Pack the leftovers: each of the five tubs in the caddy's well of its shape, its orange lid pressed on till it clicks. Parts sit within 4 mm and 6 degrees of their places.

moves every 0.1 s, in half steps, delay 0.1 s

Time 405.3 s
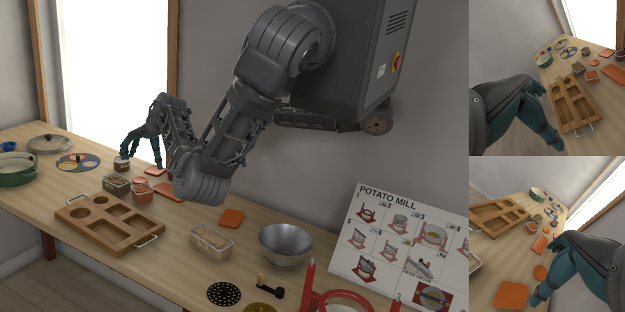C525 R506670615500600499414501551096t515488623i521606624m504606625r487607622e615607583 L442648560499600500586501448096t515512623i521394624m504394625r487393622e492607460

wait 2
Li501500500r500511501
Li502500500m501500500r500542494
Lm502500500r502564467
Lr503553448
Li501500500r503525455
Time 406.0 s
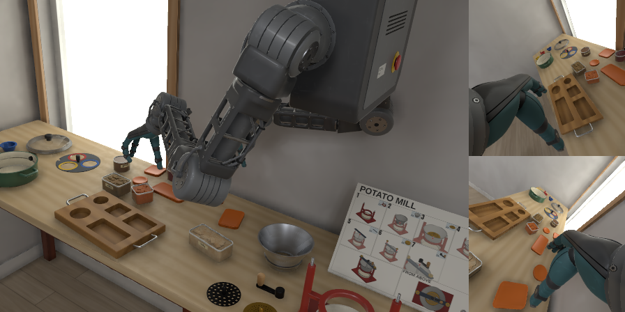C525 R506670615500600499414501551096t515488623i521606624m504606625r487607622e615607583 L442648560499600500586501448096t515512623i523395624m505394625r488435615e492607460

Lr501504475
Lr500500491
Lt500499500i500501500m500501500r500500496
R506498497500502500500 L503504503500498500500t500488501i500514501m500512500
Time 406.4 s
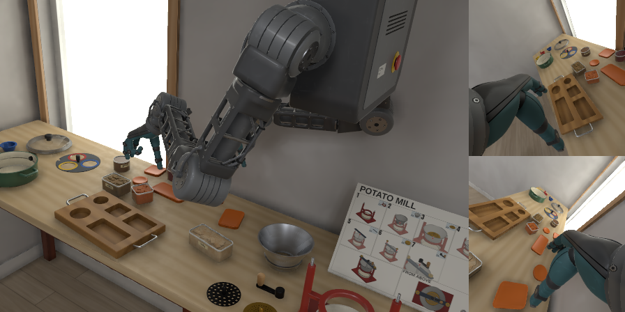C525 R506670615500600499414501551096t515488623i521606624m504606625r487607622e615607583 L442648560499600500586501448096t515512623i524395624m506394625r490460568e492607460

R517494491500504500500 L509510508499496499500e495498506
R535488480501510501500 L519524518499494499500t500493501i500506500m500512500e491494513
R551482471501514501500 L525536526500488500500t500495500i500503500m500505500e502498524
R567478464500518500500 L537550537500484500500t500495500i500502500m500501500
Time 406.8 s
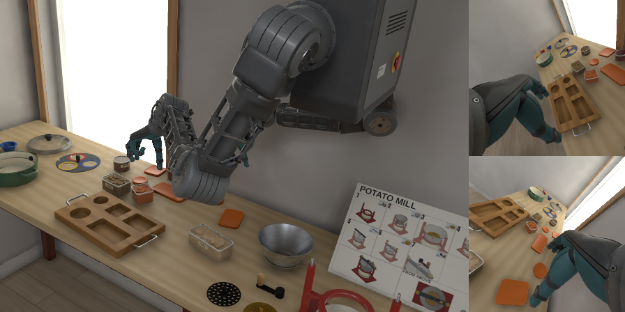C525 R510669613500600500416500554096t515488623i521606624m504606625r487607622e618607580 L444650562500600500587500450080t515501624i524407625m506406625r490460567e491607462

R572476461500520500500 L545562545500480500500t500486501i500508501m500504500r500499498
R574474459500522500500 L545560545500480500500t500495501i500503501r500499499
R575474458499522499500 L541552538500482500500t500502500i500499500m500501500
R575474458500520500500 L531540529501488501500r500500501
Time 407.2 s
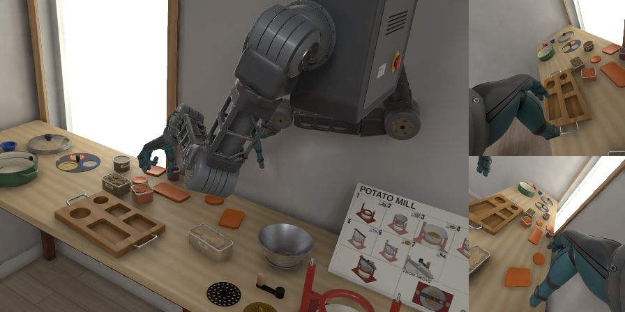C525 R524664605499600500425500566096t515488623i521606624m504606625r487607622e631603567 L452662570500600500593500462065t515492625i524412626m506410625r490459565e497608472

R575476458501520499500 L520526519501492501500
R575476458501522499500 L512514511
R574474459500522500500e555442450 L503504506500498500500
R572476461500520500500e557436468
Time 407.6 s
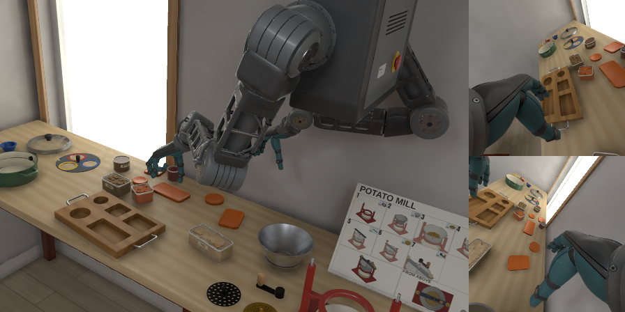C525 R540658596500600500436500577096t515488623i521606624m504606625r487607622e642594550 L457668575500600500595500469073t515498625i524409626m506409625r490459566e501608478

R570476464500518500500e550434467
R554482468499516499500e539444479
R537488478499512499500e528460493
R519492488
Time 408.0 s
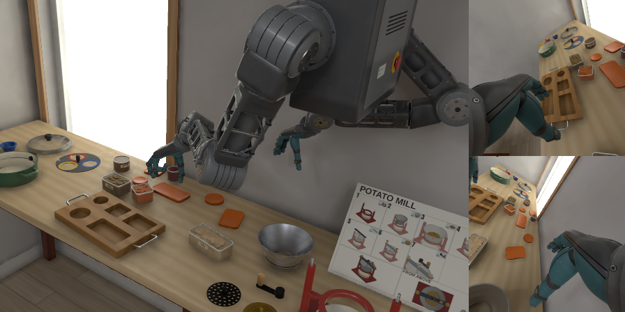C525 R554653588500600500447500585096t515488623i521606624m504606625r487607622e652581544 L457668575500600500595500469074t515498625i524409626m506409625r490459566e501608479

R508498494
R501500499500500500500
hold
hold
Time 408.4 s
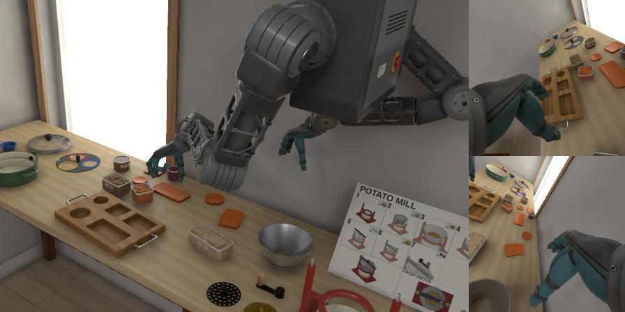C525 R557652587500600500449500586096t515488623i521606624m504606625r487607622e654577543 L457668575500600500595500469074t515498625i524409626m506409625r490459566e501607479

B502500497
B509500490
B519500481
R497500503 B528500471
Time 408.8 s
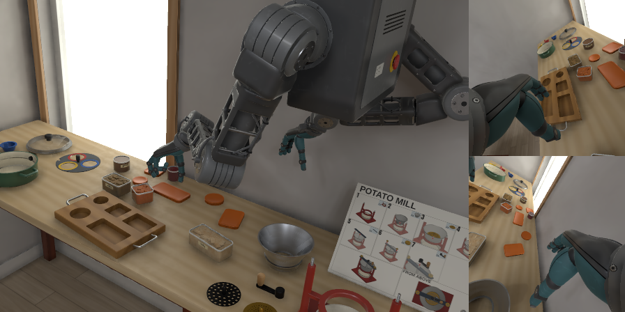C525 R557652587500600500450500587096t515488623i521606624m504606625r487607622e654578543 L457668577500600500595500468074t515498625i524409626m506409625r490459566e500607480

B537501461
B546502452
B553504445
B559507439
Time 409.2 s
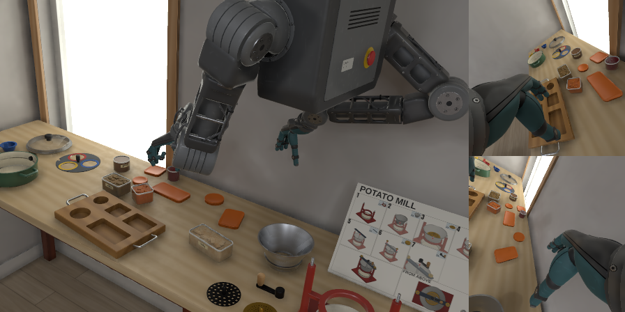C525 R552652597500600500461500592096t515488623i521606624m504606625r487607622e645578541 L452668599500600500590500456074t515498625i524409626m506409625r490459566e485607495

B564510434
B567514430
B568518429
B568521428
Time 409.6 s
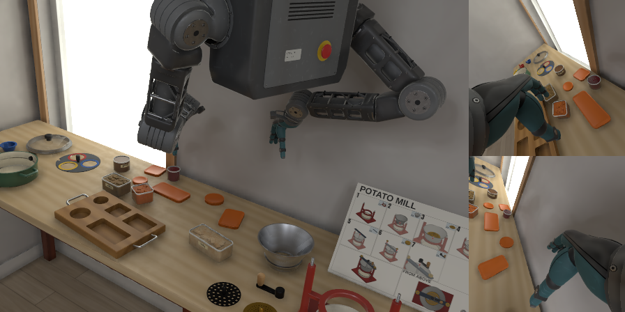C525 R545652609500600500480500598096t515488623i521606624m504606625r487607622e626578536 L447668631500600500580500440074t515498625i524409626m506409625r490459566e461607521

B566524429
L500500500 B562527431
B556529435
B550529441
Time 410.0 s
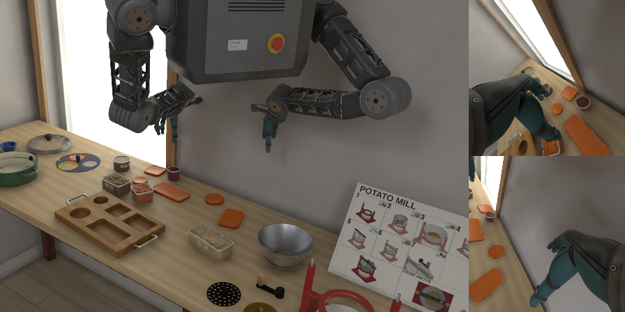C525 R536652618500600500500500600096t515488623i521606624m504606625r487607622e601578531 L445668660500600500566500425074t515498625i524409626m506409625r490459566e436607551

B543527447
B536524454
B528520463
B520516473
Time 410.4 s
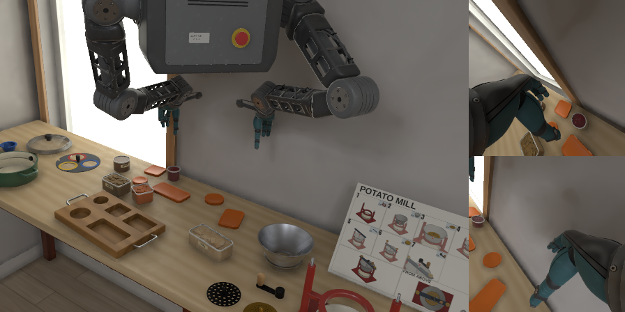C525 R530652623500600500515500599096t515488623i521606624m504606625r487607622e579578527 L445668677500600500554500416074t515498625i524409626m506409625r490459566e419607573

B512511482
B505505492
hold
hold
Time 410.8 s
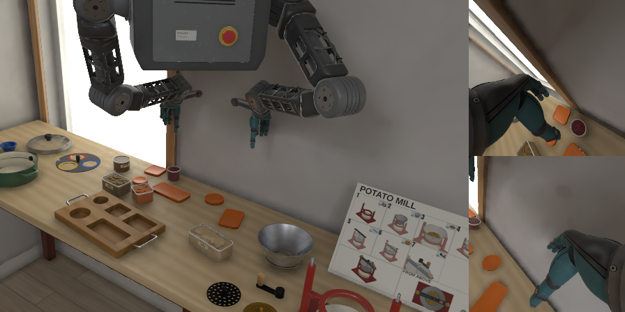C525 R527652624500600500520500598096t515488623i521606624m504606625r487607622e571578526 L446668682500600500550500413074t515498625i524409626m506409625r490459566e414607580

hold
hold
hold
L507508498
L514518500500502500500e499496510
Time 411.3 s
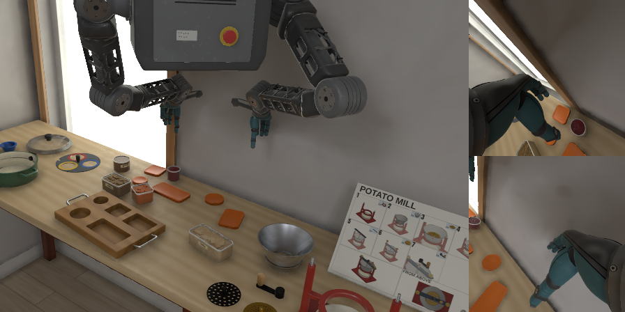C525 R528652624500600500520500598096t515488623i521606624m504606625r487607622e571578526 L446668682500600500550500413074t515498625i524409626m506409625r490459566e414607580

L518522498e498494514
L514520500500502500500e499494513
L510512498e502496507
hold
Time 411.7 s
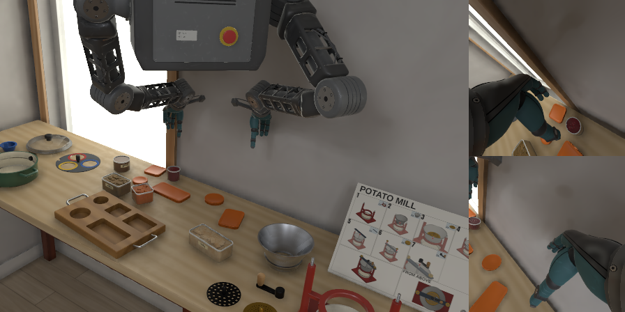C525 R528652624500600500520500598096t515488623i521606624m504606625r487607622e571578526 L449673681500600500549500413074t515498625i524409626m506409625r490459566e414607582

L500500500
hold
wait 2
R500504500 L500504500
R500512500e500512500 L500512500e499512501
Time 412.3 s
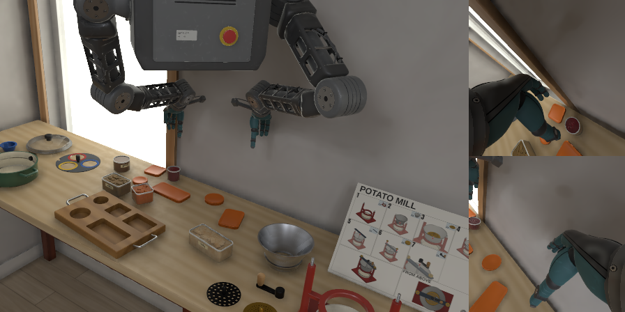C525 R528652624500600500520500598096t515488623i521606624m504606625r487607622e571578526 L449673681500600500549500413074t515498625i524409626m506409625r490459566e414606583

R500524500e500526500 L500526500e497528500
R500538500e500540500 L499538499e499540499
R500548500e499544501 L500548500e503542500
R500552500e497546500 L500552500e503542500
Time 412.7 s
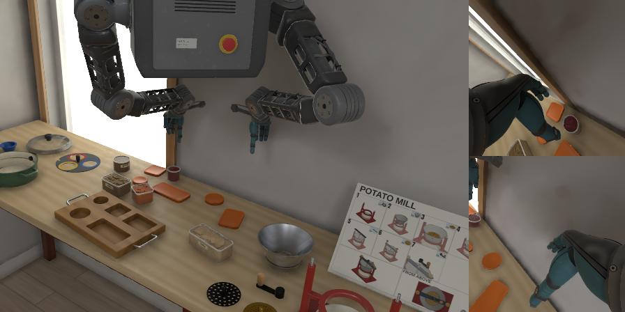C525 R528659624500600500520500598096t515488623i521606624m504606625r487607622e571582526 L449679681500600500549500413074t515498625i524409626m506409625r490459566e414611583

R500550500e497544500 L500550500e501542501
R500542500e500542500 L500542500e500542500
R500538500e501540499 L500540500e500542500
R500540500e500542500 L500540500e500542500
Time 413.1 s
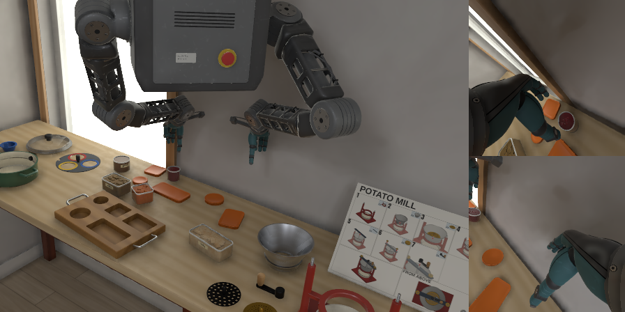C525 R528669624500600500520500598096t515488623i521606624m504606625r487607622e570592526 L449689681500600500549500413074t515498625i524409626m506409625r490459566e415620583

R500542500e500542500 L500542500e500542500
R500542500e500542500 L500542500e500542500
R500540500e500542500 L500540500e500542500
R500542500e500542500 L500542500e500542500
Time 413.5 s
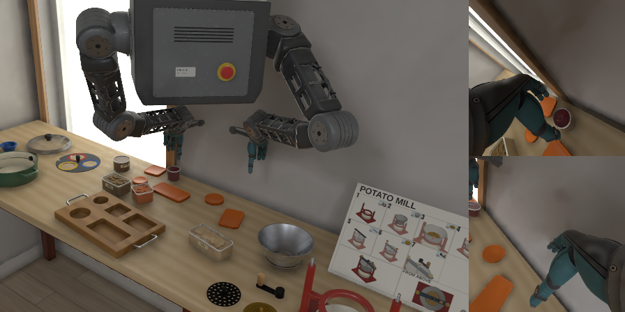C525 R528678624500600500520500598096t515488623i521606624m504606625r487607622e570601526 L449698681500600500549500413074t515498625i524409626m506409625r490459566e415629583

R500542500e500542500 L500544500e500542500
R500542500e500542500 L500542500e500542500
R500538500e501540499 L500538500e499542499
R500532500e503538500 L500530500e496542499
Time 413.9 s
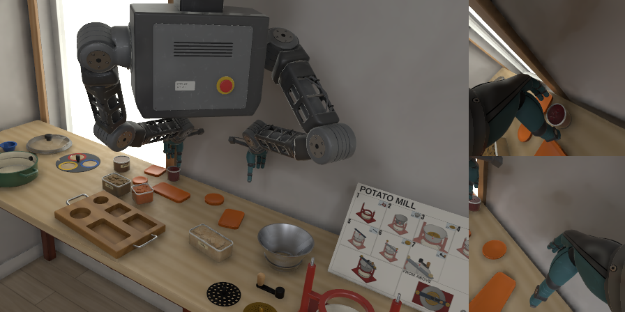C525 R528687624500600500520500598096t515488623i521606624m504606625r487607622e570609526 L449707681500600500549500413074t515498625i524409626m506409625r490459566e415638583

R500520500e504528498 L500520500e496532499
hold
hold
hold
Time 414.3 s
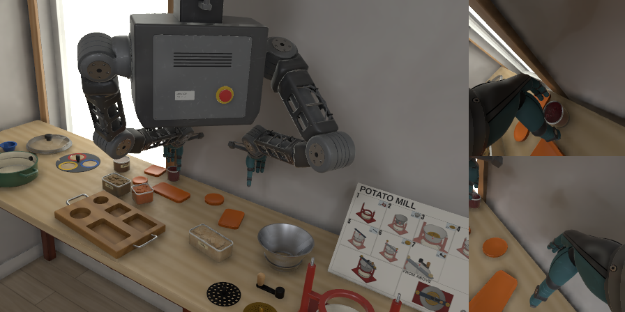C525 R528690624500600500520500598096t515488623i521606624m504606625r487607622e571615526 L449710681500600500549500413074t515498625i524409626m506409625r490459566e414644583

hold
hold
L499506504
L497514509e496492516
L499526507e494488521
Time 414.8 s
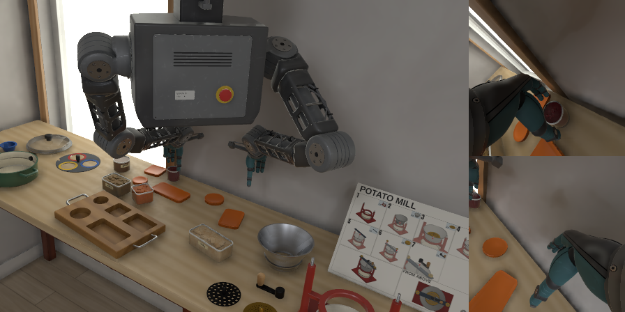C525 R528690624500600500520500598096t515488623i521606624m504606625r487607622e571615526 L449711682500600500549500413074t515498625i524409626m506409625r490459566e414644583

L499534504t500496500i500504500m501504500e494488524
L500532500t500495500i500502500m500503500r500500499e496490519
L500522500t500497500i500503500m500503500r500501500e496494513
Lt500494500i500503500m500503500r500500499
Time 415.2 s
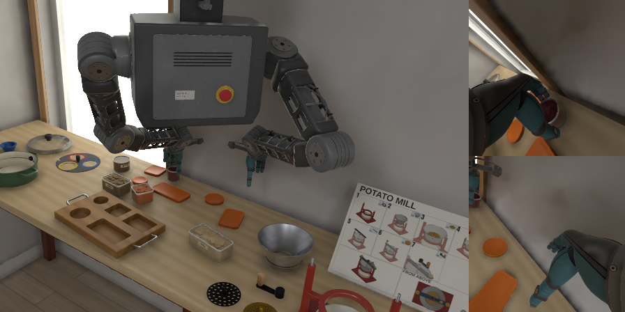C525 R528690624500600500520500598096t515488623i521606624m504606625r487607622e571615526 L449717683500600500549500413068t515494625i524411626m506412625r490459566e413641587

L500504500t500501500i500499500m500501500r500500501
Lt500493500i500503500m500504500r500500499
Lt500496500i500504500m500505500r500500501
Lt500496500i500504500m500505500
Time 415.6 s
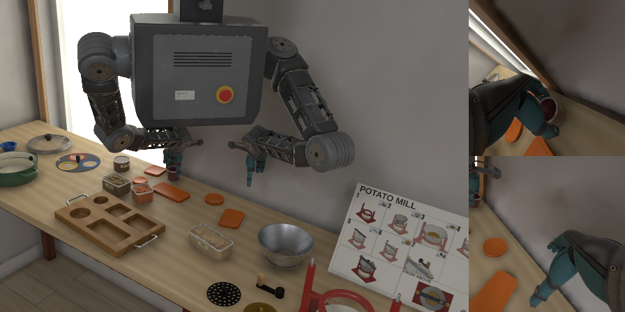C525 R528690624500600500520500598096t515488623i521606624m504606625r487607622e571615526 L449718683500600500549500413064t515492625i524412626m506414625r490460566e413641588

Lt500496500i500504500m500505500
L500500500i500504500m500505500
Lt500497500i500505500m500505500
Lt500496500i500505500m500502500
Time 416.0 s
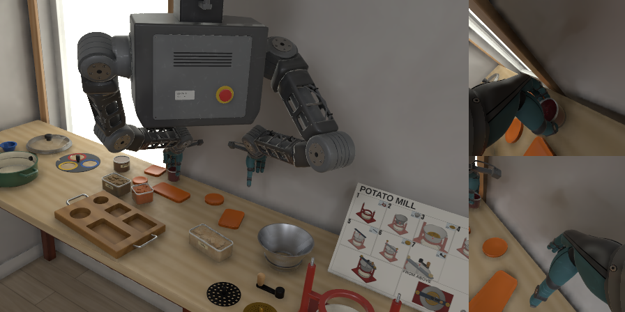C525 R528690624500600500520500598096t515488623i521606624m504606625r487607622e571615526 L449718683500600500549500413052t515486625i523419626m506420626r490460566e413641588

Lt500501500i500505500m500500499
Li500505500m500499500
Lt500496499i500502499m500503499r500500499
Lt501486498i500504499m500507499r500500497
Lt501478497i499507499m500510498
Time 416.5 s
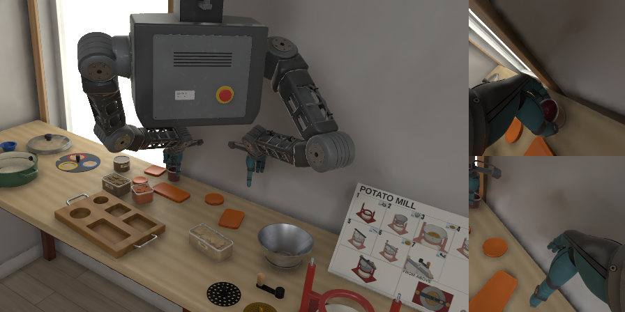C525 R528690624500600500520500598096t515488623i521606624m504606625r487607622e571615526 L449718683500600500549500413049t515487624i524423625m506422625r490460566e413641588

Lt501479497i499509499m500510498r500500497
L500498500t501479497i499511499m500511498r500500497
L500494500t501480496r500500497
L500486500m500512497r500500497
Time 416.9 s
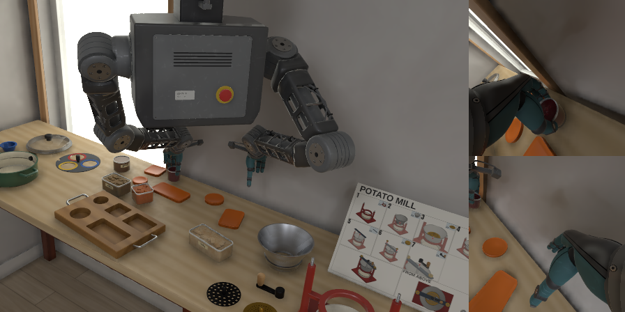C525 R528690624500600500520500598096t515488623i521606624m504606625r487607622e571615526 L449718682500600500549500413047t515484624i524423626m506422625r490460562e413641588

L499472501r500500497
L497462497
L491452492m500511497r500499497
L481446482
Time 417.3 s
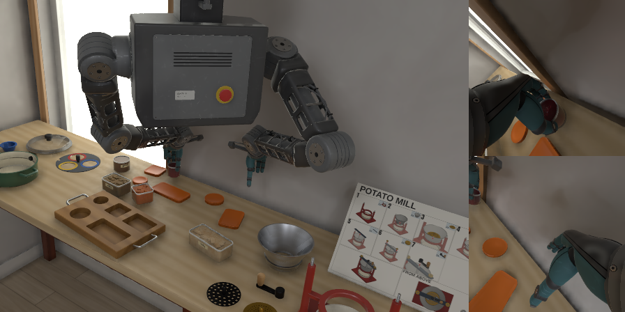C525 R528690624500600500520500598096t515488623i521606624m504606625r487607622e571615526 L449712682500600500549500413046t515485624i524423626m506423625r490460559e411641587

L469444468
L457452452r500499499e436510457
L441464437e426508444
L430476426e421506432
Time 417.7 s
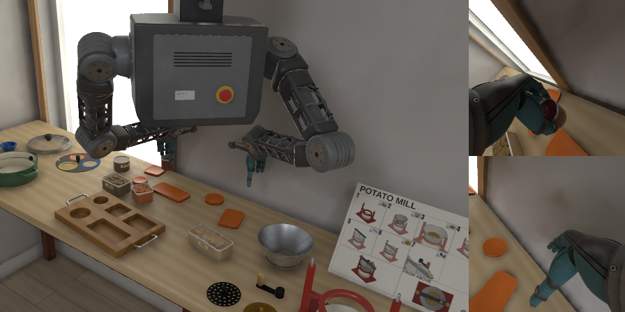C525 R528690624500600500520500598096t515488623i521606624m504606625r487607622e571615526 L442701674500600500549500413046t515485624i524423626m506423625r490458557e401644580

L427488420r499499499e422500425
L426496418e425494422
L425500419e427486420
L424500418e427478420
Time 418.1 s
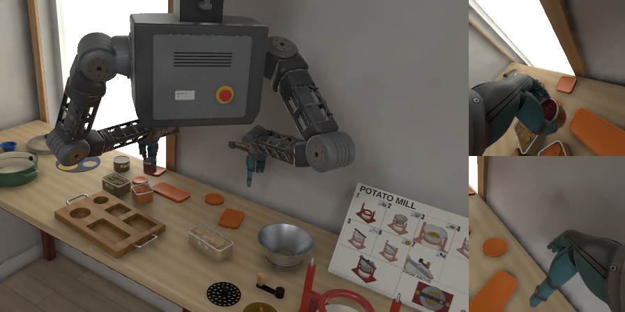C525 R528690624500600500520500598096t515488623i521606624m504606625r487607622e571615526 L426699657500600500548500413046t515485624i524423626m506423625r489457556e384644565

L425500419e428468422
L425500419
L425500419
L424502418
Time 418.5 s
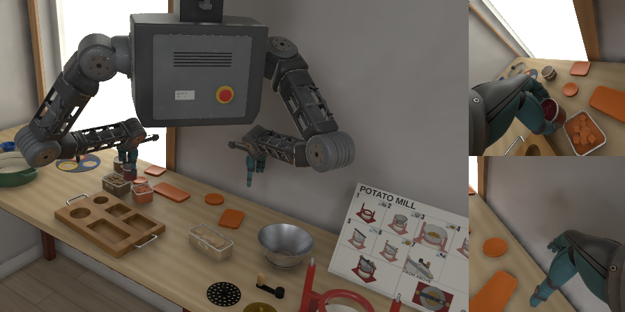C525 R528690624500600500520500598096t515488623i521606624m504606625r487607622e571615526 L410699640500600500548500412046t515485624i524423626m506423625r489457555e369637548

L424506418
L427514420e443430441
L438528434e458442458
L454540449
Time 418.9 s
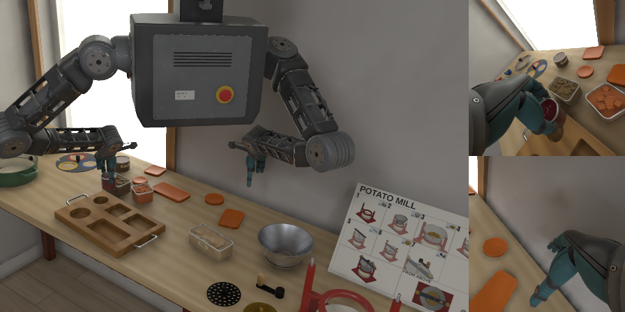C525 R528690623500600500520500598096t515488623i521606624m504606625r487607622e571615526 L395701623500600500548500412046t515485624i524423626m506423625r489457555e356624533

L475540471
L491532489
L497518500
L500508500
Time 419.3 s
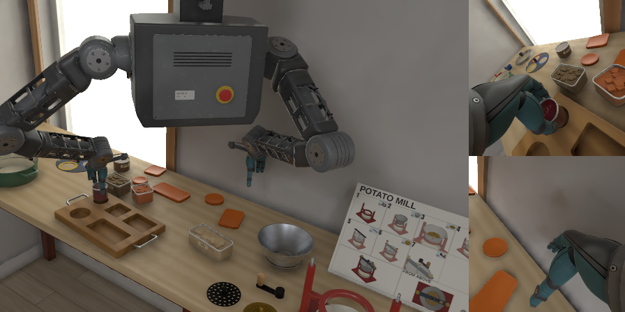C525 R528690624500600500520500598096t515488623i521606624m504606625r487607622e571615526 L390708618500600500548500412046t515485624i524423626m506423625r489457555e354620529

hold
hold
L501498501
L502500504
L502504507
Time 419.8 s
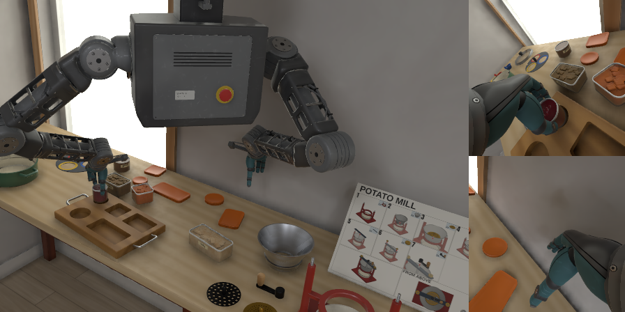C525 R528690624500600500520500598096t515488623i521606624m504606625r487607622e571615526 L390709618500600500548500413046t515485624i524423626m506423625r489457555e354621529

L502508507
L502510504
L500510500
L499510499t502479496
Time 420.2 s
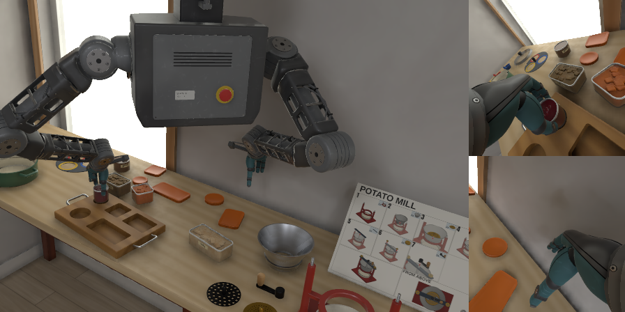C525 R528690624500600500520500598096t515488623i521606624m504606625r487607622e571615526 L391711619500600500548500413046t515485624i524423626m506423625r489457555e355622530

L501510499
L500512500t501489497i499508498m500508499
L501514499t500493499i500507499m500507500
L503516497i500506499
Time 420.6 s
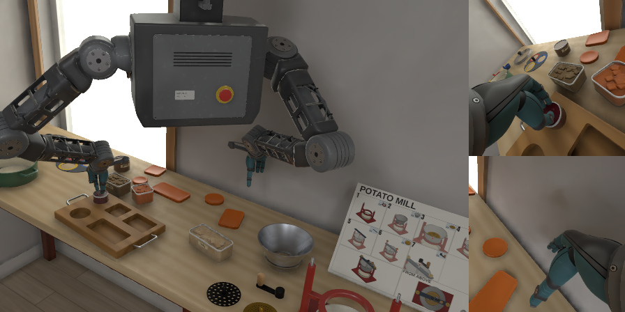C525 R528690624500600500520500598096t515488623i521606624m504606625r487607622e571615526 L390712620500600500548500413014t517464620i523434624m506434622r489457555e356623530

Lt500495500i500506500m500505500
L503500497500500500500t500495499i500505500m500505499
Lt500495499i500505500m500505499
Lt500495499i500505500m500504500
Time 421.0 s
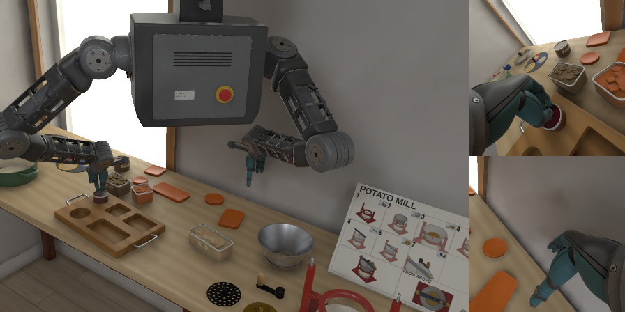C525 R528690624500600500520500598096t515488623i521606624m504606625r487607622e571615526 L390712620500600501548501413000t517457620i523441623m506442622r489457555e356624530

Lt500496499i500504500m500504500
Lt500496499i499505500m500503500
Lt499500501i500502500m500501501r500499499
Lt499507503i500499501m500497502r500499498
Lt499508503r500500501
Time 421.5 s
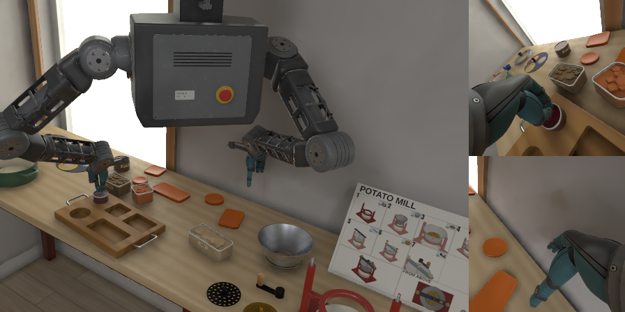C525 R528690624500600500520500598096t515488623i521606624m504606625r487607622e571615526 L390712620500600502548501413000t516455620i523445624m506446622r489457555e356623530

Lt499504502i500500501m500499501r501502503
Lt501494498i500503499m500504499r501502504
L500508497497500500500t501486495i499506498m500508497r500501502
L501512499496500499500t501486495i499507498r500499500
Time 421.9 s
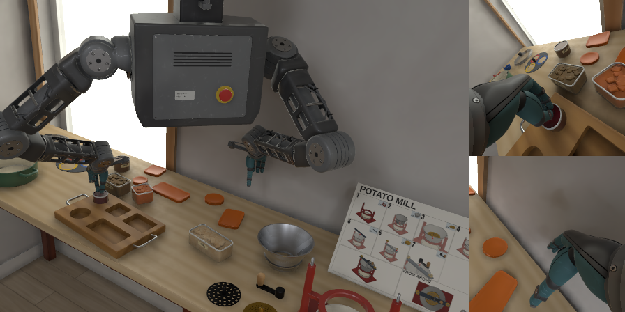C525 R528690624500600500520500598096t515488623i521606624m504606625r487607622e571615526 L390712620500600502548501413001t516460623i523446624m506444624r490458557e356623530

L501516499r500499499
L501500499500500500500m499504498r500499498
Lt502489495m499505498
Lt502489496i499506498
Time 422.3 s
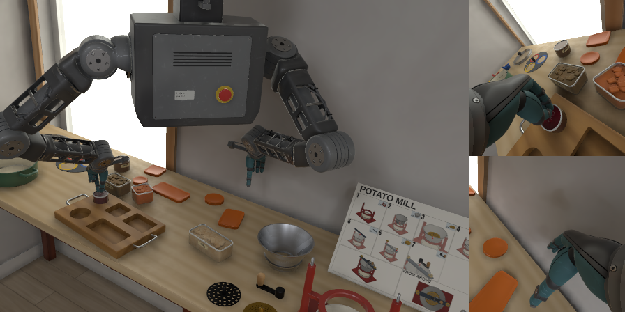C525 R527690624500600500520500598096t515488623i521606624m504606625r487607622e571615526 L390712621500600501549500413000t515456622i523448624m506449623r490457557e356624530

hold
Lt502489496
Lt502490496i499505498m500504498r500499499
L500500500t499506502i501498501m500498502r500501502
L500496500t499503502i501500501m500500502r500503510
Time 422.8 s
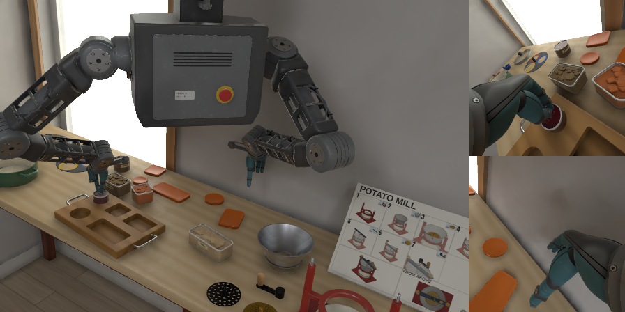C525 R528690624500600500520500598096t515488623i521606624m504606625r487607622e571615526 L390712621500600501549501413000t515456622i523448624m506449623r490456555e356624530

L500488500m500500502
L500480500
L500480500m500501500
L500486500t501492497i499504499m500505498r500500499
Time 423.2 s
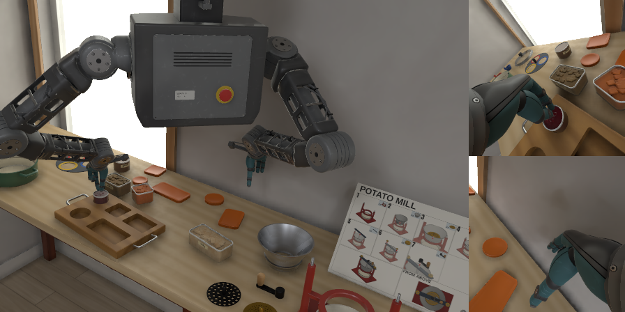C525 R528690624500600500520500598096t515488623i521606624m504606625r487607622e571615526 L390709621500600501548501413000t515459624i524448625m506449625r490460565e356623530

L500492500t501484494i498508497m500508496r500500497
Lt501484493i498508496m500508495
Lt500494498i499503499m500503498r500500497
Lt499500500i499500500m499500500r500500497
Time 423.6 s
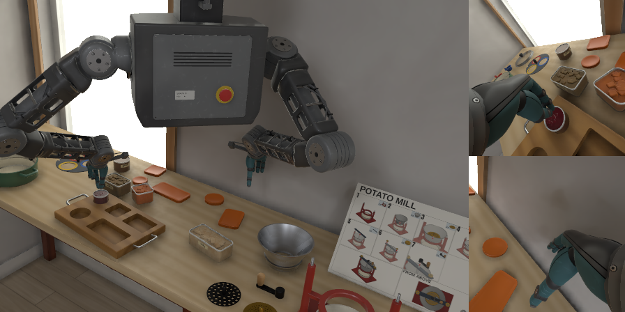C525 R528690624500600500520500598096t515488623i521606624m504606625r487607622e571615526 L390708621500600501548501413000t515456623i524450625m507450625r490460563e355622529

Lt500501500i499500500
L500490500t500501500i499500500m499499500r500500499
L500478503t500503500i500497500m500497500r500500503
L499478524t500516501i502484501m500484501r500500505
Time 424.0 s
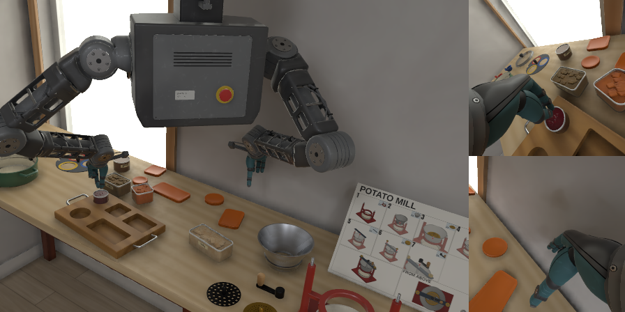C525 R528690624500600500520500598096t515488623i521606624m504606625r487607622e571615526 L390707621500600501549501413000t515458623i523448625m506449625r490460560e355621529

L502488554t500529501i503471501m500475501r500500505
L503496585t500537500i501466500m500465500
L502500600t500535500i499466499m501465499e525540570
L502502609
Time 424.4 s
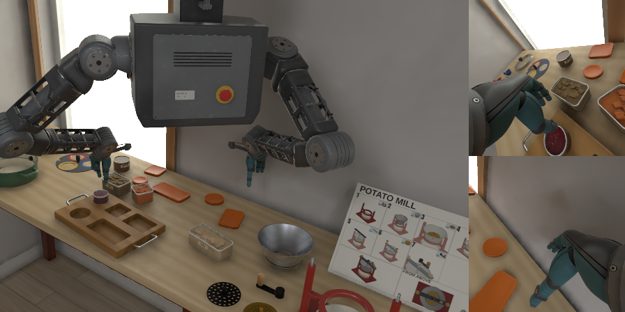C525 R528690624500600500520500598096t515488623i521606624m504606625r487607622e571615526 L390704633500600501549500413056t515489625i525417626m506419626r490460566e357625535

L502504612
L504504610499500499500
L502504609
L499502609
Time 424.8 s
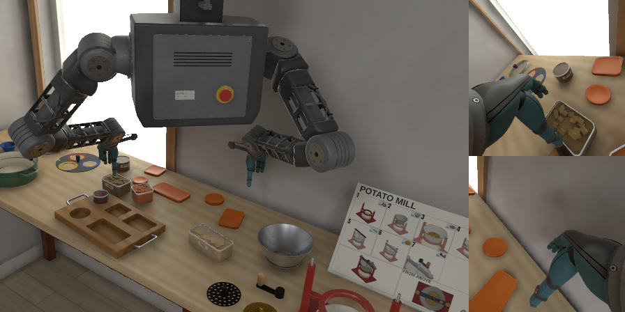C525 R528690624500600500520500598096t515488623i521606624m504606625r487607622e571615526 L391705656501600500549499413090t515506625i524401625m507401625r490460566e364633552

L502504609e540508592
L502504609501500501500
L502506609
L502510598
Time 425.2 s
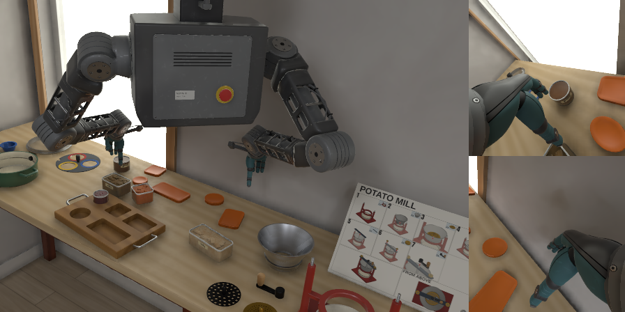C525 R528690624500600500520500598096t515488623i521606624m504606625r487607622e571615526 L391706679500600500548500413090t515506625i524401625m507401625r490460566e373635571

L501514583
L500520555
L501524528
L499518507
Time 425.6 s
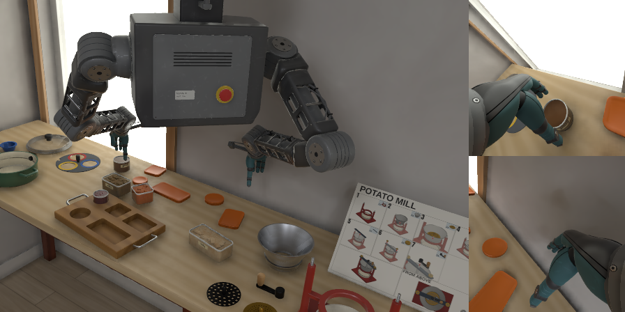C525 R528690624500600500520500598096t515488623i521606624m504606625r487607622e571615526 L392709695500600500548500413090t515506625i524401625m507401625r490460566e383633587

hold
hold
hold
L500508503
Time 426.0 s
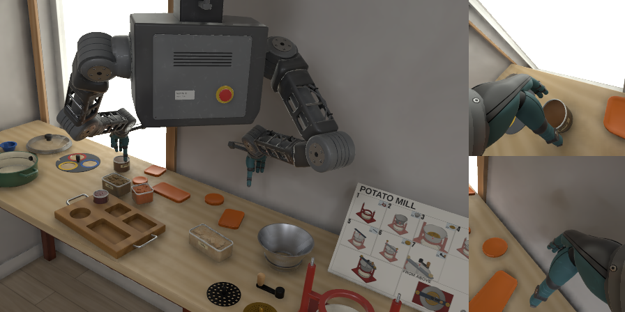C525 R528690624500600500520500598096t515488623i521606624m504606625r487607622e571615526 L391710695500600500549500413090t515506625i524401625m507401625r490460566e385633589

L499516504
L499526504
L500534500t500496500i500504500m500504500
L500530500t500495501i500503501m500503501
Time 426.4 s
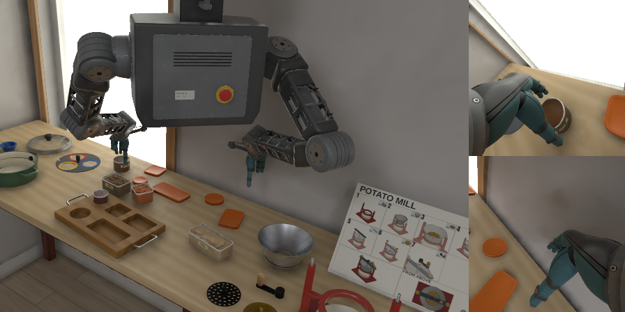C525 R528690624500600500520500598096t515488623i521606624m504606625r487607622e571615526 L391714696500600500549500413090t515506625i524401625m507401625r490460566e387633590

L501518501t500496500i500503500m500503500
L499508501t500496500i500503500m500503500
Lt500488501i499506501m500507500r500500497
Lt500499500i500501500m500502500r501500500
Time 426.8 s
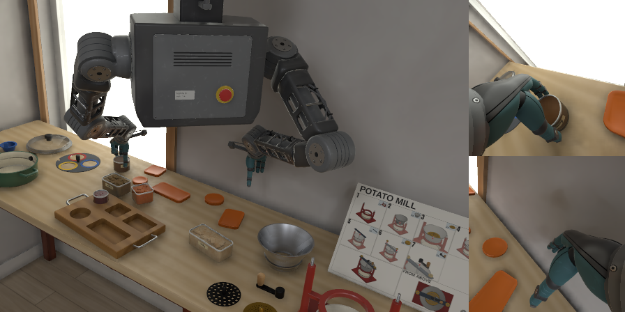C525 R528690624500600500520500598096t515488623i521606624m504606625r487607622e571615526 L391718696500600500549500413080t515500625i524406626m507405625r490460566e389633592

Lt500499499i500503499m500505500r500500501
Lt500502499i500500499m500505500
Lt500499499i500503499
Lt500496500i500505500m500505500
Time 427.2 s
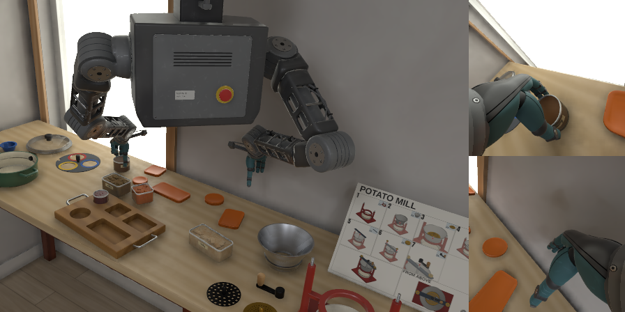C525 R528690624500600500520500598096t515488623i521606624m504606625r487607622e571615526 L391718696500600500549500413072t515497625i524409625m507411625r490460566e389633592

Lt500496500m500499500
Lt500495500i500506500
Lt500501500i500506500
Lt500499500i500501500m500501500
Lt500492500i500504500m500505499r500500499
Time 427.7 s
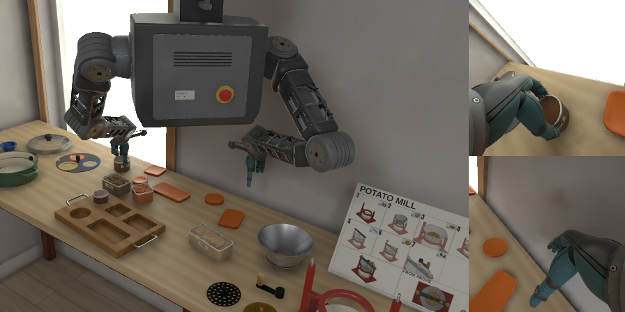C525 R528690624500600500520500598096t515488623i521606624m504606625r487607622e571615526 L391718696500600500549500413067t515495624i524415625m507411625r490460566e389633592

Lt501482499i499506500m500509499r500500497
Lt501478499i499510500m499510499
L500492500r500500497
L500484500t501478498i499512499m500511499r500500497
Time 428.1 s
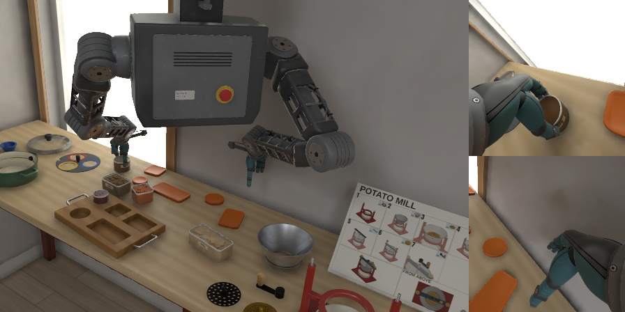C525 R528690624500600500520500598096t515488623i521606624m504606625r487607622e571615526 L391718696500600500549500413063t515492625i524415625m506414625r490460563e389633592

L499472499
L498462496r500500497e471496487
L497448486r500499497
L496442475
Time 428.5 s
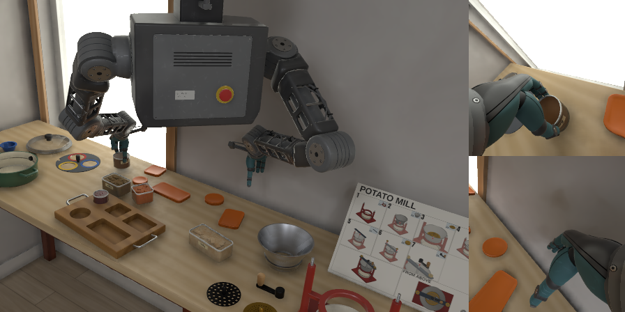C525 R528690624500600500520500598096t515488623i521606624m504606625r487607622e571615526 L391712695500600500549500413062t515492625i524415625m506414625r490460560e386633590

L493444452r500499497
L491452431
L488466410
L487478397r500499499
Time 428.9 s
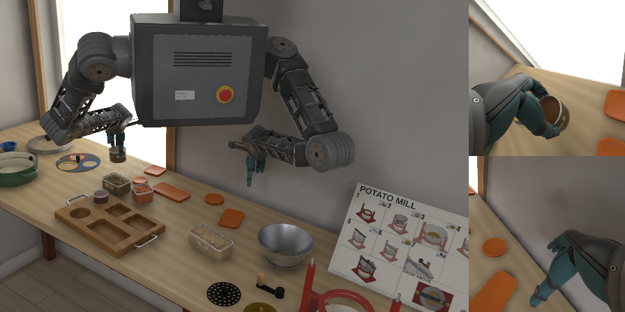C525 R528690624500600500520500598096t515488623i521606624m504606625r487607622e571615526 L390701684500600500549500413062t515492625i524415625m506414625r490458557e375634578

L488488390e443488406
L486496389e446480408
L486498389e452474408
L486500389e456470410
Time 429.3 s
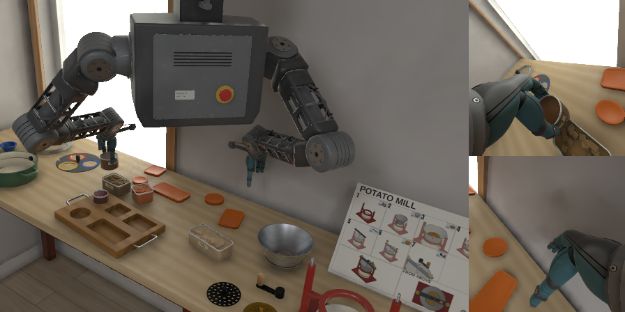C525 R528690624500600500520500598096t515488623i521606624m504606625r487607622e571615526 L387699663500600500549501413062t515492625i524415625m506414625r490458556e364632559

L486500389e457460414
L485500387
L485498387
L486500389
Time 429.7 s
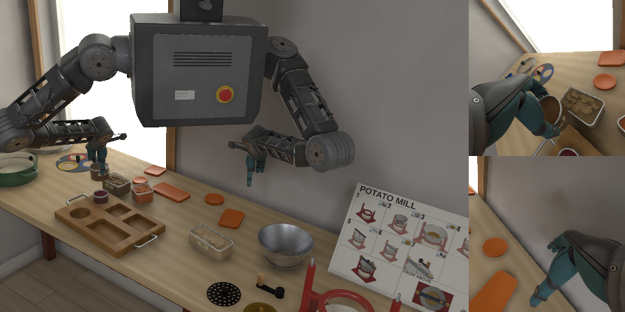C525 R528690624500600500520500598096t515488623i521606624m504606625r487607622e571615526 L384699637500600500548500413062t515492625i524415625m506414625r490458556e355624540

L485500390
L486502389
L485504387
L486512392e474426470
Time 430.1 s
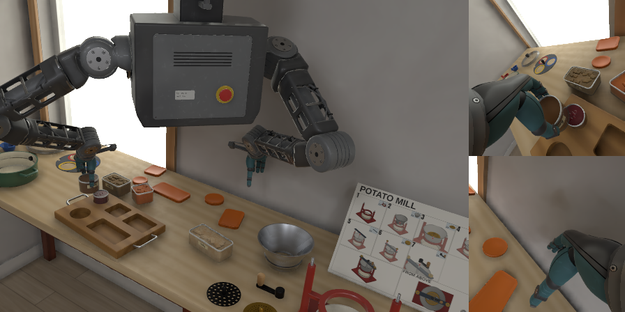C525 R528690624500600500520500598096t515488623i521606624m504606625r487607622e571615526 L381699613500600500548500412062t515492625i524415625m506414625r490458556e348610526

L488526407e484448479
L490540428e495478487
L496542458e505504489
L498534485
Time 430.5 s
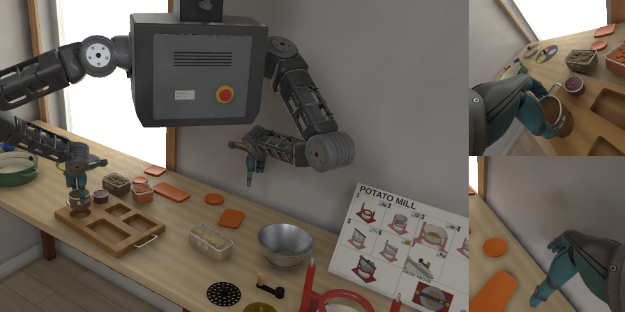C525 R528690624500600500520500598096t515488623i521606624m504606625r487607622e571615526 L379706595500600500548500412062t515492625i524415625m506414625r490458556e344599521

L499518499
L499506501
hold
hold
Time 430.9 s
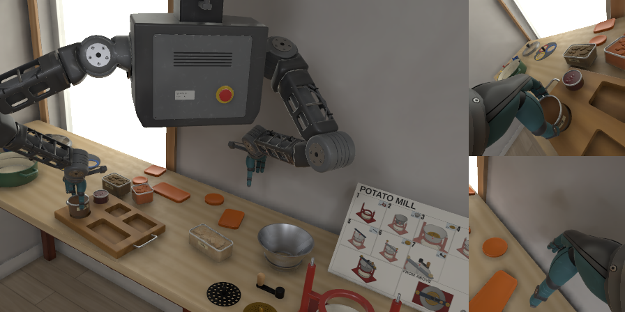C525 R528690624500600500520500598096t515488623i521606624m504606625r487607622e571615526 L379709595500600500548500413062t515492625i524415625m506414625r490458556e346602520

hold
L500502503
L503504506
L503508506
L500510503
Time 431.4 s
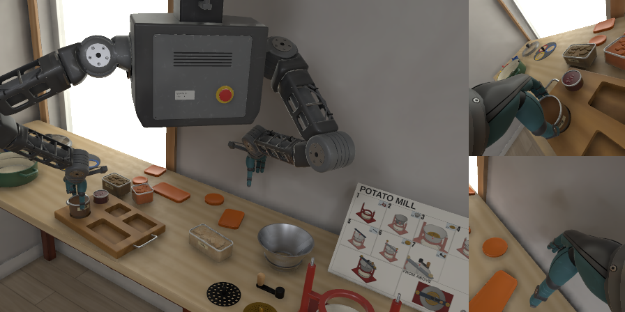C525 R528690624500600500520500598096t515488623i521606624m504606625r487607622e571615526 L379710595500600500548500412062t515492625i524415625m506414625r490458556e346603520

L500510500
L500510500
L500510500
L500510500
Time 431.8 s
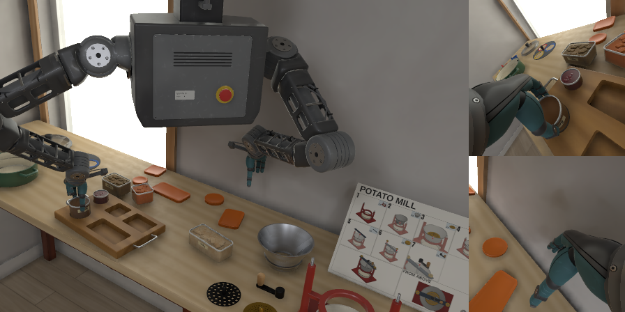C525 R528690624500600500520500598096t515488623i521606624m504606625r487607622e571615526 L379712596500600500548500413062t515492625i524415625m506414625r490458556e347605519

L500510500
L500510500
L500510500
L500510500
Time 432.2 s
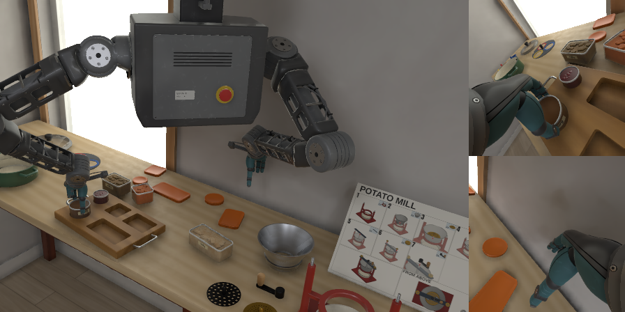C525 R528690624500600500520500598096t515488623i521606624m504606625r487607622e571615526 L379714596500600500548500413062t515492625i524415625m506414625r490458556e348606519

L500510500
L500510500
hold
hold
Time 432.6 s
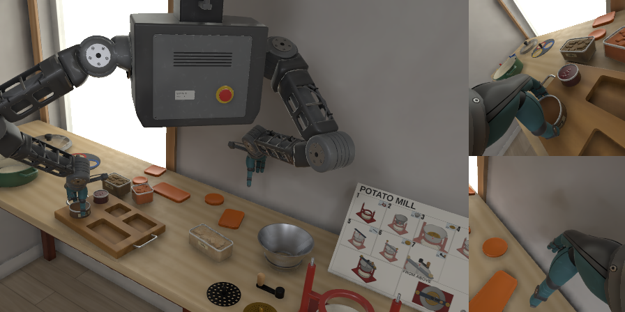C525 R528690624500600500520500598096t515488623i521606624m504606625r487607622e571615526 L379717596500600500548500413062t515492625i524416625m506414625r490458556e349608519

L501500499
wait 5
Lt500489499i499506500m500505499
Lt500501500i500501500m500501500
Lt500502500i500498500m500498500
Lt500504500i500496500m500496500
Lt500507500i500491500m500492500r500501502
Lt500506500i500492500m500493500r500501505
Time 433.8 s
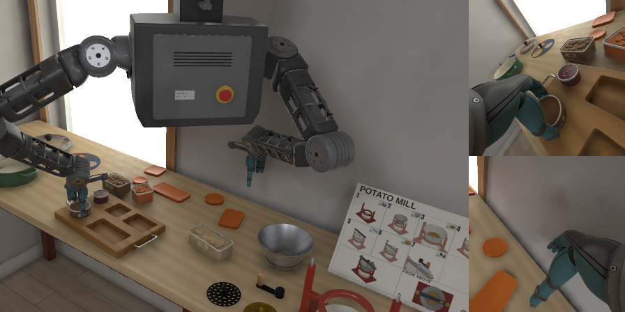C525 R528690624500600500520500598096t515488623i521606624m504606625r487607622e571615526 L379717596500600500548500413069t515496624i524412625m506411625r490458556e349608519

Li500495500m500496500r500501505
Lt500501500i500499500r500501506
L499494499i500501500r500501505
L499482499r500501504
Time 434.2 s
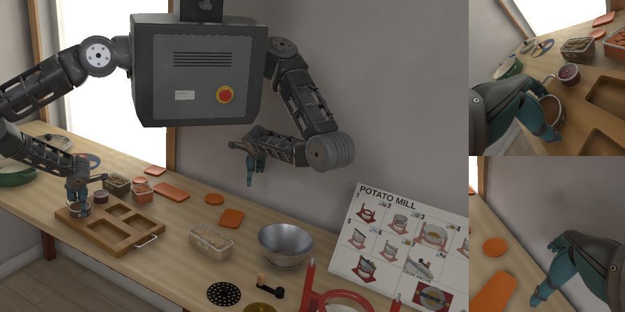C525 R528690624500600500520500598096t515488623i521606624m504606625r487607622e571615526 L379716595500600500548500413080t515501624i524405625m507405625r490459563e349608519

L506466508t500505500i500495500m500495500
L523454522r500500501
L544454541500498500500
L566468559
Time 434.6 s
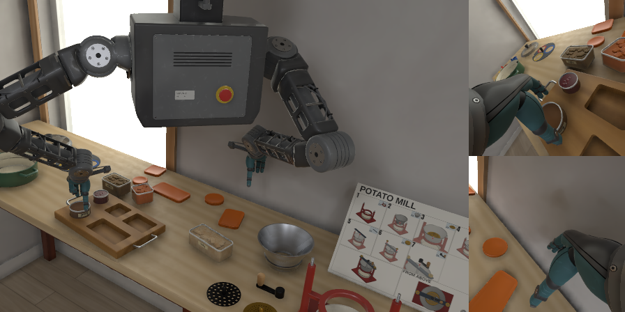C525 R528690624500600500520500598096t515488623i521606624m504606625r487607622e571615526 L382709598500600500549500413089t515505624i524401625m507401625r490460566e348606520

L582482571500498500500
L586492575500498500500
L585498574500498500500e561590543
L585500574500498500500e564584552
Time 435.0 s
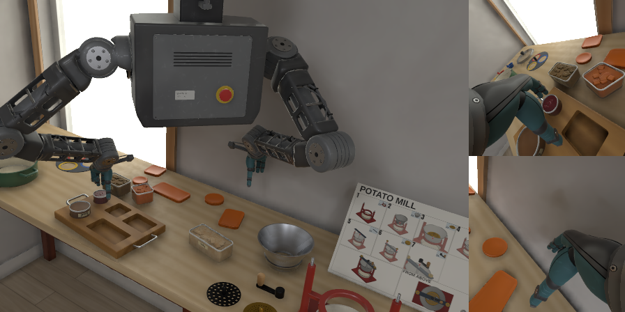C525 R528690624500600500520500598096t515488623i521606624m504606625r487607622e571615526 L398705613500600500550500414090t515506624i524401625m507401625r490460566e356620523

L585500574500498500500e568578556
L585502574500496500500e574570558
L579506568e573558560
L570510563e566546556
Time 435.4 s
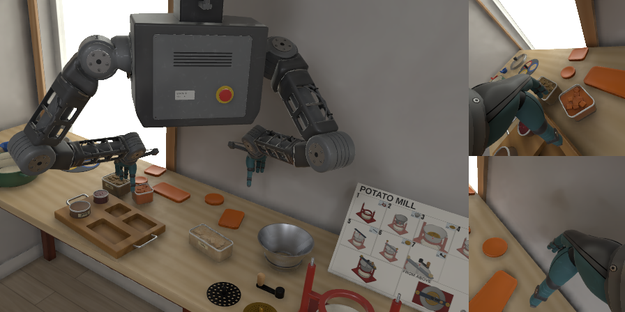C525 R528690624500600500520500598096t515488623i521606624m504606625r487607622e571615526 L414706626500600500552500414090t515506624i524401625m507401625r490460566e370637535

L551518545
L529522524
L512520508
hold
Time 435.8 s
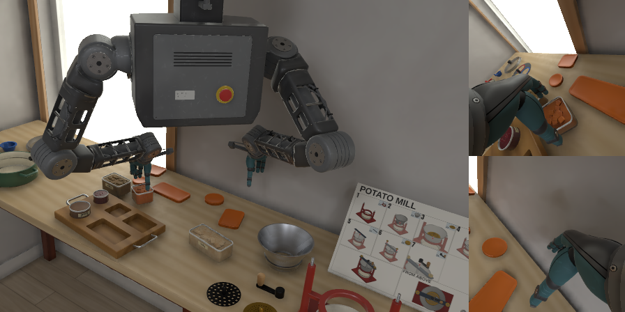C525 R528690624500600500520500598096t515488623i521606624m504606625r487607622e571615526 L425709636500600500552500415090t515506624i524401625m507401625r490460566e381644544

hold
hold
hold
L497506503500498500500
L496516504
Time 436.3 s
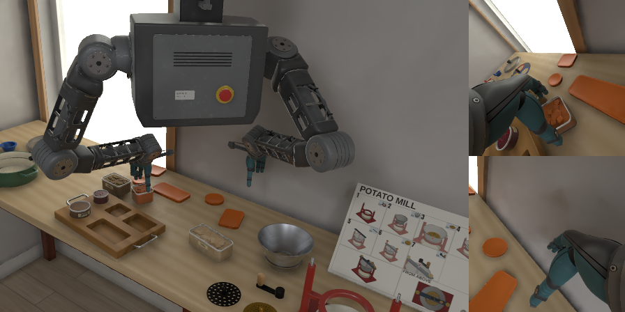C525 R528690624500600500520500598096t515488623i521606624m504606625r487607622e571615526 L425710636500600500552500415090t515506624i524401625m507401625r490460566e382645544

L497528503500498500500
L499536501t500496500i500504500m500504500
L500532500t500495501i500503501m500503500
L501520501t500497500i500503500m500503500
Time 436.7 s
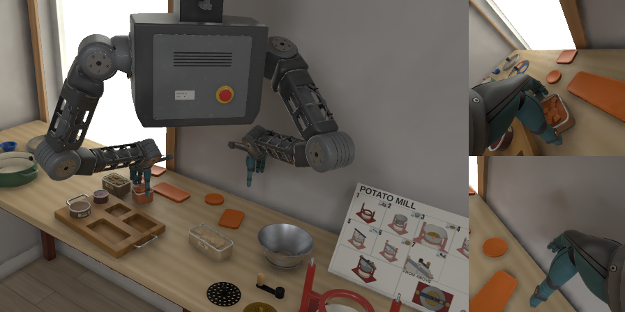C525 R528690624500600500520500598096t515488623i521606624m504606625r487607622e571615526 L425716637500600500553500415086t515504625i524403625m507402625r490460566e384645545

L500510500t500494501i500503501m500503500
Lt500500499i500501499m500501500
Lt500495500i500502500m500504500r500500499
Lt500500499i500502499m500505500r500500501
Lt500497500i500505500
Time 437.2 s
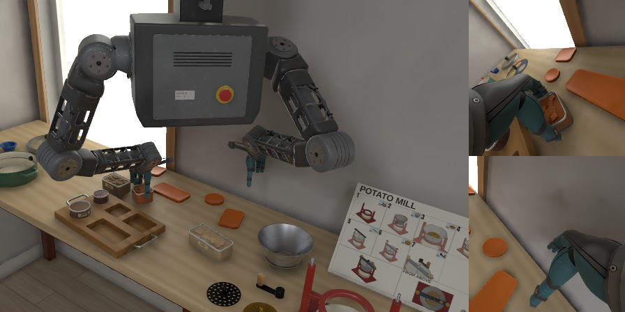C525 R528690624500600500520500598096t515488623i521606624m504606625r487607622e571615526 L425718637500600500553500415079t515499625i524406625m506405625r490460566e385646545

Lt500497500m500505500r500500501
Lt500496500i500505500m500505500
Lt500496500i500505500m500505500
Lt500497500i500505500m500499500
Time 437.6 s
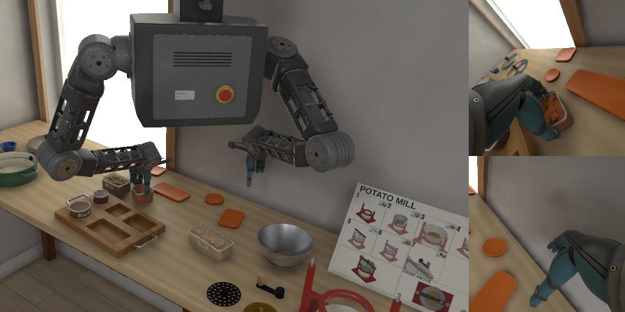C525 R528690624500600500520500598096t515488623i521606624m504606625r487607622e571615526 L425718637500600500553500415070t515496625i524411625m506411625r490460566e384646545

Lt499500500i500501500m500501500
Lt500492500i500503500m500504499r500500499
Lt501484500i499507500m500509499r500500497
Lt502478499i499510500m500510499
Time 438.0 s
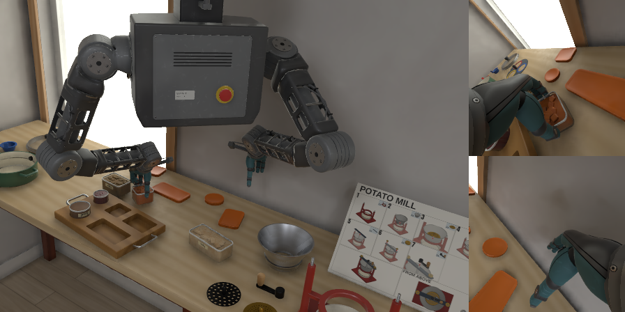C525 R528690624500600500520500598096t515488623i521606624m504606625r487607622e571615526 L425718637500600500553500415068t515495625i524413625m506412625r490460566e384646545

L500498500t501480499i499510500r500500497
L500494500t501479499i499511500m500511499r500500497
L500486500t501480498
L500474500r500500497
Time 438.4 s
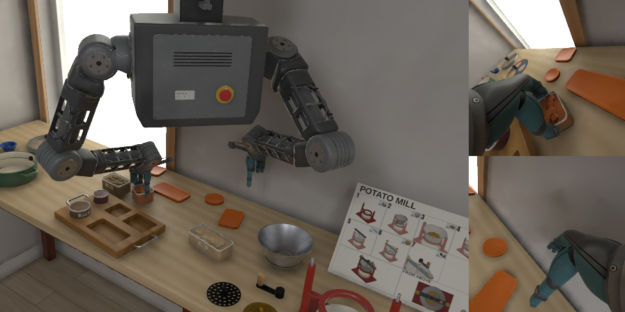C525 R528690624500600500520500598096t515488623i521606624m504606625r487607622e571615526 L425718637500600500553500415065t515493625i524413625m507413625r490460563e384646545

L499464499t501479498r500499497e487494499
L497452492500498500500e483492495
L492444485500494500500r500499497e481492488
L485442469500490500500
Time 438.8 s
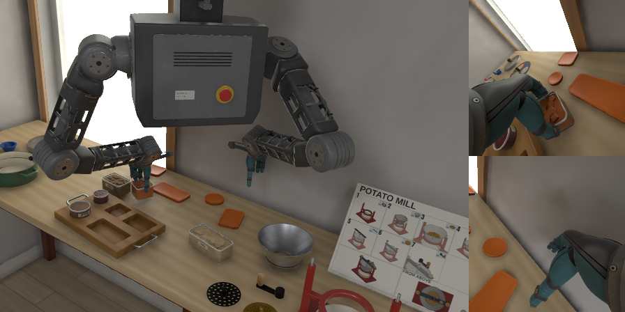C525 R528690624500600500520500598096t515488623i521606624m504606625r487607622e571615526 L425711636500600500554500416065t515493625i524414626m507414625r490459559e382645544

L479444453500484500500
L468458429500478500500r500499499
L460476414500472500500
L456496404499470501500e474468432
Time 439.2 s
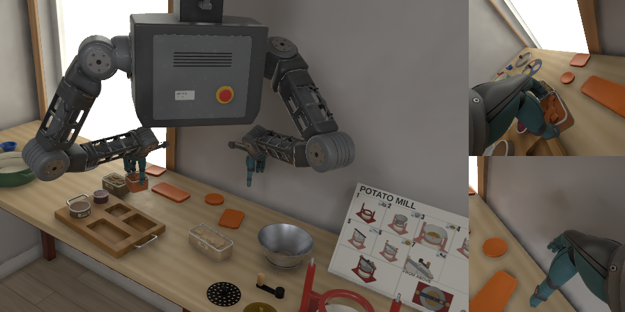C525 R528690624500600500520500598096t515488623i521606624m504606625r487607622e571615526 L420700626500600500563500422065t515493625i524414626m507414625r490458557e378642536

L457510405499470501500
L463528422500476500500
L474542443500482500500
L486542471
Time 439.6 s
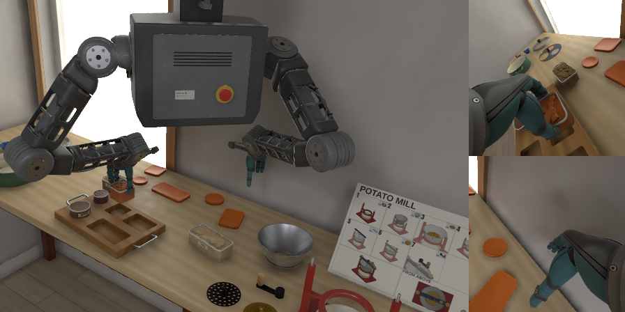C525 R528690624500600500520500598096t515488623i521606624m504606625r487607622e571615526 L412700609500600500576500435065t515493625i524414626m507414625r490457556e373635522

L495532490
L500518500
hold
hold
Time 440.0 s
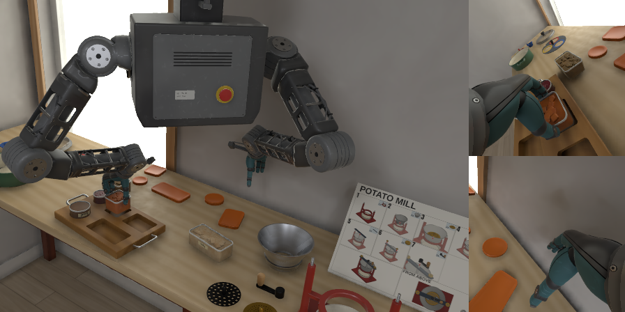C525 R528690624500600500520500598096t515488623i521606624m504606625r487607622e571615526 L410709604500600500580500440065t515493625i524414626m507414625r490457556e374635520

hold
L499500501
L497502506
L497506506
L499508504
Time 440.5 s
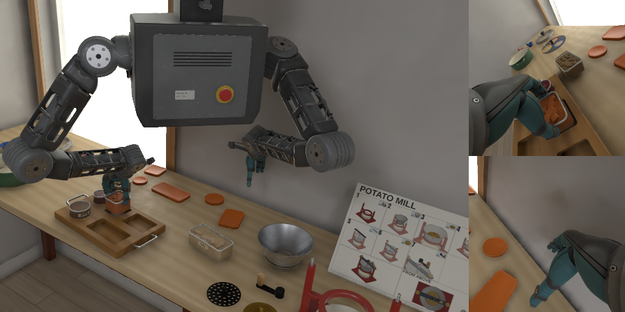C525 R528690624500600500520500598096t515488623i521606624m504606625r487607622e571615526 L409709604500600500580500440065t515493625i524414626m507414625r490457556e374635520

L499510501
L500512500
L500512500
L500510500
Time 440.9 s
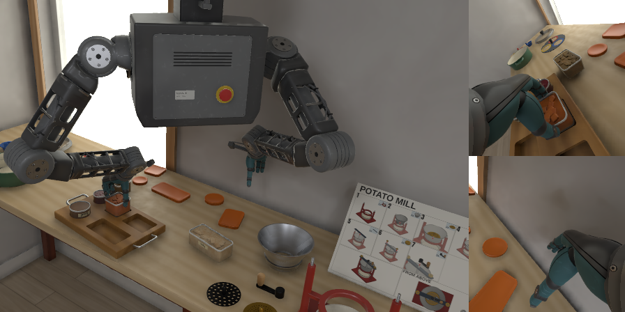C525 R528690624500600500520500598096t515488623i521606624m504606625r487607622e571615526 L409712605500600500580500440065t515493625i524414626m507414625r490457556e375636521

L500510500
L500512500
L500512500
L500510500
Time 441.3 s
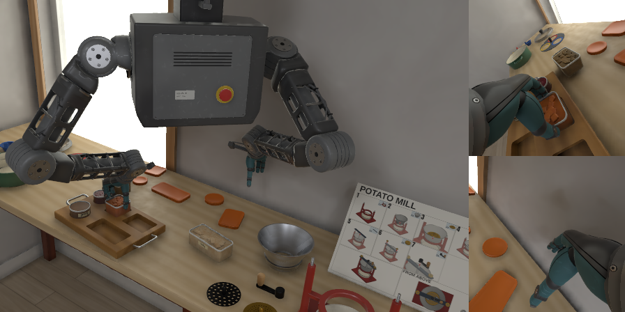C525 R528690624500600500520500598096t515488623i521606624m504606625r487607622e571615526 L409714605500600500580500440065t515493625i524414626m507414625r490457556e375636521

L500510500
L500510500e499502507
L500508500
hold
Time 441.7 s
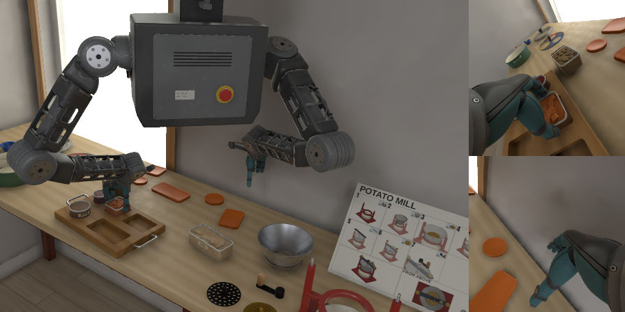C525 R528690624500600500520500598096t515488623i521606624m504606625r487607622e571615526 L409716605500600500580500439065t515493625i523414626m507414625r490457556e376637522

hold
L500500500
hold
L500500500
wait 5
Lt501480499i500510500m499510499r500499499
Lt500491500i500505500m500505500
Lt500501500i500499500m500499500r500501500
Lt500502500i500498500m500498500r500501501
Lt500504500i500496500m500496500
Lt500506500i500494500m500493500r500501503
Lt500505500r500501505
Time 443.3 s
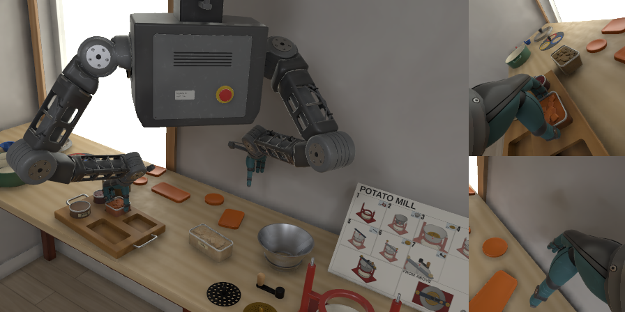C525 R528690624500600500520500598096t515488623i521606624m504606625r487607622e571615526 L409716605500600500580500440071t515497625i524410626m506410626r490458557e376637522

Lt500502500m500497500r500502506
Lr500501506
L500494500r500501505
L500482500r500500503
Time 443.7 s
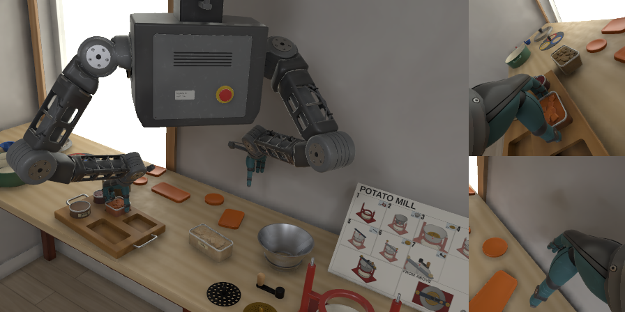C525 R528690624500600500520500598096t515488623i521606624m504606625r487607622e571615526 L409716605500600500580500439079t515500625i524406626m507406626r490460564e376637522

L500468511500502500500
L503454532500506500500
L506454563500510500500
L509468590500516500500
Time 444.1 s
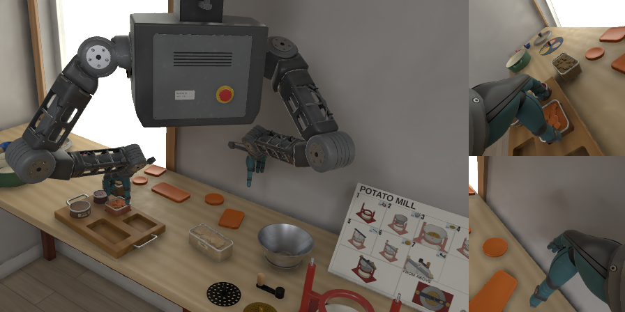C525 R528690624500600500520500598096t515488623i521606624m504606625r487607622e571615526 L410709609500600500578500437079t515500625i524406626m507406626r490460566e375636523

L509484607500520500500e510526575
L511492611500520500500e511524582
L511496611500520500500e516520583
L514498611500520500500e520514581
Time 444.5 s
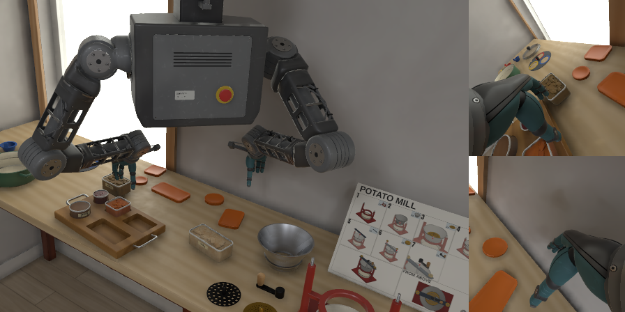C525 R528690624500600500520500598096t515488623i521606624m504606625r487607622e571615526 L412705631500600500569500427079t515500625i524406626m507406626r490460566e376641536

L511502611500520500500e518510583
L511506611501520499500e521506583
L509516607501520499500e523504581
L511530603501518499500e528500581
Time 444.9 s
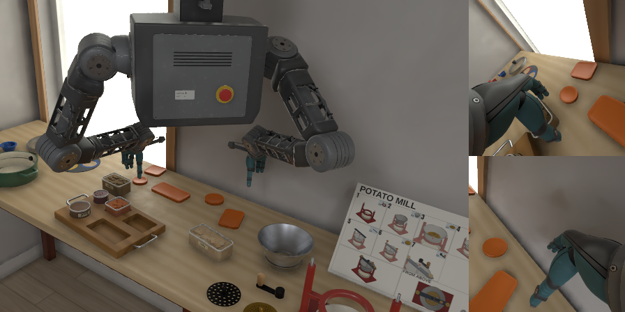C525 R528690624500600500520500598096t515488623i521606624m504606625r487607622e571615526 L414706655500600499557499418079t515500625i524406626m507406626r490460566e381644554

L509548585501516501500
L506560558501510501500
L502560530501506499500
L502548510
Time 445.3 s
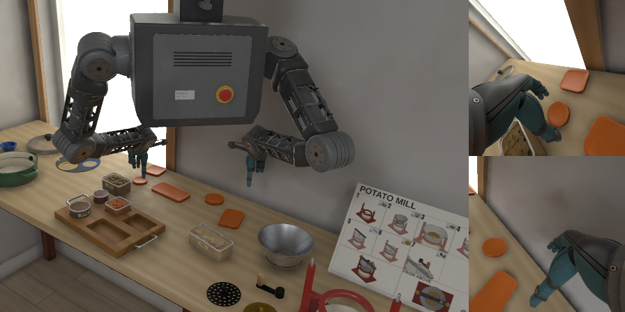C525 R528690624500600500520500598096t515488623i521606624m504606625r487607622e571615526 L416717670500600500549500413079t515500625i524406626m507406626r490460566e388644569

L501528501
hold
L500502500
hold
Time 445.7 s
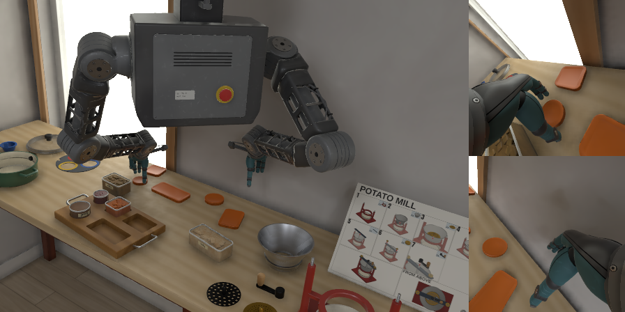C525 R528690624500600500520500598096t515488623i521606624m504606625r487607622e571615526 L416722671500600500548500413079t515500625i524406626m507406626r490460566e390644571

hold
L499502501
L496504504
L496506504
L499508504
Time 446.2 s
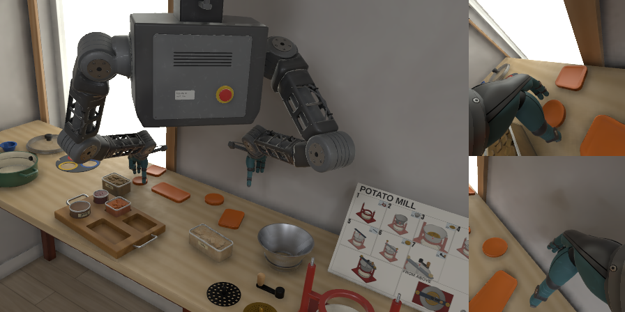C525 R528690624500600500520500598096t515488623i521606624m504606625r487607622e571615526 L415722672500600500549500413079t515500625i524406626m507406626r490460566e391644571

L499512501
L500512500
L500512500
L500512500
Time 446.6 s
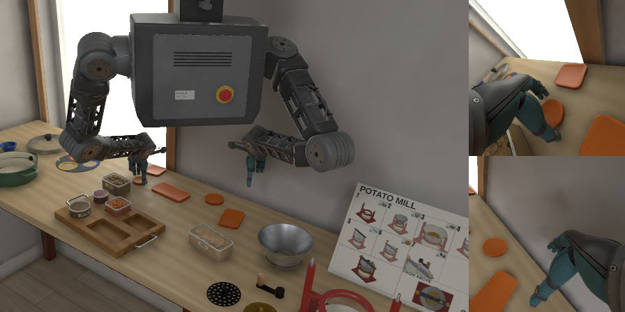C525 R528690624500600500520500598096t515488623i521606624m504606625r487607622e571615526 L415725672500600500549500413079t515500625i524406626m507406626r490460566e391644572

L500512500
L500510500
L500508500
L501500499
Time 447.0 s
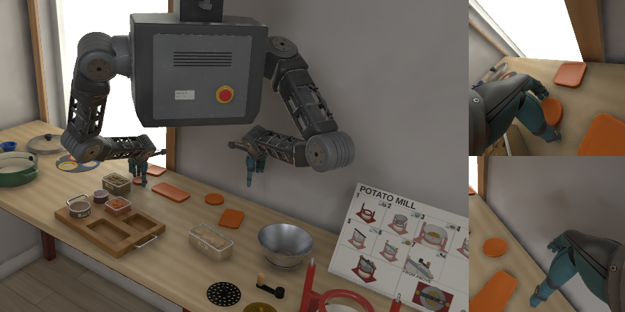C525 R528690624500600500520500598096t515488623i521606624m504606625r487607622e571615526 L415726672500600501549500413078t515500625i524406626m506407625r490460566e393644572

Lm500499500
Lm500499500
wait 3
Lt500496500i500504500m500505500
hold
Li500504500m500505500
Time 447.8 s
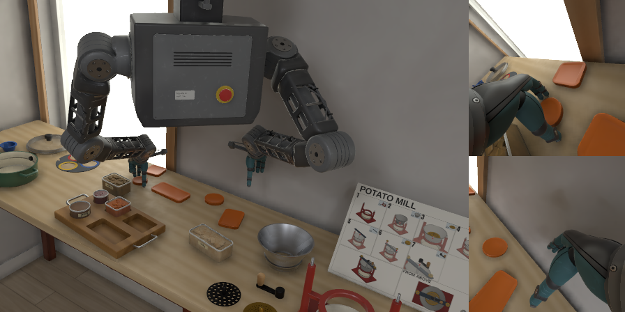C525 R528690624500600500520500598096t515488623i521606624m504606625r487607622e571615526 L415726672500600500549500413078t515499625i524407626m506406625r490460566e393644572

Lt500496500i500504500m500505500
Lt500496500i500504500m500505500
Li500504500m500505500
Lt500496500i500505500m500505500
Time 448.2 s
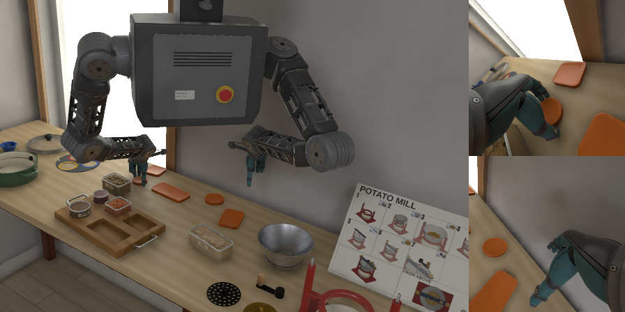C525 R528690624500600500520500598096t515488623i521606624m504606625r487607622e571615526 L415726672500600500549500413068t515495625i524412626m506412625r490460566e393644572

Li500505500m500505500
Lt500496500i500505500m500505500
Lt500501500i500505500m500505500
Li500500499m500501500
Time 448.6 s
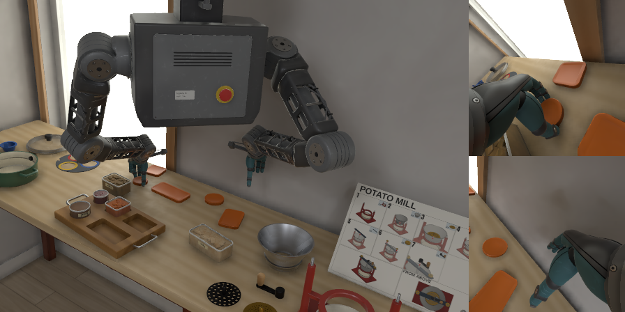C525 R528690624500600500520500598096t515488623i521606624m504606625r487607622e571615526 L415726672500600500549500413059t515492625i524418626m506418625r490460566e393644572

Lt500488499i500504499m500504499r500500499
Lt501474497i499509499m500509498r500500497
Lt502466494i499515499m500514497
L500496500i498516498m500515496r500500497
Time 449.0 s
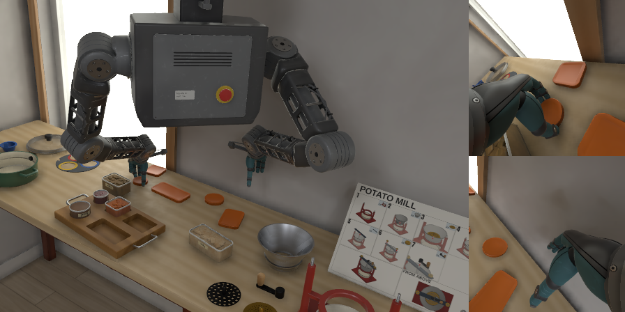C525 R528690624500600500520500598096t515488623i521606624m504606625r487607622e571615526 L415726672500600500549500413056t515490624i524419625m506419625r490460565e393644572

L500492500t502467493i498519497m500518495r500500497
L499484499
L499474499m499517496r500500497
L497462497500502500500t503467493r500499497
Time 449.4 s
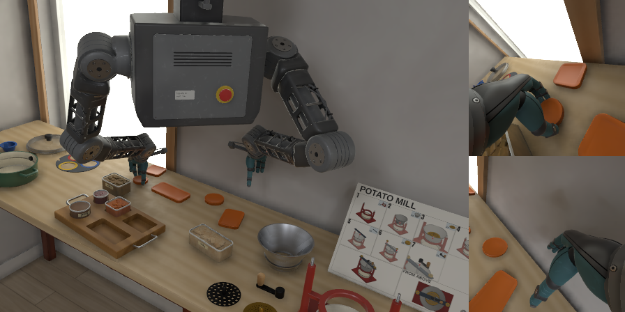C525 R528690624500600500520500598096t515488623i521606624m504606625r487607622e571615526 L415725672500600500549500413054t515489624i524420625m506420625r490460561e392644572

L494452492
L491446480499506501500
L485446464499510501500r500499498
L476450447500514500500
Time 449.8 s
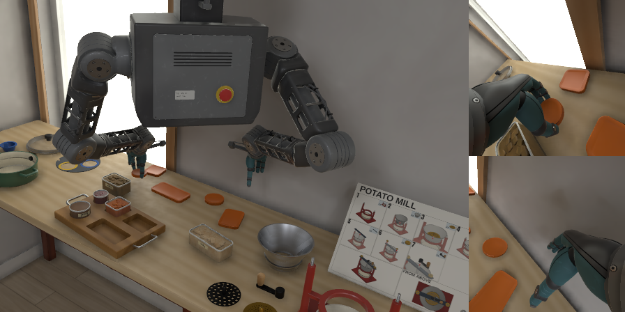C525 R528690624500600500520500598096t515488623i521606624m504606625r487607622e571615526 L414715670500600500547500412054t515489624i524420625m505420625r490459558e387644568

L465458429500520500500e421474435
L459470418500524500500r500499499e415462426
L456484410499526499500e417452422
L457494405499526499500e422444422
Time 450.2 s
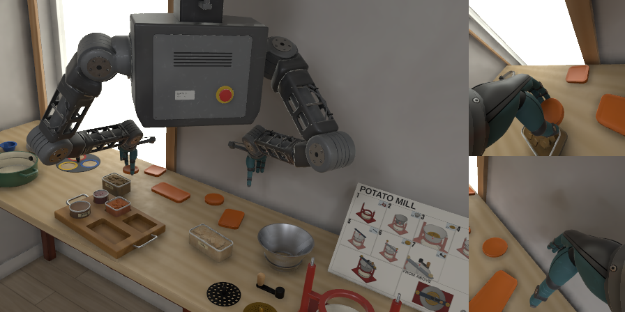C525 R528690624500600500520500598096t515488623i521606624m504606625r487607622e571615526 L408706656499600500534501406054t515489624i524420625m505420625r490458556e372639555

L456498404500526500500
L454500405500526500500
L454500405499526499500
L456500410499526499500
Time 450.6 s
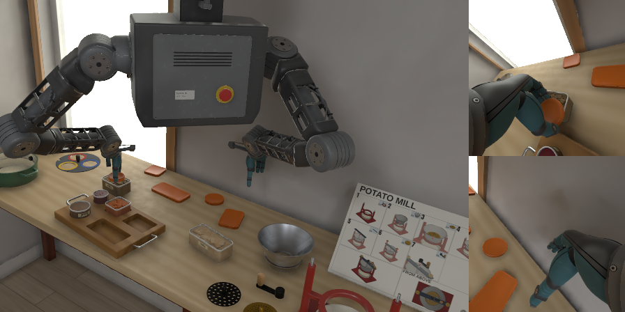C525 R528690624500600500520500598096t515488623i521606624m504606625r487607622e571615526 L399705636499600500516500401054t515489624i524420625m505420625r490457556e357626539

L462500421500522500500
L473504441500516500500
L486514471
L494516492500504500500
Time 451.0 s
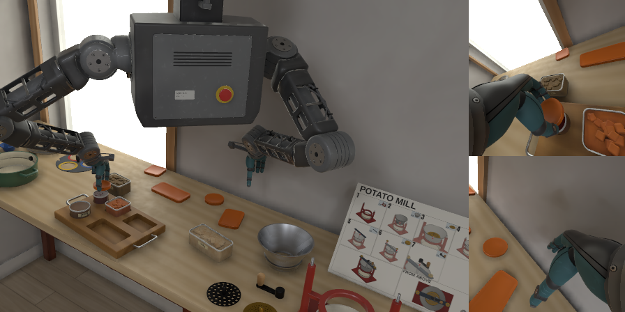C525 R528690624500600500520500598096t515488623i521606624m504606625r487607622e571615526 L391705621499600500501500400054t515489624i524420625m505420625r490457556e348611529

L501510499
hold
hold
hold
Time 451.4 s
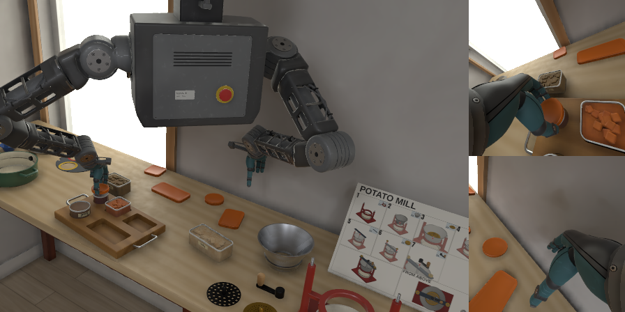C525 R528690624500600500520500598096t515488623i521606624m504606625r487607622e571615526 L390708618500600500498500400054t515489624i524420625m505420625r490457556e348611529

L499506504t502462490i498521496m500519495
L499512507t503455487i498525495m500522494
L500518506t503454486m500523493
L500520503
L500522500t504454486
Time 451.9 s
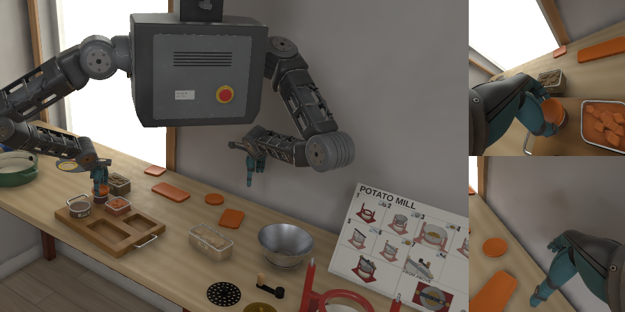C525 R528690624500600500520500598096t515488623i521606624m504606625r487607622e571615526 L390710619500600500498500400054t514489625i524420625m505421625r490457556e349613530

L500520500
L500522500
L500522500
L500526497
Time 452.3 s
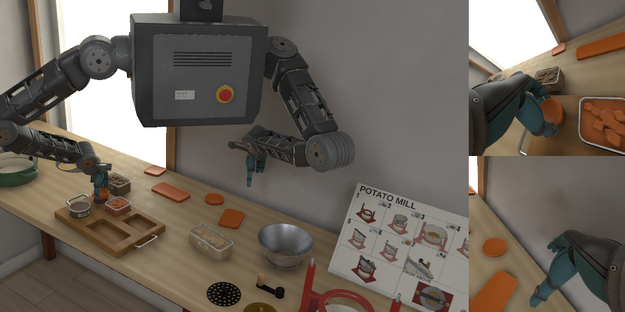C525 R528690624500600500520500598096t515488623i521606624m504606625r487607622e571615526 L390714620500600500498500400054t514489625i524420625m506421625r490457556e350616530

L500530497
hold
hold
L501506493
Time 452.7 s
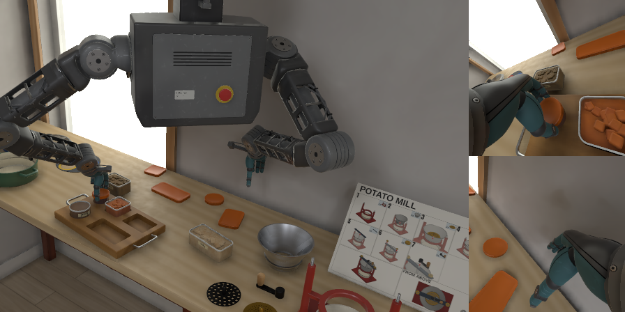C525 R527690624500600500520500598096t515488623i521606624m504606625r487607622e571615526 L390715620500600501498501400053t514491624i524422625m506423624r490457556e351617530

L503494494
L501496496
hold
L501498499
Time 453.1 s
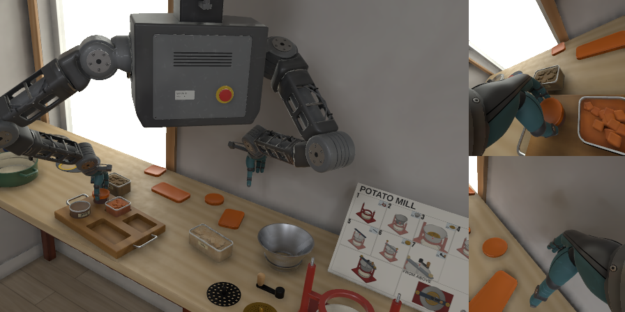C525 R528690624500600500520500598096t515488623i521606624m504606625r487607622e571615526 L390715620499600500498500400053t514490624i524421625m505422624r490457556e351616530

hold
Lt504464492i498518497m500517496
Lt501487499i499506499m500506499
Lt500501500i500499500m500499500
Lt500503500i500497500m500497500
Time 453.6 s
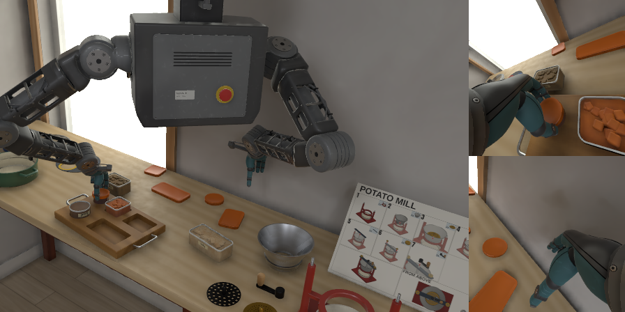C525 R528690624500600500520500598096t515488623i521606624m504606625r487607622e571615526 L390714620499600500498500400054t514490624i524421625m505422625r490457556e351616530

Lt500505500i500496500m500496500
Lt501510499i500488500m500488500r500502504
Lt501506500i500491500m501487500r500503506
Lt501502500i500495500m501494500r500502508
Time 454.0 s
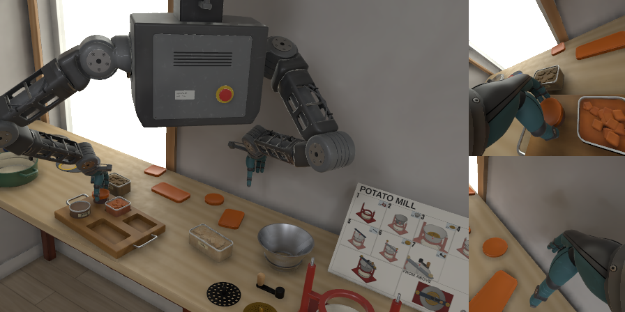C525 R528690624500600500520500598096t515488623i521606624m504606625r487607622e571615526 L390714619500600500498500400066t514496624i524415626m505416625r490458556e351616530

L499498501t501497500
L499488501t501497500i499501500m500503500r500500504
L500476503t501506500i499493500m500494500
L502466515500508500500t500509500i500491500m500491500
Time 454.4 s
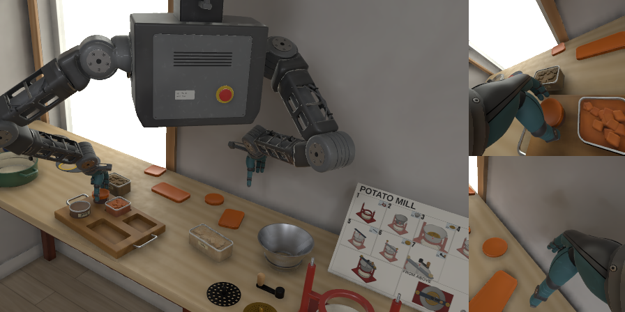C525 R528690624500600500520500598096t515488623i521606624m504606625r487607622e571615526 L390713619500600500498500400072t515497624i524410626m506409625r490460564e350616530

L505462532500518500500r500500501
L510470551500528500500t500503500
L512484560499534499500
L515494566500536497500
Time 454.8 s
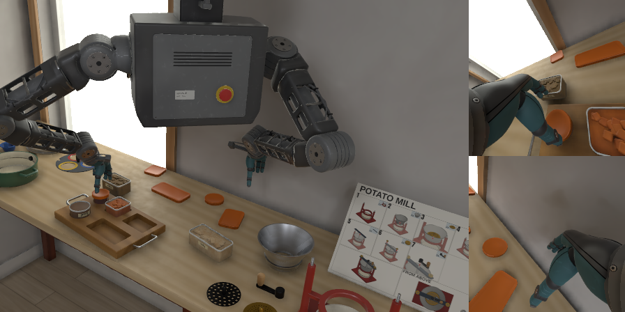C525 R528690624500600500520500598096t515488623i521606624m504606625r487607622e571615526 L391707625499600500487500401090t515506624i524401625m506401625r490460566e347612535

L515496569501536499500
L514500567500538500500
L515504566500538500500e497488588
L512508560500534500500
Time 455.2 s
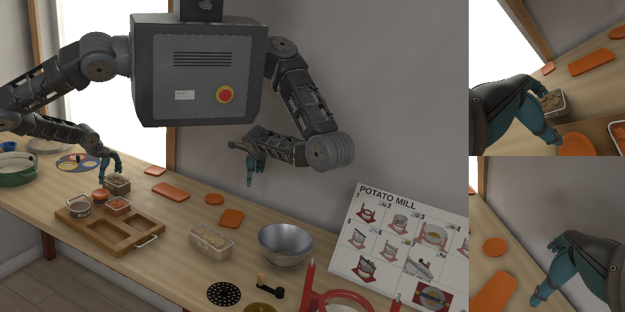C525 R528690623500600500520500598096t515488623i521606624m504606625r487607622e571615526 L394706639500600500461500408090t515506624i524400625m506401625r490460566e346612550

L509512549500528500500
L507518531500518500500
L503520517500508500500
L502516504
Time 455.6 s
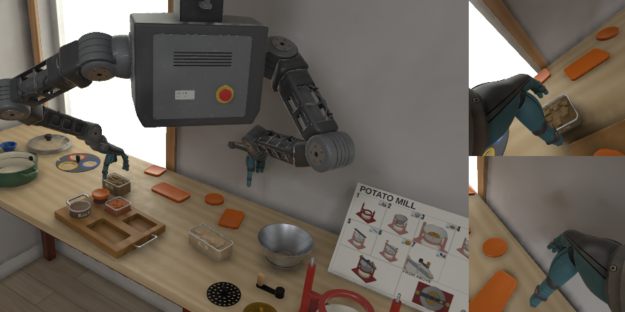C525 R528690624500600500520500598096t515488623i521606624m504606625r487607622e571615526 L396708649500600500444500417090t515506624i524400625m506401625r490460566e347611564

hold
hold
hold
L501508501
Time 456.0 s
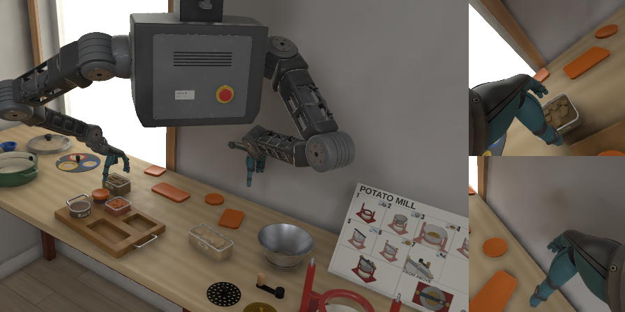C525 R528690624500600500520500598096t515488623i521606624m504606625r487607622e571615526 L397710650500600500442500418090t515506624i524400625m506401625r490460566e348612565

L500518503
L501530501500502500500
L499536499t500496500i500504500m500504500
L500530500t500494501i500502500
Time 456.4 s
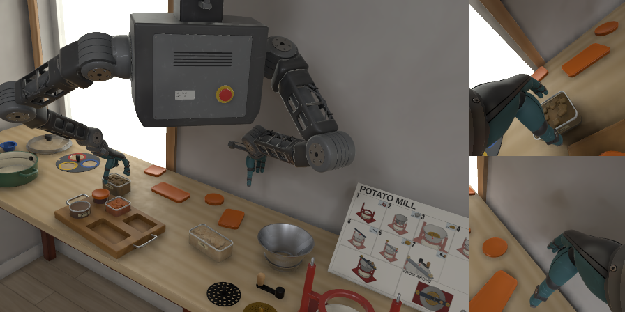C525 R528690624500600500520500598096t515488623i521606624m504606625r487607622e571615526 L397715651500600500442500419090t515506624i524401625m506401625r490460566e349613567

L500520500t500497500i500503500
L499510501t500493501i500503501m500504501r500500499
Lt500501500i500499500m500501500r501500500
L500500500i500501500r500500501
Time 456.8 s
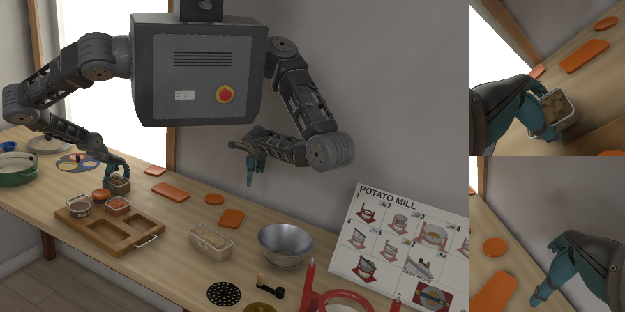C525 R528690624500600500520500598096t515488623i521606624m504606625r487607622e571615526 L396719651500600500442500419079t515499625i524405626m506406625r490460566e351615568

Lt500498499i500502499m500505500r500500501
Lt500498499m500505500
Lt500497500i500504500m500505500
Lt500495500i500505500m500505500
Lt500494500i500505500m500505500
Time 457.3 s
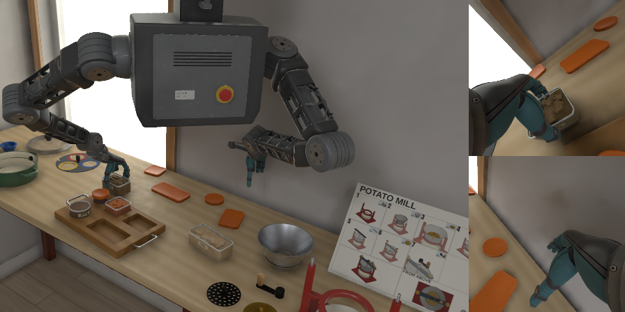C525 R528690624500600500520500598096t515488623i521606624m504606625r487607622e571615526 L397719651500600500442500419074t515498624i524407625m506410625r490460566e351615568

Lt500495500i500505500m500505500
Lt500501500i500505500m500499500
Li500505500
Lt500492500i500503500m500503499r500500499
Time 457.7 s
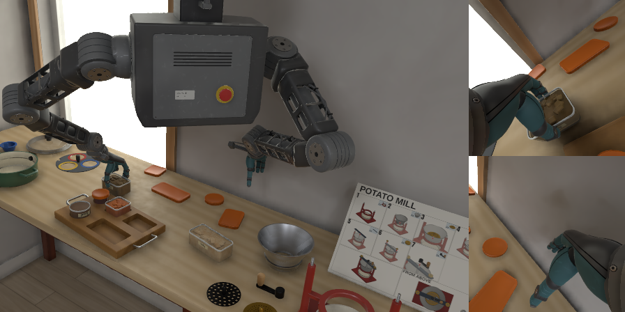C525 R528690624500600500520500598096t515488623i521606624m504606625r487607622e571615526 L397719651500600500442500419068t515496624i524413625m506412625r490460566e351615568

Lt500482499i499505500m500508499r500500497
Lt501475498i499508500m500511499
L500494500t501478498i499509500r500500497
L500486500t501477498i499511500m500512499r500500497
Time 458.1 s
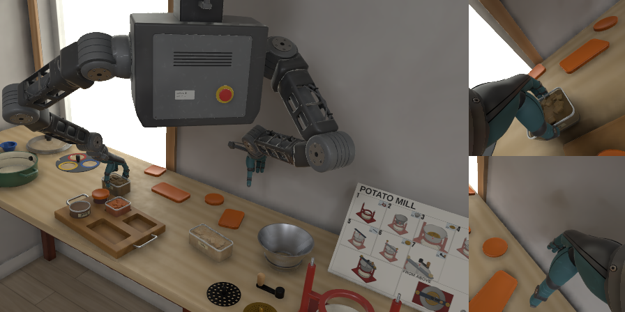C525 R528690624500600500520500598096t515488623i521606624m504606625r487607622e571615526 L396719650500600500442500419065t515493624i524413625m506413625r490460564e351615568

L500472500t501478498r500500497
L501462499r500500497
L504450493
L511444483r500499497
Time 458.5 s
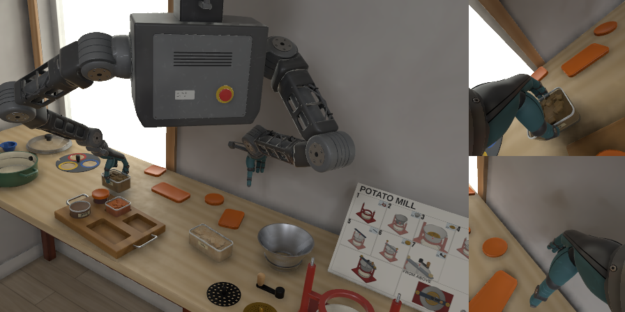C525 R528690624500600500520500598096t515488623i521606624m504606625r487607622e571615526 L397713650500600500442500419065t515493624i524413626m506413625r490460560e349613566

L519442465
L531448447
L543460428r500499498
L549472415
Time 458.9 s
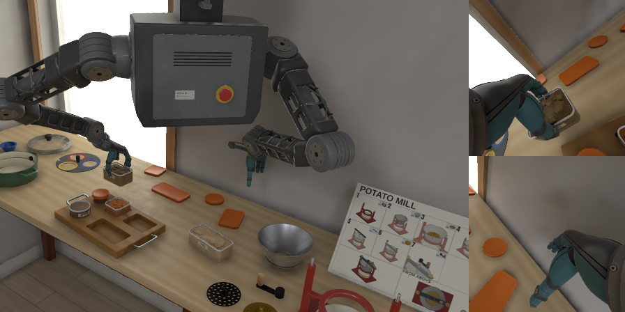C525 R528690624500600500520500598096t515488623i521606624m504606625r487607622e571615526 L402701641499600500442500419065t515493624i524413626m506413625r490459558e345609559

L552484406499502499500
L553492405r500499499
L553498405
L556500405500502500500
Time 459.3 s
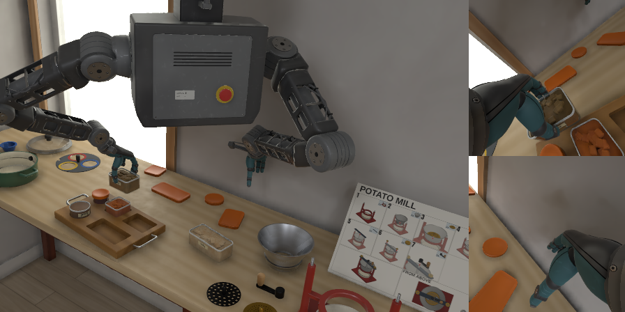C525 R528690624500600500520500598096t515488623i521606624m504606625r487607622e571615526 L413699622500600500441500419065t515493624i524413626m506413625r490458556e343608546

L553500405
L555502406
L553508405500502500500e511508459
L553514408e514512461
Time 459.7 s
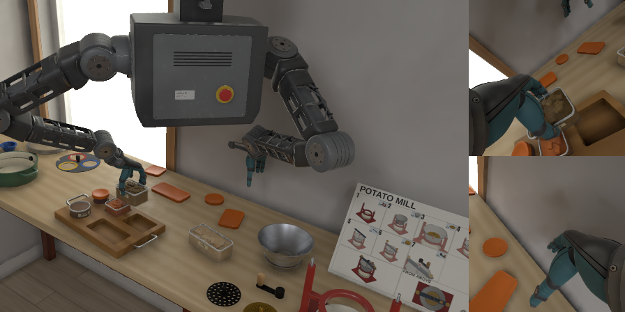C525 R528690624500600500520500598096t515488623i521606624m504606625r487607622e571615526 L424699602500600500441500420065t515493624i524413626m506413625r490457556e345609535

L543526422
L533538441
L519540468
L508532488
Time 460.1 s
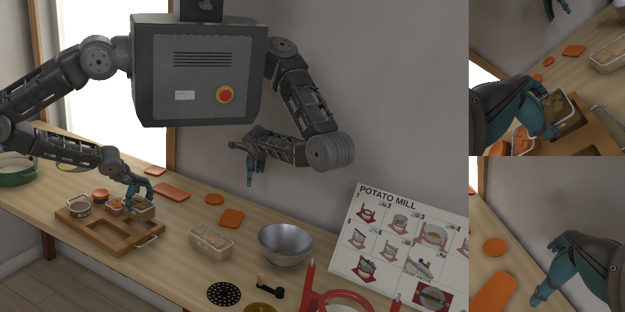C525 R528690624500600500520500598096t515488623i521606624m504606625r487607622e571615526 L432706587500600500440500420065t515493624i524413626m506413626r490457556e349613528

L500516500
hold
hold
L499500501
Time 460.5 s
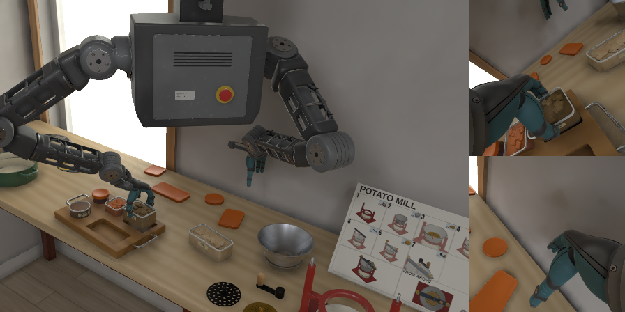C525 R528690624500600500520500598096t515488623i521606624m504606625r487607622e571615526 L433709587500600500440500420065t515493624i524413626m506413626r490457556e350615527

L499504501500502500500
L499506504
L499508504500502500500
L500508503
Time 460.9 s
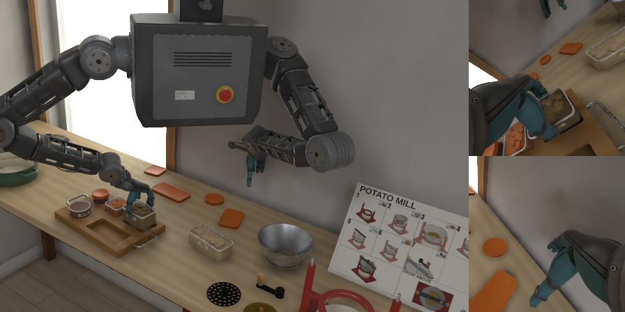C525 R528690624500600500520500598096t515488623i521606624m504606625r487607622e571615526 L433710587500600500439500421065t515493624i524413626m506413626r490457556e351615528

L500508500
L501508499
L500510500
L500510500
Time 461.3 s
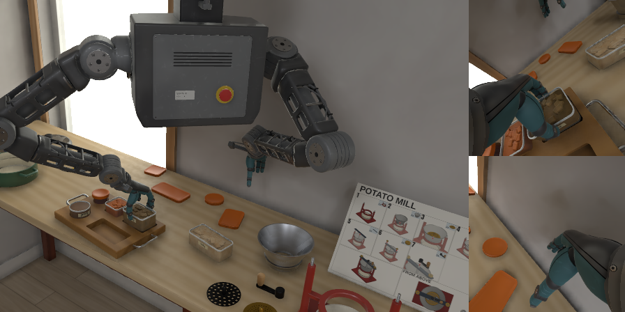C525 R528690624500600500520500598096t515488623i521606624m504606625r487607622e571615526 L433712587500600500439500421065t515493624i524413626m506413626r490457556e351616528

L499508501
L500508500
L500510500
L500510500
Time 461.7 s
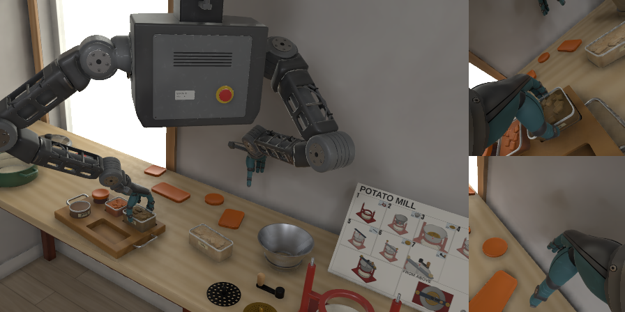C525 R528690624500600500520500598096t515488623i521606624m504606625r487607622e571615526 L433714587500600500439500421065t515493624i524413626m506413626r490457556e352618528

L500508500
L500508500
L500510500
L500508500
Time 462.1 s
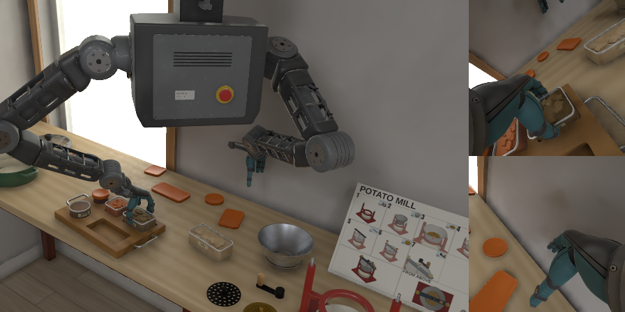C525 R528690624500600500520500598096t515488623i521606624m504606625r487607622e571615526 L433717587500600500439500421065t515493624i524413626m506413625r490457556e353619528

L500506500
L500498500
hold
hold
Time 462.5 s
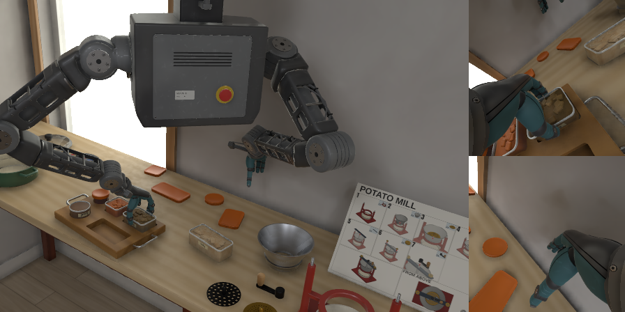C525 R528690624500600500520500598096t515488623i521606624m504606625r487607622e571615526 L433717587500600500439500421065t515493624i524414626m506414625r490457556e353619528

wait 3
L499502499t501485500i500507500m500508499
Lt500497500i500502500m500502500
Lt500501500i500498500m500498500
Lt500503500i500496500m500496500
Lt500506500i500493500m500493500r500500501
L500500500t500506500i500493500m500494500r500501505
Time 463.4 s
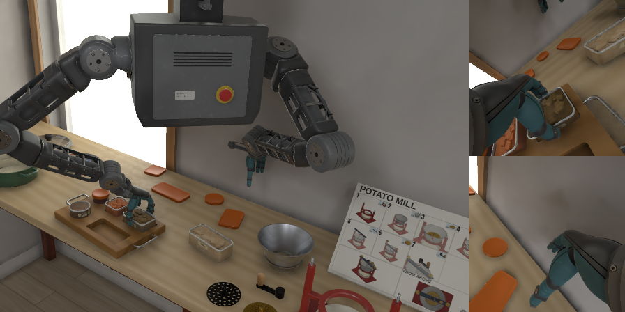C525 R528690624500600500520500598096t515488623i521606624m504606625r487607622e571615526 L433717587500600500439500421069t515496624i524412626m506412625r490457556e353619528

Lt500504500i500497500r500503506
Lt500501500m500499500r500503507
L500496500r500501505
L500486500t500499500r500500504
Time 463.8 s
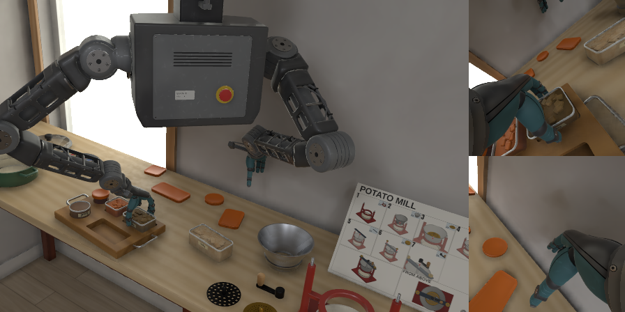C525 R528690624500600500520500598096t515488623i521606624m504606625r487607622e571615526 L433717587500600500439500421080t515501624i524406626m506406625r490460562e353619528

L504472504t500507500i500492500m500492500
L515458516500504500500
L532454533500506500500
L554464553500510500500
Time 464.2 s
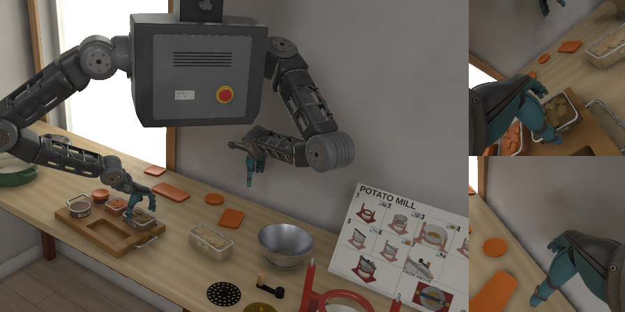C525 R528690623500600500520500598096t515488623i521606624m504606625r487607622e571615526 L434712588500600500438500421092t515507624i524399626m506400626r490460566e352618529

L573478565500514500500
L577488572500516500500
L577494572500514500500
L577498572500514500500e548548586
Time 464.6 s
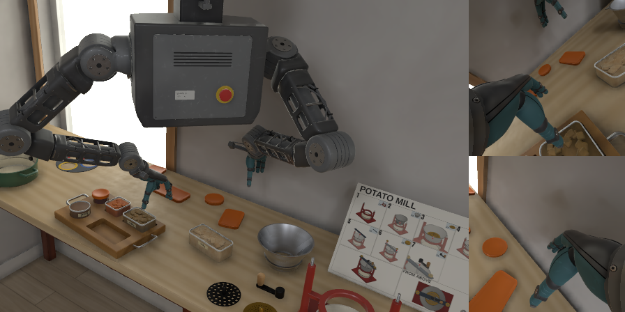C525 R528690624500600500520500598096t515488623i521606624m504606625r487607622e571615526 L447706601500600500432500427095t515508624i524398626m506398625r490460566e357626540

L579498574501514499500
L576498577501514499500
L577500572499516499500
L577500572500516500500
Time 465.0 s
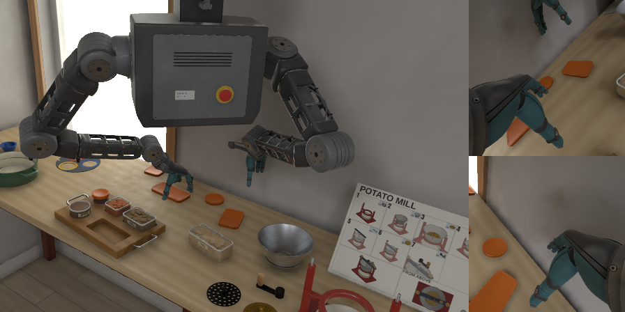C525 R528690624500600500520500598096t515488623i521606624m504606625r487607622e571615526 L463706616500600500424500434095t515508624i524398626m506398625r490460566e368636558

L576500574500514500500
L577504572500514500500
L577512572500514500500
L573528568501514499500
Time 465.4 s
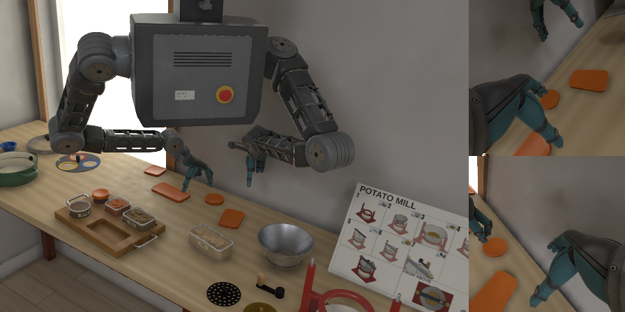C525 R528690624500600500520500598096t515488623i521606624m504606625r487607622e571615526 L480706632500600500418499443095t515508624i524398626m506398625r490460566e382639576

L563542559501512499500
L545556542500508500500
L528558526500504500500e552498527
L510550510
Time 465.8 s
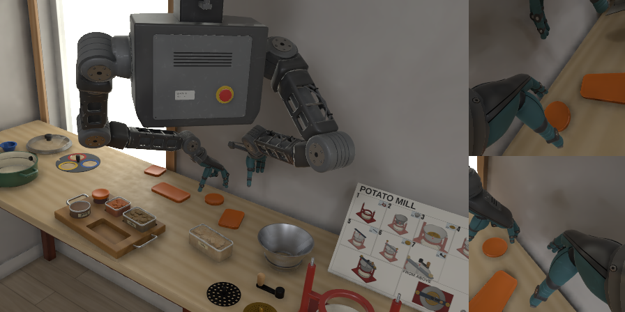C525 R528690624500600500520500598096t515488623i521606624m504606625r487607622e571615526 L493714644500600500413500451095t515508624i524398626m506398625r490460566e399639588

L502532504
L500516500
hold
hold
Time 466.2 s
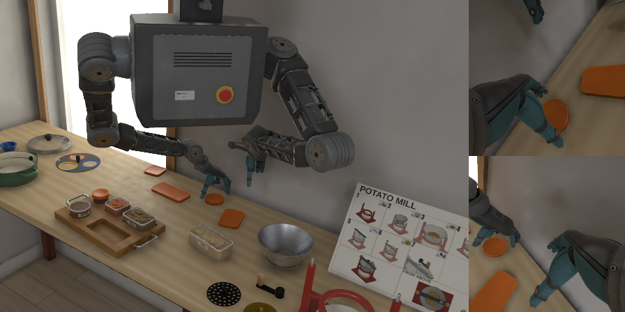C525 R528690624500600500520500598096t515488623i521606624m504606625r487607622e571615526 L495722646500600500413500451095t515508624i524398626m506398625r490460566e403639590

L496506502
L496514504
L497520503
L500520500t500497500i500503500m500503500
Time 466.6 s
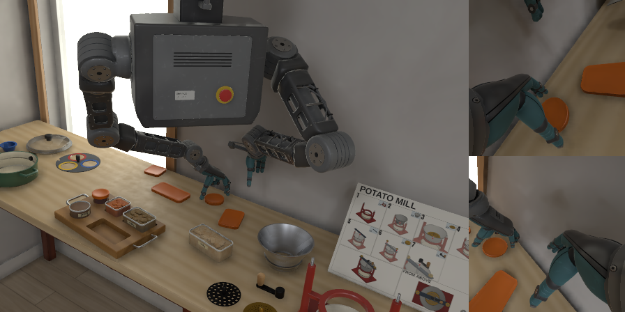C525 R528690624500600500520500598096t515488623i521606624m504606625r487607622e571615526 L494723646500600500413500451095t515508624i524398626m506398625r490460566e404639590

L501516499t500492502i500503501
L501510499t500498500i500502500m500502500
L500504500t500492501i500503500m500504500
Lt500484501i499508501m500508500r500500497
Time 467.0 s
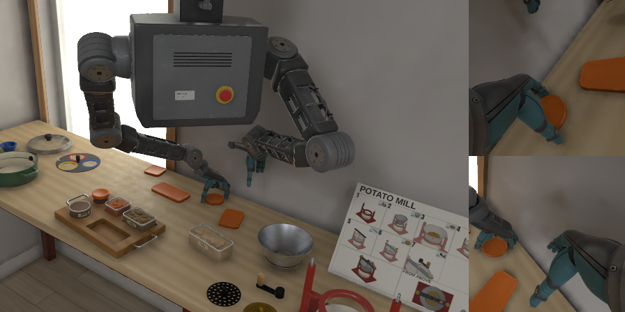C525 R528690624500600500520500598096t515488623i521606624m504606625r487607622e571615526 L494727646500600500413500451087t515503625i524400626m506401625r490460566e406639590

Lt500483501i499506500m500508500
Lt501477500i499508500m500511500r500500497
Lt502474499i499512500m500510500r500500497
L499496499t502473498i499514499m500511499
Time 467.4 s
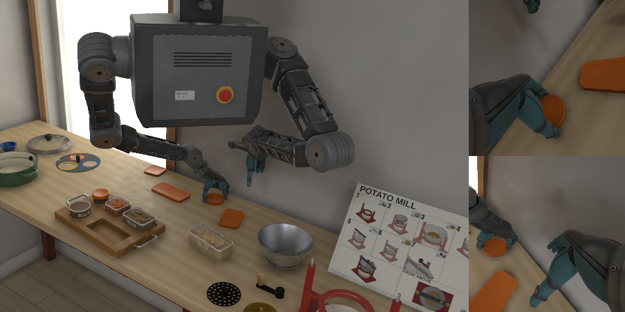C525 R528690624500600500520500598096t515488623i521606624m504606625r487607622e571615526 L494727646500600500413500451073t515495626i523407628m506407625r490460563e406639590

L499486499r500500497
L500472500t501474497i499513499m500512499r500499497
L497462500500502500500t501474497i499514500m500513499
L489450498r500499498
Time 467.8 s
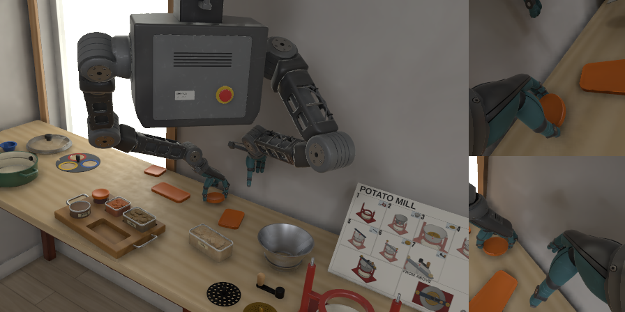C525 R528690624500600500520500598096t515488623i521606624m504606625r487607622e571615526 L494724646500600500413500451071t515494626i523408626m506407625r490460559e404639590

L478442491500502500500
L461440483500506500500r500499498
L444446475500508500500
L422458466500510500500
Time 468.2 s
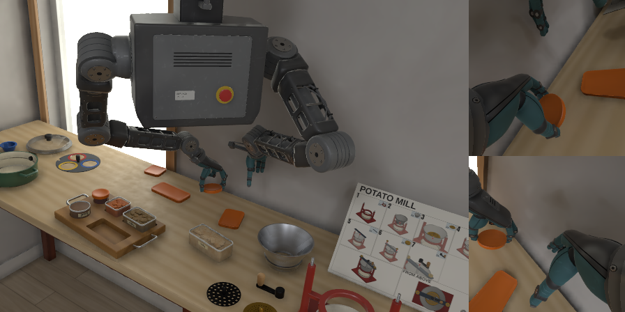C525 R528690624500600500520500598096t515488623i521606624m504606625r487607622e571615526 L490712644500600500412500453071t515494626i523408626m506408625r490458557e394637589

L408472461499512499500e403464478
L399486455499514499500
L397494455499514501500
L398500454499514501500
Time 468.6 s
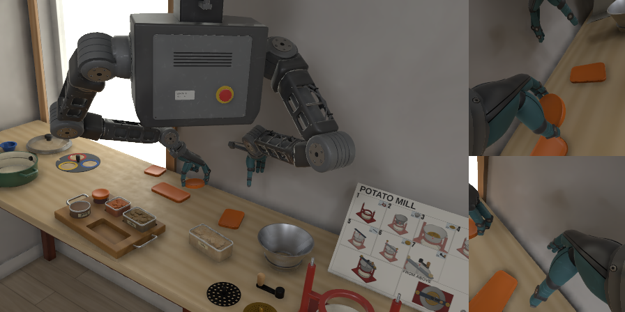C525 R528690624500600500520500598096t515488623i521606624m504606625r487607622e571615526 L471706636500600501408501461071t515494626i523408626m506408625r490458556e375630584

L398500454499512499500
L397500455499512499500
L398502454499514501500
L398500457500514500500
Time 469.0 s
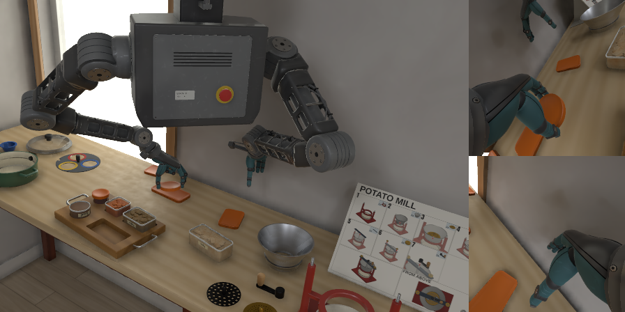C525 R528690624500600500520500598096t515488623i521606624m504606625r487607622e571615526 L450706626500600500405500470071t515494626i523408626m506408625r490458556e358621575

L398500454500514500500
L395500454499514501500
L399500455499514501500
L398500457500514500500e466452449
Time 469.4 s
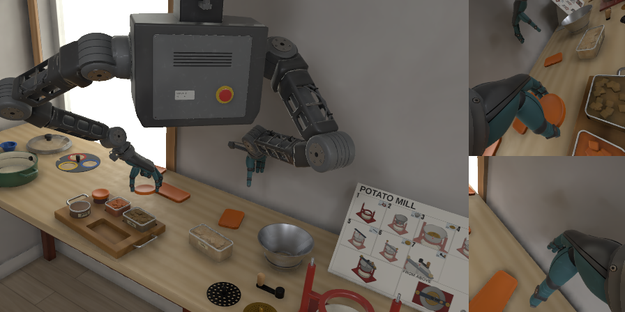C525 R528690624500600500520500598096t515488623i521606624m504606625r487607622e571615526 L428705617500600500402500479071t515494626i523408626m506408625r490458556e347610565

L398500454499514499500e470454447
L395500454500514500500e477460446
L398500454500514500500e481464447
L398500454500514500500e484462452
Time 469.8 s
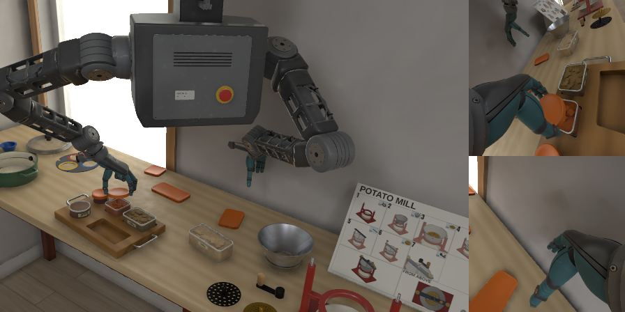C525 R528690624500600500520500598096t515488623i521606624m504606625r487607622e571615526 L409705608500600500401500488071t515494626i523408626m506408625r490458556e340600553

L398500457500514500500
L407500459500512500500
L421502464499510501500
L450510478499508501500
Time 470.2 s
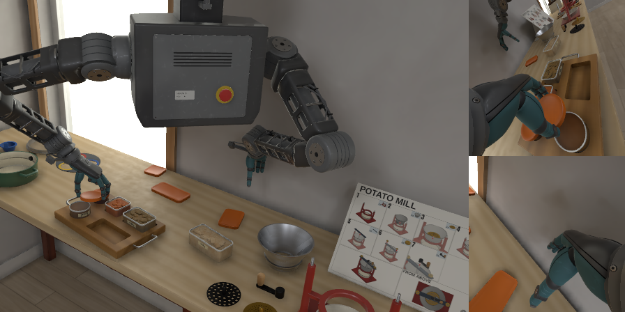C525 R528690624500600500520500598096t515488623i521606624m504606625r487607622e571615526 L386705598500600501400500498071t515494626i523408626m506408625r490458556e338593544

L478518491
L494516497
hold
L500500500
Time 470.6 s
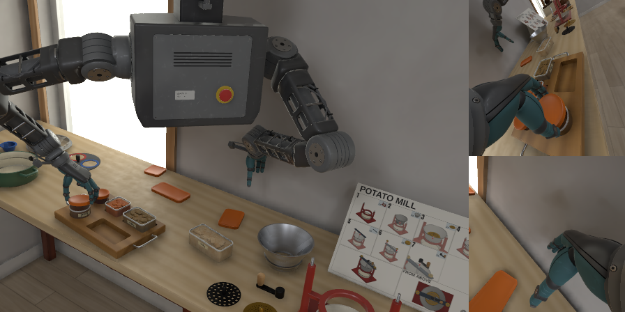C525 R528690624500600500520500598096t515488623i521606624m504606625r487607622e571615526 L379708595500600500400500502071t515494626i523408626m506408625r490458556e338593543

hold
hold
hold
L497506500506500500500t501462494i499521500m500518498r500499500
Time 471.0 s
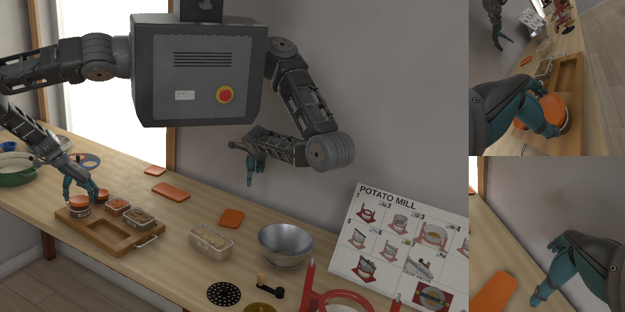C525 R528690624500600500520500598096t515488623i521606624m504606625r487607622e571615526 L379708595500600500400500502071t515494626i523408626m506408625r490458556e338593543

L496512499510500501500t502460493i499522500m500519498
L494518497t502457491i498525499m500522497
L499522499i498525498m499522496
L500522500
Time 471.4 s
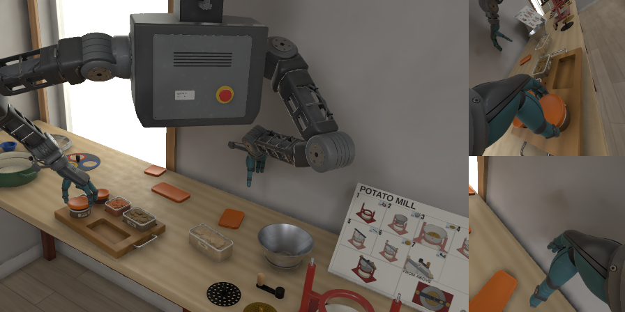C525 R528690623500600500520500598096t515488623i521606624m504606625r487607622e571615526 L378711595499600504400499502070t514493626i524409626m507408625r490457556e338594542

L500522500
L500522500
L500524500t504456490i498523498m500520497
L500526500
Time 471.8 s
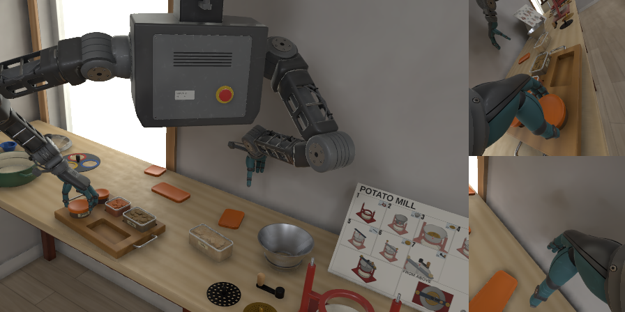C525 R528690624500600500520500598096t515488623i521606624m504606625r487607622e571615526 L378714595499600504400499502070t514494625i524410626m506409624r490457556e339597544

L500528500i498521499m500520498
L500526500
L500520500
L500500500
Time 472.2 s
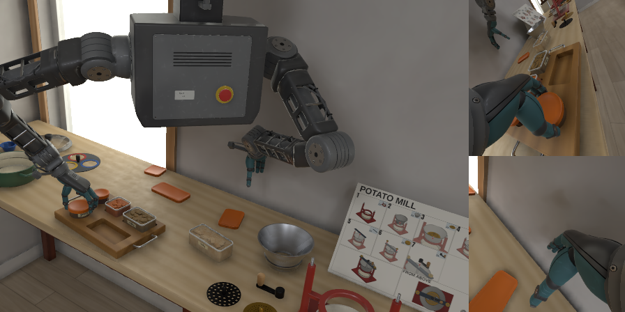C525 R528690624500600500520500598096t515488623i521606624m504606625r487607622e571615526 L378717595500600504400499502066t516491625i524410626m506411625r490457556e339598545

L501480501
L501482501
hold
hold
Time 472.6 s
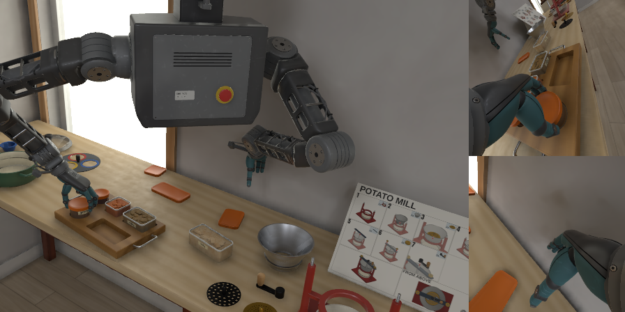C525 R528690624500600500520500598096t515488623i521606624m504606625r487607622e571615526 L378715595499600504400499502065t516491625i524411626m506411625r490457556e339597544

hold
Lt501479498i499511500m500510499
Lt500501500i500501500m500501500
Lt500502500i500498500m500498500
Lt500503500i500496500m500496500
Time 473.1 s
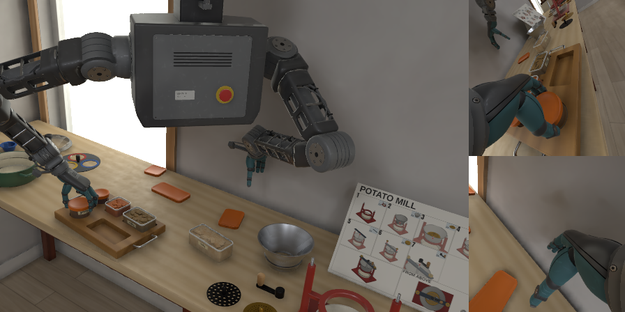C525 R528690624500600500520500598096t515488623i521606624m504606625r487607622e571615526 L378715595499600504400499502068t516494625i524410626m506411625r490457556e339597544

L500498500t500512499i500489500m500489500r500501502
Lt499514499i499487499m500487500r500501505
Li499493500r500501505
Lt499502500i499502500m501500500r500501505
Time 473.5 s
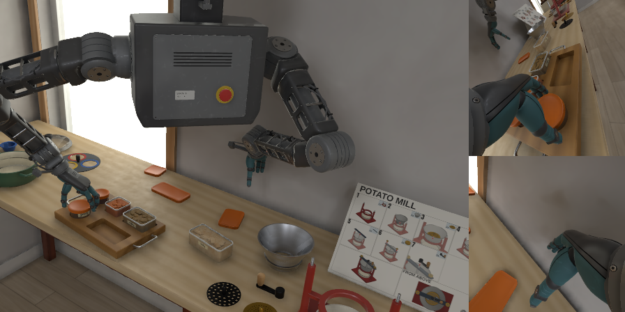C525 R528690624500600500520500598096t515488623i521606624m504606625r487607622e571615526 L378715595499600504400499502093t515506624i524397625m506399625r490458559e339597544

L500496500499500499500t500497500i500505500m500505500r500501505
L499488501493500499500t500496501i500504500r500501504
L499476501492500500500t500502500i500496498m500499500r500501503
L500464503t500503500
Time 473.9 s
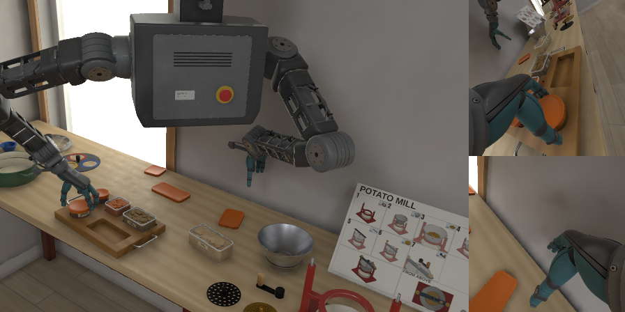C525 R528690624500600500520500598096t515488623i521606624m504606625r487607622e571615526 L378714595500600502400500502087t515505624i523405627m506401625r490459564e339597544

L500462500499500499500
L500470500
L500482500
hold
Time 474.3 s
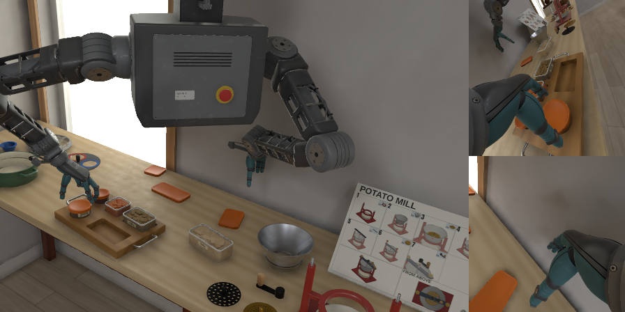C525 R528690624500600500520500598096t515488623i521606624m504606625r487607622e571615526 L378706595500600500400500502092t515508624i523403627m506399625r490460566e337593542

hold
hold
B500500499
B500500493
B500500481
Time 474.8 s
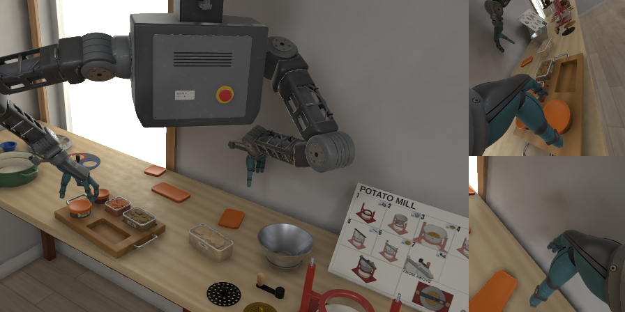C525 R528690623500600500520500598096t515488623i521606624m504606625r487607622e571615526 L378706595500600500400500502092t515508624i523403627m506399625r490460566e337592542

B500500467
B500500454
B500500443
B500500434
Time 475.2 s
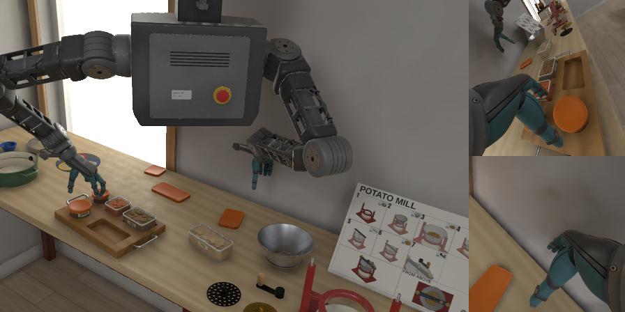C525 R535690618500600500530500595096t515488623i521606624m504606625r487607622e568615518 L383706605500600500401500512092t515508624i523403627m506399625r490460566e337592554

B500500428
B500500424
B500500422
B500500423
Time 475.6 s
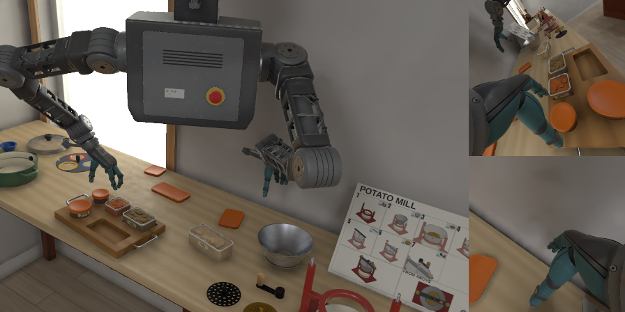C525 R546690604500600500550500587096t515488623i521606624m504606625r487607622e558615500 L395706624500600500406500533092t515508624i523403627m506399625r490460566e339592583

B500500428
B500500435
B500500444
B500500454
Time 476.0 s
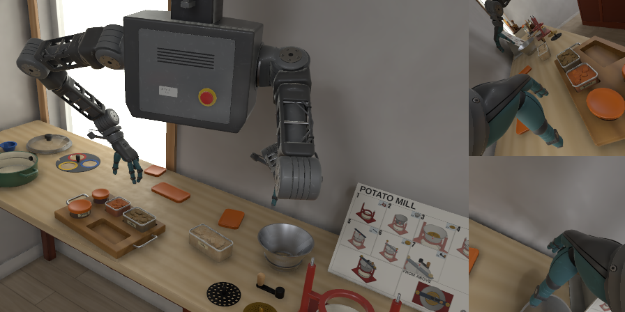C525 R555690589500600500566500575096t515488623i521606624m504606625r487607622e545615485 L411706640500600500414500552092t515508624i523403627m506399625r490460566e348592611

B500500467
B500500480
hold
hold
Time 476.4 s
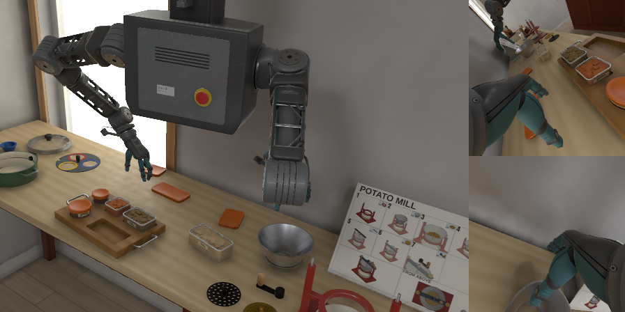C525 R558690583500600500572500569096t515488623i521606624m504606625r487607622e537615478 L419706645500600500419500559092t515508624i523403627m506399625r490460566e355592625

hold
hold
hold
L502500513500498500500
L505500530500496500500
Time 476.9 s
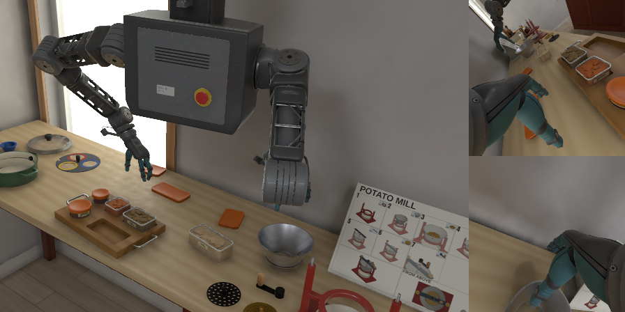C525 R558690583500600500572500569096t515488623i521606624m504606625r487607622e537615478 L418706645500600500419500559092t515508624i523403627m506399625r490460566e355592625

L509498555500494500500
L514498576500490500500
L517500596500488500500
L519502608500486500500
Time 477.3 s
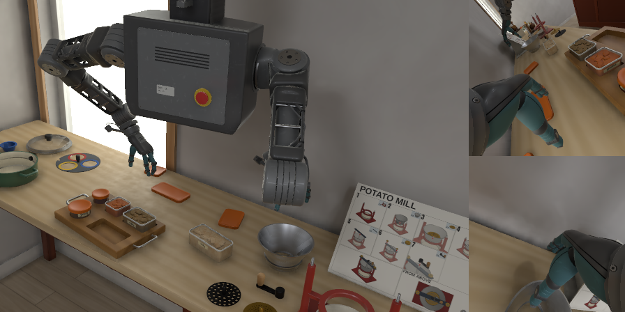C525 R558690583500600500572500569096t515488623i521606624m504606625r487607622e537615478 L421706658500600500416500554092t515508624i523403627m506399625r490460566e357595628

L519502611500486500500
L518508610501486501500e554530545
L519520608501486501500e567536549
L518536601501488501500e581546545
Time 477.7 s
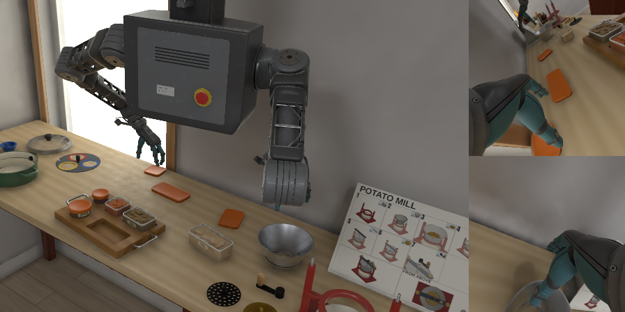C525 R557690583500600500572500569096t515488623i521606624m504606625r487607622e537615478 L424707681500600500411500545092t515508624i523403627m506399625r490460566e367602636

L513554577501490501500e586554534
L507566551501492501500e586554523
L501560523e565544512
L502540507
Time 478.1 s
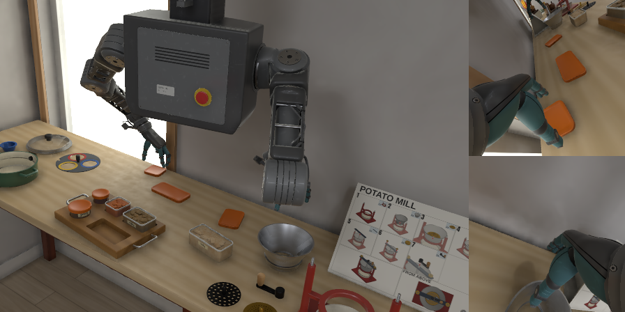C525 R558690583500600500572500569096t515488623i521606624m504606625r487607622e537615478 L427718696500600499408500539092t515508624i523403627m506399625r490460566e385612644

L496520502
L497508500
hold
hold
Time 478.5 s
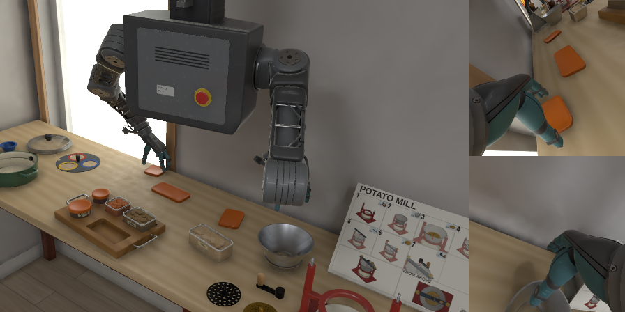C525 R558690583500600500572500569096t515488623i521606624m504606625r487607622e537615478 L427722696500600500408500539092t515508624i523403627m506399625r490460566e391616644

L501506501
L502514504500502500500
L503520503
L501520501t500497500i501498498m500502500
L499516501i501498498
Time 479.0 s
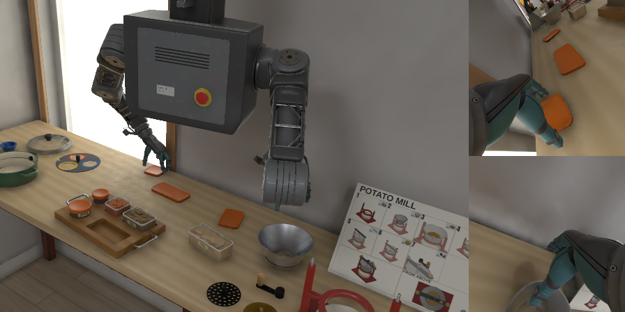C525 R558690583500600500572500569096t515488623i521606624m504606625r487607622e537615478 L427724697500600500408500540092t515508624i523403627m506399625r490460566e395618645

L500510500i501497498
L500506500i500496498
Li500496498
Li500496498
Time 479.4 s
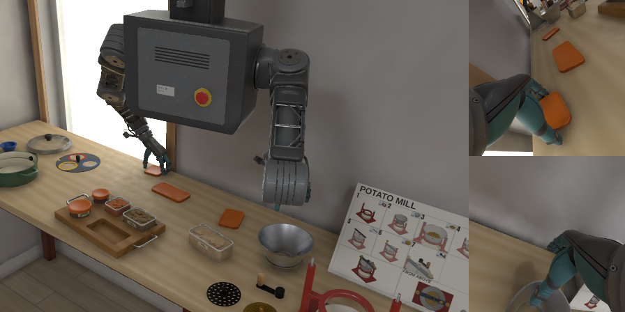C525 R558690583500600500572500569096t515488623i521606624m504606625r487607622e537615478 L427727697500600500408500540087t515505624i523405627m506400625r490460566e399620645

Lt500494501i500494498m500503500
Lt500483502i500499500m500508501r500500498
Lt501472501i500505501m500514500r500500497
Lt501468498i500510502m500517500
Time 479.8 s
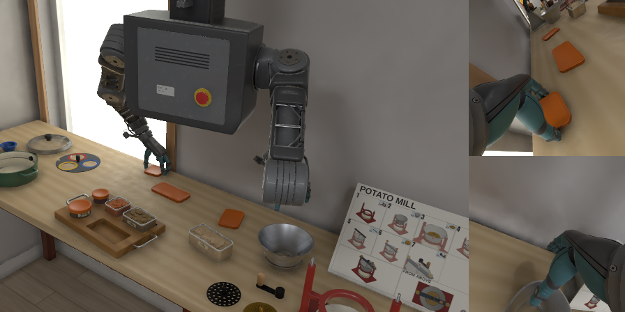C525 R558690583500600500572500569096t515488623i521606624m504606625r487607622e537615478 L427727697500600500408500540077t515496625i523404627m506403625r490460565e399620645

Li499513501r500500497
L501496499t501473497i499514501m500515499r500500497
L501486499
L499472499t501473496m499516499r500500497
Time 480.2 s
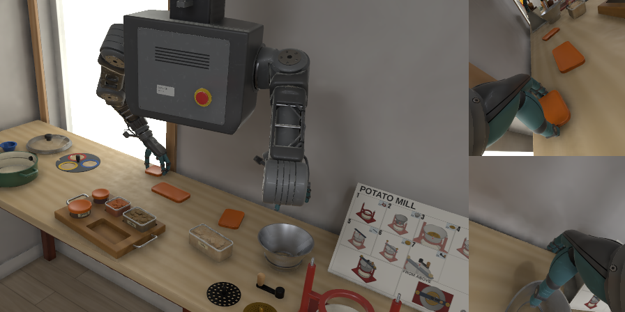C525 R558690583500600500572500569096t515488623i521606624m504606625r487607622e537615478 L427726697500600500408500540072t515493626i523406627m507406625r490460561e398620645

L497460497
L497448489r500499497
L496440477e425450490
L491438456499504499500e419444482
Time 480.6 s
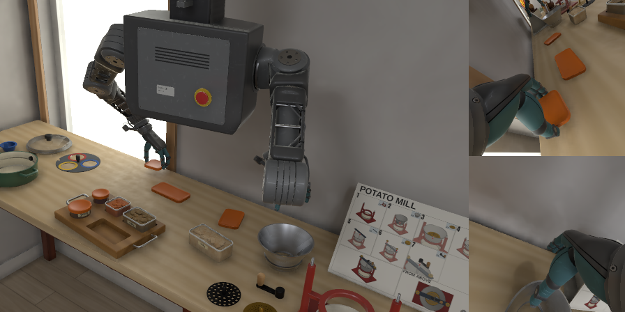C525 R558690583500600500572500569096t515488623i521606624m504606625r487607622e537615478 L427717695499600500408499540072t515493625i523406627m506406625r490459558e387614644

L486444433499506499500r500499499e416444470
L483458410499506499500
L482472396499508499500
L482486387499510499500m500515499r500499499
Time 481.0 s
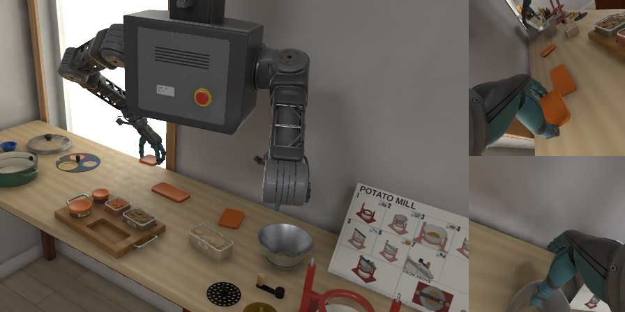C525 R557690583500600500572500569096t515488623i521606624m504606625r487607622e537615478 L424707680499600500410499543072t515493625i523406627m506406625r490458557e369603638

L481494386499508499500
L479500385500508500500
L478500386500508500500
L479500385499508499500
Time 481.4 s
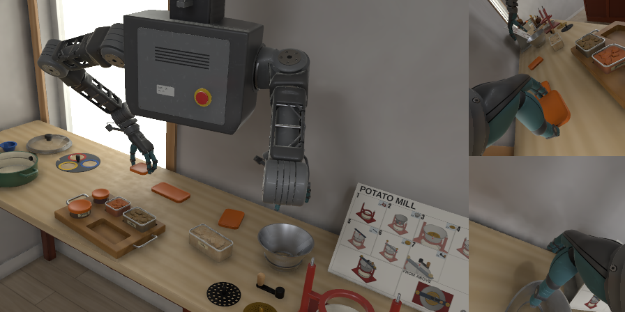C525 R558690583500600500572500569096t515488623i521606624m504606625r487607622e537615478 L420706656499600501413499549072t515493625i523406627m506406625r490457556e357595628

L478500386499508499500
L479500388499510499500
L479498388500510500500
L479498388500508500500
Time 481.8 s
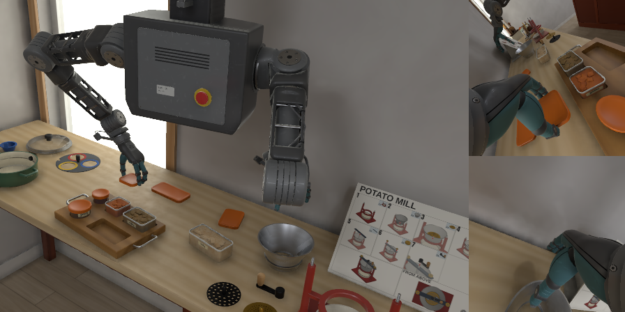C525 R558690583500600500572500569096t515488623i521606624m504606625r487607622e537615478 L415705632500600500416500554072t515493625i523406627m506406625r490457556e351588620

L478500386499508499500
L480500396499508499500
L483500410499508501500
L490508444
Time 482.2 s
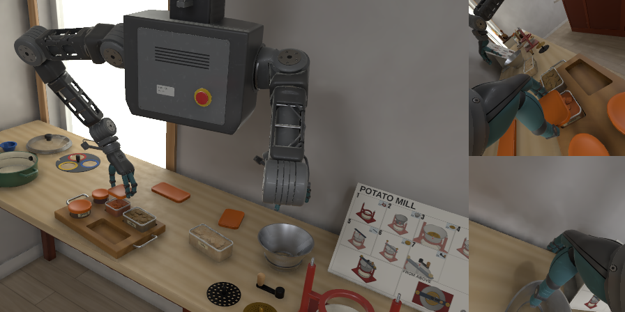C525 R558690583500600500572500569096t515488623i521606624m504606625r487607622e537615478 L411705610500600500419500559072t515493625i523406627m506406625r490457556e347583614

L496518472
hold
hold
L499500501
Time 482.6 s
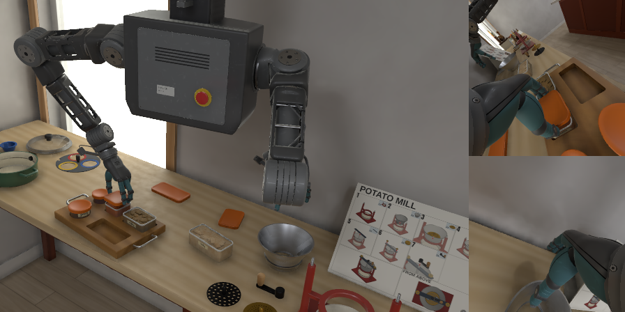C525 R558690583500600500572500569096t515488623i521606624m504606625r487607622e537615478 L410708604500600500420500560072t515493625i523406627m506406625r490457556e347583613

hold
Lt501467495i499516501m500518498
L499506504t502460492i499520501m500522497
L497512509t502458492
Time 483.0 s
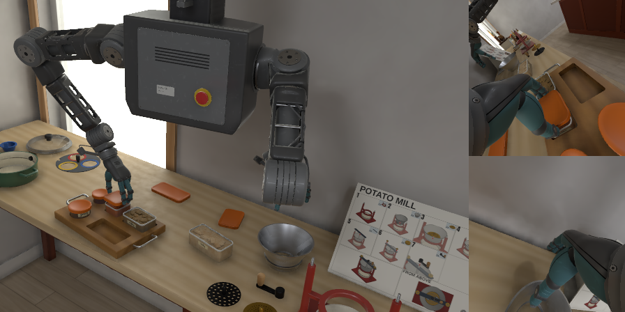C525 R558690583500600500572500569096t515488623i521606624m504606625r487607622e537615478 L410708604500600500420500560071t515493625i523406627m506406625r490457556e347583614

L497518509t503456489i499523499m500525496
L499522504e509516514
L500524500e510518515
L501522501e507518507
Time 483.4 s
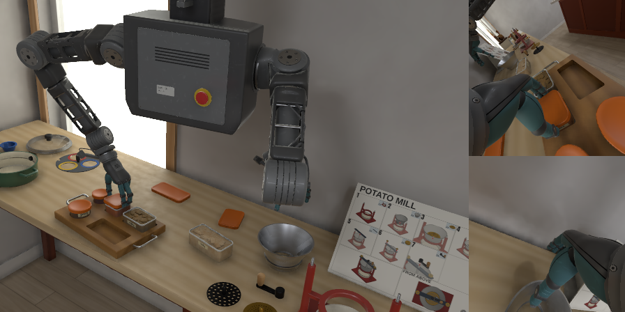C525 R558690583500600500572500569096t515488623i521606624m504606625r487607622e537615478 L409712605500600500420500560071t514493625i523407626m507407625r490457556e348586615

L499522499500502500500e506520503
L499524499e507518507
L499526501e507518507
L499528501t504455490i499520500m499524497
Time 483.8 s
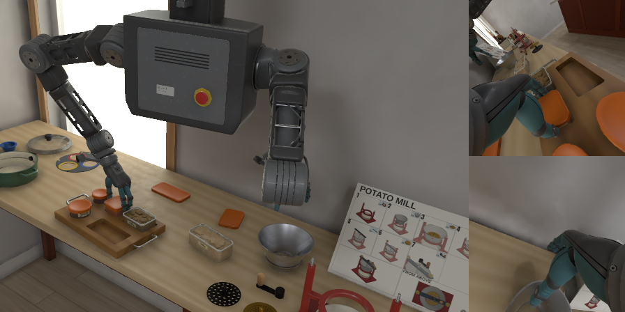C525 R557690583500600500572500569096t515488623i521606624m504606625r487607622e537615478 L409715605500600500420500561071t515493624i523407626m507407624r490457556e349589616

L499526501
L499520501
L499506501
L499494501
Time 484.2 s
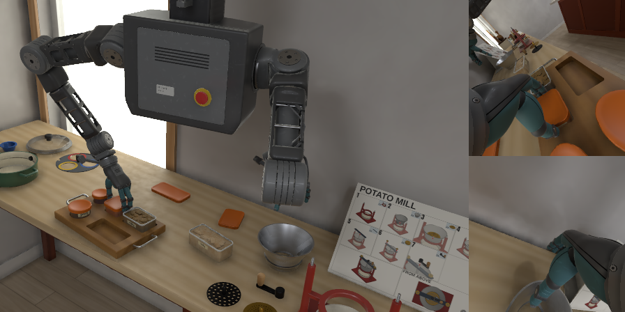C525 R557690583500600500572500569096t515488623i521606624m504606625r487607622e537615478 L409716605500600499421501561071t515493624i523407626m507407624r490457556e350590617

L499494501
hold
L499496501
hold
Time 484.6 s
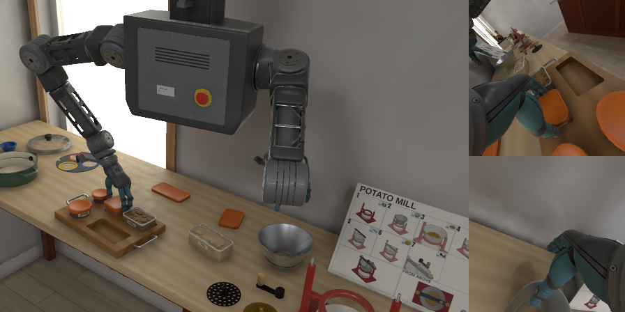C525 R558690583500600500572500569096t515488623i521606624m504606625r487607622e537615478 L409715605500600500421500561071t515493625i523407626m507407625r490457556e349589616

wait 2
Lt502465494i499516500m499519498
Lt501488500i500505501m500506500
Lt500501500i500499500m500499500
Lt500503500i500497500m500497500
Lt500505499i500496500m500496500
Lt500515498i500493499m500491500r500502504
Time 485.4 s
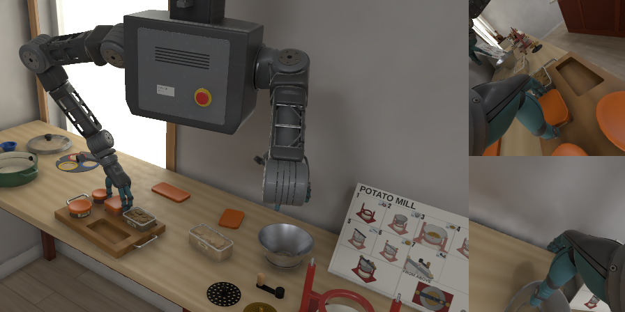C525 R558690583500600500572500569096t515488623i521606624m504606625r487607622e537615478 L409715606500600500421500561076t515495625i524405626m507405625r490457556e349589616

Lt500511499i500491498m499491500r500503506
Lt500506500i500495499m499498500r500503507
L501498499t501499501i500501500m499505500r500501506
L500488500t501498501i500507501
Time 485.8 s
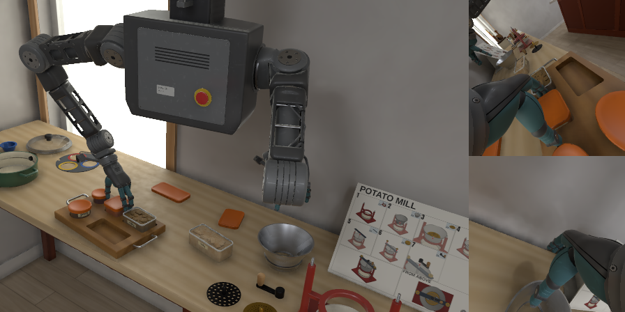C525 R558690583500600500572500569096t515488623i521606624m504606625r487607622e537615478 L409715606500600500421500561095t514506623i524396625m507396625r490460560e349589616

L503474500500498500500t500502500i500502500m501500500r500499503
L526464502500496500500i500499500m500498500
L554462504500494500500
L584472507500492500500t500501500
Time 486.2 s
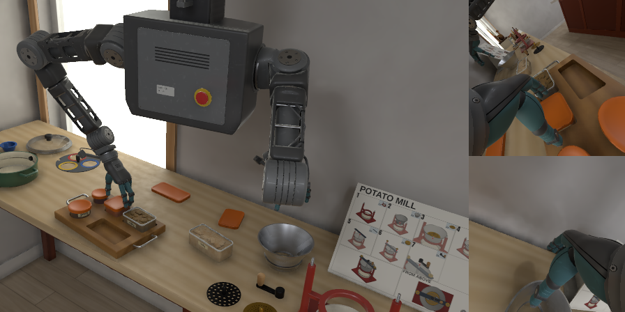C525 R557690583500600500572500569096t515488623i521606624m504606625r487607622e537615478 L411710606500600500420500560093t515507624i524399625m507400625r490460566e348586615

L601484507500490500500
L611494508500488500500
L612498509500486500500
L612498509500486500500
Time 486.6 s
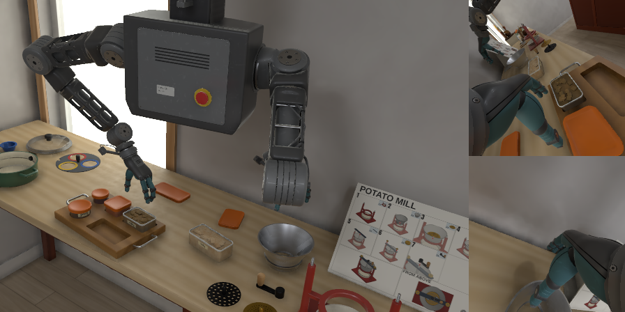C525 R558690583500600500572500569096t515488623i521606624m504606625r487607622e537615478 L431706607500600500416499554094t515508624i524398625m506399625r490460566e352592619

L611500508500486500500
L612500509500488500500
L612500509500488500500
L611500508500486500500
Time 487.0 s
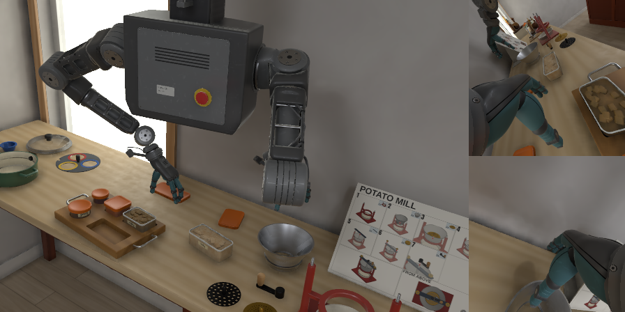C525 R558690583500600500572500569096t515488623i521606624m504606625r487607622e537615478 L454706609499600500411499546094t515508624i524398625m506399625r490460566e361606625

L609500506499486499500e567564516
L611500508501488499500
L612500509501488499500
L612502506500488500500
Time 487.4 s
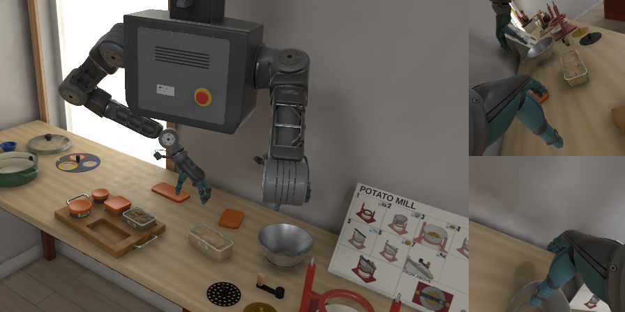C525 R557690583500600500572500569096t515488623i521606624m504606625r487607622e537615478 L477706611500600500407500538094t515508624i524398625m506399625r490460566e375620628

L609508509500488500500
L606520509501488499500
L598536507501488499500
L575554505500492500500
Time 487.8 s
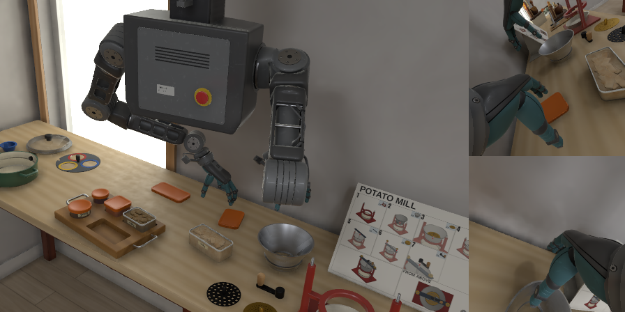C525 R558690583500600500572500569096t515488623i521606624m504606625r487607622e537615478 L501708613500600500404500529094t515508624i524398625m506399625r490460566e393633628

L550562503500494500500
L521556501
L506540500
L500520500
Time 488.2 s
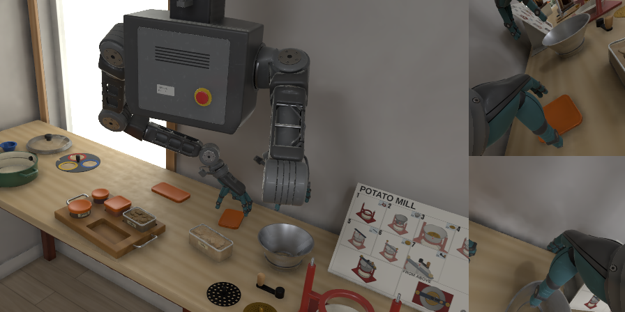C525 R558690583500600500572500569096t515488623i521606624m504606625r487607622e537615478 L512719613499600500403500525094t515508624i524398625m506399625r490460566e406639625

hold
L500500500
hold
hold
hold
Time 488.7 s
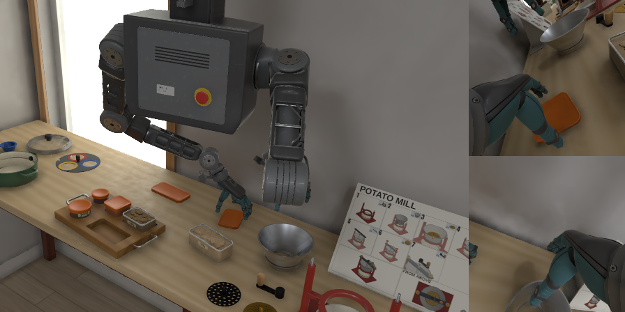C525 R558690583500600500572500569096t515488623i521606624m504606625r487607622e537615478 L512722613500600500403500525094t515508624i524398625m506399625r490460566e407640624

L499506501
L499514504
L500520503500502500500
L500520500t500498500i500502500m500501500
L500516500t500493502i500503501m500503501r500500499
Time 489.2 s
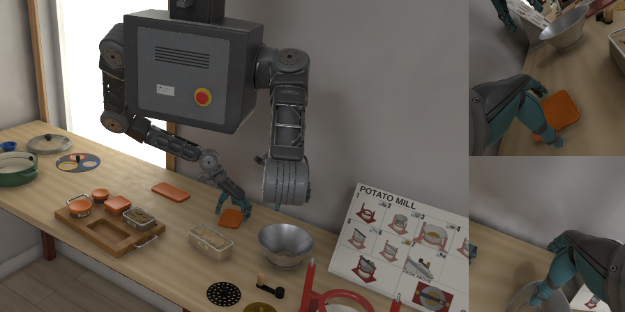C525 R558690583500600500572500569096t515488623i521606624m504606625r487607622e537615478 L512725614500600500403500525094t515508624i524398625m506399625r490460566e408640624

L499510499t500498500i500501500m500501500r500501500
L500506500i500501500m500501500
Lr500500501
Lt500501500
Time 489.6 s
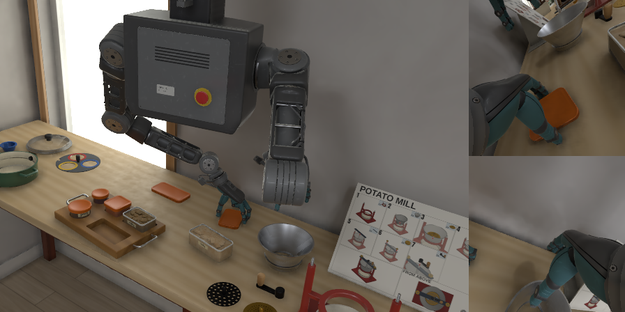C525 R558690583500600500572500569096t515488623i521606624m504606625r487607622e537615478 L512727614500600500403500526089t515504625i524401626m506401625r490460566e409640624

Lt500495500i500504500m500505500
hold
Li500504500m500505500
Lt500496500i500503500m500506501
Lt500495500i500504500
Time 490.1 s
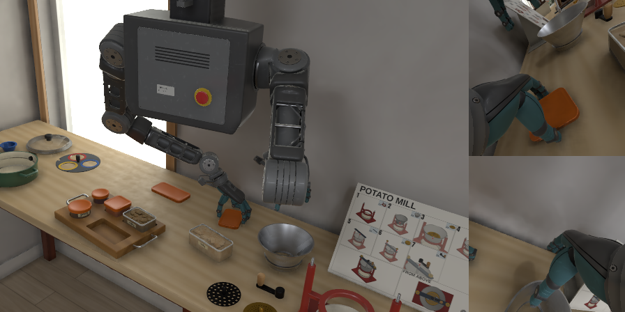C525 R558690583500600500572500569096t515488623i521606624m504606625r487607622e537615478 L512727614500600500403500526080t515500624i523406626m506404625r490460566e409640624

Lt500495500m500506500
Lt500495500i500503500
Lt500501500i500499500m500505500
Lt500493500i500502500m500503500r500500499
Lt501480500i500509501m500509500r500500497
Lt502467497i499515500m500514499
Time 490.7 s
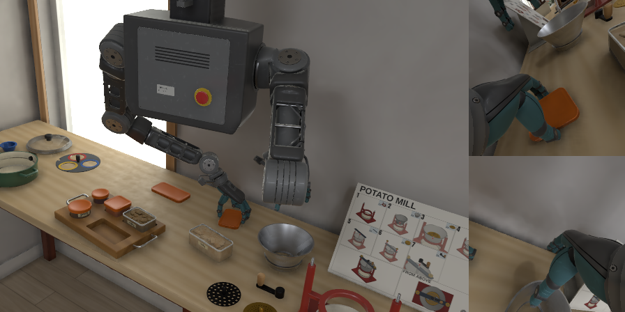C525 R558690583500600500572500569096t515488623i521606624m504606625r487607622e537615478 L513727614500600500403500526075t515498624i524407626m506408625r490460566e409640624

Lt502466496i499517500m500517498r500500497
L499500499i499518500m500518498r500500497
L499496499r500500497
L500490500r500500497
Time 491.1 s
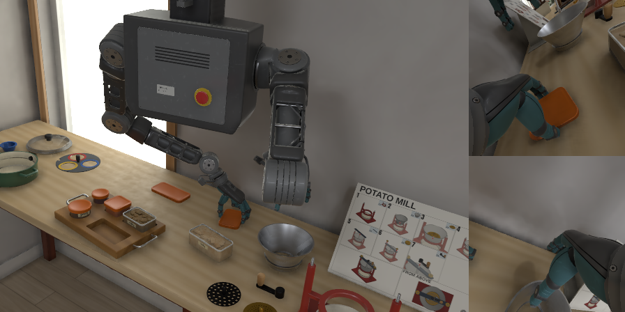C525 R558690583500600500572500569096t515488623i521606624m504606625r487607622e537615478 L512727614500600500403500526071t515494625i524408626m506408625r490460563e409640624

L501478501r500500497
L501466501
L500454500r500499497
L500446500
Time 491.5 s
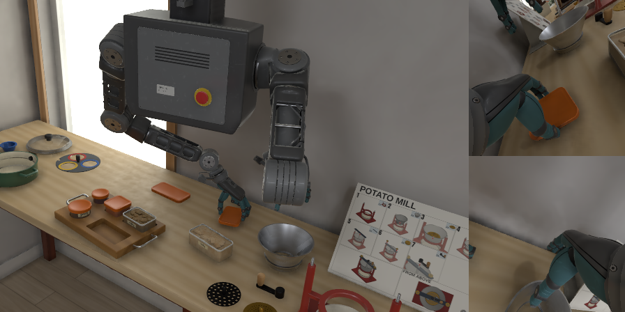C525 R558690583500600500572500569096t515488623i521606624m504606625r487607622e537615478 L512724614500600500403500526071t515495625i524408626m507408625r490460559e407639625

L501438501
L501436501r500499499
L500448500
L500466500
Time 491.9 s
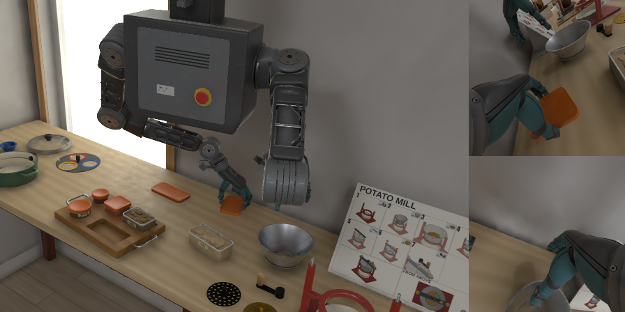C525 R558690583500600500572500569096t515488623i521606624m504606625r487607622e537615478 L512710614500600500403500526071t515495625i524408626m507408625r490459557e403637627

L500484500r500499499
hold
hold
hold
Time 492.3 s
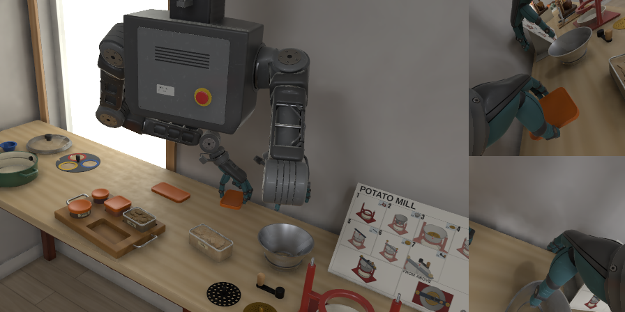C525 R558690583500600500572500569096t515488623i521606624m504606625r487607622e537615478 L512706614500600500403500526071t515495625i524408626m507408625r490457556e402636628

B500500502
B500499508
B500499517
B500498526
B499498534
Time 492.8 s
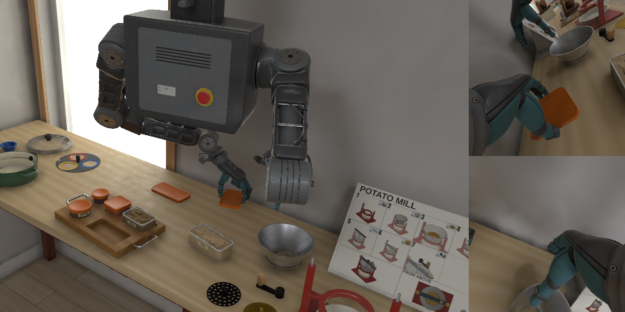C525 R557690585500600500570500571096t515488623i521606624m504606625r487607622e539615479 L511706615500600500403500522071t515495625i524408626m507408625r490457555e401637626

B499497542
B499497550
B499496558
B498496565
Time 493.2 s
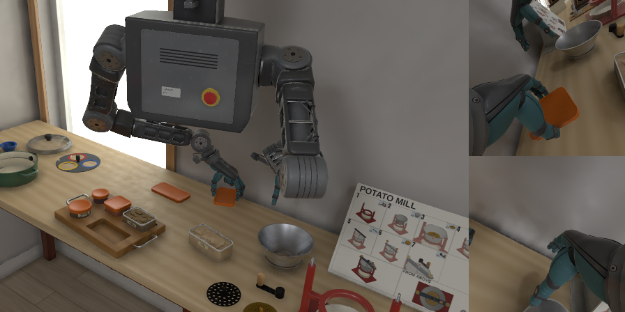C525 R554690595500600500560500580096t515488623i521606624m504606625r487607622e548615486 L504706618500600500400500510071t515495625i524408626m507408625r490457555e394637616

B498495570
B498495574
B497495578
B496495582
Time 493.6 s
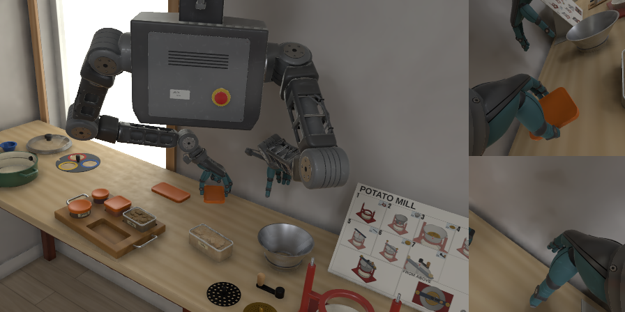C525 R546690608500600500542500591096t515488623i521606624m504606625r487607622e562615501 L492706621500600500401500489071t515495625i524408626m507408625r490457555e386636597

B496494584
B496494585
B495495585
B495496585
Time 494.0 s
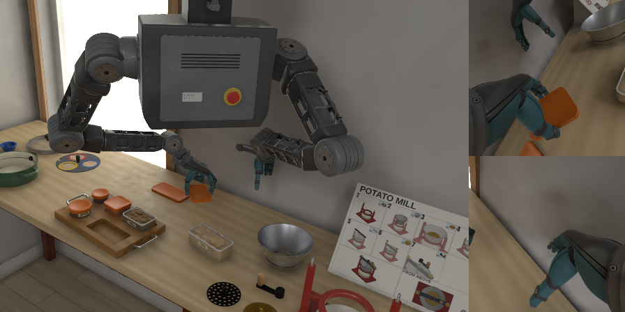C525 R533690621500600500519500598096t515488623i521606624m504606625r487607622e575615521 L478706620500600500406500465071t515495625i524408626m507408625r490457555e381636571

B495496583
B495496580
B495497577
B495497572
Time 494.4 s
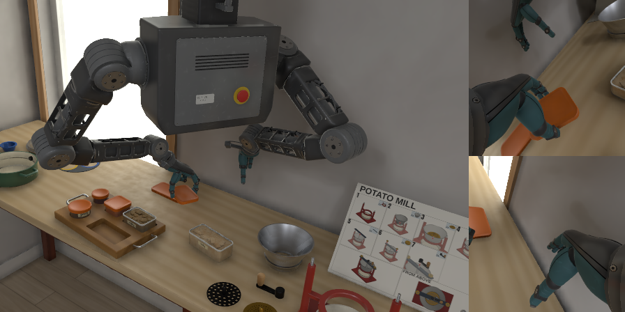C525 R518690629500600500495500600096t515488623i521606624m504606625r487607622e583615542 L465706615500600500417500444071t515495625i524408626m507408625r490457555e382636544

B496498567
B496498560
B496499554
B496499546
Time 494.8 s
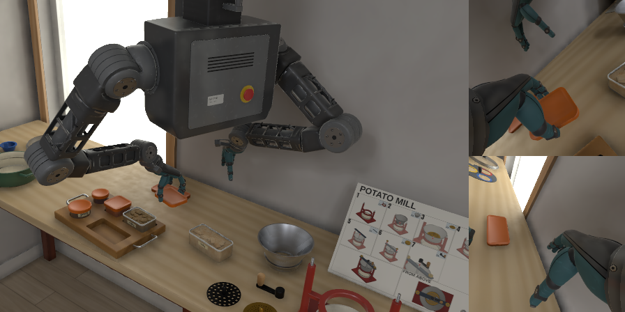C525 R504690632500600500476500597096t515488623i521606624m504606625r487607622e584615561 L454706608500600500430500429071t515495625i524408626m507408625r490457555e387637522

B497499539
B498499530
B499500521
B500500512
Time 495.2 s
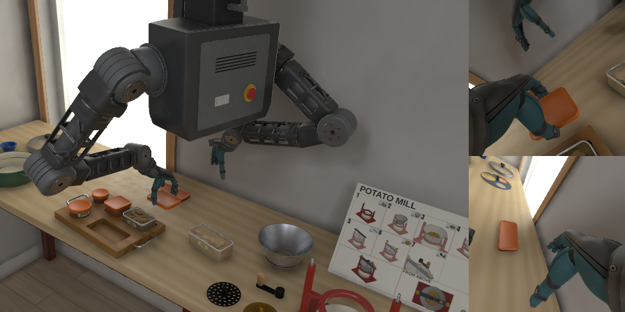C525 R496690633500600500466500594096t515488623i521606624m504606625r487607622e584615571 L450706604500600500438500422071t515495625i524408626m507408625r490457555e392637510

hold
hold
hold
hold
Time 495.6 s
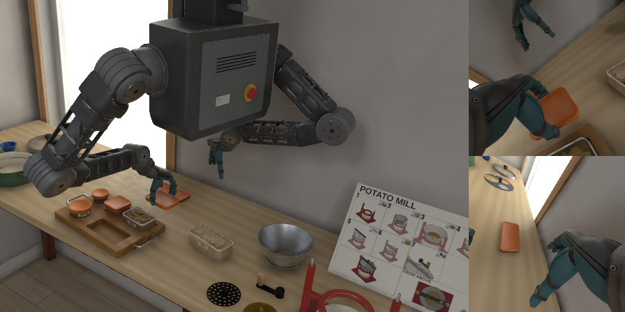C525 R495690633500600500465500594096t515488623i521606624m504606625r487607622e583615573 L449706604500600500439500421071t515495625i524408626m507408625r490457555e393637508

hold
L494500495
L487498485
L474498473
L463498463500498500500
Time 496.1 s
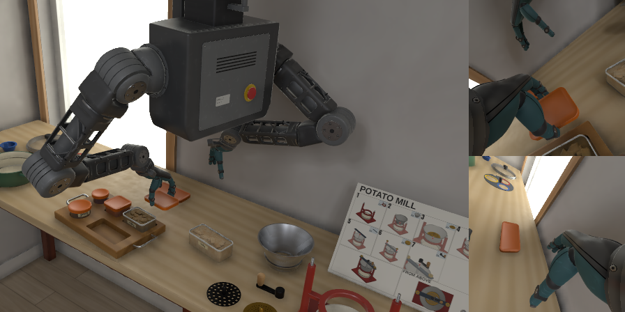C525 R495690633500600500465500594096t515488623i521606624m504606625r487607622e583615573 L448706602500600500439500421071t515495625i524408626m507408625r490457555e392636507

L452498452
L446498444
L449500447500498500500
L460504457
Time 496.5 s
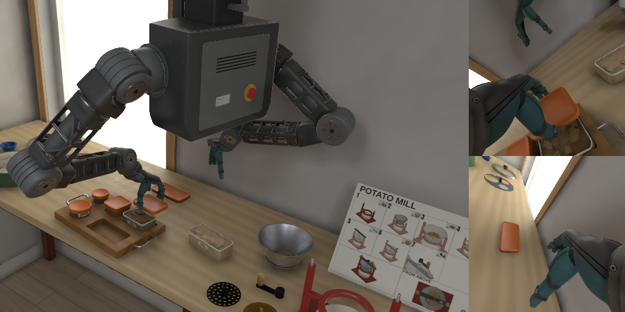C525 R495690633500600500465500594096t515488623i521606624m504606625r487607622e583615573 L438705593500600500439500420071t515495625i524408626m507408625r490457555e387630497

L478510477
L491516492
hold
hold
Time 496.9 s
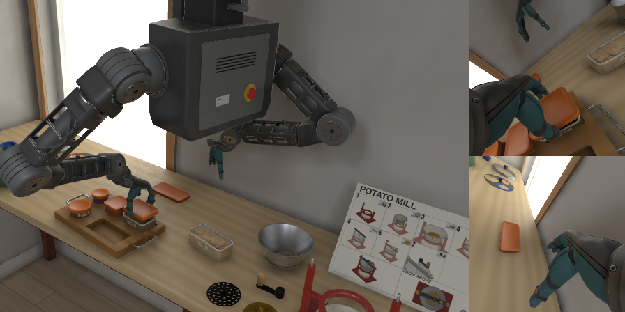C525 R495690633500600500465500594096t515488623i521606624m504606625r487607622e583615573 L432707587500600500440500420071t515495625i524408626m507408625r490457555e385627491

hold
L496506499t503462493i498521499m499520498
L493512499500502500500t504455490i498524499m499524497
L494518497t504454489i498525498
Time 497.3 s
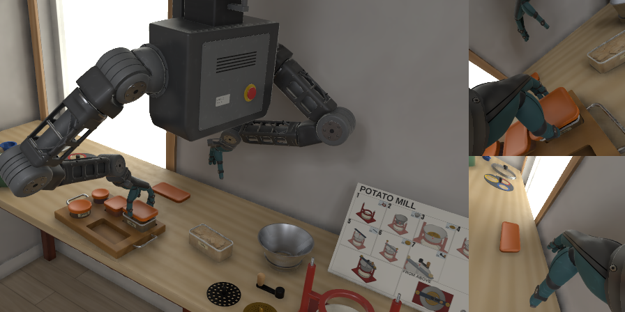C525 R495690633500600500465500594096t515488623i521606624m504606625r487607622e583615573 L432708587500600500440500420071t515495625i524408626m506408625r490457555e385627491

L499520499m500524496
L500522500t503454489
L500522500
L500522500
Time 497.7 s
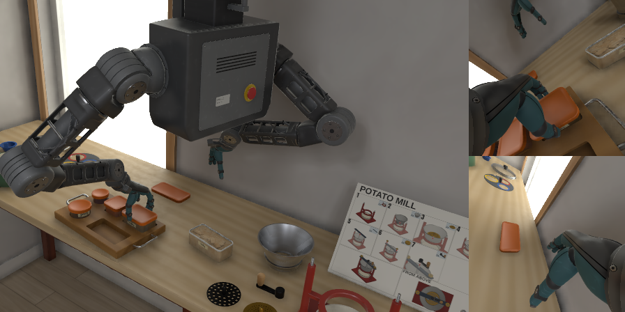C525 R495690633500600500465500594096t515488623i521606624m504606625r487607622e583615573 L432713587500600500439500420071t516494625i523409625m506409625r490457555e385628492

L501524499
L500526497
L500530497
hold
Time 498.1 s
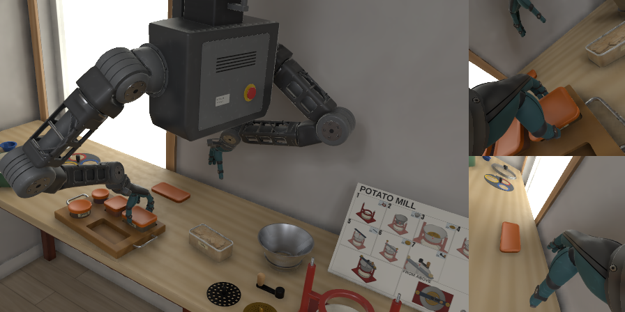C525 R495690633500600500465500594096t515488623i521606624m504606625r487607622e583615573 L432715587500600501439501420071t516496624i524410625m507410624r490457555e386629493

hold
L498512493
L498500493
L498500493
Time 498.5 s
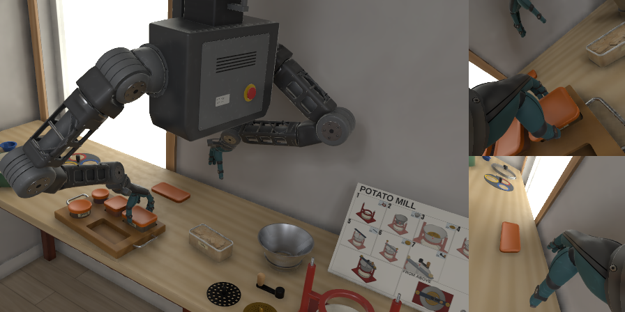C525 R495690633500600500465500594096t515488623i521606624m504606625r487607622e583615573 L432714587500600501439501421071t516496624i523410625m506410624r490457555e386629493

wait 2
Lt502463495i499517500m500517498
Lt500487500i500506500m500506500
Lt500501500i500499500m500499500
Lt500503500i500497500m500497500
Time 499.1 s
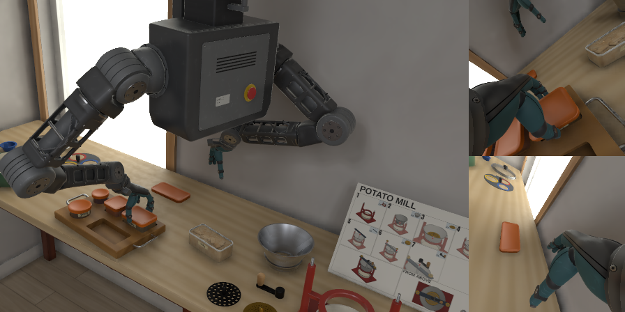C525 R495690633500600500465500594096t515488623i521606624m504606625r487607622e583615573 L432714587500600501439501420072t516496624i523409625m506409625r490457555e386629493

Lt500505499i500496500m500496500
Lt500512499i500490500m500489500r500502505
Lt500508500i500491500m500489500r500501505
Lt500503500i500496500m500494500r500500507
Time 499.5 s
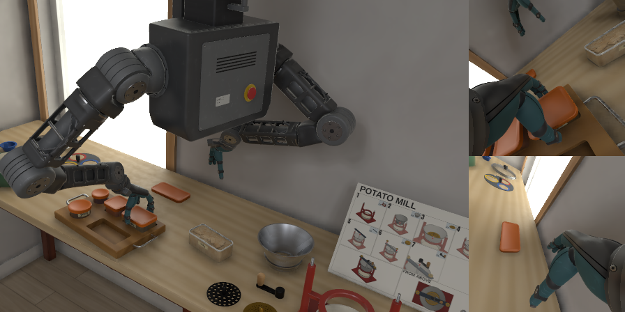C525 R495690633500600500465500594096t515488623i521606624m504606625r487607622e583615573 L432715586500600500439500420089t516505624i524400625m506401625r490458558e386629493

L501496501i500504500m500504500r500501506
L501484501t500497500i500505500
L504472498t499500500i500501500m500503500r500501503
L525464493
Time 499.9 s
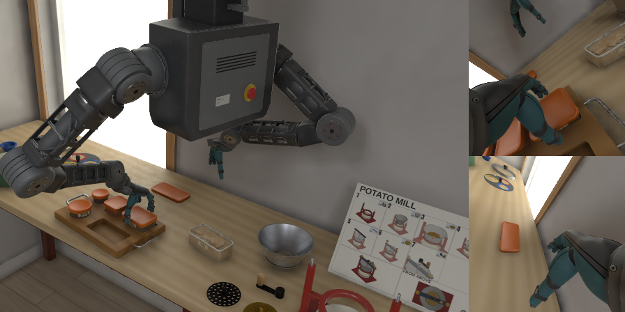C525 R495690633500600500465500594096t515488623i521606624m504606625r487607622e583615573 L432712587500600500439500420088t515504624i523402625m506401625r490460565e386628493

L555464483500502500500r500500501
L585474473
L602486467500504500500
L611494467500504500500
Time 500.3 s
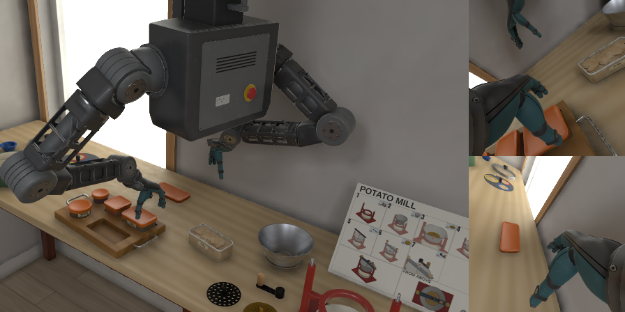C525 R495690633500600500465500594096t515488623i521606624m504606625r487607622e583615573 L445706582500600500439500421090t515506624i523400625m506401625r490460566e388630489

L611496467500504500500
L612498465500504500500
L612500465500504500500
L612502465500504500500
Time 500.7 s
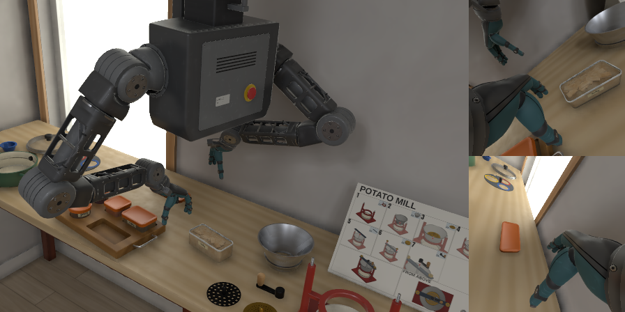C525 R495690633500600500465500594096t515488623i521606624m504606625r487607622e583615573 L468706575500600500436500423090t515506624i523400625m506401625r490460566e400637486

L609504465500504500500
L598508468500504500500
L585512473e551518498
L556518484e533512503
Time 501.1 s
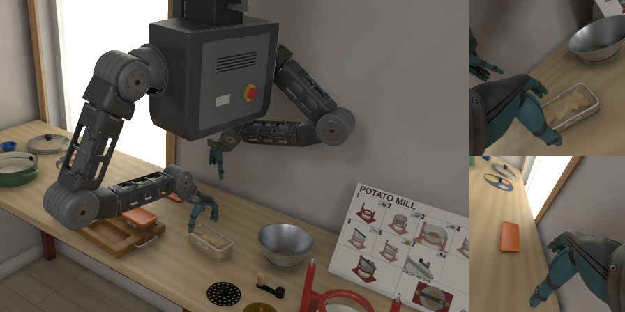C525 R495690633500600500465500594096t515488623i521606624m504606625r487607622e583615573 L490707568500600500434500425090t515506624i523400625m506401625r490460566e414643483

L528522491500502500500e517506502
L507516496
L501506499
hold
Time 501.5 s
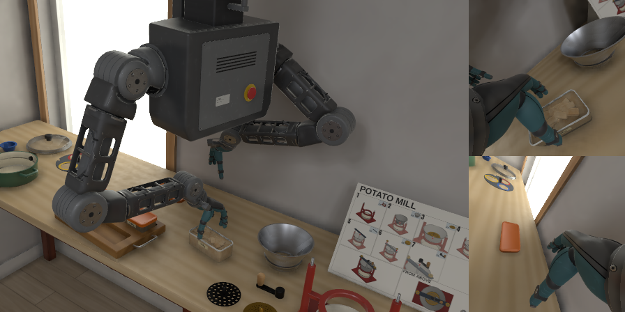C525 R495690633500600500465500594096t515488623i521606624m504606625r487607622e583615573 L495710566499600500434500425090t515506624i523400625m506401625r490460566e419645484

hold
L497508500
L496518499
L497530500
L499538501t500496500i500504500m500504500
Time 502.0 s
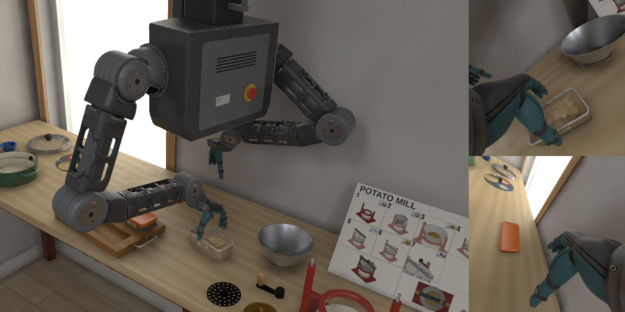C525 R495690633500600500465500594096t515488623i521606624m504606625r487607622e583615573 L495712566500600500434500425090t515506624i523400625m506401625r490460566e419645484

L500534500t500492502i500503501m500504501
L500522500t500497501i500503500
L500510500
hold
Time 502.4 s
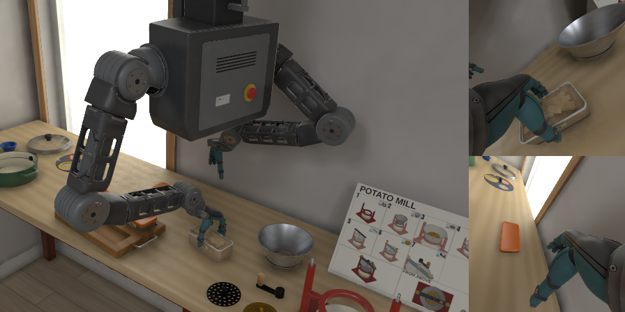C525 R495690633500600500465500594096t515488623i521606624m504606625r487607622e583615573 L495719566500600500434500425081t515500625i523403626m506405625r490460566e420645485

hold
Lt500498500i500504500m500504500
Li500505500
Lm500504500
Lt500498500i500505500m500505500
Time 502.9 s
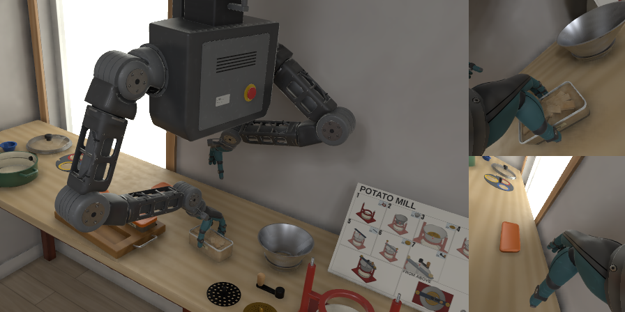C525 R495690633500600500465500594096t515488623i521606624m504606625r487607622e583615573 L495719567500600500434500425077t515500625i523408625m506408626r490460566e420645485

Li500505500
Lt500498499m500505499
Li501500500m500500499
Lt500498500i500499500m500499500
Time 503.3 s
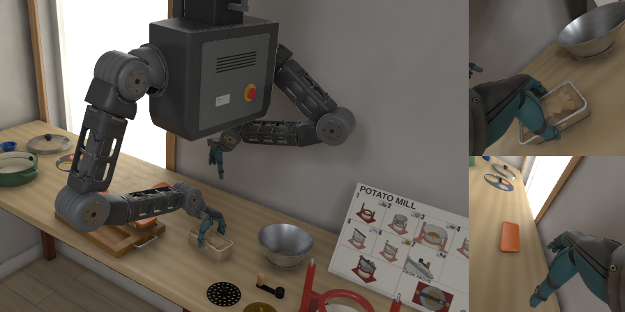C525 R495690633500600500465500594096t515488623i521606624m504606625r487607622e583615573 L495719567500600500434500425070t515498625i523412625m506412626r490460566e420645485

Lt500495500
hold
Lt501500500
Lt500494500i500504500m500504499r500500499
Lt501486500i500508500m500508499r500500497
Lt501479499i500511500m500511499
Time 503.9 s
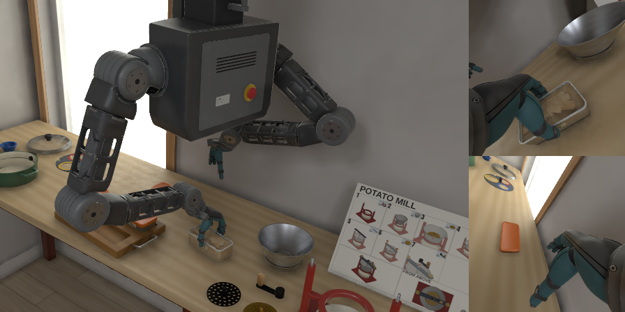C525 R495690633500600500465500594096t515488623i521606624m504606625r487607622e583615573 L495719567500600500434500425067t515494624i523412625m506412625r490460565e420645485

Lr500500497
L500494500t501479498i499512499m500511498r500500497
L500486500
L500472500r500500497
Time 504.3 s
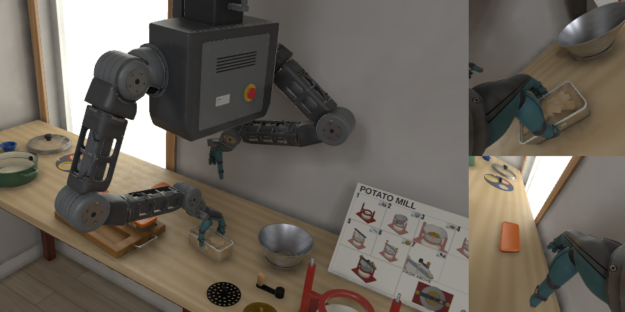C525 R495690633500600500465500594096t515488623i521606624m504606625r487607622e583615573 L495719566500600500434500425065t515493625i524414625m506413625r490459561e420645485

L497462500m500510499r500500497
L489448500
L476442502i499510500r500499497
L458440504500498500500
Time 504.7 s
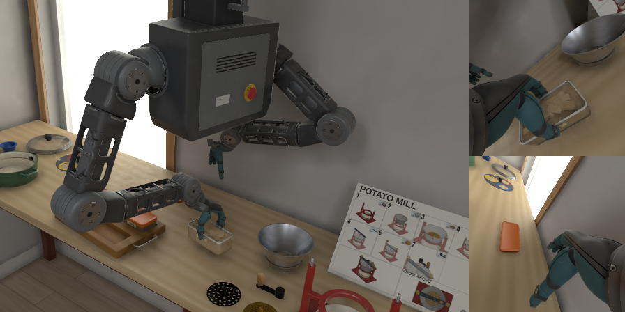C525 R495690633500600500465500594096t515488623i521606624m504606625r487607622e583615573 L494712566500600500434500425065t515494624i524414625m507414625r490459558e418644484

L439446503
L418458506500498500500i499511500r500499499
L401472506500498500500
L391484508500496500500
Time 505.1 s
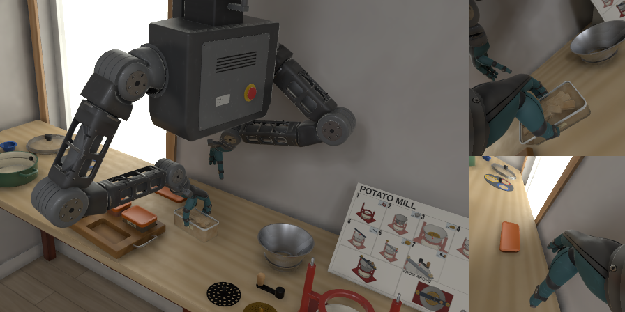C525 R495690633500600500465500594096t515488623i521606624m504606625r487607622e583615573 L479700567500600500435500424065t515493624i523413625m507413625r490458556e409640481

L390494507
L390498507500496500500
L388498508
L388500508500496500500
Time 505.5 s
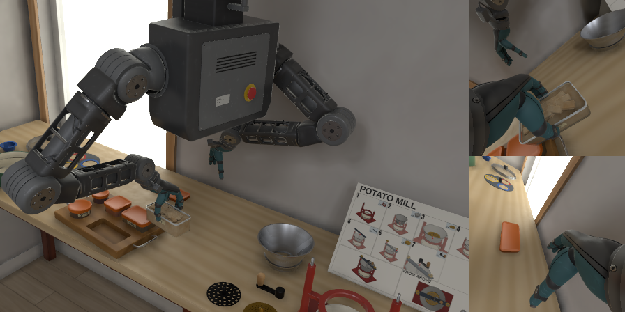C525 R495690633500600500465500594096t515488623i521606624m504606625r487607622e583615573 L456699569500600500437500423065t515493624i523413626m507413625r490458556e394630478

L388500508
L390500507500496500500
L390500507
L390506507500496500500
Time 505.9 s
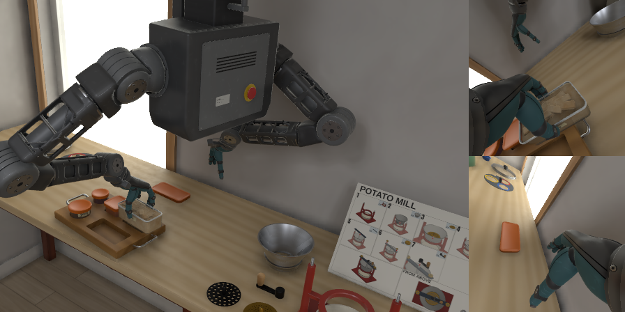C525 R495690633500600500465500594096t515488623i521606624m504606625r487607622e583615573 L436699570500600500438500422065t515493624i523413626m507413625r490458556e384619477

L393514506
L411528504
L434538504499498501500
L465538503
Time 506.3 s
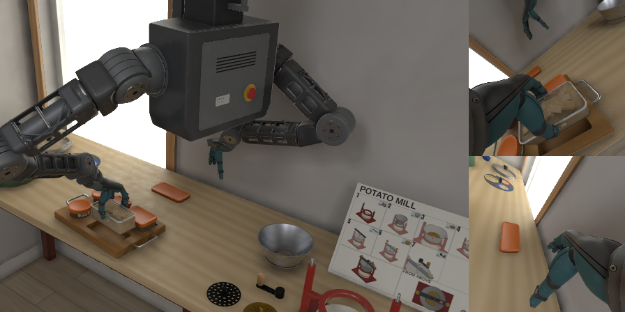C525 R495690633500600500465500594096t515488623i521606624m504606625r487607622e583615573 L412703571500600500439500420065t515493624i523414626m507413625r490458556e378612477

L486532500
L499518499
hold
hold
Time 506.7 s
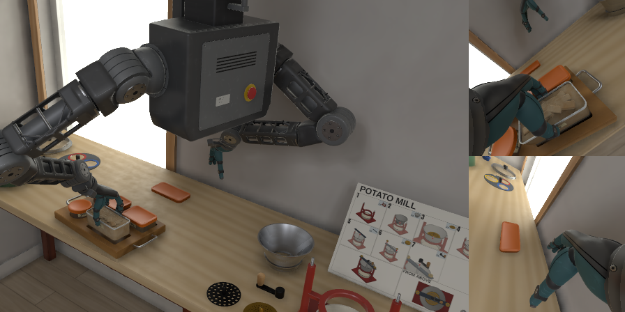C525 R495690633500600500465500594096t515488623i521606624m504606625r487607622e583615573 L409709572500600500440500420065t515493624i523413626m507413625r490458556e378614479

hold
L500502503
L499506504
L499508504
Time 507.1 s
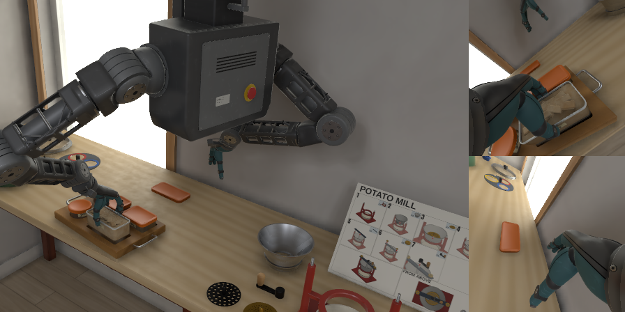C525 R495690633500600500465500594096t515488623i521606624m504606625r487607622e583615573 L409710572499600500440500420065t515493624i523413626m507413625r490458556e378614480

L500510500
L501510499e496500507
L500510500
L496508502
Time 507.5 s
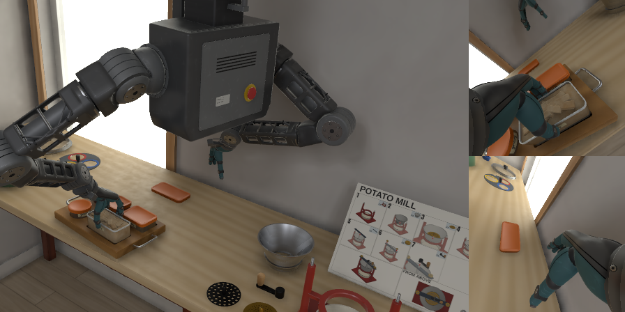C525 R495690633500600500465500594096t515488623i521606624m504606625r487607622e583615573 L409712572499600500440500420065t515493624i523413626m507413625r490458556e378615481

L499510499
L501510499
L500510500
L499510501
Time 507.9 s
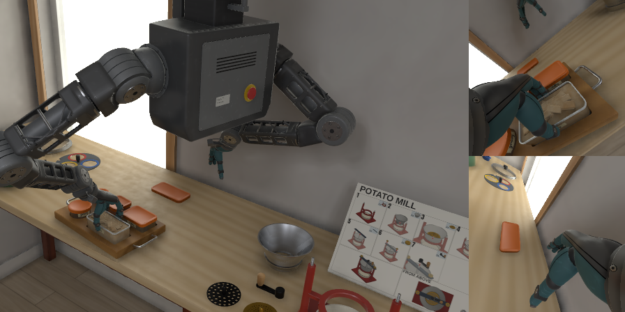C525 R495690633500600500465500594096t515488623i521606624m504606625r487607622e583615573 L409715572499600500440500420065t515493624i523413626m507413625r490458556e378616482

L500510500
L501508501
L500508500
hold
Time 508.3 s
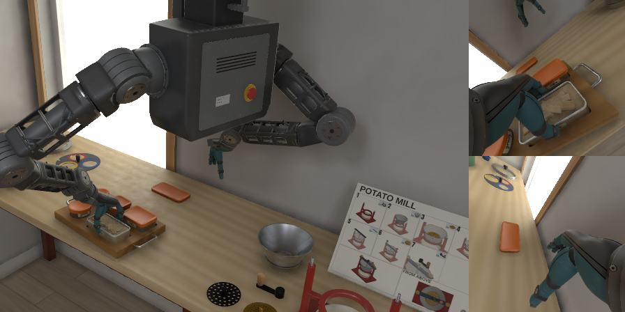C525 R495690633500600500465500594096t515488623i521606624m504606625r487607622e583615573 L409717572500600500440500420065t515493624i523414626m507413625r490458556e379617483

L500498500
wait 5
Lt501480499m499510499r500499500
L499500499t501490500i500505500m500505500
Lt500501500i500499500m500499500r500501500
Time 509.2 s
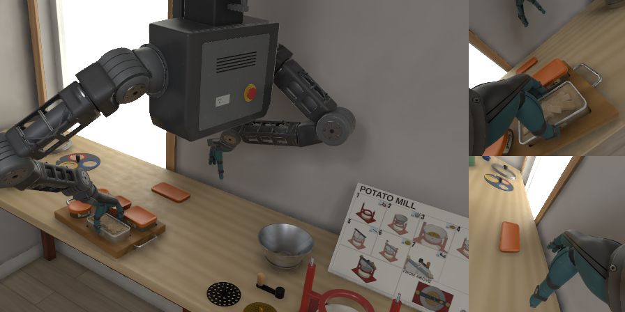C525 R495690633500600500465500594096t515488623i521606624m504606625r487607622e583615573 L409717572500600500440500420065t515493625i523414626m506414625r490457556e379617483

Lt500502500i500497500m500497500r500501500
Lt500504500i500495500m500495500
Lt500506500i500493500m500493500r500501503
Lt500505500i500496500m500495500r500501505
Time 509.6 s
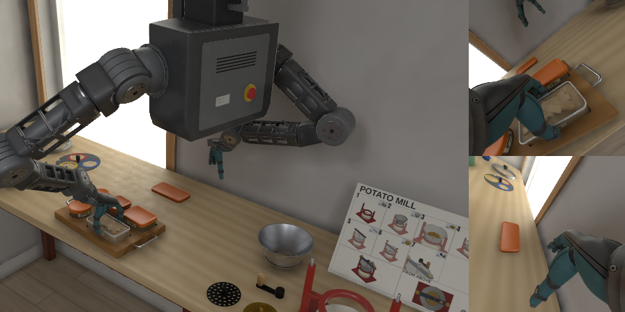C525 R495690633500600500465500594096t515488623i521606624m504606625r487607622e583615573 L409717572499600500440500420072t515497625i524410626m506410626r490458556e379617483

Lt500502500i500498500r500502506
Lr500501506
L500492500r500500505
L500480500t500502500i500498500m500498500
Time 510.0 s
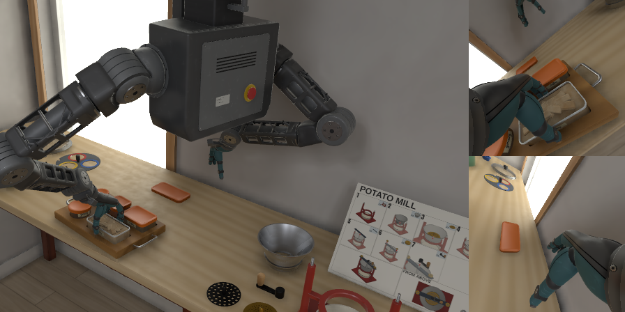C525 R495690633500600500465500594096t515488623i521606624m504606625r487607622e583615573 L409717572499600500440500420079t515500624i524406626m506406625r490460563e379617483

L505464513t500508500i500492500m500493500r500500502
L515454533t500507500
L530458561
L542470583500498497500
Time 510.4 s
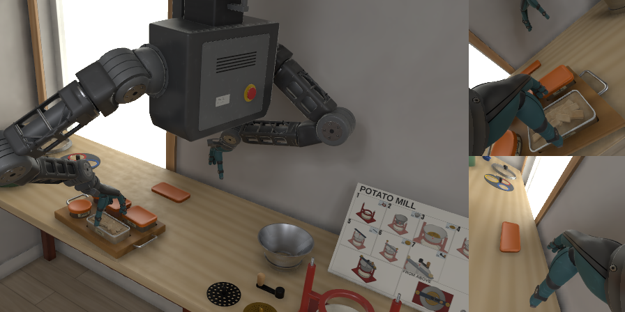C525 R495690633500600500465500594096t515488623i521606624m504606625r487607622e583615573 L411709576499600500440499420093t515508624i524399626m506400626r490460566e378615483

L550484596
L550492599500498500500
L550496602
L550498602
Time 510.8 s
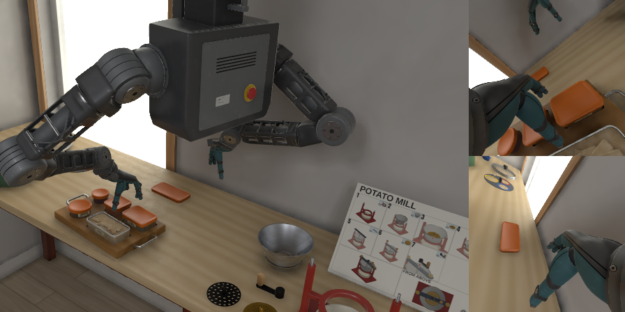C525 R495690633500600500465500594096t515488623i521606624m504606625r487607622e583615573 L421706596500600500441500419094t515508624i524398626m506399626r490460566e380624496

L551500600500498500500
L550500599
L550500599501498501500
L549500600e540514595
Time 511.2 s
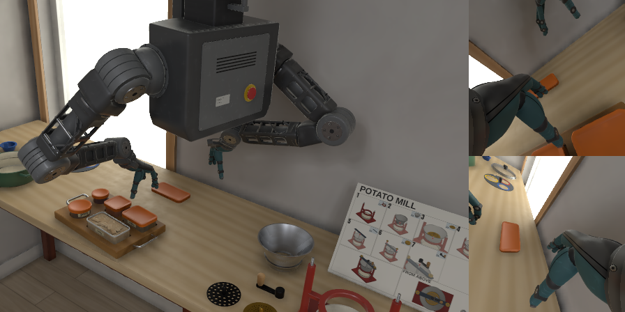C525 R495690633500600500465500594096t515488623i521606624m504606625r487607622e583615573 L431706615500600499442499419094t515508624i524398626m506399626r490460566e387631516

L550502599501498501500e544508596
L550504599
L550514596500498500500
L547530593
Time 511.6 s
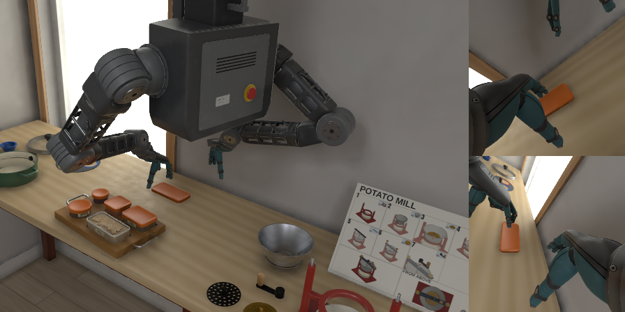C525 R495690633500600500465500594096t515488623i521606624m504606625r487607622e583615573 L442707638500600500443500418094t515508624i524398626m506399626r490460566e397634536

L539548575501498499500e571490585
L527562553e565484571
L512560528501498501500e554490548
L503546511
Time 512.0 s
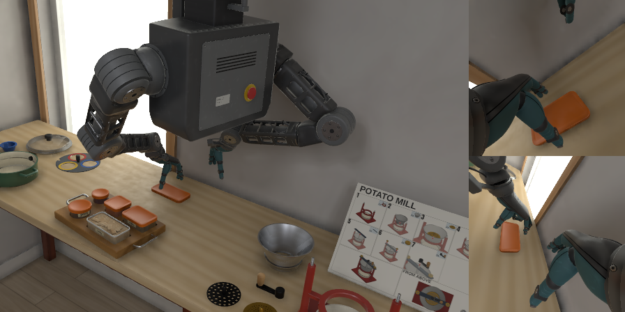C525 R495690633500600500465500594096t515488623i521606624m504606625r487607622e583615573 L450717652501600499444500417094t515508624i524398626m506399626r490460566e412632554

L501528501
L499512499
hold
hold
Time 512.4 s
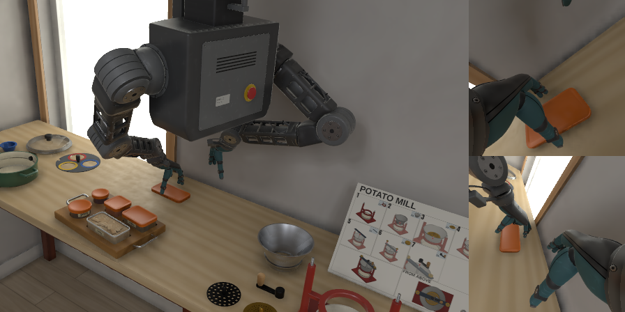C525 R495690633500600500465500594096t515488623i521606624m504606625r487607622e583615573 L450722653500600500444500417094t515508624i524398626m506399626r490460566e418632558

L499502499
L497508500
L497514500
L497518500
L500520500t500498500i500502500
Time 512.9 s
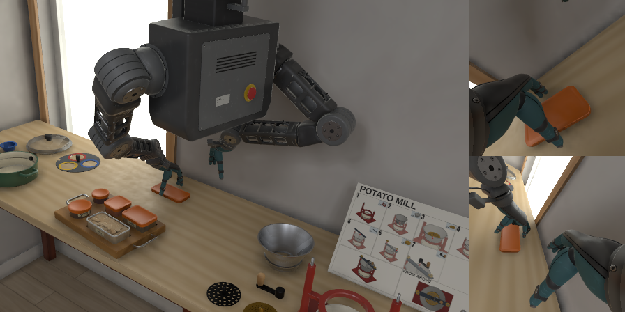C525 R495690633500600500465500594096t515488623i521606624m504606625r487607622e583615573 L450724653500600500444500417094t515508624i524398626m506399626r490460566e419632558

L500516500t500492502i500503501m500504500r500500499
L500510500t500498500i500502500m500502500r500500501
Lt500492501i500503500m500505500r500500499
Lt500483501i500508501m500508500r500500497
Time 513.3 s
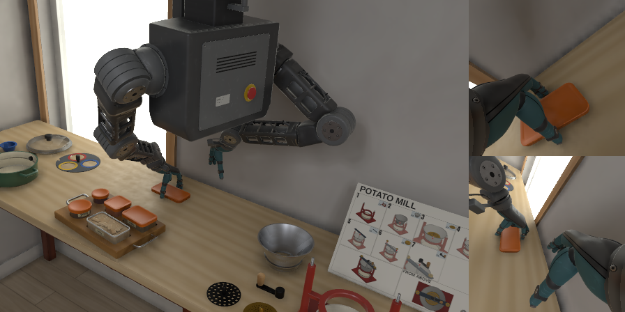C525 R495690633500600500465500594096t515488623i521606624m504606625r487607622e583615573 L450727653500600500444500417087t515503626i524401626m506401625r490460565e422632559

Lt500477501i499511501m500512500r500500497
Lt501472498i499514501m500515499r500500497
Lt501473498i499513501m500513499r500500497
L500496500t501473497i500513500m499514499
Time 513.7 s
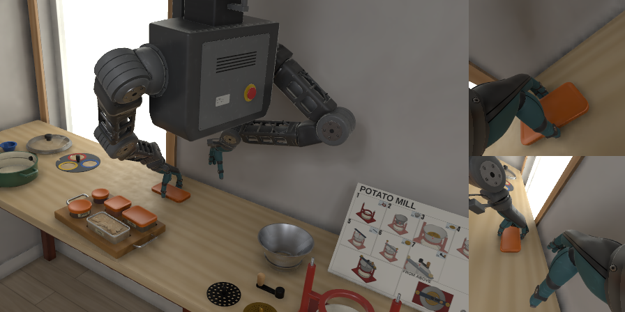C525 R495690633500600500465500594096t515488623i521606624m504606625r487607622e583615573 L449727653500600500444500417072t515494626i523407627m507407625r490460563e422632559

L500488500t501472497i500514500r500500497
L500474500t501473497r500499497
L497462497m500514499
L493450490
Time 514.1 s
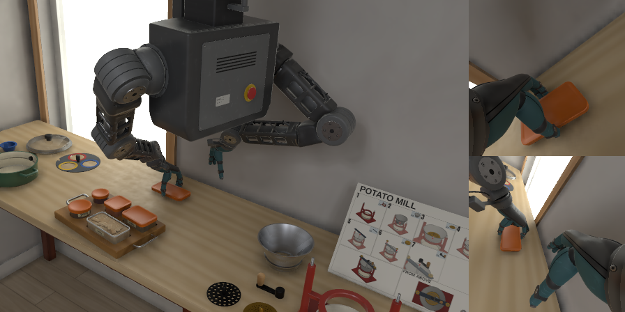C525 R495690633500600500465500594096t515488623i521606624m504606625r487607622e583615573 L450724653500600500444500417072t515494626i524407626m506407625r490460559e419632558

L491442480r500499498
L482440464e425494454
L473444444500502500500
L462456423r499499499
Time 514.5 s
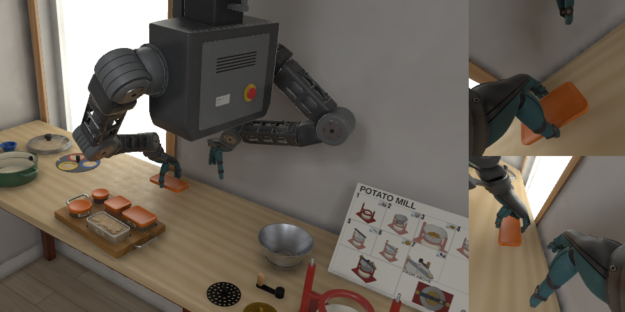C525 R495690633500600500465500594096t515488623i521606624m504606625r487607622e583615573 L448713649500600500444500417072t515494626i524407626m507407625r490458557e407631551

L457470411
L453484401499502499500
L451494400
L451498400499502499500
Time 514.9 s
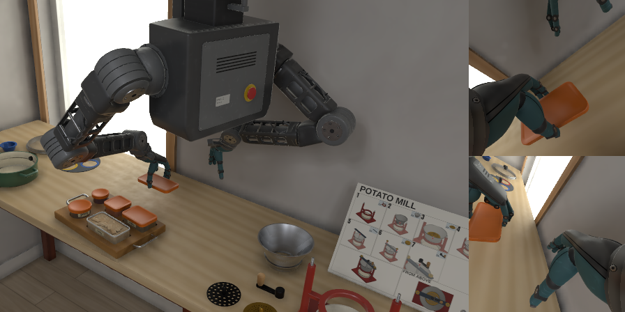C525 R495690633500600500465500594096t515488623i521606624m504606625r487607622e583615573 L438706631499600500443500418072t515494626i524407626m507407625r489457556e391631533

L453500398
L451500397500502500500
L450502398500504500500e460464411
L451500400
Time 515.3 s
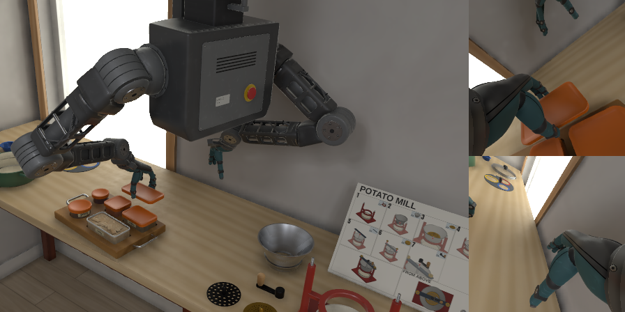C525 R495690633500600500465500594096t515488623i521606624m504606625r487607622e583615573 L430705612500600500443500418072t515494626i524407626m507407625r489457556e382627512

L449500400
L450500398499502499500t503472497i499513500
L451500400
L456500410
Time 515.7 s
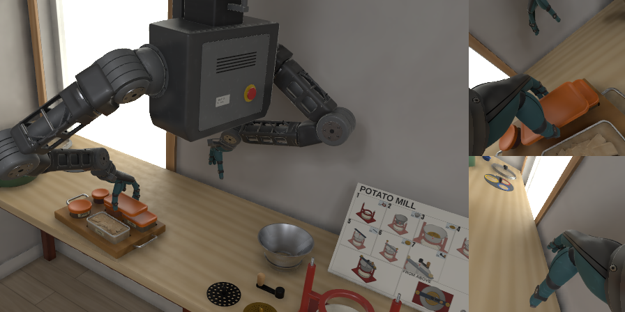C525 R495690633500600500465500594096t515488623i521606624m504606625r487607622e583615573 L419705591500600500441500419072t515494626i524408626m507407625r489457556e376618494

L463502422500502500500
L476510453
L488518478t500473497i499514501
hold
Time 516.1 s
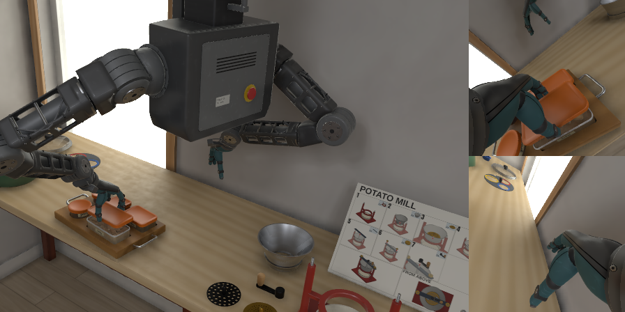C525 R495690633500600500465500594096t515488623i521606624m504606625r487607622e583615573 L410706572500600501440501420072t516494626i524407626m507407625r489457556e375610481

hold
hold
hold
L496506499t501467496i499517501m500517499
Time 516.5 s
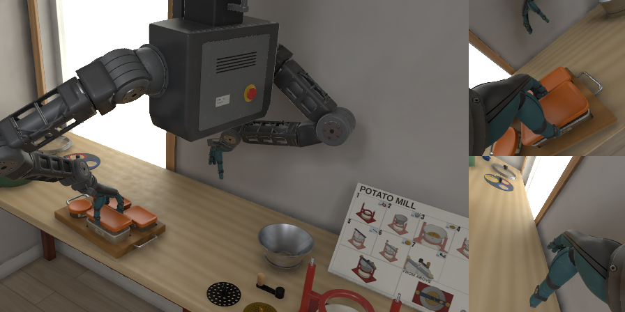C525 R495690633500600500465500594096t515488623i521606624m504606625r487607622e583615573 L410708572500600500440500420072t516494625i523407626m506407625r489457556e375610481

L494512497499502501500t502460493i499521500m499520497
L496518499t502458492m499521497
L499522499t502456490i499524499m499523496
L499522499
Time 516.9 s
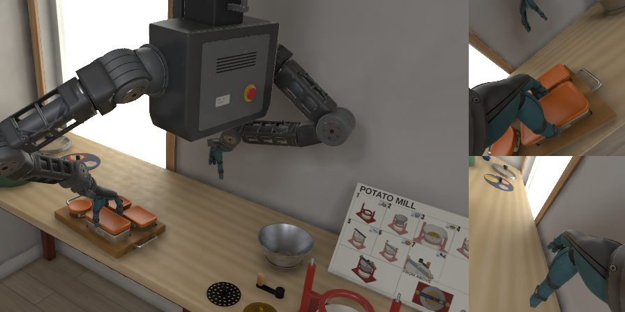C525 R495690633500600500465500594096t515488623i521606624m504606625r487607622e583615573 L409711571499600500439500421071t516494626i523407626m506407625r489457556e375611482

L500522500
L500522500
L500524500
L499526499
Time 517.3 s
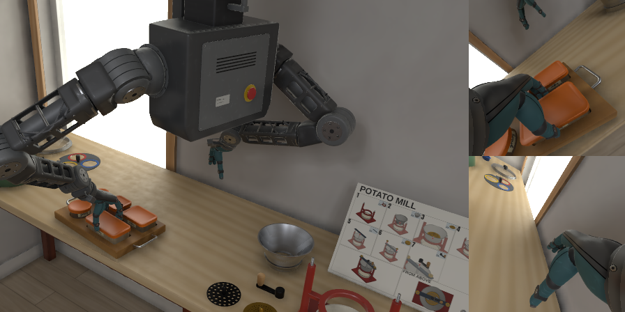C525 R495690633500600500465500594096t515488623i521606624m504606625r487607622e583615573 L409714572500600500439500421071t515495625i524409626m506409624r489457556e376613484

L500530497
hold
hold
L500508494
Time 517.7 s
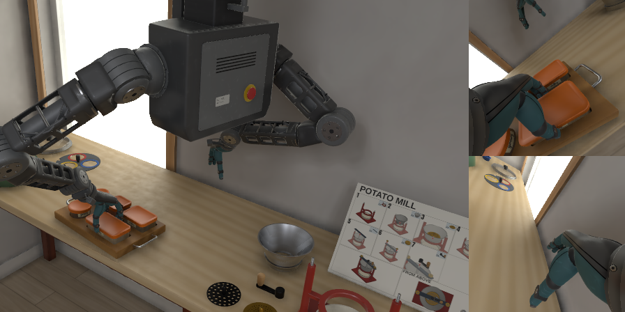C525 R495690633500600500465500594096t515488623i521606624m504606625r487607622e583615573 L409715572500600501439501421071t515496625i524410626m506410624r489457556e376614484

L500496494
L498496496
hold
hold
hold
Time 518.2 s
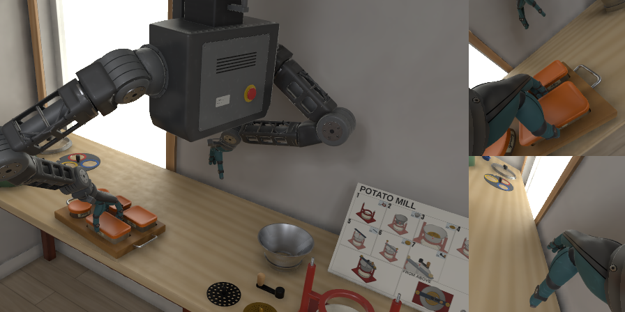C525 R495690633500600500465500594096t515488623i521606624m504606625r487607622e583615573 L409715572500600500439500421071t515495625i524409626m506409624r489457556e376614484

Lt501477498i499511500m500511499
Lt500501500i500501500m500501500
Lt500502500i500498500m500498500
L499498499t500504500i500496500m500497500
L499498499500500500500t500509499i500493500m500494500r500501502
Lt500508500i500492500m500494501r500501505
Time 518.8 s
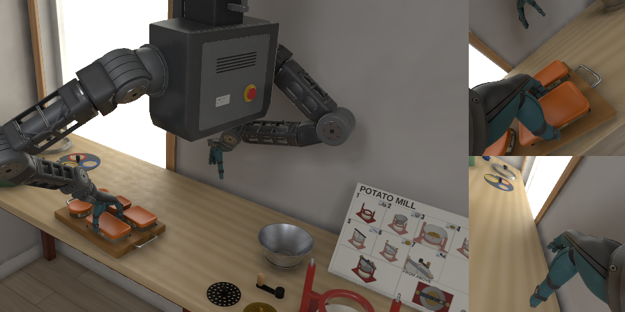C525 R495690633500600500465500594096t515488623i521606624m504606625r487607622e583615573 L409715571500600500439500421077t515498625i524406626m506406624r489457556e376613484

Lt500505500i500497500m500497501
Li500503500m500500501r501501505
L500494500t500499500m500502500r501501505
L500484500t500499500r500501505e493488499
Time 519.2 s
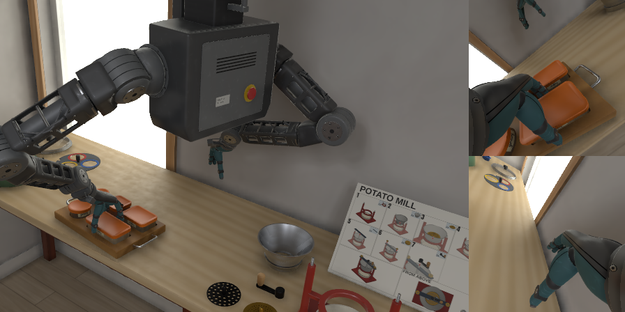C525 R495690633500600500465500594096t515488623i521606624m504606625r487607622e583615573 L409715571500600500439500421089t515505625i524401626m506401625r490458561e376613483

L499464499
L501442496
L506428481r500500501
L511426461
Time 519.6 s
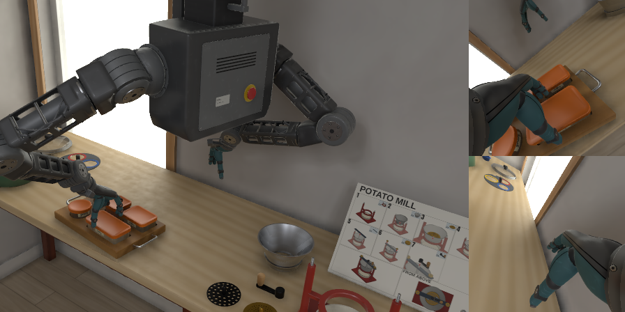C525 R495690633500600500465500594096t515488623i521606624m504606625r487607622e583615573 L409707571500600500439500421086t515504625i524403626m506403625r490459566e375609481

L515432440
L522444427
L524456421
L523468426
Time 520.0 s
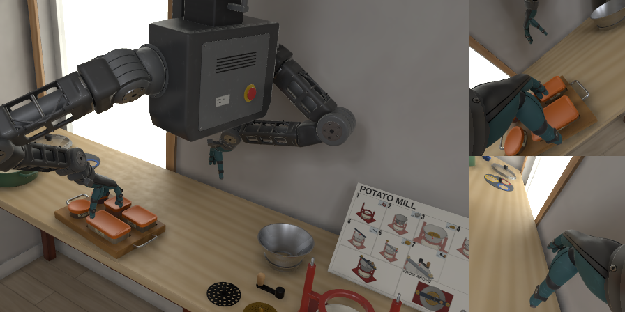C525 R495690633500600500465500594096t515488623i521606624m504606625r487607622e583615573 L412693560499600500439500421086t515504625i524403626m506403625r490460566e376598468

L519478439
L514486458
L508492477
L502498489
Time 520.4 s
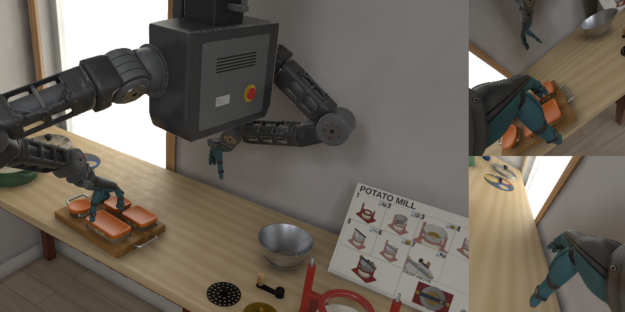C525 R495690633500600500465500594096t515488623i521606624m504606625r487607622e583615573 L416688548500600500439500421086t515504625i524403626m506403625r490460566e379589458

hold
L500500500
hold
hold
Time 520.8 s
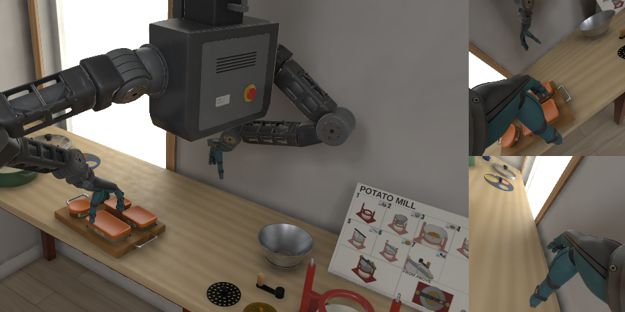C525 R495690633500600500465500594096t515488623i521606624m504606625r487607622e583615573 L416687545500600500439500421086t515504625i524403626m506403625r490460566e380587457

hold
hold
hold
hold
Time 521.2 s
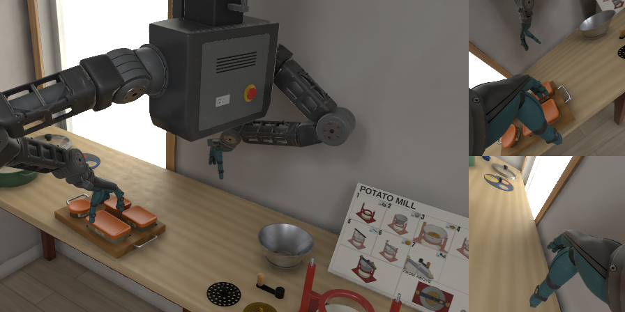C525 R495690633500600500465500594096t515488623i521606624m504606625r487607622e583615573 L416687546500600500439500421086t515504625i524403626m506403625r490460566e380588457

hold
hold
hold
hold
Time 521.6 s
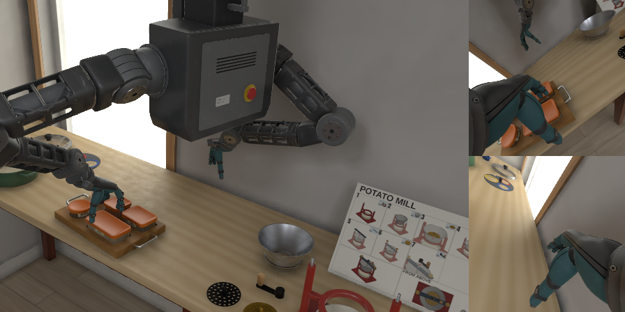C525 R495690633500600500465500594096t515488623i521606624m504606625r487607622e583615573 L416687546500600500439500421086t515504625i524403626m506403625r490460566e380588457

done
